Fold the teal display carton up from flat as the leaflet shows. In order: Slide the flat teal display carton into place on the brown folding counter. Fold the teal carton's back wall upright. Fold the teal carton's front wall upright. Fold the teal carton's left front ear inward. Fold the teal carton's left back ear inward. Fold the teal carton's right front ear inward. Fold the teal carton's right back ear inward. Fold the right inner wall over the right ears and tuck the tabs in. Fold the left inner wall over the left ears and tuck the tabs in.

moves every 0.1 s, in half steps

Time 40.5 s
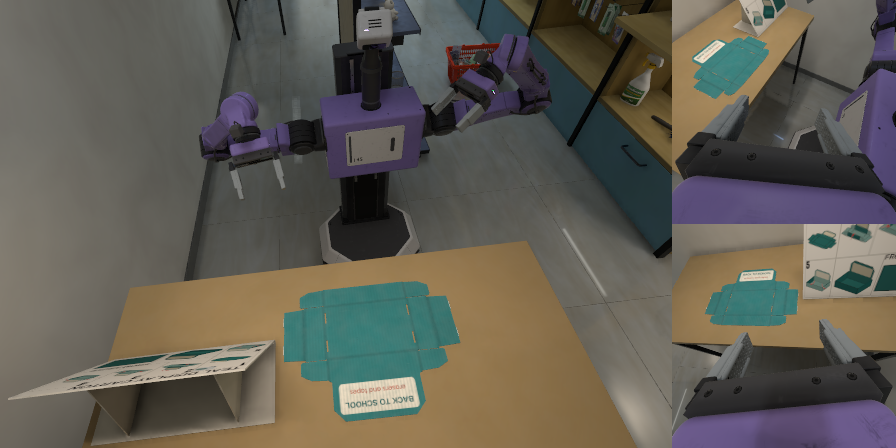C551 R443657405523561424404500471094e385682487 L562644452429557459456509589094e649671512

hold
R500498500 L500496500
R500490500e500490500 L500490500e500490500
R500478500e500478500 L500478500e500478500
R500464500e500464500 L500466500e500464500
R500454500e500454500 L499454502e500454500
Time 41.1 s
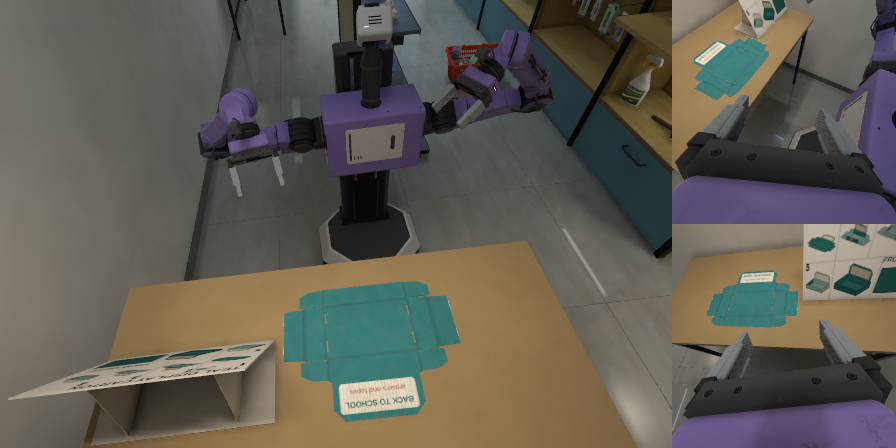C551 R443654405523561424404500471094e385679487 L562641452429557459456509589094e649668512

R500444500e501446498 L500444500e499446497
R500438500e501440498 L500438500e497442497
R500440500e501444498 L500442500e499444497
R500442500e501444498 L500444500e499446497
R500450500e500450500 L500450500e500450500
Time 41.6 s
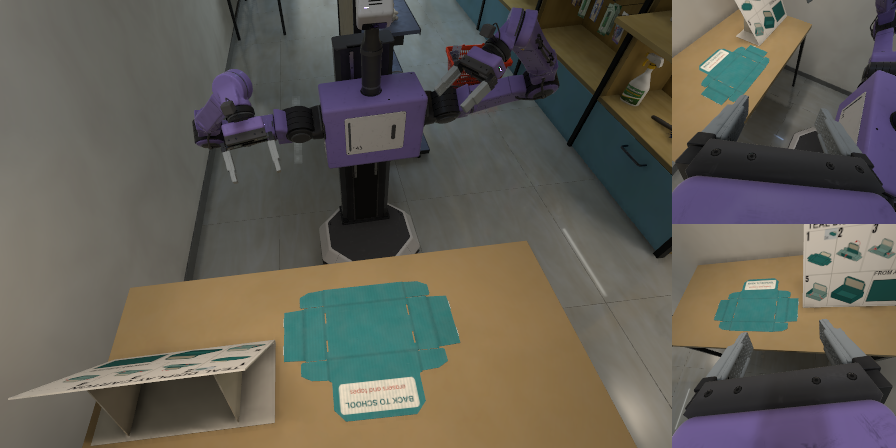C551 R443641405523561424404500471094e385666487 L562628452429557459456509589094e648655511

R500450500e500450500 L500450500e500450500
R500452500e499452502 L500452500e499452502
R499452502e500454500 L500452500e500454500
R499454502e500456500 L500454500e500454500
R500456500e500456500 L500454500e500454500
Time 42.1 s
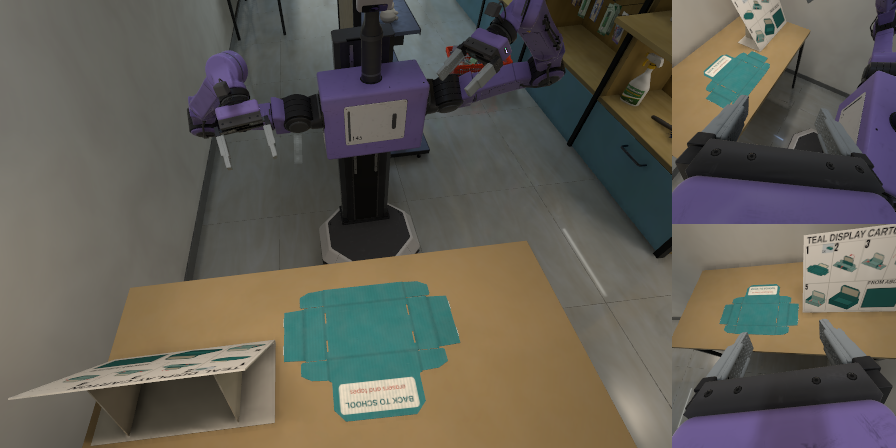C551 R443630405523561424404500471094e385656487 L562618452429557459456509589094e648645511

R500456500e500454500 L500454500e500454500
R500456500e500454500 L500456500e500456500
R502454501e500454500 L499456502e500456500
R500456500e500456500 L500456500e502456501
R500450500e500452500 L500450500e500452500
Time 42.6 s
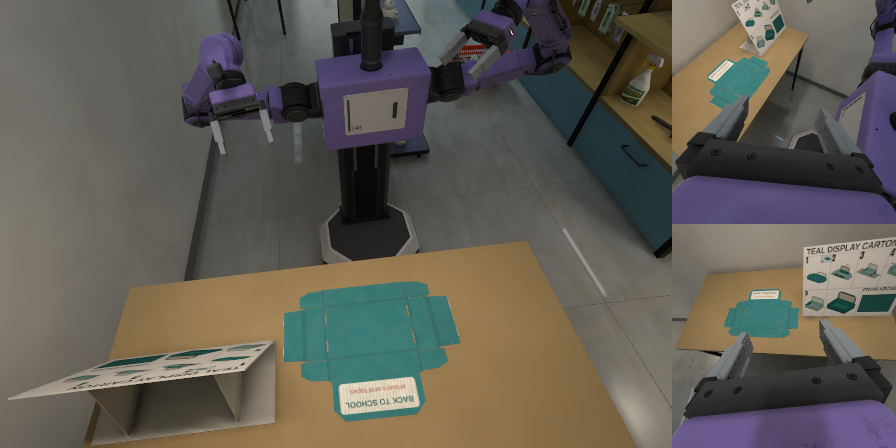C551 R443620405523561424404500471094e385646487 L562608452429557459456509589094e648635511

R500454500e500454500 L502452501e500452500
R500452500e500452500 L500452500e500452500
R500452500e500452500 L500452500e500452500
R500452500e500452500 L500452500e500452500
R500452500e500452500 L500454500e500452500
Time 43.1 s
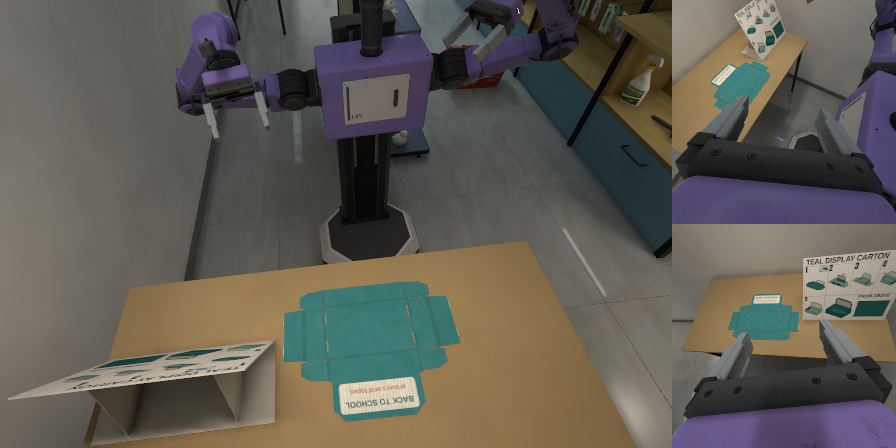C551 R443610405523561424404500471094e385635487 L562597452429557459456509589094e648624511

R500454500e499454502 L500456500e501454503
R500460500e499458504 L500460500e503456505
R500470500e499466504 L500468500e503464505
R500482500
R500492500 L500492500
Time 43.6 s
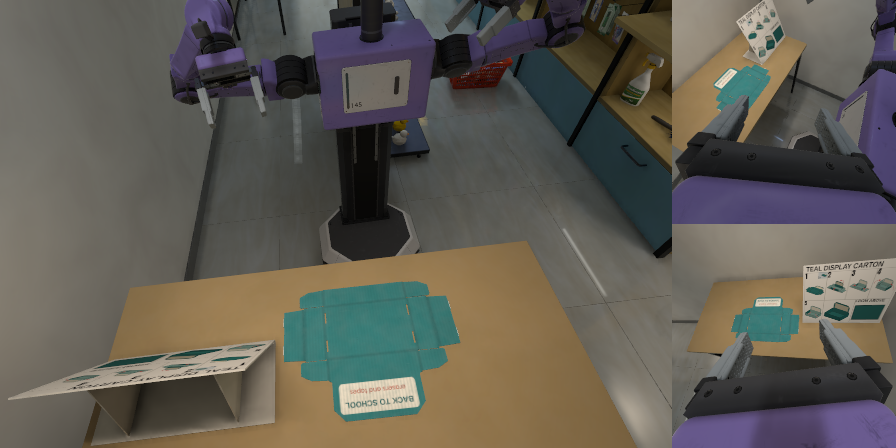C551 R443602405523561424404500471094e385627487 L562589452429557459456509589094e649616512

L500498500
hold
hold
hold
B505500497
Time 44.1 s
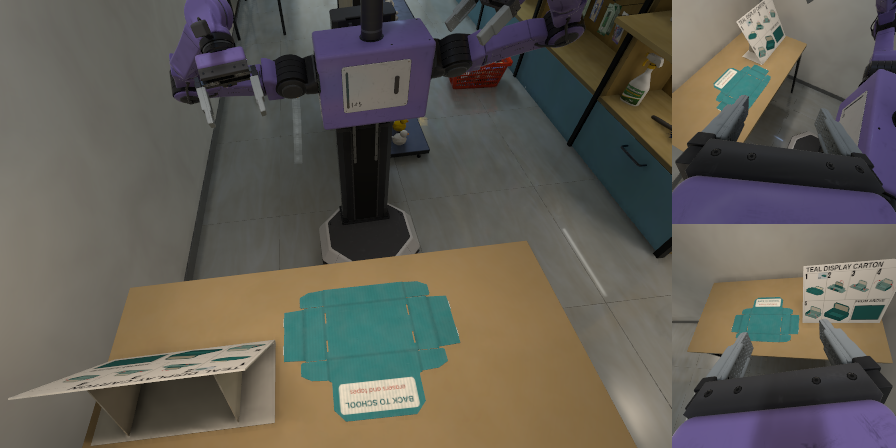C551 R443602405523561424404500471094e385627487 L562589452429557459456509589094e649615512

B516500488
B532499477
R499504489 B546499466
B556498460
R497504491 B560498457
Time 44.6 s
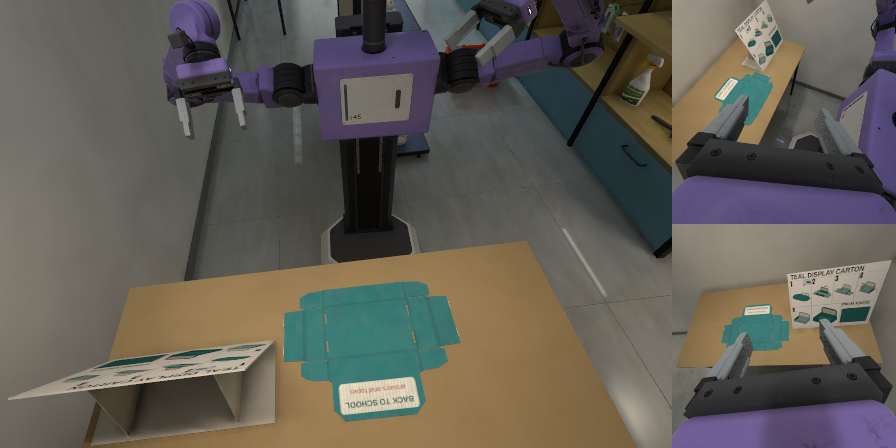C551 R432602392515561422402500481094e384627481 L556589427425557467466509593094e648615484

B558498458
B550498465
B538499473
B522499485
R504496508
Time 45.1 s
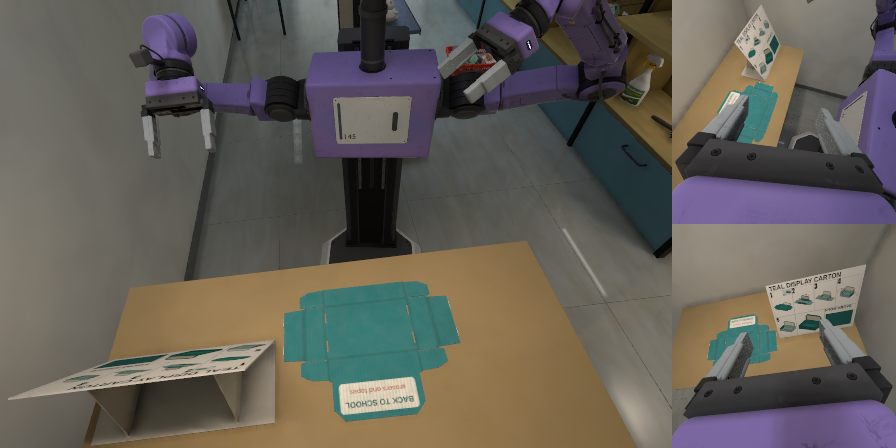C551 R420602380507561421400500491094e381627474 L547589402422557475475508596094e644615446

hold
hold
hold
hold
hold
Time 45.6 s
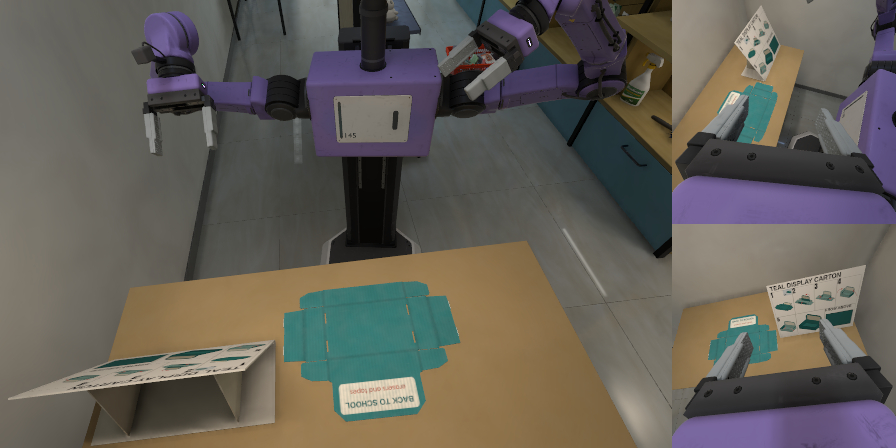C551 R421602382507561421400500491094e381627474 L547589404422557474475509596094e644615446

hold
hold
hold
hold
hold
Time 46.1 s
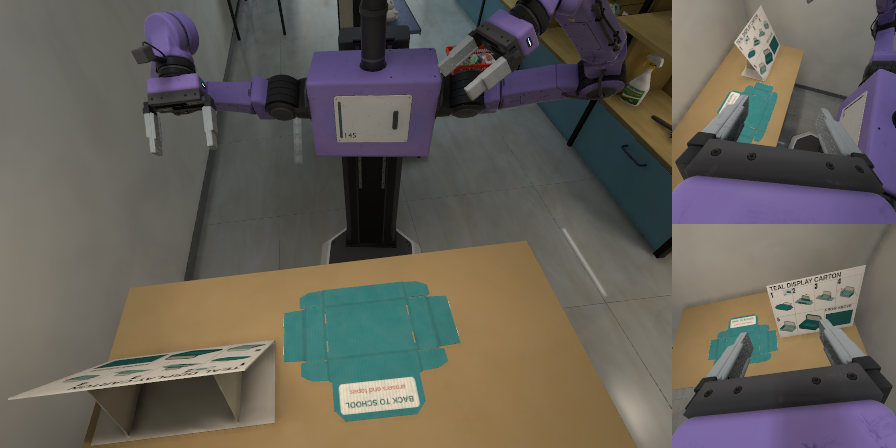C551 R421602382507561421400500491094e381627474 L547589404422557474475509596094e644615446

R518512491502500501500 L499512478499500496500
R537524485504498501481 L498526455501500492460
R565542471508498503500 L499546420501500485460
R583558460510496501500 L500562392499500483460
R593568455512496502500 L499572377499500478460
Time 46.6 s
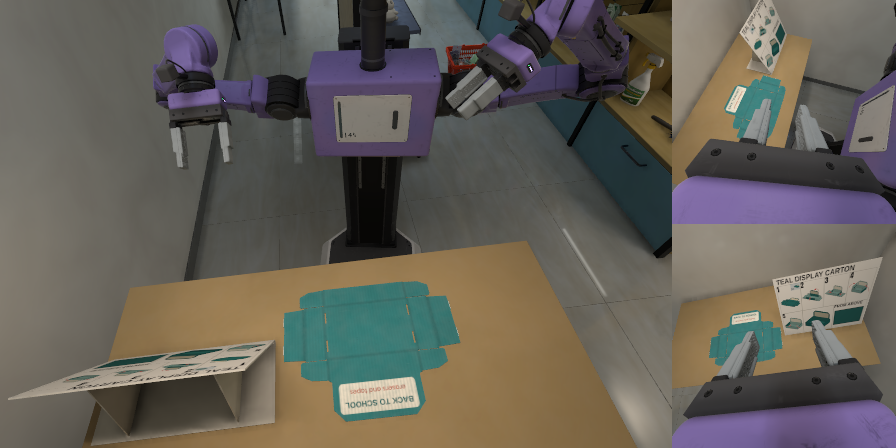C551 R430608378508564423401500490075e382622471 L547595393426563475476511596036e643614442

R595572456512496502500e512456451 L498576375499500478464
R594574460512496502500 L498578379499500477500
R593578461512494502500 L498582381499500477500
R591580461512494502500 L497584383499500477500
R589582460512494502500 L497588383498500474500
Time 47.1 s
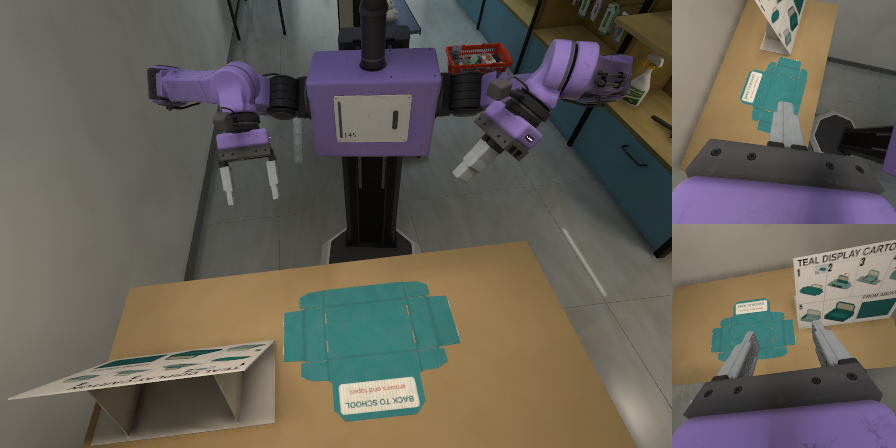C551 R453626367509572431401499486075e386612459 L546615364439576476479514597000e636609431

R587584461513496500500 L498590386498500474500
R584588463513496500500 L499592388498498474500
R580590463513494500500 L498594392498498474500
R577594465514494503500e548484419 L498598394497500472500
R574598468514494503500 L499602396497500470500
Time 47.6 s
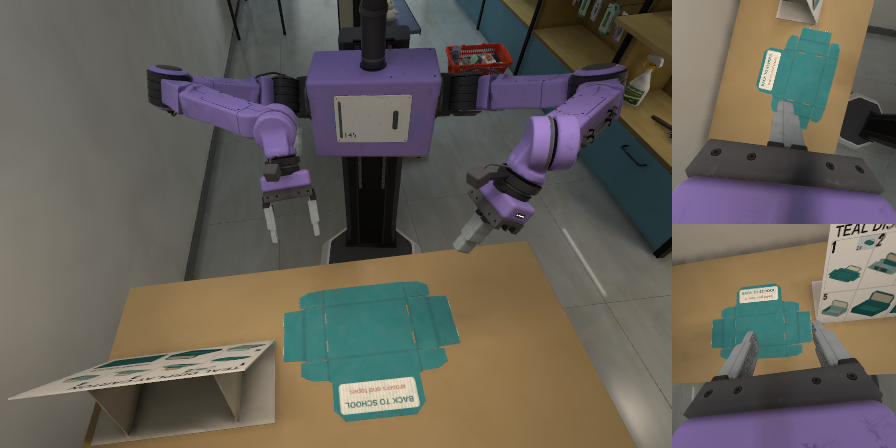C551 R471646359510579439402499483075e395604442 L546636340456586475483519597000e624606417

R571602469514494503500 L498606400497500470500
R565604471514494503500 L498610406497500470500
R562606472514494503500e554516425 L498612411497500470500
R557610475515494501500e553526429 L498616417498500468500
R552614477515494501500e552536433 L498620423498500468500
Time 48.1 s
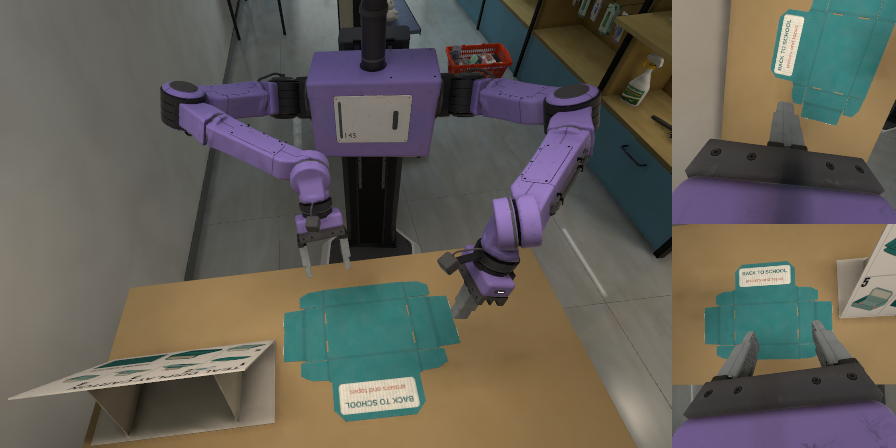C551 R485670353511585449402499478075e407605425 L545661320477594476489522597000e608609403

R545618479515494501500e550542439 L498626432498500468500
R537620483514494503500e549548442 L498628438496500467500
R532622485514496503500e544552449 L499630447496500467500
R525622487512496502500e540556456 L498634455497500472500
R520624492e534564463 L498638468498500480500
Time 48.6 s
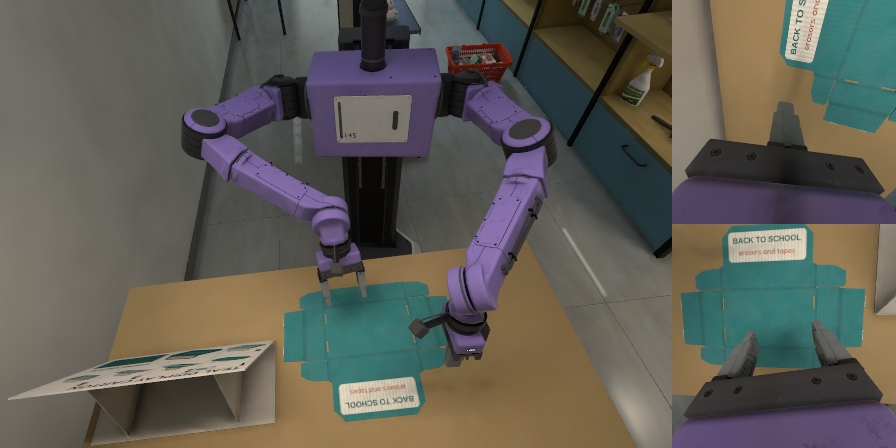C551 R492696349511591459403500475075e418616413 L545689307499597475495525597000e588620394

R513620494e527564471 L499634477
R508596496 L500608487
R503568499 L500576494
R502534501 L499538497498500499500
R499514502
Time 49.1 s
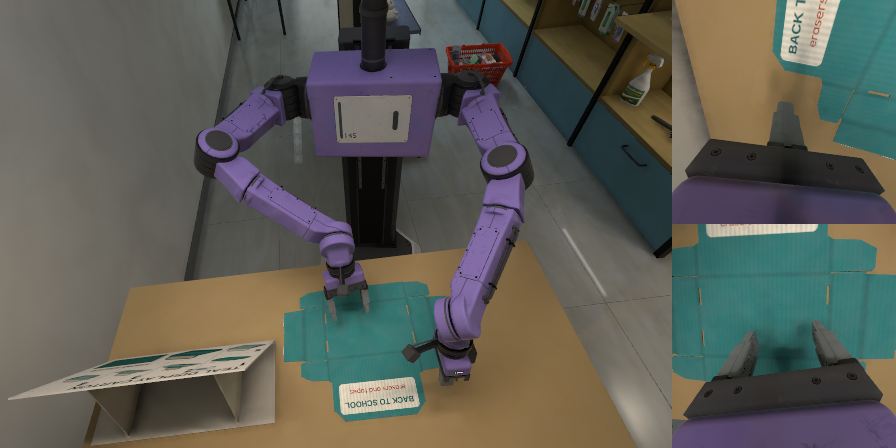C551 R494713349511591459403500474075e423626408 L545708305502597475496525597000e581633391

hold
L500500500
hold
R500502500
R497516501
R497532501
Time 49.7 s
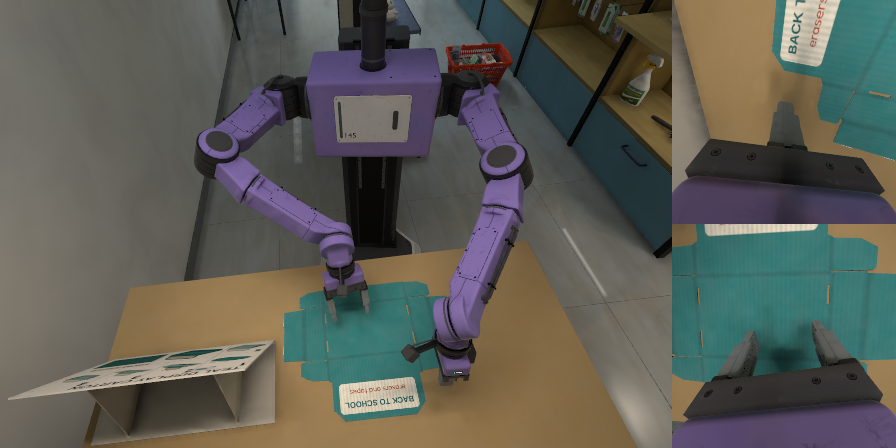C551 R494715349511591459403500475075e423626408 L545709305502597474496526597000e580633391

R497538503
R497536503
R499528502
R497524501e501520498
R500520500
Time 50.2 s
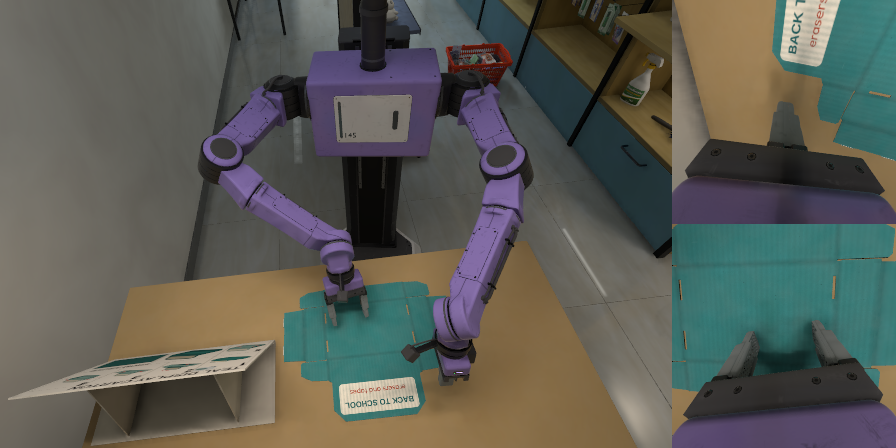C551 R493722349511591459403500474075e424630407 L545708305502597474496526597000e580633391

R500518500
R500512500
hold
hold
R500508500 L501506498
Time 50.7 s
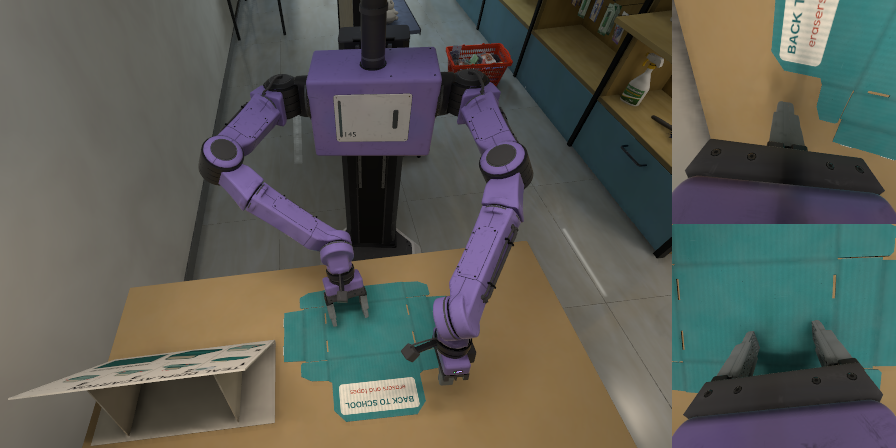C551 R493722349511590459403500474075e424631407 L545708305502597474496526597000e580633391

R503504503 L501510498
R517504512 L501514498
R535504527 L501516498
R558504542 L500518500
R575504554e541504484 L499518502
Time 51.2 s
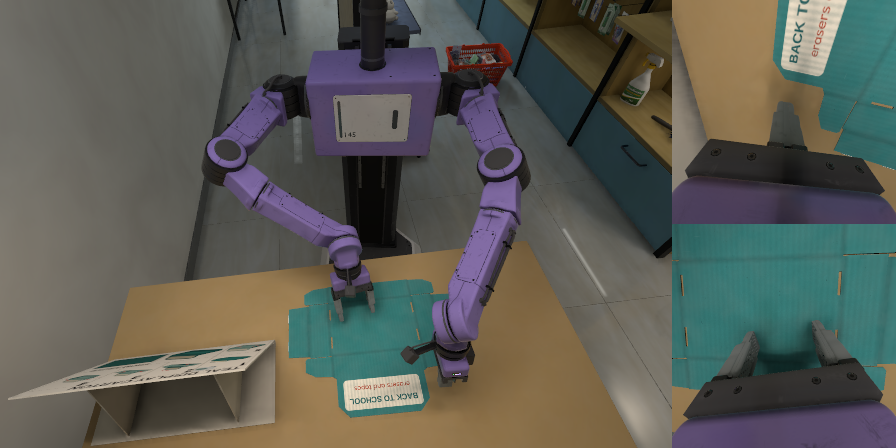C551 R499722354511591459403500475075e426630406 L545712305502597474496526597000e580635391

R583504560e553508482 L500518500
R585504562e559508482 L500518500
R585504562e563508483 L501518498
R585506560 L500518500
R585504562 L500518500
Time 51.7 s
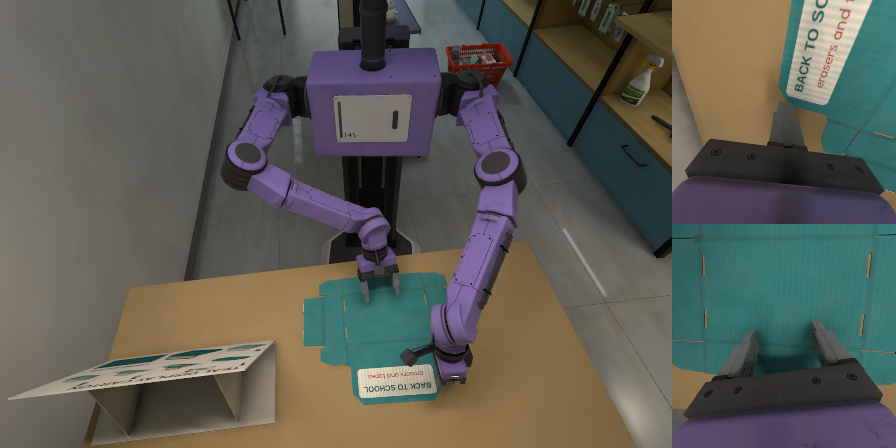C551 R515722365511591459403500475075e438631402 L545715305502597474496526597000e579637391

R499500496 L501500498
R501500498500500500500 L499494497
hold
hold
hold
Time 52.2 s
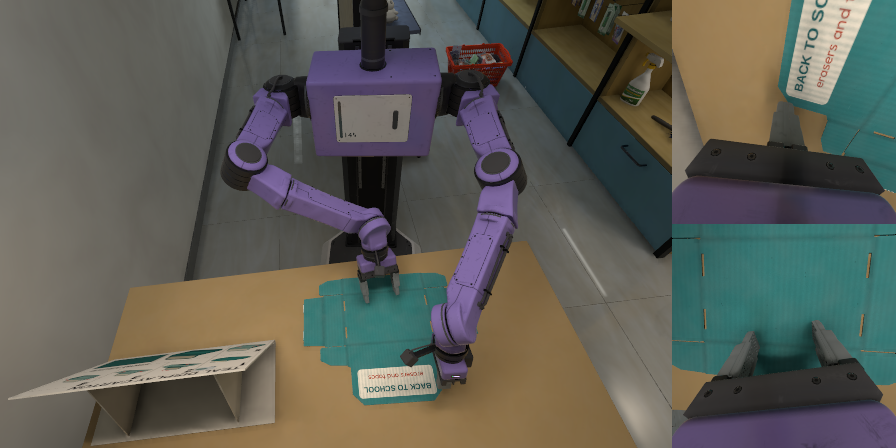C551 R515722365511591459403500475075e438631402 L545715305502597474496526597000e579637391

R472488478500502500500
R445478456500506500500 L498504499
R427484446e449492515 L498506499
R436502453 L496506499
R457518471500502500500 L499506497500502500500
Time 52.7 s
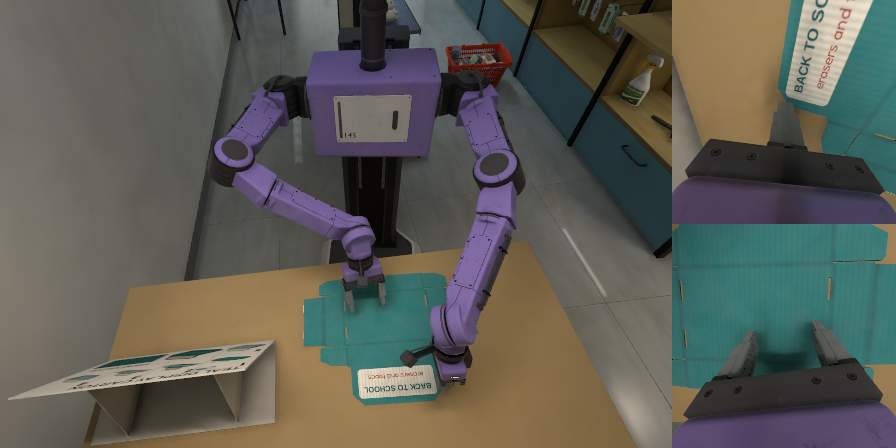C551 R504721356510591459403500477075e431630405 L545716305502597474496526597000e578638391

R483520488 L499506497
R505514504 L501508498
R520506515 L500506500
R532504525 L501508498
R538504532 L499508497
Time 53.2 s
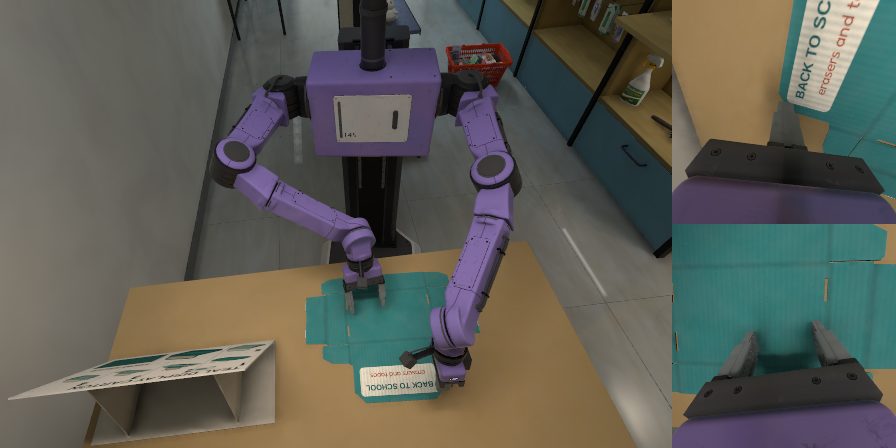C551 R506722358509590458402500478075e431630404 L544717304502597474497526597000e577639391

R541504535e526506492 L499508497
R541504535 L499506497500502500500
R540504537 L501506498
R541504535 L499508497
R541504535 L501508498
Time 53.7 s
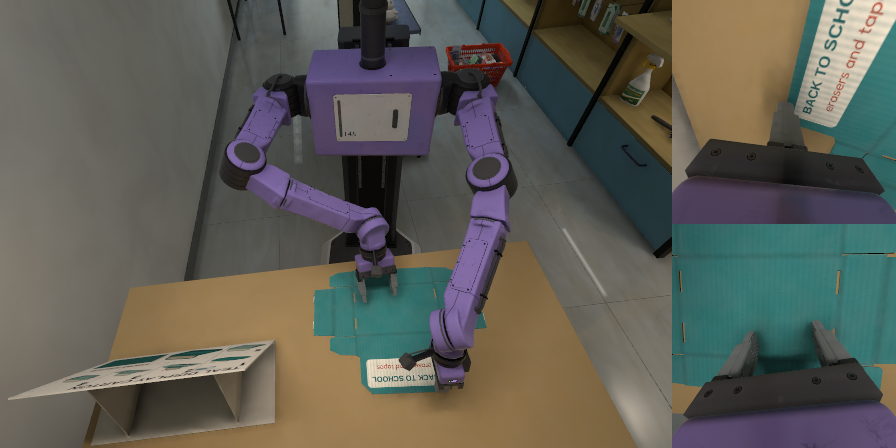C551 R514722365509590458402500478075e437631403 L544719304502597474497526597000e575641392

R540504532 L501508498
R535504528 L501508498
R527504522e516512497 L499508497500502500500
Re509508499 L499506497
R503506503 L499506497
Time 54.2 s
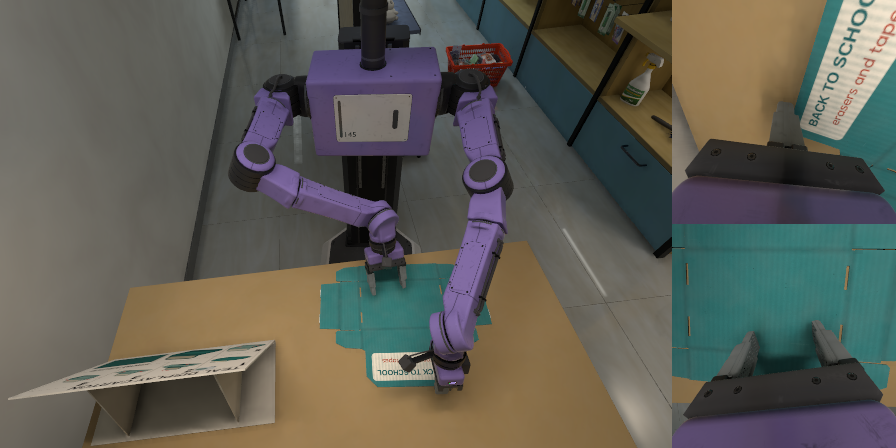C551 R520722370509590458402500478075e442631402 L544721303501597474498526597000e573643392

R499510497 L499506497
R499514497 L501504498
hold
R499514497
hold
hold
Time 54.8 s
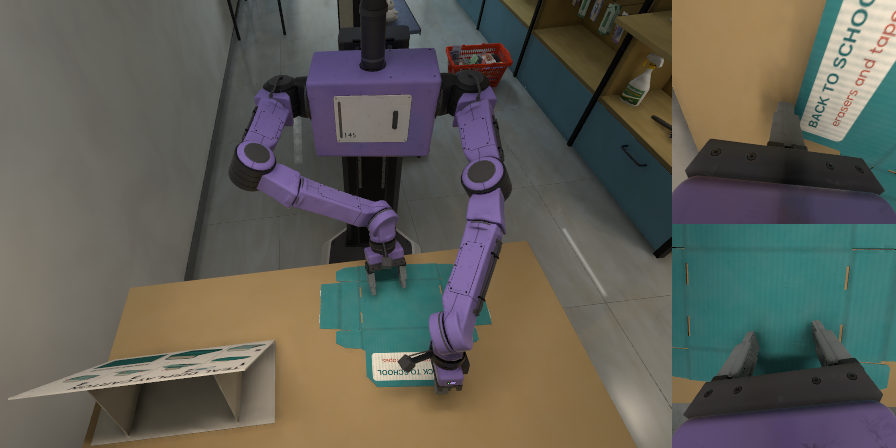C551 R520722370509590458402500478075e443631402 L544721303501597474498526597000e573644392

hold
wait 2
L501504496
hold
L499504496
hold
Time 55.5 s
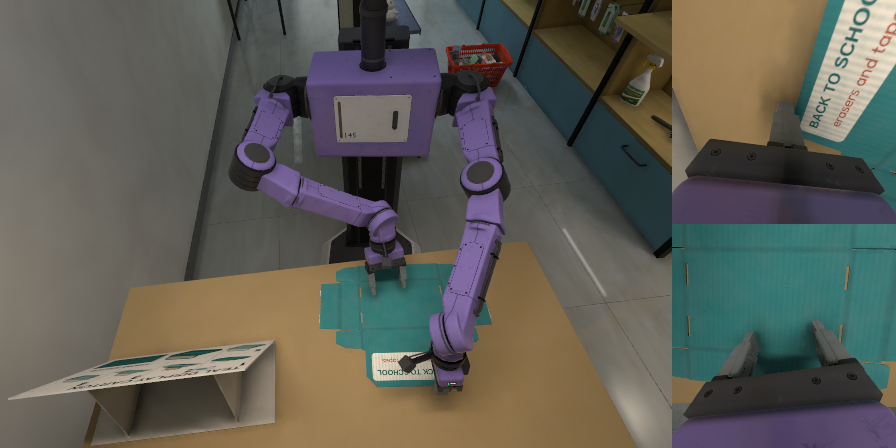C551 R520722370509590458402500478075e443631402 L544721303501597474498526597000e572644392

hold
hold
L484508497500506500500
L472512497500510500500
L471516499500510500500
L484514499
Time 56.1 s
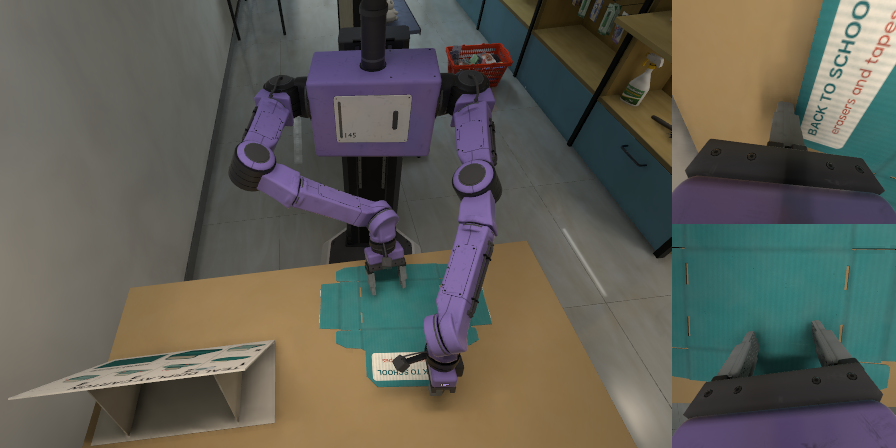C551 R520722370509590458402500478075e443631402 L540723303500597474502526597000e568646393

L495512503
L500506506
L501506511
L500504513
L500504513
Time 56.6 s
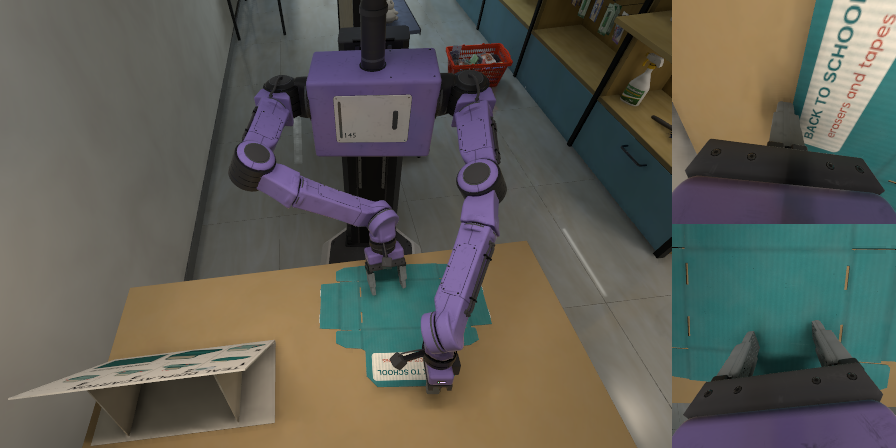C551 R520722370509590458402500478075e443631402 L540723304500596473503527596000e571645392

L500502513501502503500
L499500515503506516500
L497498514503510530500
L498494512505512542500
L496490511504514546500
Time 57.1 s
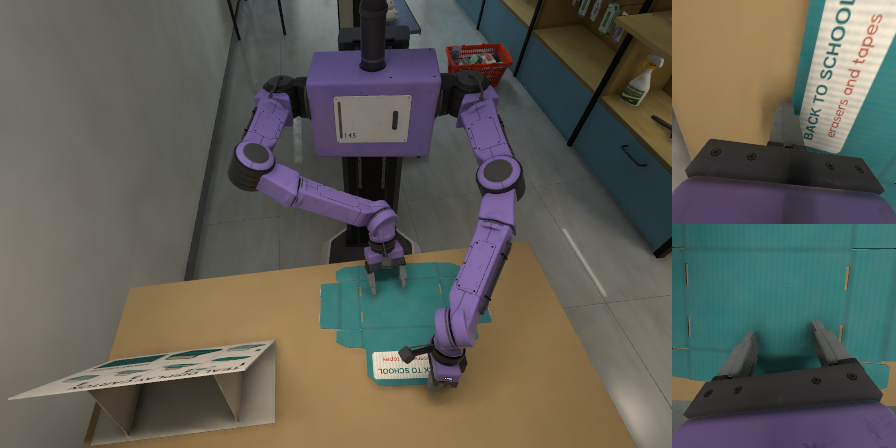C551 R520722371510591459403500477075e442631402 L540723306486595473503528596000e582643392

L496476511504514546500
L496460513504512544500
L497438522513508530500
L497424533525504515500
L496414551532504504500
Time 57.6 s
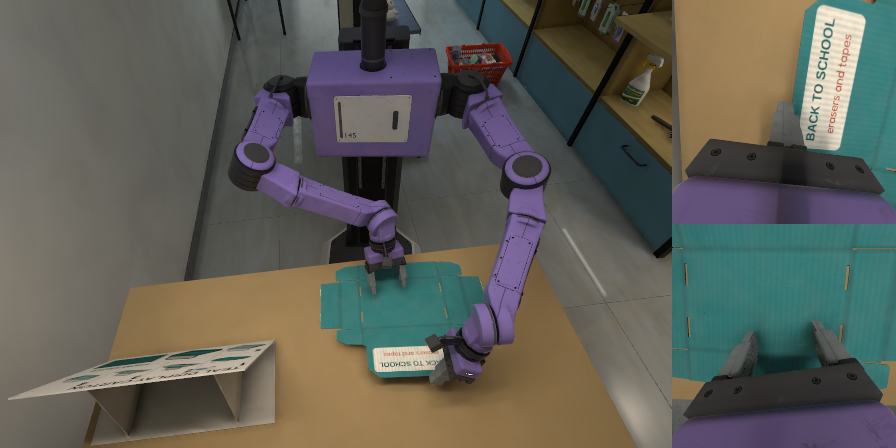C551 R520722371510591459403500477075e442631402 L540712308460589479502523597000e594642394

L494414568533502503500
L495420585525502502500
L496432600
L497450611
L498470620
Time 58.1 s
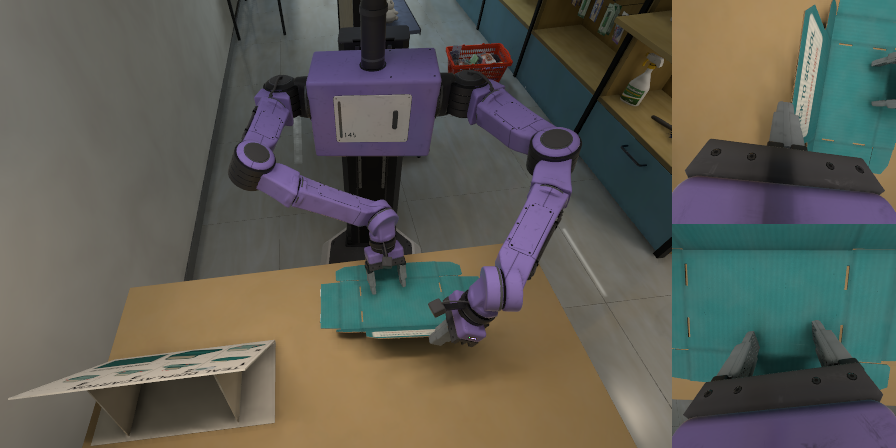C551 R520722371510591459403500477075e442631402 L540694325459591492502510599000e608630399

L497492621
L499504618
L499522611
L499534603
L501542587
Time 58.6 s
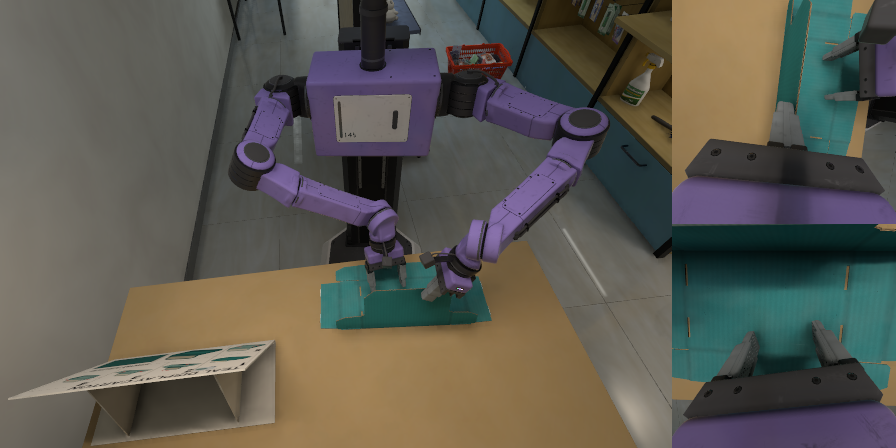C551 R520722371510591459403500477075e442631402 L540695351459591493502509600000e623628409

L500544570
L500542551
L501534534
L501522517
hold
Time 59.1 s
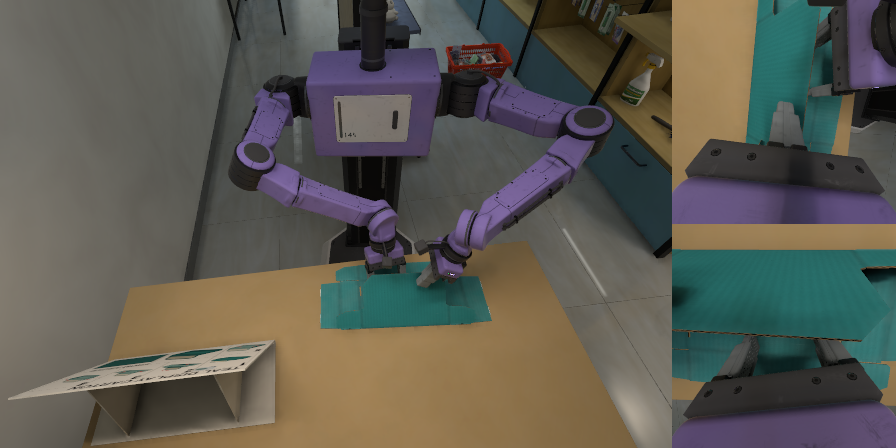C551 R520722371510591459403500477075e442631402 L540702363459591493503509600000e628630413

hold
hold
hold
hold
L502504494
hold
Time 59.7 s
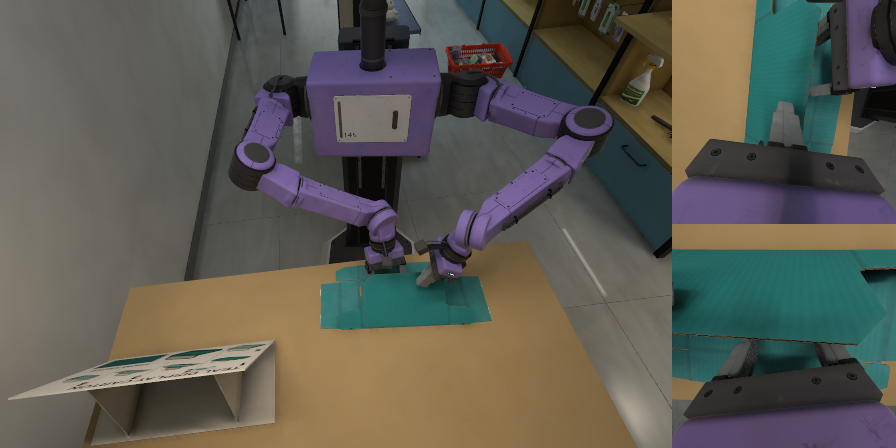C551 R520722371510591459403500477075e442631402 L540703363459591493503508600000e628630413

hold
hold
L500474532
L498450569
L499456599505498497500
R496510492 L499490605511494497500
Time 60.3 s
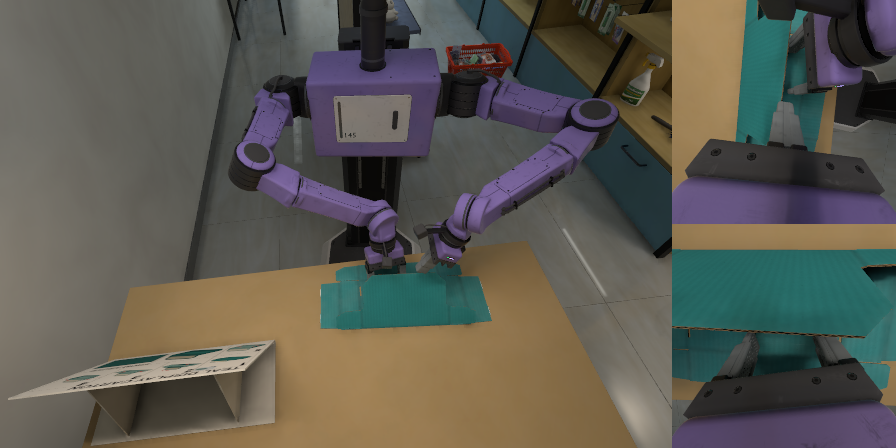C551 R520722371510591459403500477075e442631402 L540696372459591493502508600000e632628418

R486492491500496500500 L501526593516492497500
R475474485500488500492 L499546580516490497500
R477466463498476499500e454480510 L497560565516492495500
R487470443498464499500e461498508 L496566558513492494500
R494490429500458500500 L497568546509496486500
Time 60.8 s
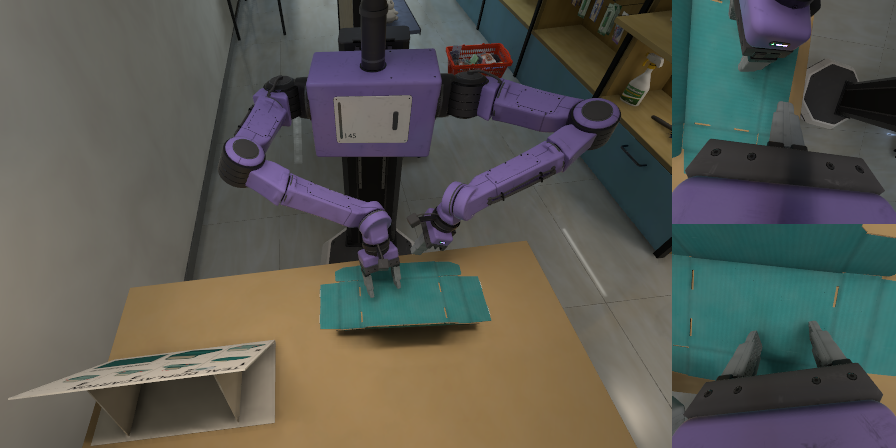C551 R517718366515590460406500465067e436629403 L539706389463593501496497600000e634630420

R498506425500456500494 L501566534505498478500
R498516436500462500500 L501564523503500472500
R497518453498470499500 L499562521502500469500
R498520474 L499552516501502473500
R499520491500492500500 L500540513498502480500
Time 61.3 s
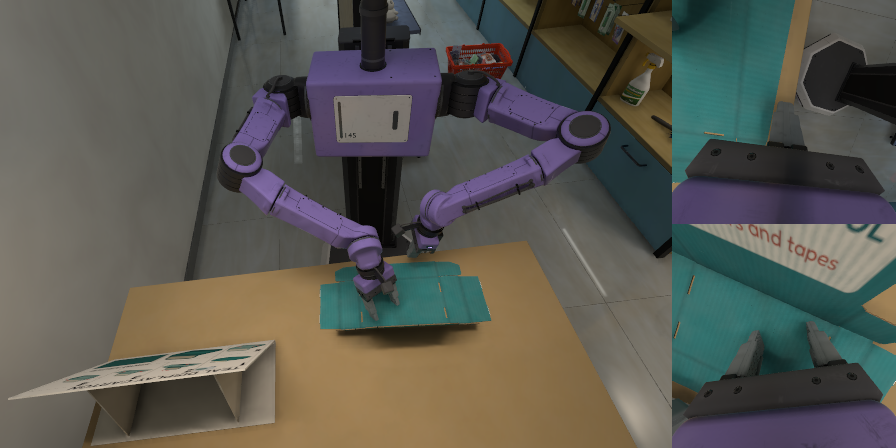C551 R516720353524591465419500442061e435633403 L539720395481598503495495600000e625631410

R500520500500498500500 L500524506499500489500
R502518501
hold
R500514500
hold
hold
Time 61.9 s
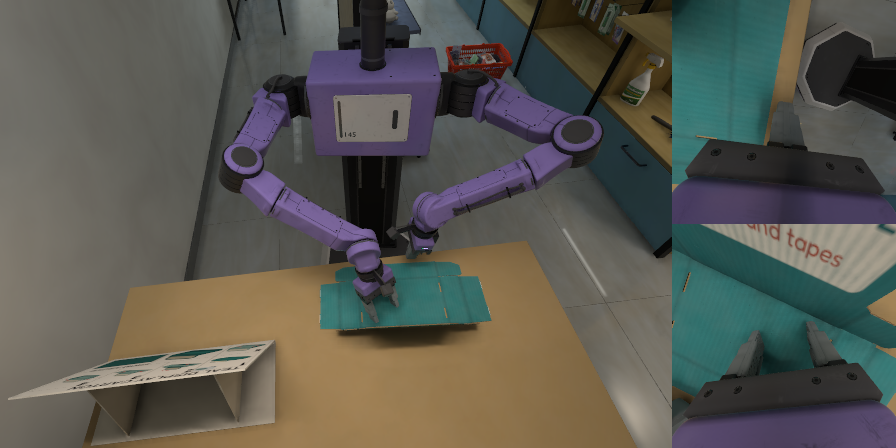C551 R516722353525590465419500441061e435634403 L539723396486599503494496600000e621631407

L501500498
hold
L500498500
hold
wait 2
L500510494501500484500
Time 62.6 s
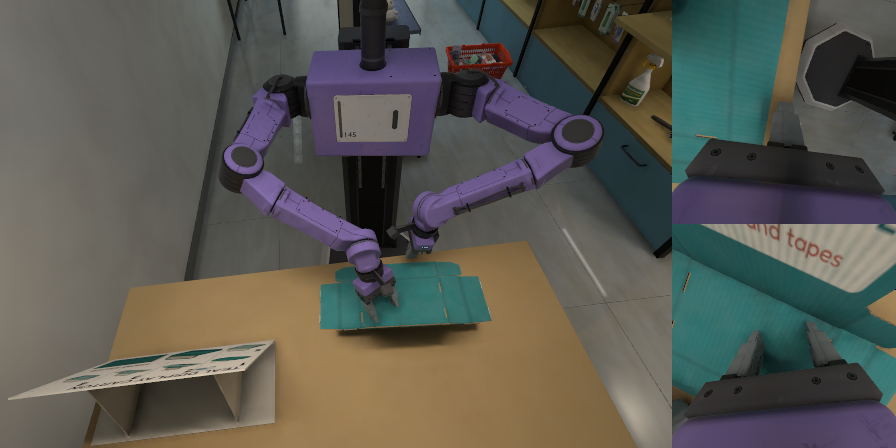C551 R516722353525590465419500441061e435634403 L539722397486599503494496600000e622631407

L499518489501500471500
L498516487501500473500
L498508487
L499504485499500496500
L501502484
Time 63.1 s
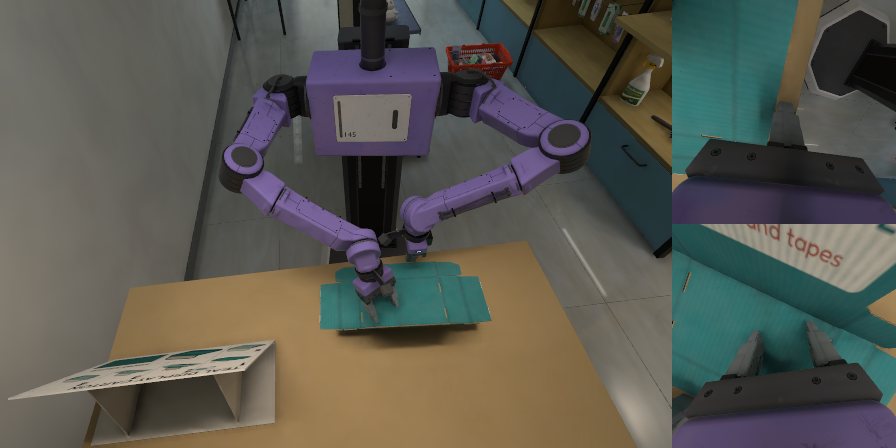C551 R516722353525590465419500441061e435634403 L539724395500600504494496600000e613629401

L501502484
L501500485499500504500
L501498484499500516500
L501496484498498531500
L501494485498498544500
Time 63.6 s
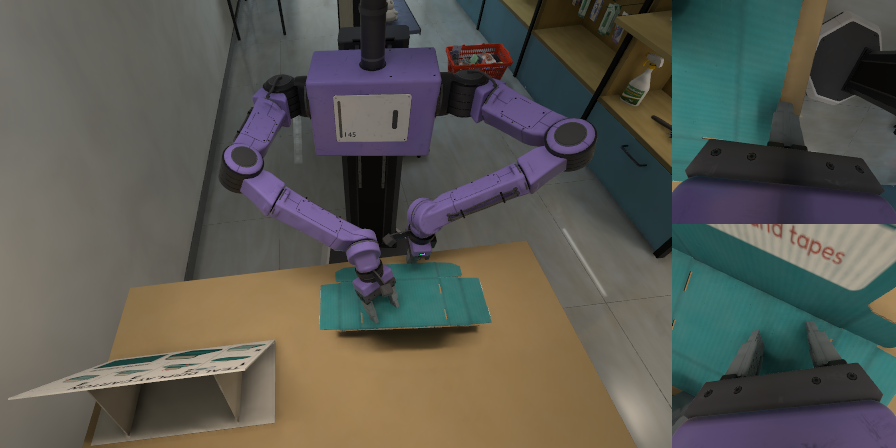C551 R516722353525590465419500441061e435634403 L539724393489599504494495600000e617630404

L500494487497498547500
L499492489497498547500
L499492489494498542500
L501486485482498530500
L501480484468500515500
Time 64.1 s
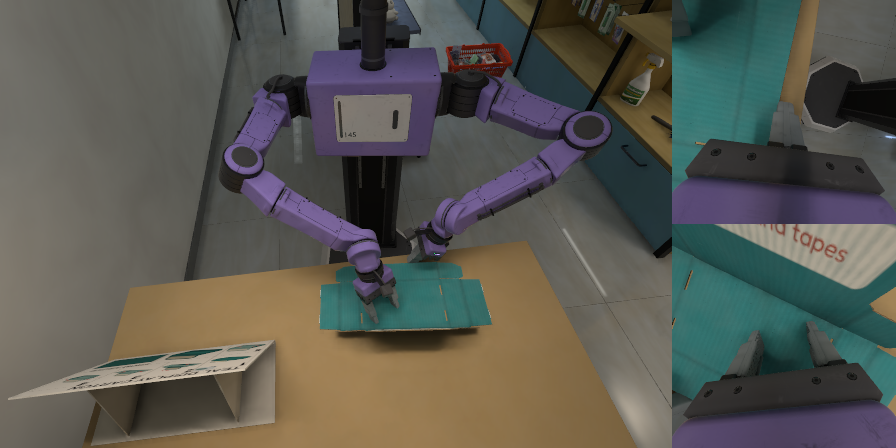C551 R517722352525590464419500442061e435634403 L539722392461592499495499600000e632636417

L501474477456500504500
L499470472453500501500
L498464461460498501500e516502522
Re497512501 L499462453468500500500e512500515
L501472441
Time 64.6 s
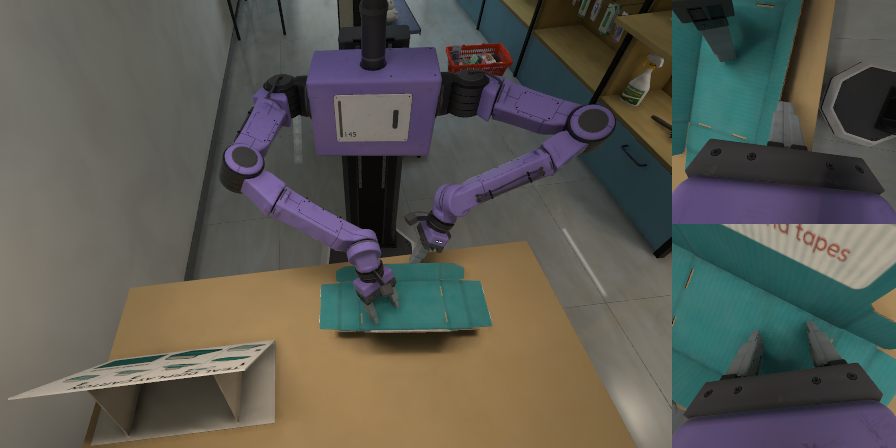C551 R517722352525590464419499442061e435634403 L539715386460588473495527596000e636636422

L500490437
L500508437504498501500
L501516446515498501500
L503518459521498501500
L502516469521500501500
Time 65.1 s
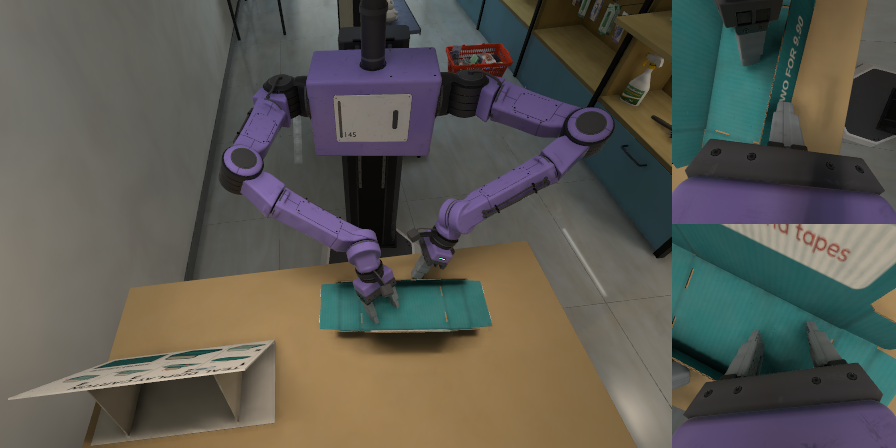C551 R517722352525590464419500442061e435635403 L539716375460589479495520598000e632634418

L502512482515500501500
hold
L502502494
hold
hold
L511484518497500497500
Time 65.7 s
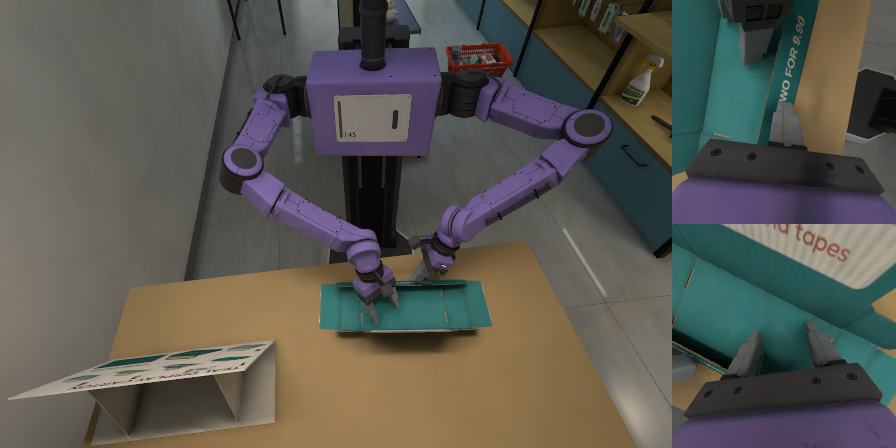C551 R517722352525590464419500442061e435635403 L539717374459590484495516599000e631634416

R498516506 L523472544496500492500
L547476566495502490500
L567494571496504488500
L587514556498504487500
L596526534496504486500
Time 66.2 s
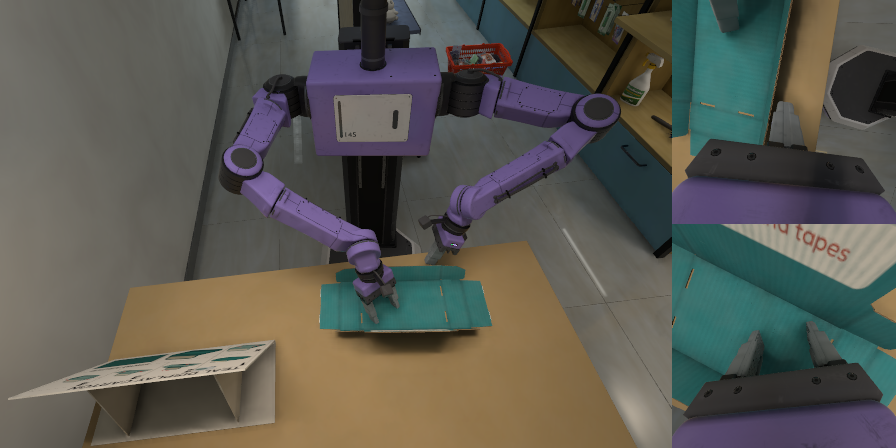C551 R517722352525590464419500442061e435635403 L550714386465592481498519598000e640633428

L595536511498504487500
L587536493497502489500
L568512461
L544484430499500496500
L504464413
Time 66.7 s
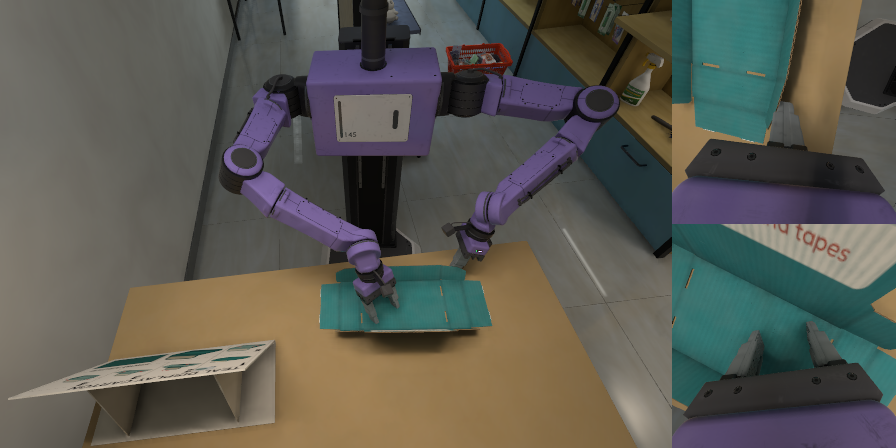C551 R517722352525590464419500442061e435635403 L567718382472594480500521598000e645634439

L463464414
L426474437e455478409
L408488467e446490410
L406506509
L420518539
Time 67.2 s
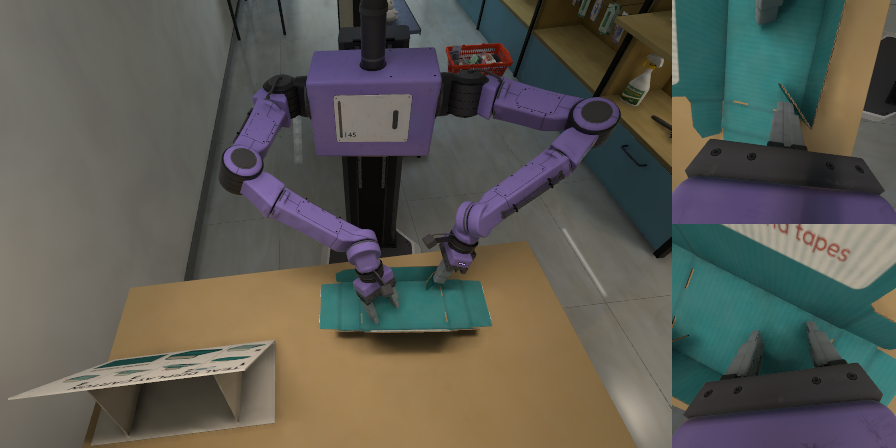C551 R517722352525590464419500442061e435635403 L554714371473594481501520598000e635630421

L447518546
L472514535
L490508518
L499502504
L509478480
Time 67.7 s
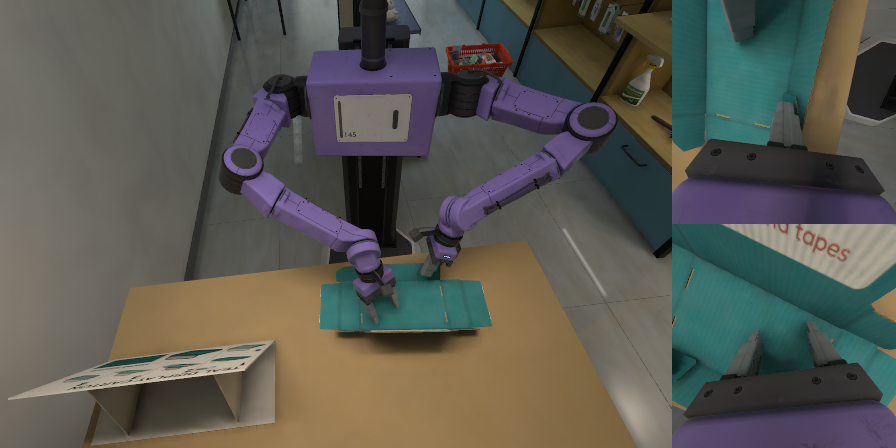C551 R517722352525590464419500442061e435635403 L547716377472594480501521598000e633631418

L519454456
L534440429498500499500
L547444417
L564458410496500499500
L575470409
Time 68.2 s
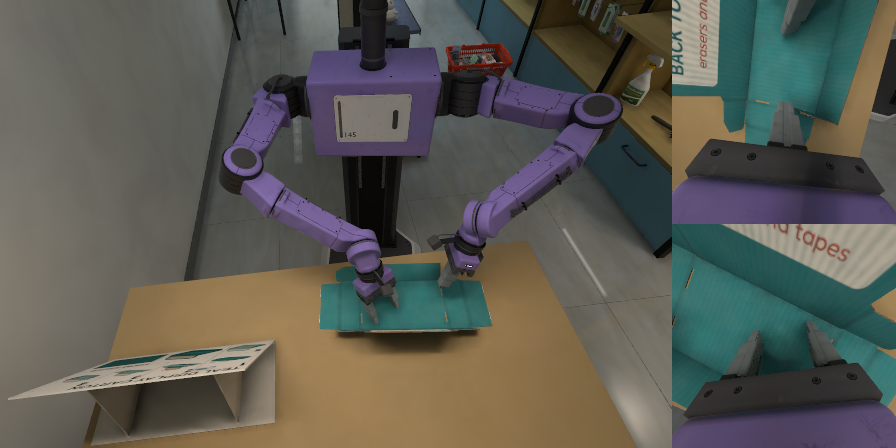C551 R517722352525590464419500442061e435635403 L556705362472594479501522597000e634627421

L570484405
L556492396498500499500
L532504386496500499500
L513514384
L501538397496500499500
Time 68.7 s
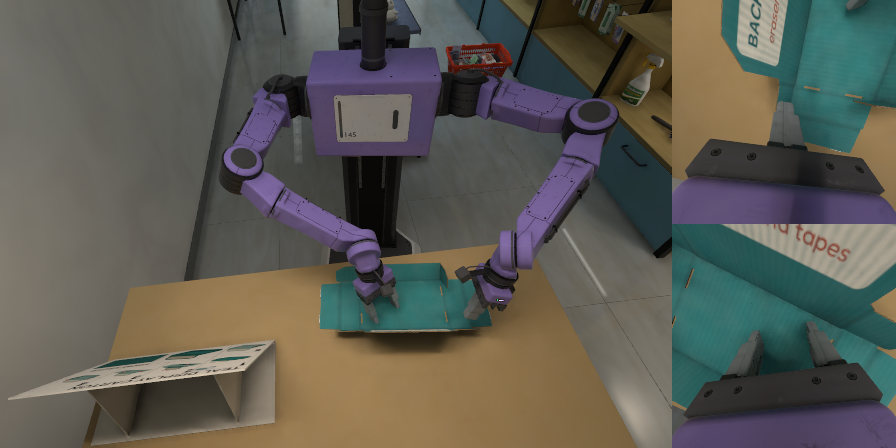C551 R517722352525590464419500442061e435635403 L565705338473593477501524597000e630627415

L496560418
L498584451496498499500
L502584482496498499500
L516550527
L525504565e550496546
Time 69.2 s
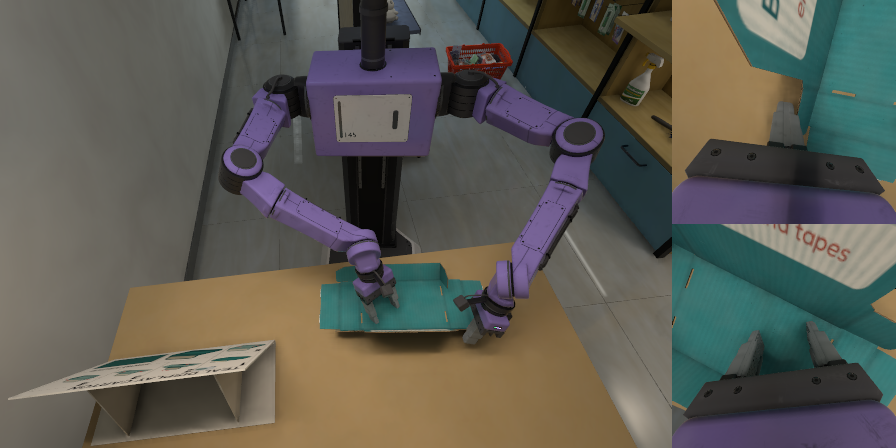C551 R517722352525590465419500442061e435635403 L566719332473593476501525597000e623633408

L502470589498500499500e559482558
L465466594e539486541
L423476567e501484503
R499516504 L401490532e468492468
L401508488
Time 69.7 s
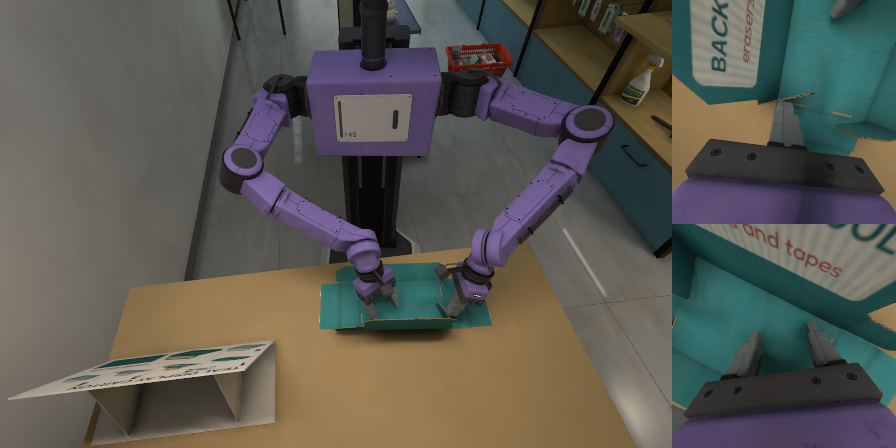C551 R517722352525590465419500441061e435635403 L555713347474593475501526596000e628630413

L417518459
L448520455
L473516468
hold
hold
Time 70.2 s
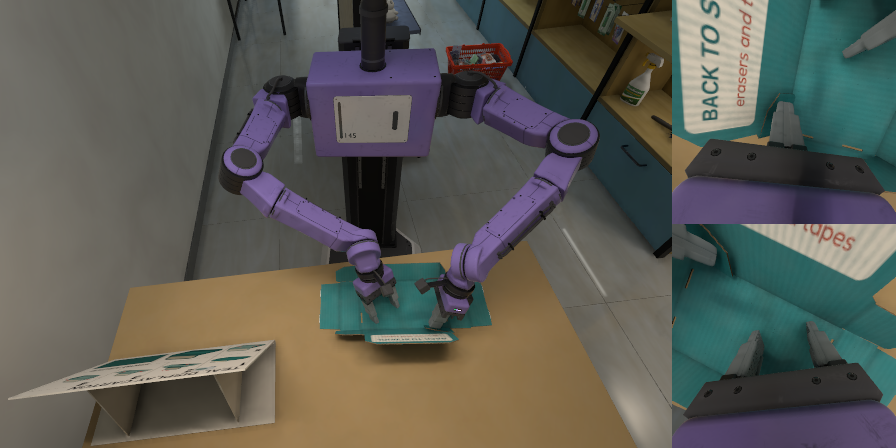C551 R517722352525590465419500441061e435635403 L546717341474593475501526597000e618632405

hold
L499480515505500497500
L502456532512500496540
L508438551519500494540
L519436563526498492540
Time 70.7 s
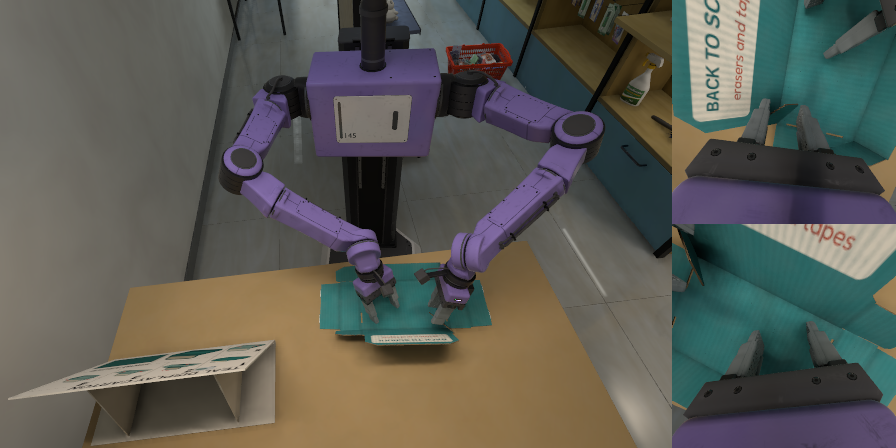C551 R517722352525590465419500441061e435635403 L547709347476595482501519598049e620628406

L537448571528498491517
L552462570528498491539
L556490554524500491500
L546510534521500494500
L528532516
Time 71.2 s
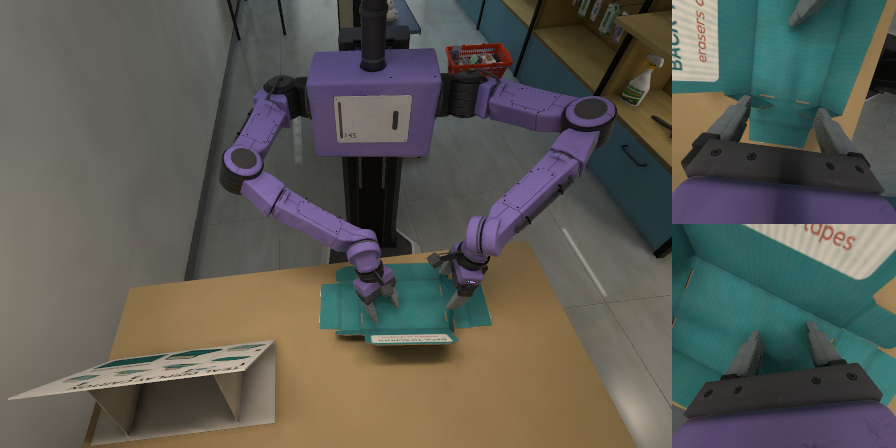C551 R517722353525590465419500441061e435635403 L556704359482598498501502600088e626623412

L515540505
L506538500
L504530499501500498482
L505532504
R496512505 L505536504501500498468
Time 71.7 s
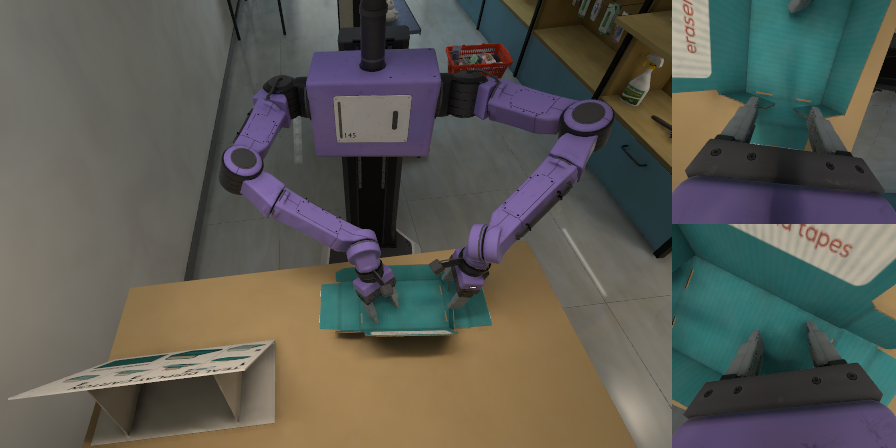C551 R517722353525590465419500441061e435635403 L558709359483598500501500600054e626625411

R485484512504508501500 L503538503
R469454523506518502460 L502536501500500500482
R449428540506526502460 L502540501
R432424558506530502460e438432528 L502530501500500500488
R423442580508532501469e427442537 L502528501
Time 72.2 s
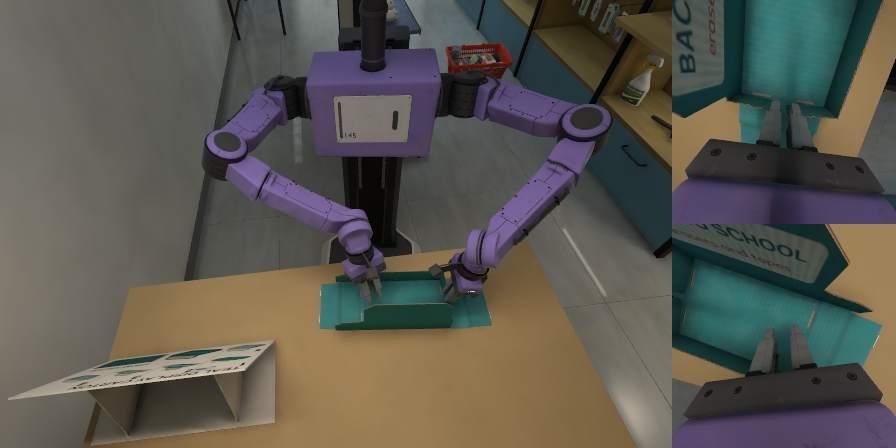C551 R507711361519591464411501454021e428626406 L558714359482598500501500600014e625627411

R421460592508534501500e430452540 L500514500
R427482606508532503500e439464539
R436500609508532503500e453476533 L500510500500500500511
R451520591508528503500e468494521 L500508500
R461532561506526502500
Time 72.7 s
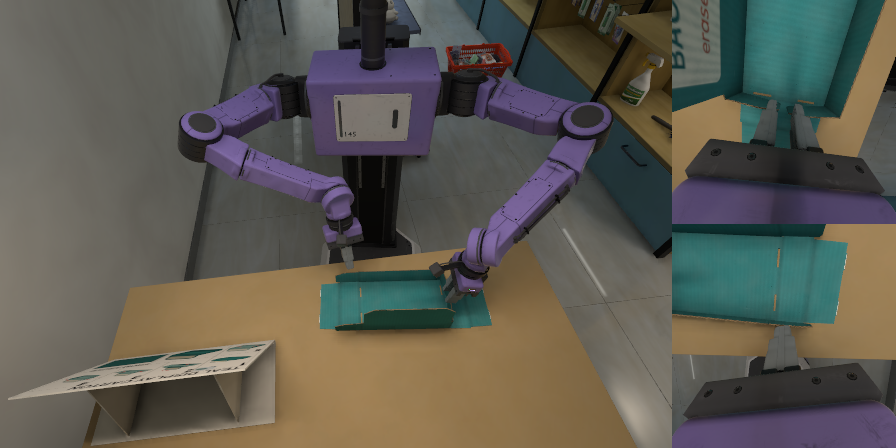C551 R493709382511593465403502476000e414619414 L558713359482598499501501600022e625626411

R476528528 L500518500
R488516511
R497504501502502501500
hold
hold
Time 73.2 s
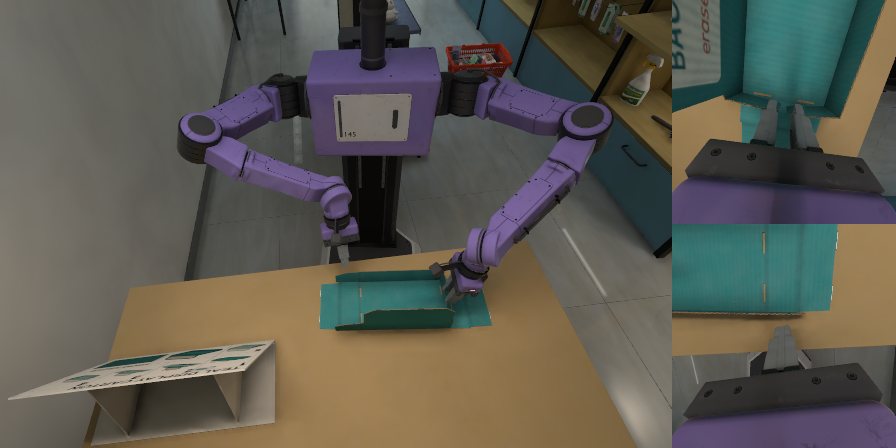C551 R491711385509593465402502481000e413620414 L558713359482598499501501600022e625626411

R499528497
R499548491 L500518500503498499500
R491544465
R489518431e499514497
R507498410e514506490
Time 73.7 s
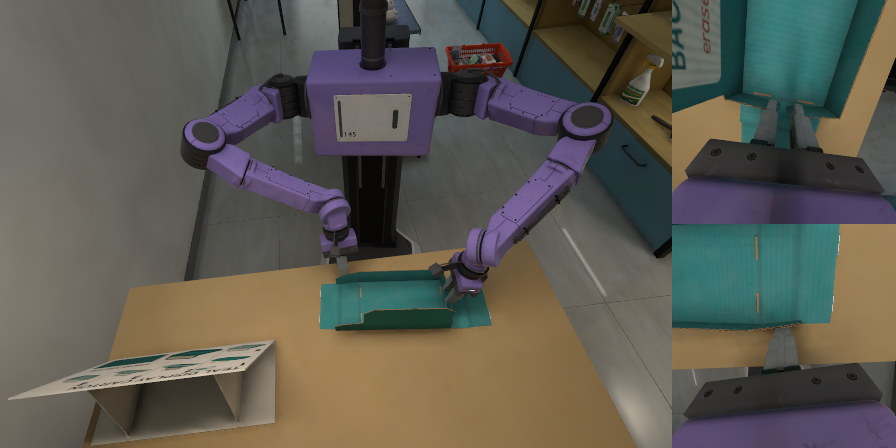C551 R490717378509594466402502481000e415623413 L558713359482598499500501600022e625626411

R539492410501500498500e540508475
R572494431e567506463
R589498460e576506462
R589502494499498497500e571506469
R577504515e558506477 L502516501
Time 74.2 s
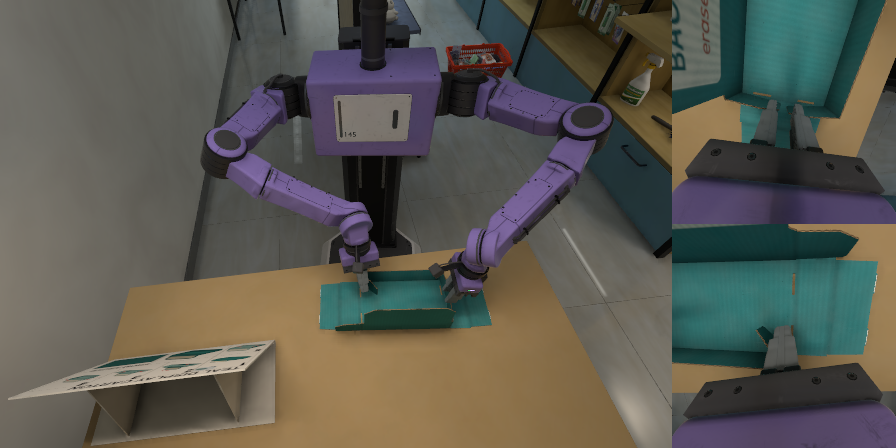C551 R505716368510593466402503481000e427625406 L558713359482598499500501600022e625626411

R552504522
R530504518
R513504511
R503498503
R489474488
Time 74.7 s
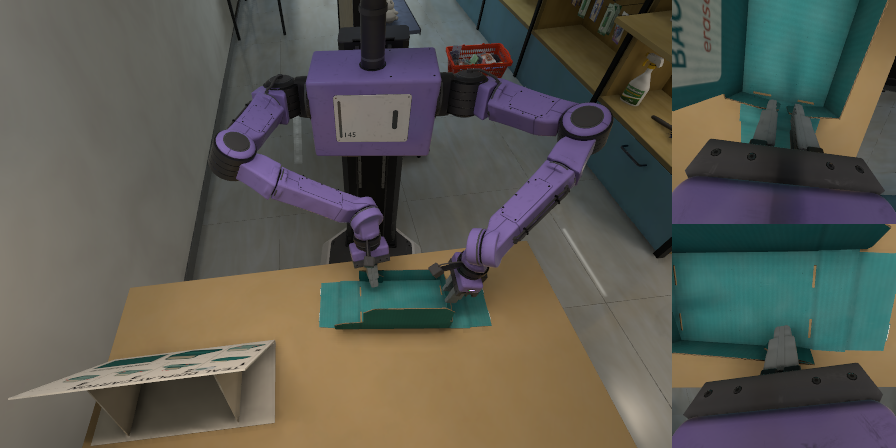C551 R510716371510593465402504481000e433625404 L558713359482598499501501600022e625626411

R472450472501500498500
R448446447501500496500e444478523
R431462428501498496500e434496527
R422482413501498496500e439514524
R423494403501498496500
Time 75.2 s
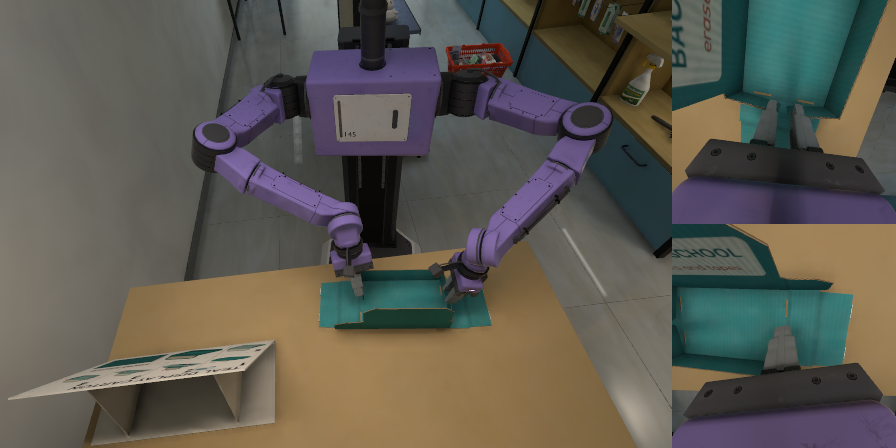C551 R498708358513593466402506480000e422622409 L558713359482598499500501600022e625626411

R436500394
R451502387499500496500
R468508382e516536489
R479518387499498496500
R489546420
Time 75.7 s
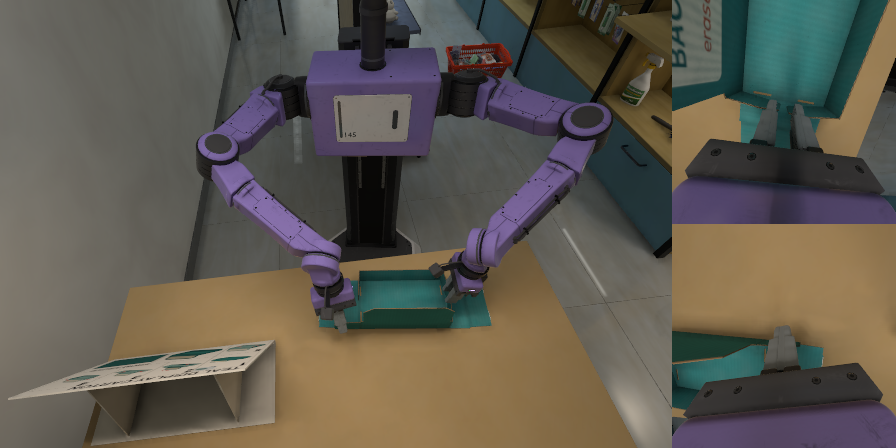C551 R489709335516593467403509479000e422629408 L558713359482598499500501600022e625626411

R494568462499498497500
R496560511499500497500
R490530541
R488504561e458486520
R489496564e457486521
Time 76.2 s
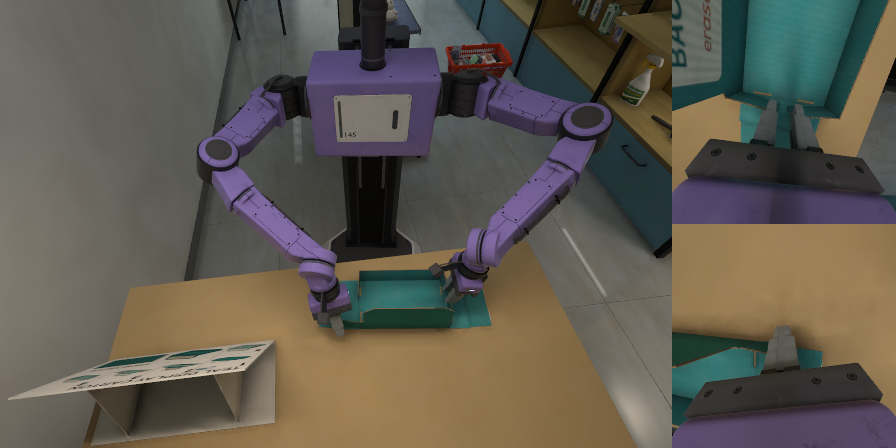C551 R487717339517592466403510479000e421632408 L558713359482598499500501600022e625626411

R508498558 Le499510497
R532498549
R551500542
R561500539
R570500530
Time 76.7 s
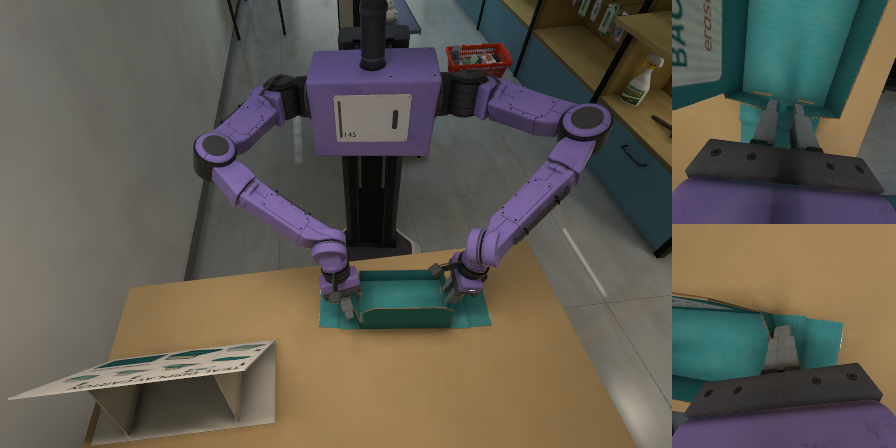C551 R495716350517592466403510479000e420630409 L558713359482598499500501600022e626627411

R582500515
R585502486e568508472
R577506465e572518473
R551506460e550522483
R527504469e530512491
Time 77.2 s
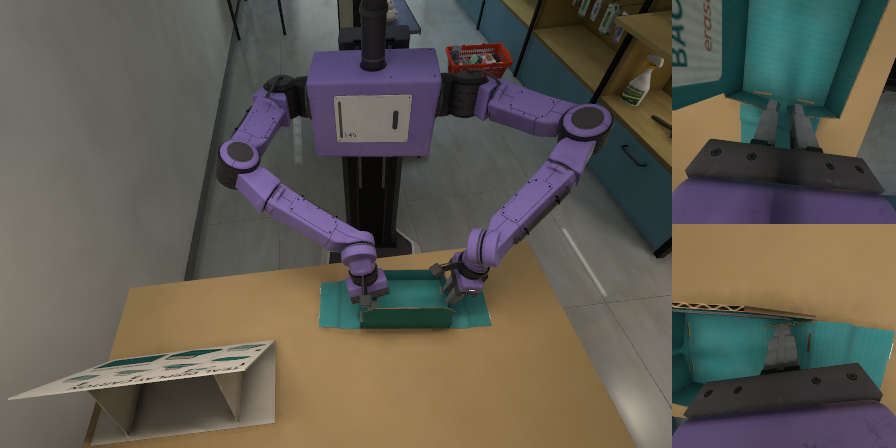C551 R510717347517593466403510479000e434631403 L559713359482598499500501600022e626627411

hold
hold
R500502494
hold
hold
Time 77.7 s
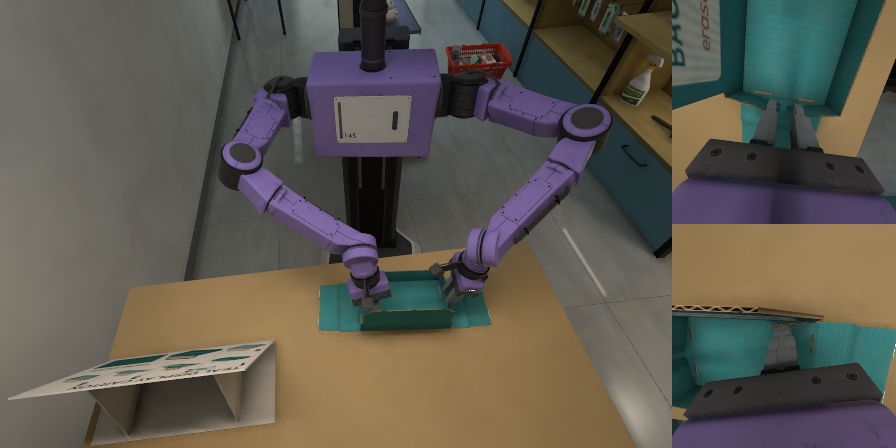C551 R511717346517592466403510479000e435632403 L558713359482598499500501600022e626627411

R498498499
R489476515506502502500
R472452533511506506500
R442448546518508510500e454452518
R412462549523510512500e441460525
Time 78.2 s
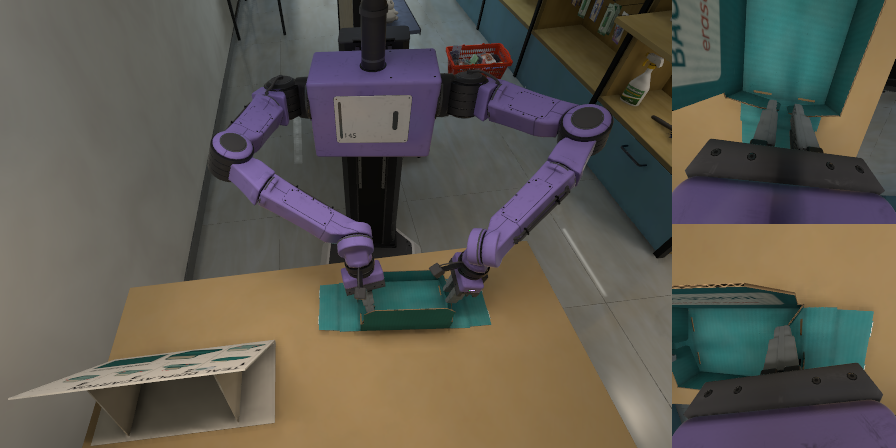C551 R504709351513595471402508482000e431626405 L559713359482598499500501600022e626627411

R389484541525512513500e431478530
R377498528525512513500e432486532
R372512523525510513500e434500533
R375526520523510512500
R386550519525510513500
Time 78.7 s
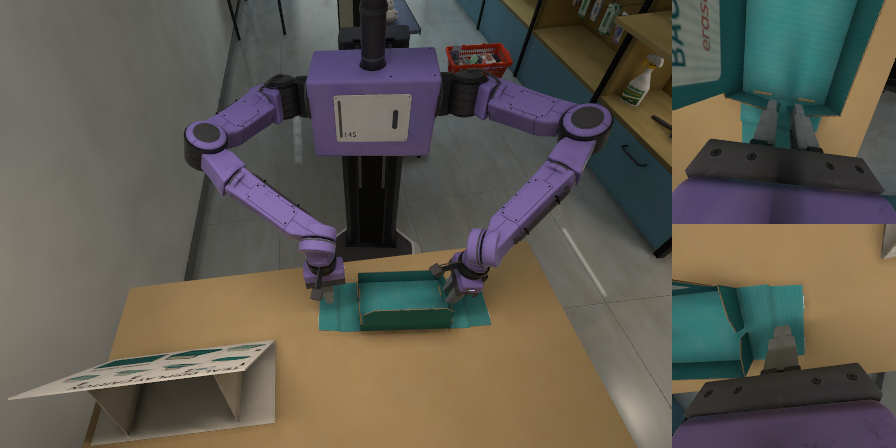C551 R478710358503599488400502492000e416624412 L558713359482598499500501600022e626627411

R404570514523512512500
R436572508520510511500
R468562502515506507500
R490538499
hold
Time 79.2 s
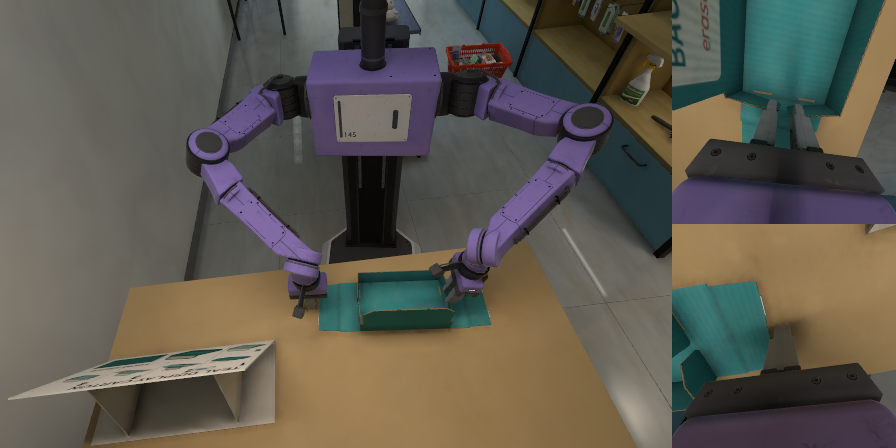C551 R467722360497600500400497497000e415629412 L559713359483598499500501600022e626627411

hold
hold
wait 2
R499502496
hold
hold
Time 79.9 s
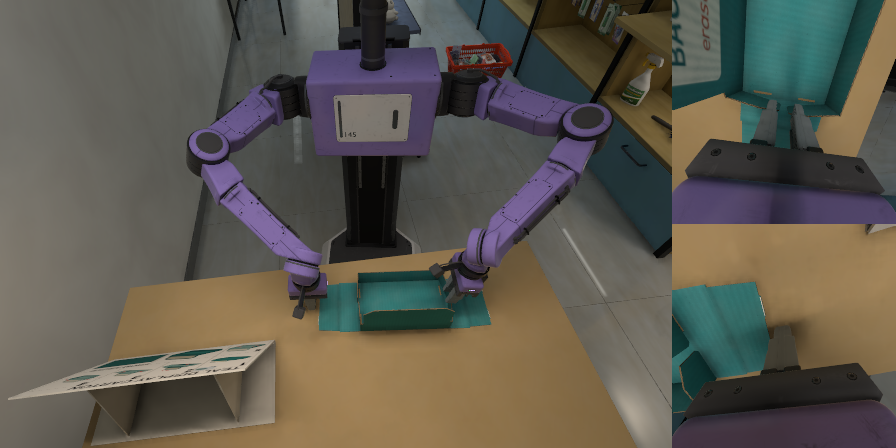C551 R467723360497600500400497497000e416629411 L558713359483598499500501600022e626627411

R501502496
hold
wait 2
R504510493
R508516488
R512514489500498500500
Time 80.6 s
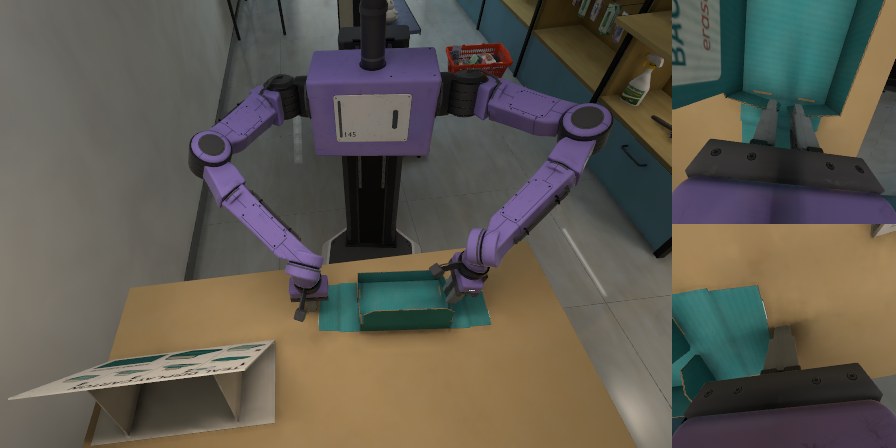C551 R468724359497600500400497497000e417630411 L558713359483598499500501600022e626627411

R511508493
R512506496
R514506496e508508494
R516504495e508508494
R516502497498500499500e503504499
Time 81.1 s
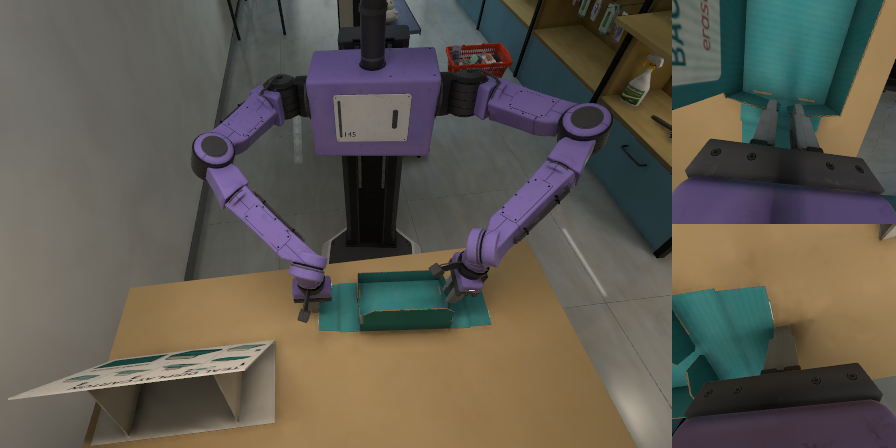C551 R470724358496600500400496496000e418630410 L558713359483598499500501600022e626627411

R514502496485500499500e489496507
R511500497469500498500
R511498497458500499500
R513496498455498496500
R513496498463498484500
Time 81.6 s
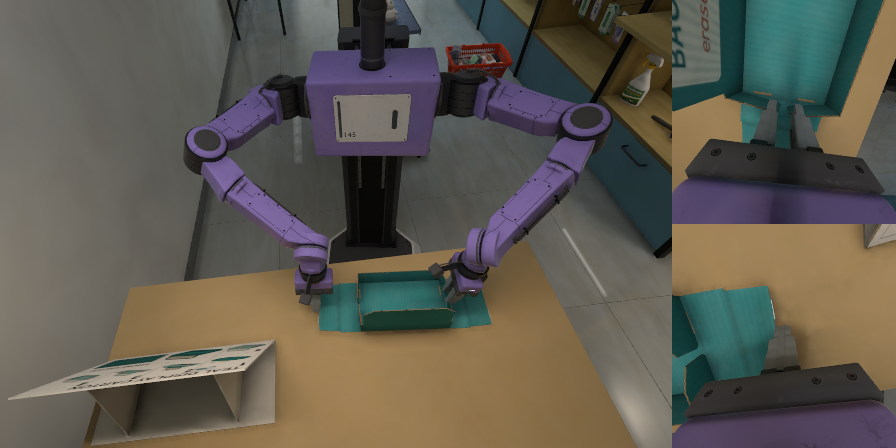C551 R470723358496597475400495497000e415628412 L558713359483598499500501600022e626627411

R515494501472498470500
R515488501485500457500
R516482501494500454500e439522549
R522474497499498451500e446522547
R528466492501498454500e459518539
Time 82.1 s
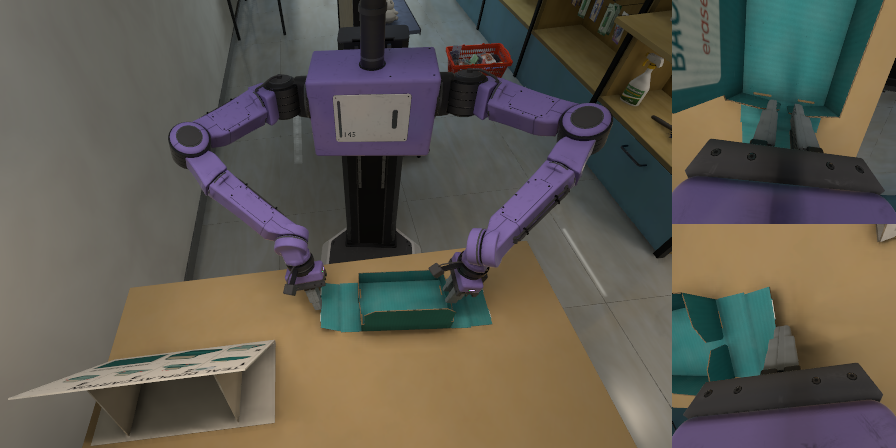C551 R473719358525591466403525496000e402630422 L558713359483598499500501600022e626627411

R534456486501502458500e477508524
R537454483503506467500e490502511
R528466484503506480500e494500506
R516484491e497500503
hold
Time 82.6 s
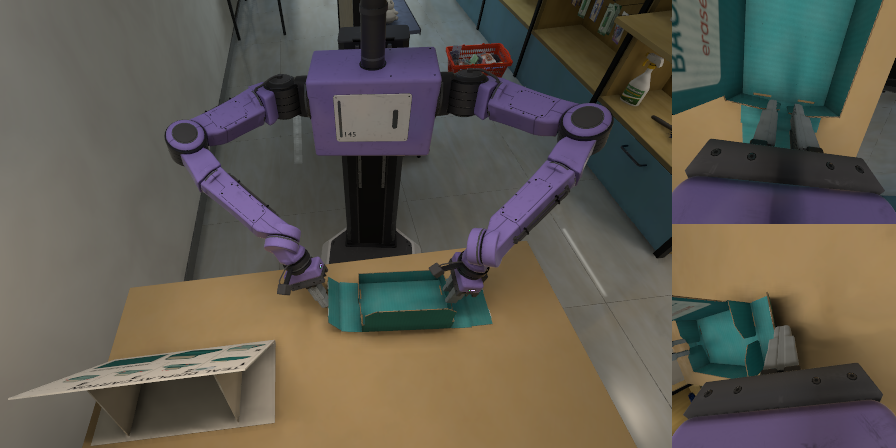C551 R478712356540585466409542500000e399631425 L558713359482598499500501600022e626627411

hold
R503500497
hold
R508494496
R519484494500498500525
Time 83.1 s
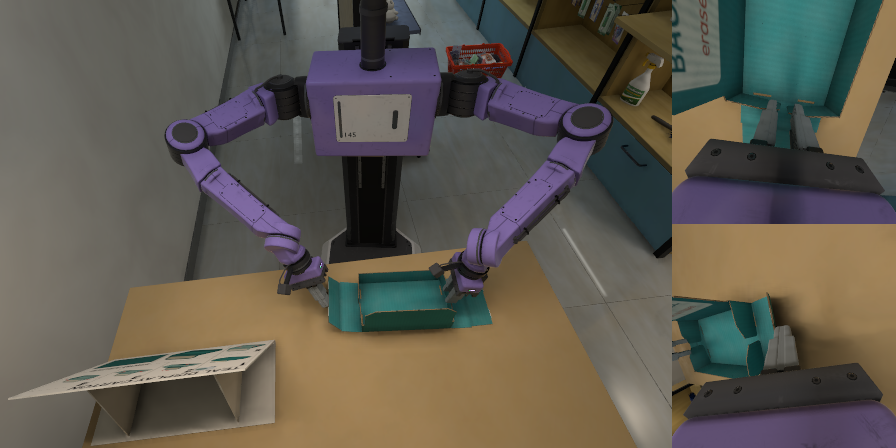C551 R479711356540585466409542499000e399631425 L558713359482598499500501600022e626627411

R534476492
R548474495500498500540
R563484496500500500529
R579496497
R570506498e539502465
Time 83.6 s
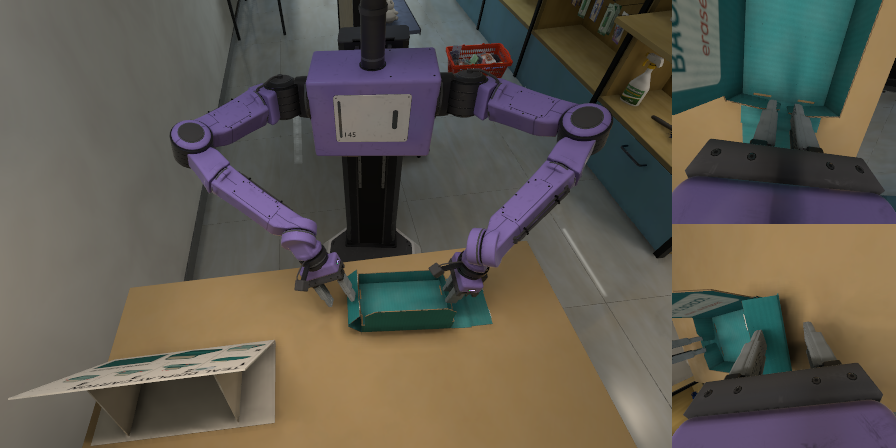C551 R491707355540585466409542499054e405628420 L558713359482598499500501600022e626627411

R545506498e527504477
hold
hold
hold
R528512499
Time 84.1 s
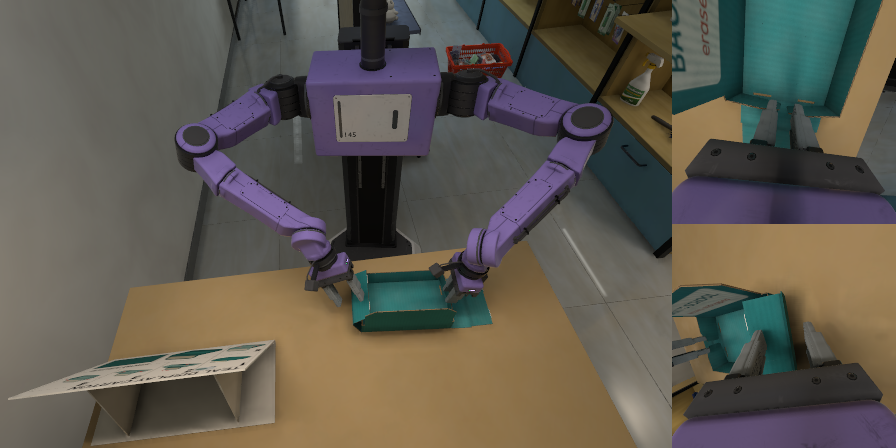C551 R494708355540585466409542499054e408628417 L558713359482598499500501600022e626627411

R553522499502498501494 L500520500
R558526498
R540524499501500503494
R518524497500500513500
R505528497499500523494e537498479
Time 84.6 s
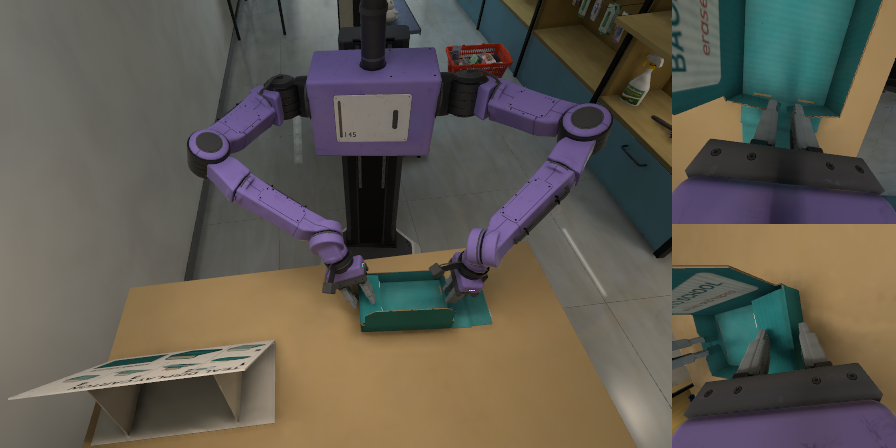C551 R503712355539586466409541499042e416629411 L558713359482598499500501600022e625627411

R501534496499500534500e549498474
R501540498500500538494e560494472
R499540497499500540500e569490470
R497536497499500540500e568490474
R491522495499500540500
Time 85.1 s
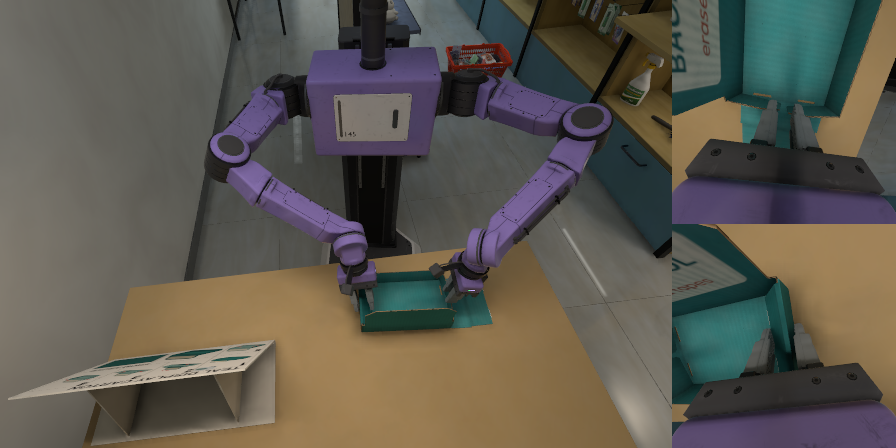C551 R503720355512593465401512498030e429628405 L558713359482598499500501600021e625627411

R487512496499500540494
R485502495499500534500
R487502496500500525500
R489502496
hold
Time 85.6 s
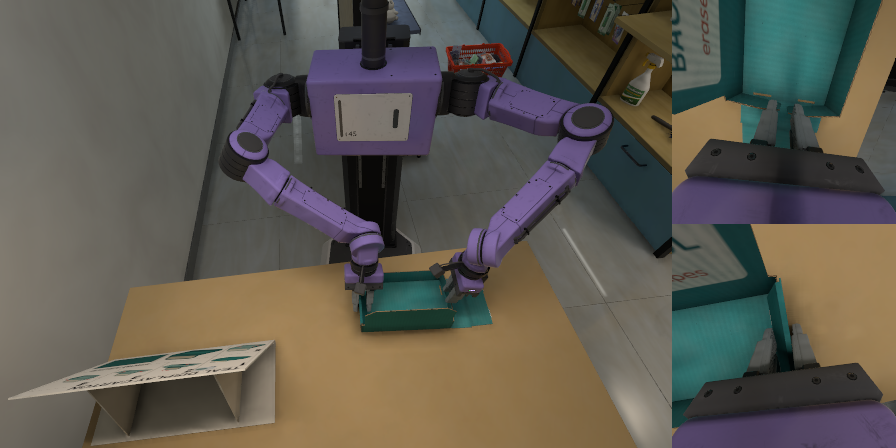C551 R501720355493594465400492498025e439625403 L559713359482598499500501600022e625627411

hold
R493504496501502503494
R493504496
R493504496501500503494
R497504497499500502494
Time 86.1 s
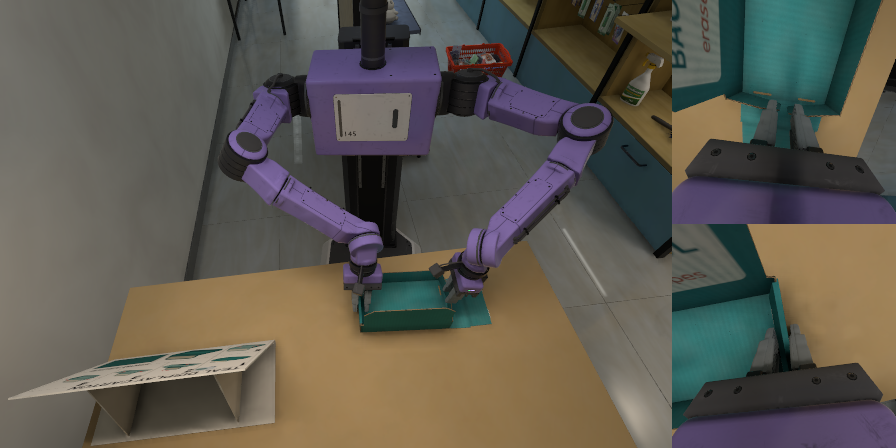C551 R500720355493594465400492499019e439625403 L558713359482598499500501600022e625627411

hold
R501504498499500502494
hold
R503504497501500503495
hold
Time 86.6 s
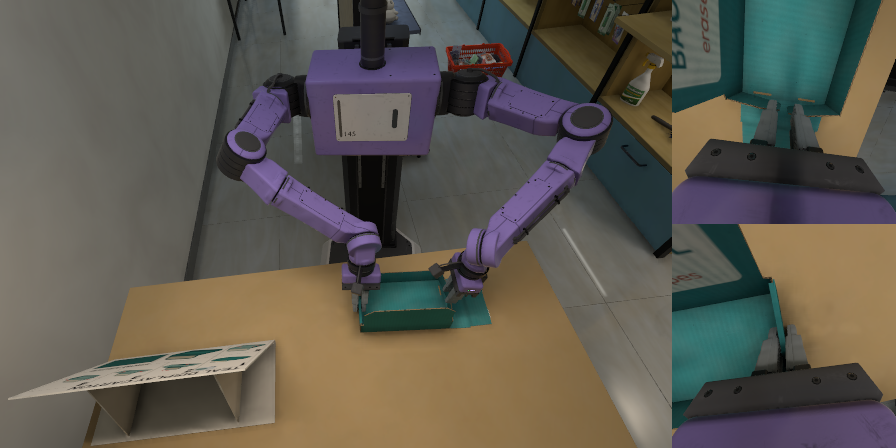C551 R499720355493593465400492499012e438624403 L558713359483598499500501600022e625627411

R505504497501500503496
hold
R507504498500500500497
R507506498500500500497
R507512498500500500497
R507522498502500501497
R507528498502500501497
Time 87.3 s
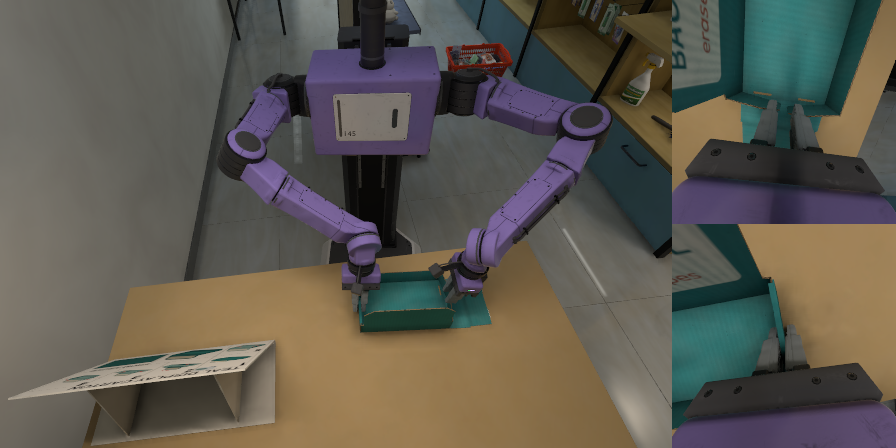C551 R499720355493593465400492499011e439624403 L558713359483598499500501600022e625627411

R507534498502500501504
hold
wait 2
R507530498
hold
L500514500
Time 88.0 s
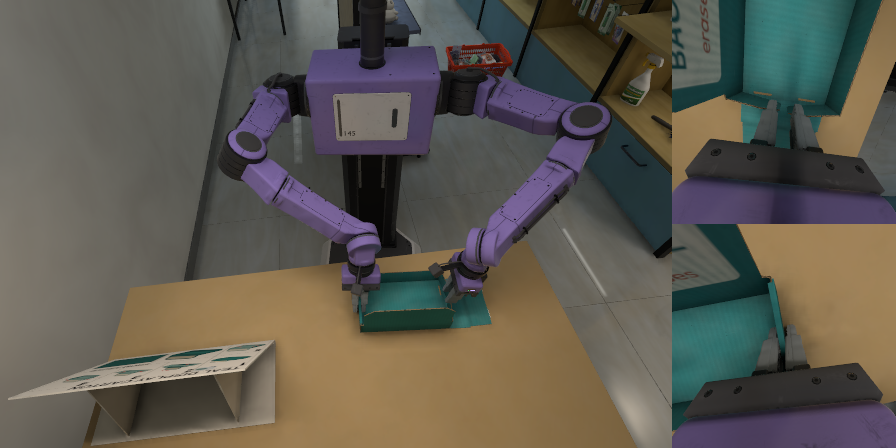C551 R499721355493593465400492498011e439625403 L558713359483598498500502600022e625627411

R503524497 L500490500504498501500
R501520496 L500464500504492499500
R499520496 L509452499505472497500
Re501518498 L525454496504450495494
L552474496506434494500
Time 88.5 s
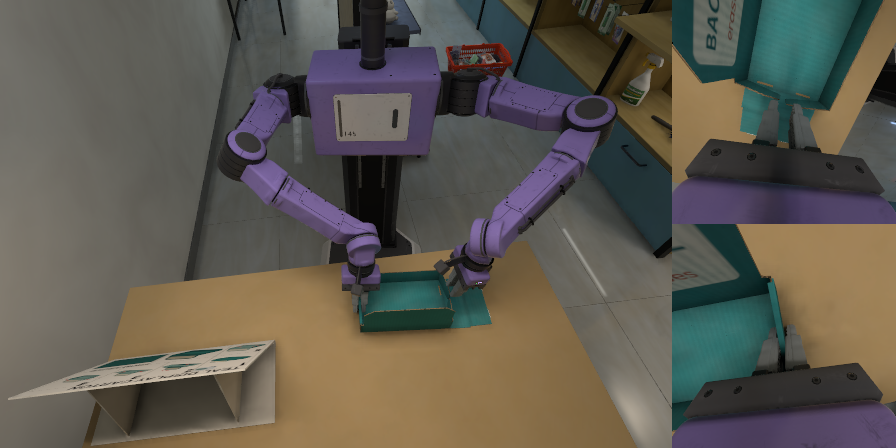C551 R499721355493594465400492498011e438625403 L561705359485599498481500598019e627624413

L575488496506426494494
L587500498507424492500
L587506499507424492496
L585516499507424492500
L581528498507424492497
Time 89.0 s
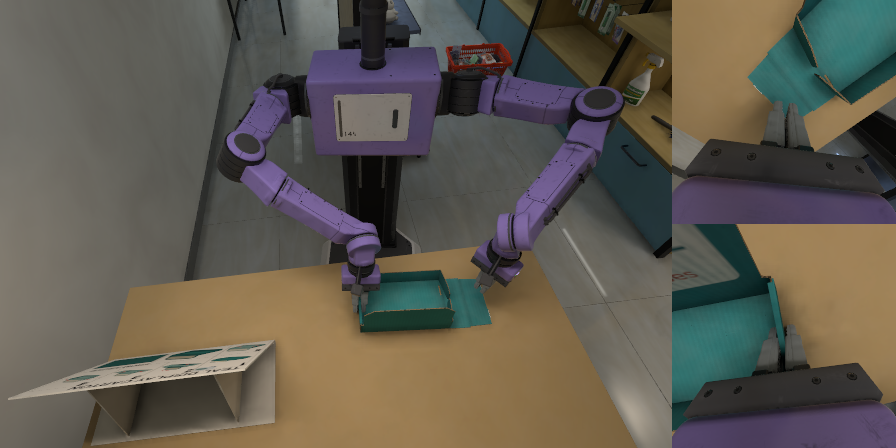C551 R499721355493594465400492498011e438626403 L579705360492600496430498571000e634624421

L575542498508422490500
L563550496508422490500
L541558497506424489500
L520562496505426491500
L506562496504434493500
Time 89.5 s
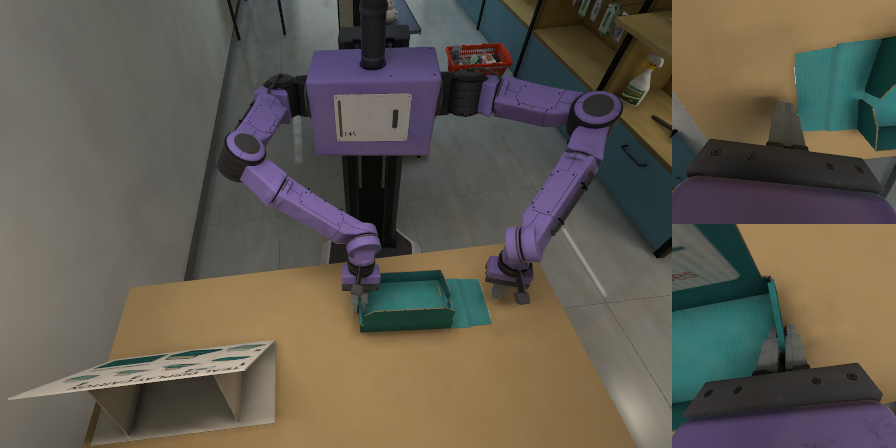C551 R499721355493594465400492498011e438626403 L589715360500600498404501526000e635627422

L499554496504446495500
L499536496501466496500
hold
hold
hold
hold
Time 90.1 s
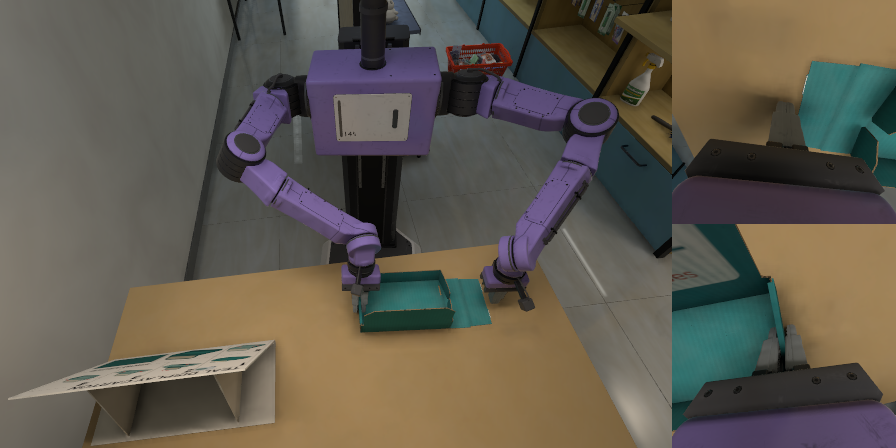C551 R499721355493594465400492498011e438626403 L589722360503600499400503501000e633629419

L499504496
hold
L498506493
hold
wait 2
L495512496e499510497
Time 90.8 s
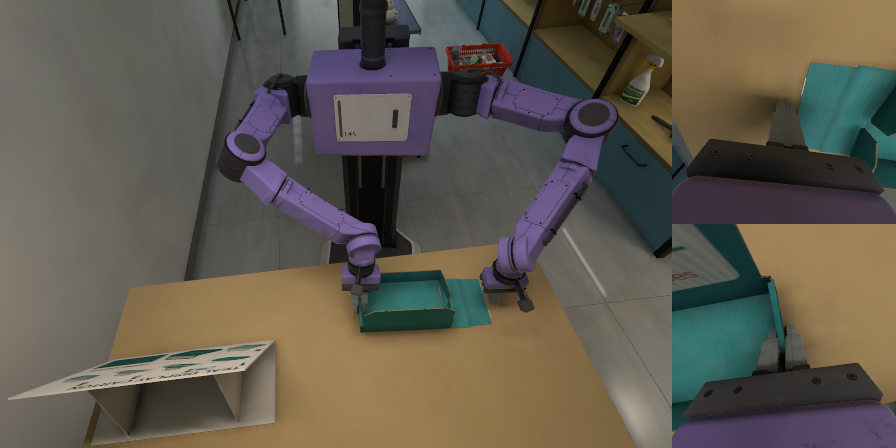C551 R499721355493594465400492498011e438626403 L589722359503600499400503501000e633630418

L491520497
L489520496
L489510496
L487508496502500501500
L485508495
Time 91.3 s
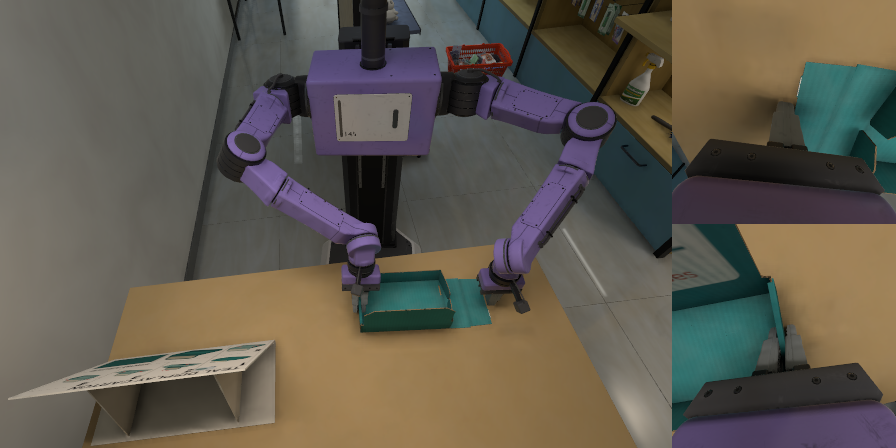C551 R499721355493594465400492498011e438626403 L587724360504600500400504501000e632631417

L485506495
L485506495497500501500
L489504496485500499500
L489502496470502501500
L489500496458502501500
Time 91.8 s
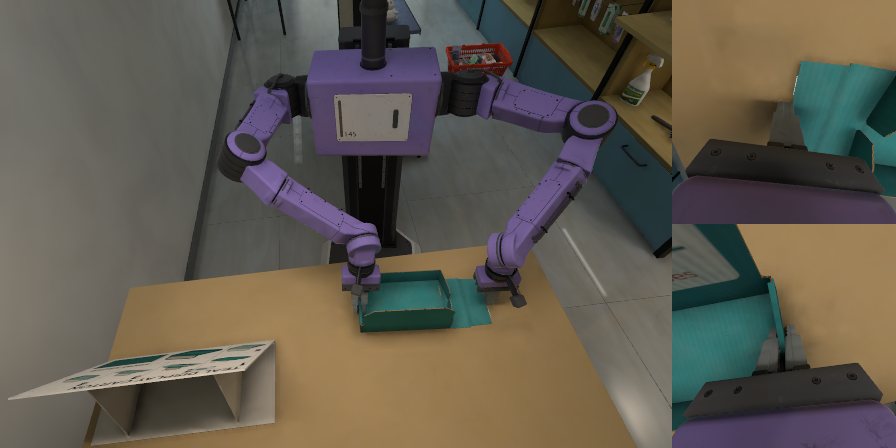C551 R499721355493594465400492498011e438626403 L586724360505599489400505500000e633631419

L487498496456504504500
L487498496463502517500
L485496495471502530500
R501518496499500502500 L484490497482502540500
L484484497491502546500
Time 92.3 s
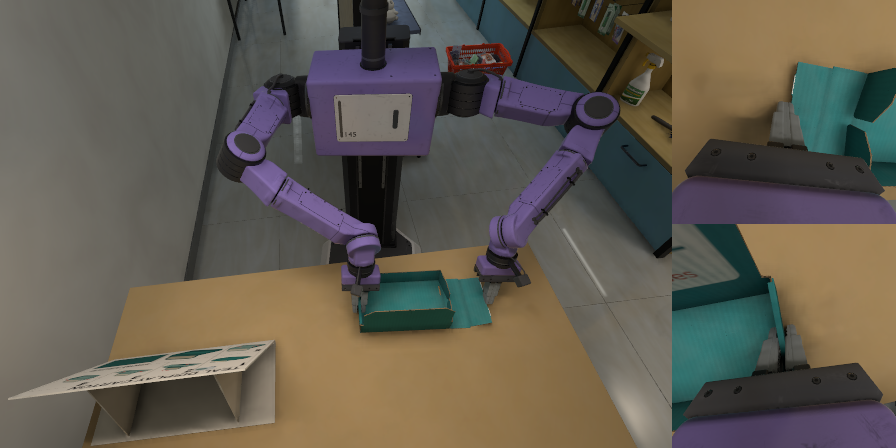C551 R499721355493594466400492498011e437626403 L585722359493594466400492500000e641634431

L480476496499502548500
L476468490499502546500
L470458484501498542500
L465452480501496534500
L464456482501494522500
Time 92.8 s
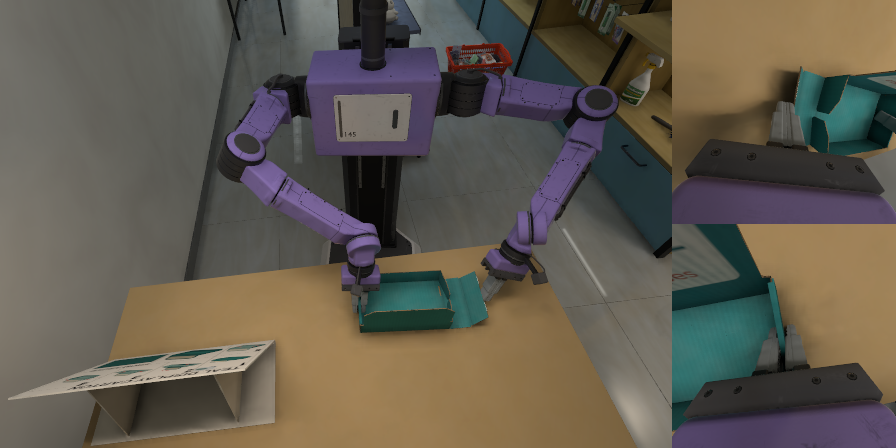C551 R499721355493594465400492498011e438626403 L580713357463586465408460499000e645635440

L463462490501498509525
L458470494
L447476495500500500540
L430488496499500502529
L422500495
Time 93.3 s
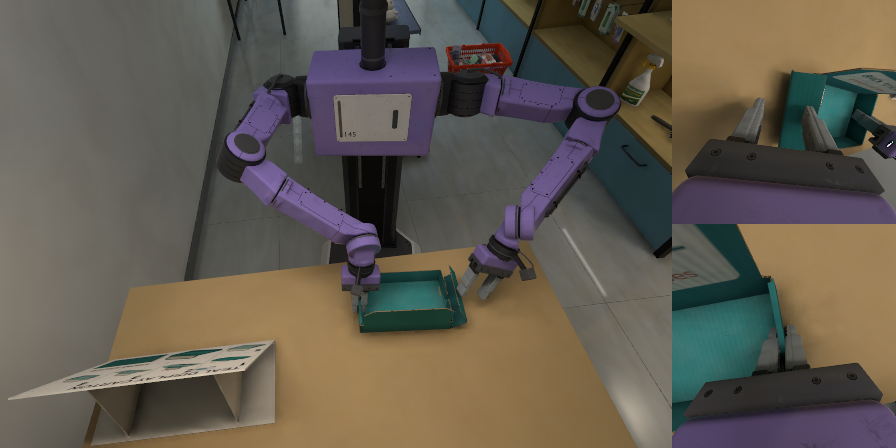C551 R499721355493594465400492498011e438626403 L568707356461585464409458498054e643633436

L440506497
L470508496
hold
hold
hold
hold
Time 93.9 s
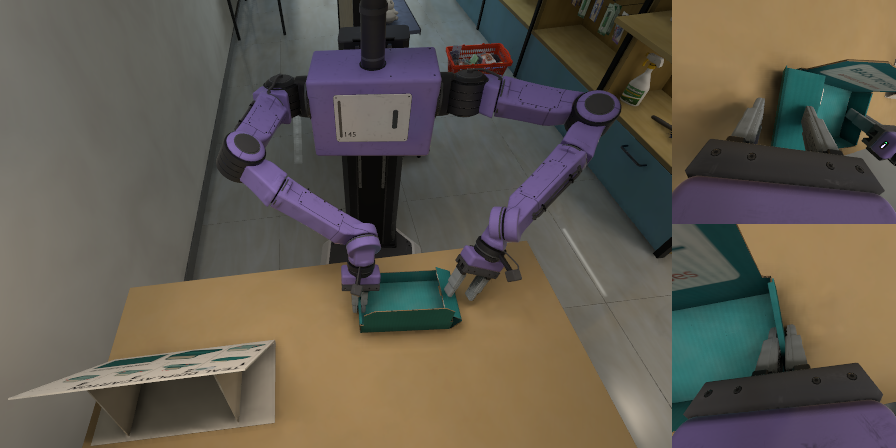C551 R499721355493594465400492498011e438626403 L563708356461585464410457498054e641632430

L472514497
L447522495503500499494
L441526495
L460524495501500498494
L482524496500500487500
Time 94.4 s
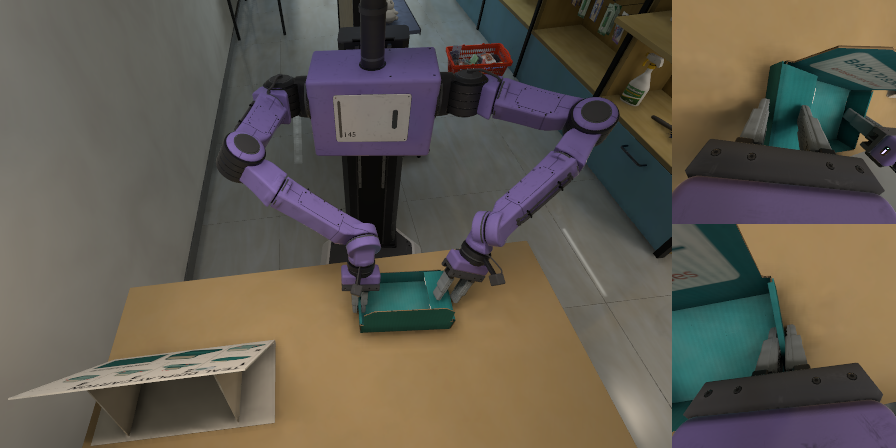C551 R499721355493594465400492498011e438626403 L554711356461585465409458498042e636632423

L497528497501500477494
L501534498503500467500e463498454
L501540496502500463494
L501540496501500460500
L503538497501500460497
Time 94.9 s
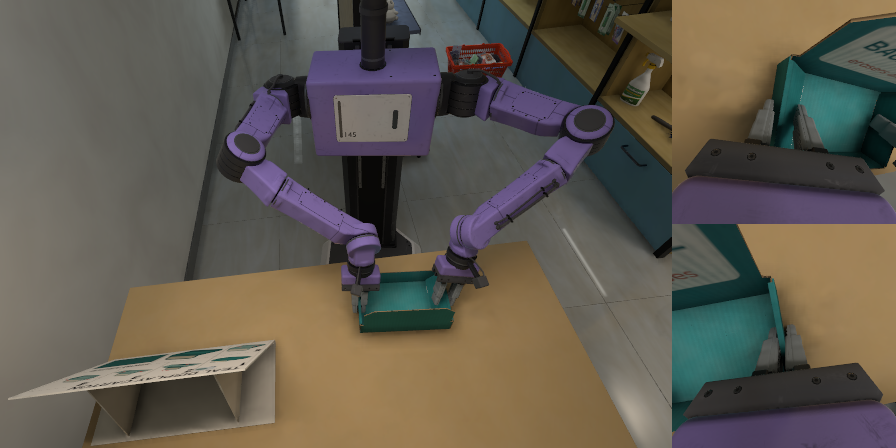C551 R499721355493593465400492498011e438626403 L554717356481592465402479498030e629631414

L508526496501500460500
L512518496502500463495
L516506495503500467500
L515502494502500475500
L512502496501500485500
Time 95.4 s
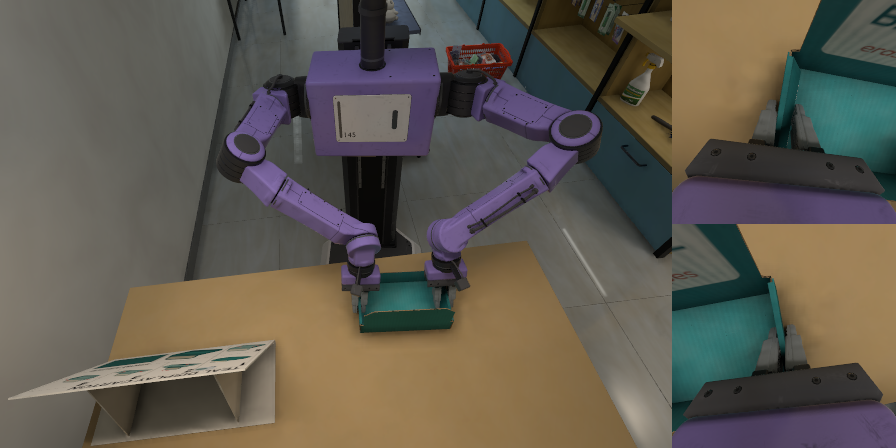C551 R499721355493593465400492498011e438626403 L555720356506594466400506498024e618627405

L510504495
hold
L508504496501498498494
hold
L508506496501500498494
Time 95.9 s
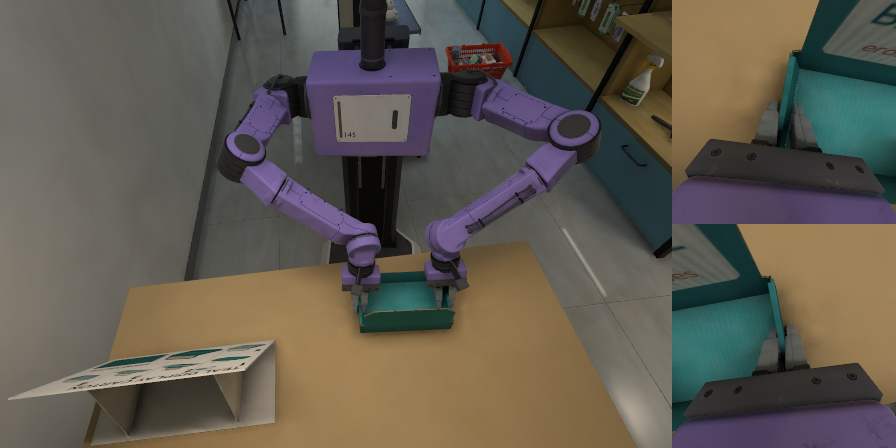C551 R499721355493593465400492498011e438626403 L556720356508594466400508498020e618627405

L506512496
L503522497501500498494
L503528497
L501534496501500498495
L501532496501500496500
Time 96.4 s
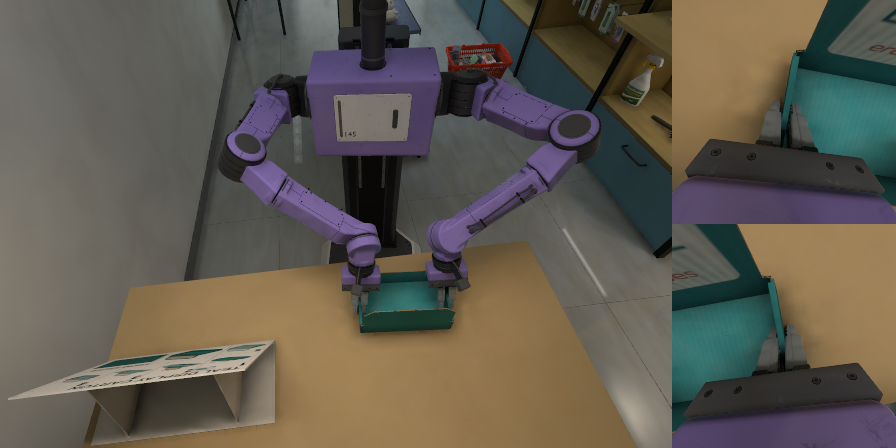C551 R499721355493593465400492498011e438626403 L557721356507594465400507498013e618627405

L499526496501500496496
hold
R501518498 L497518497501500496496
hold
L497516497501500496510
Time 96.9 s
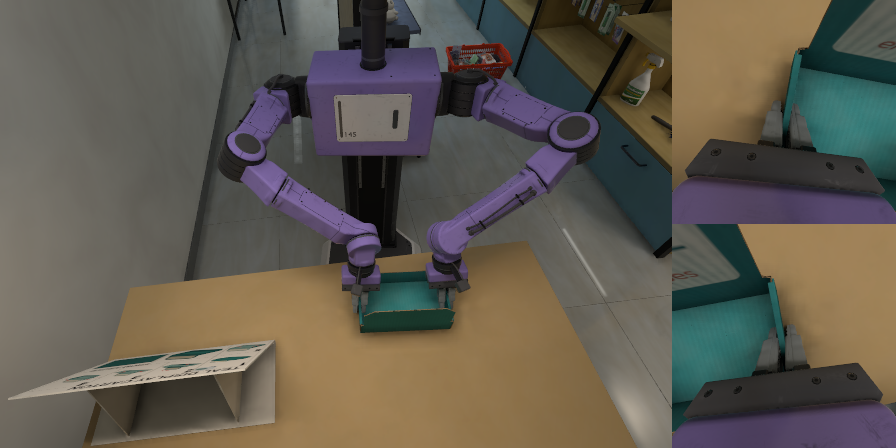C551 R499721355493593465400492498011e438626403 L557722356508593465400507498011e618628405

L499510496501500498506
L499502496
L495496496
L495488496
hold
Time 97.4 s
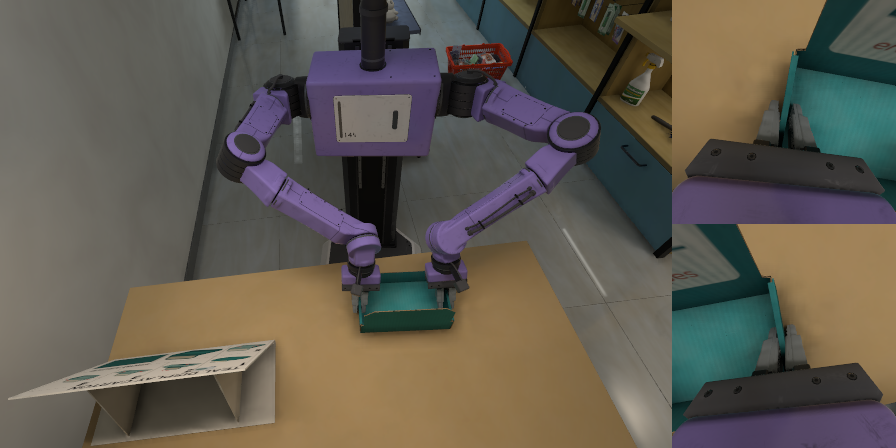C551 R499721355493593465400492498011e438626403 L557721356508593466400508498018e617627404

L499494497
hold
L499500497502500501494
hold
hold
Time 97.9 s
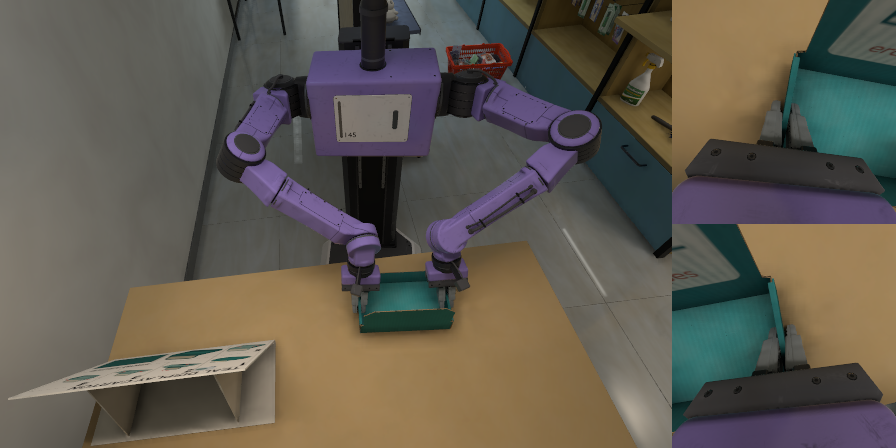C551 R499721355493593465400492498011e437626403 L557720356508594466400508498012e618626405

L499502497501500498496
hold
hold
hold
L497502497500500500497
L497502497500500500497
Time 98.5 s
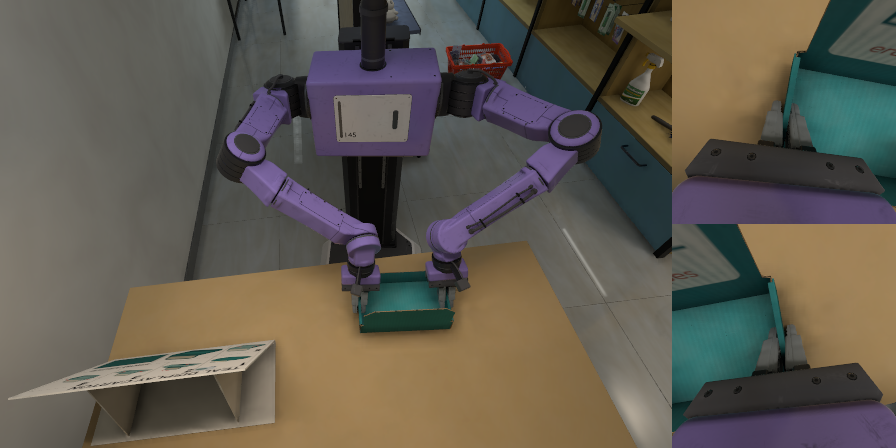C551 R499721355493593465400492498011e437626403 L557720356508594466400508498011e618626405

L497502497500500500497
L499502497501500498497
L499502497501500498497
L499504497501500498497
L499510497501500498504
L499516497
L499524497
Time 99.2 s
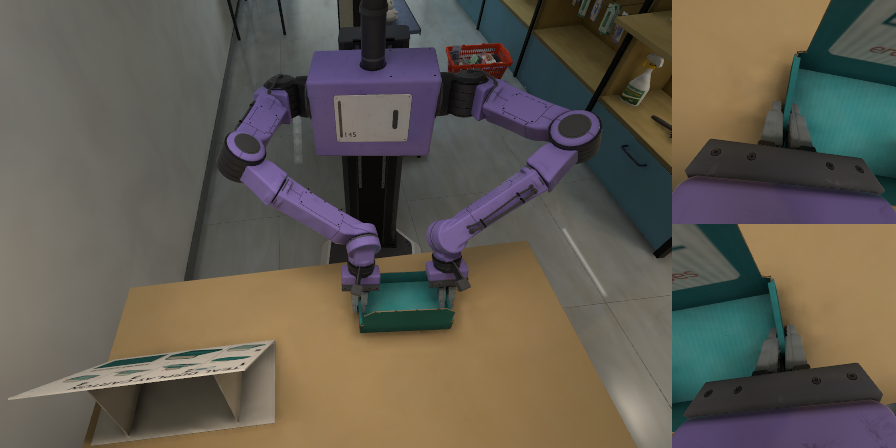C551 R499721355493593465400492498011e438626403 L557720356508594466400508498011e618627405

L499530497
L499532497
hold
hold
hold
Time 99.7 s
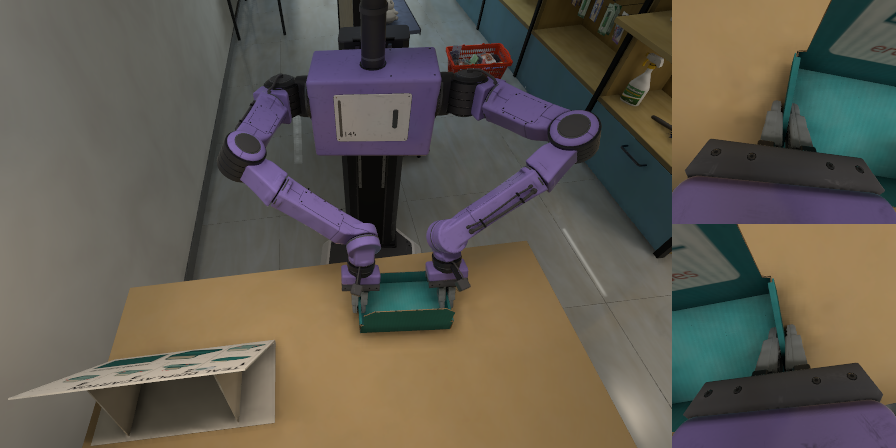C551 R499721355493593465400492498011e438626403 L557721356508593465400507498011e618627405

R501510496501500503531 L499516497503500497531
R499502496502500501500 L499504496503500499500
R499490491501500496500 L499488491499500504500
R499482497501500492500 L499482496497500508500
R500468506499500489500 L500468506499500508500
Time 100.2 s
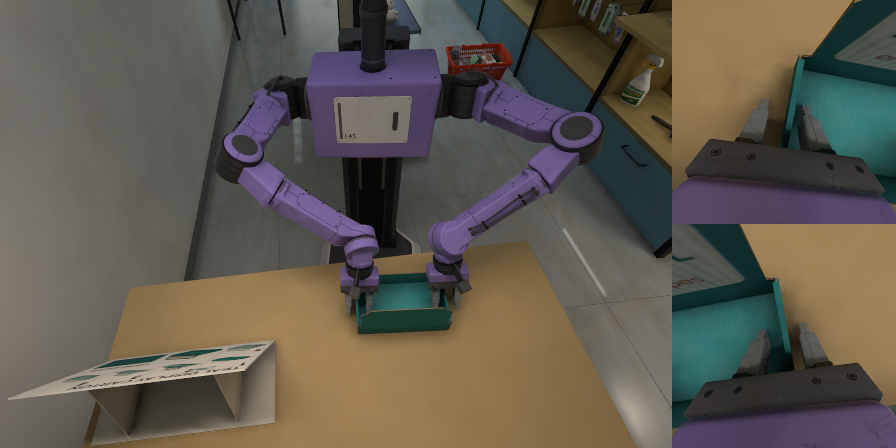C551 R499720354496594466400495499042e436625403 L557720355505594466400505498042e619627405

R501450515499500491500 L501452515499500508500
R501430523501500492500 L501432523499500508500
R499416527500500494533e466450520 L499416529499500508533
R499406534e465446524 L499406535
R500406538501500498500 L498404537
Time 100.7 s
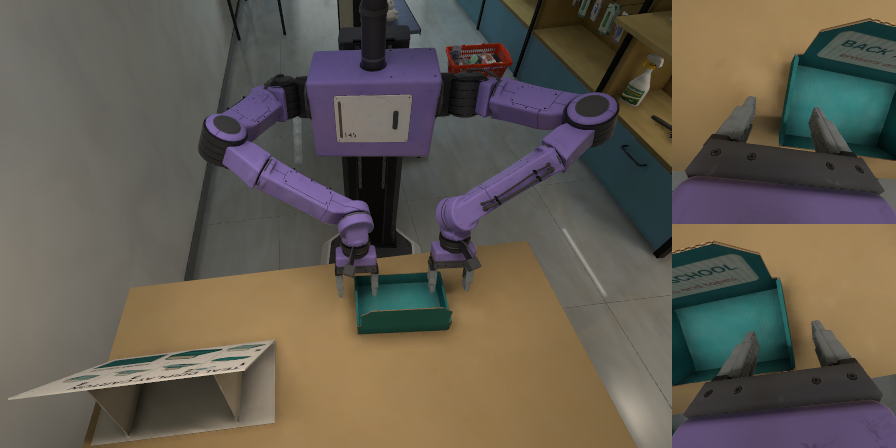C551 R499705359500594465400500498074e429616407 L557706360500594465400500498075e626621413

R499420534 L499420534
R499440527 L499440527
R499466516 L501466517
L500486506
hold
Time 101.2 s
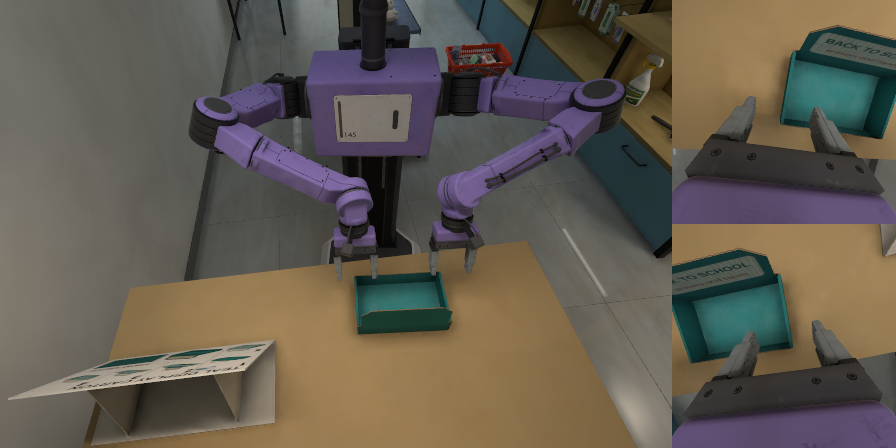C551 R499693364501594465400500498075e426608411 L557693366500594466400500498075e629616418

hold
hold
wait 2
L499500502
R501500503 L501498504
L500496506
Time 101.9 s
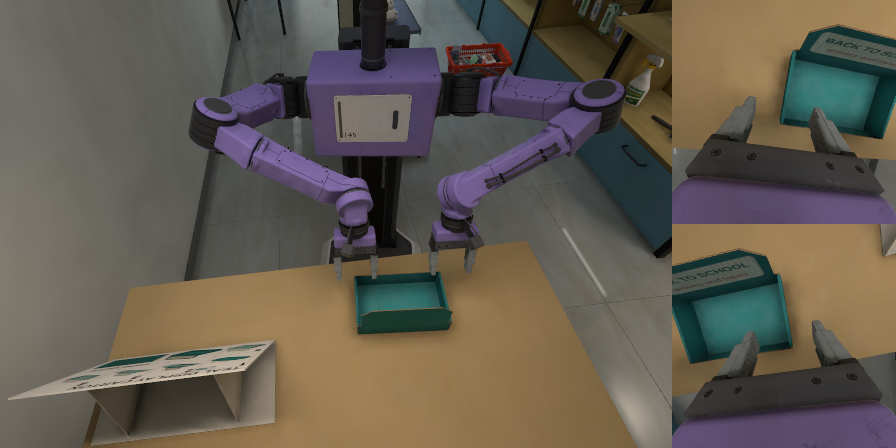C551 R499693364501594466400500498075e427608411 L557693366500594466400500498075e629616417

hold
hold
hold
hold
hold
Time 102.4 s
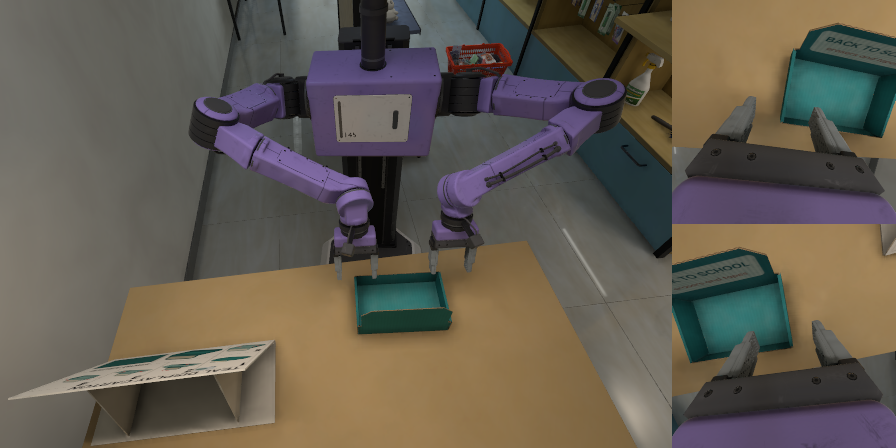C551 R499693364501594466400500498075e427608411 L557693366500594466400500498075e630616418

hold
hold
hold
hold
hold
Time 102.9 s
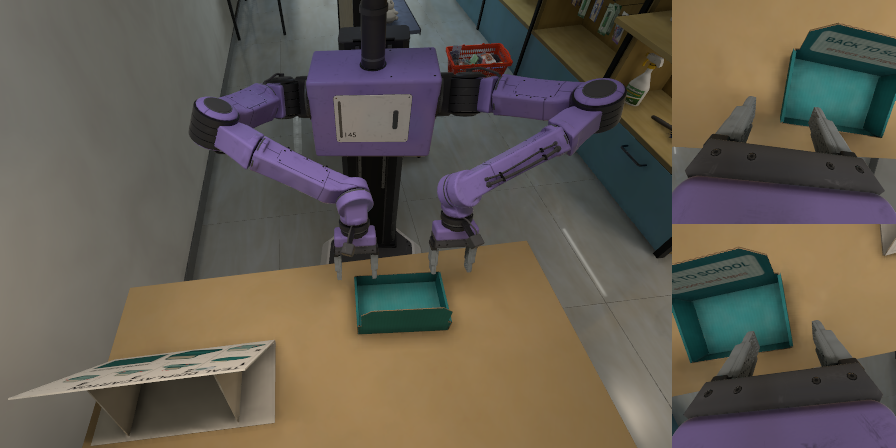C551 R499693364501594466400500498075e427608411 L557693366500594466400500498075e630616418

done
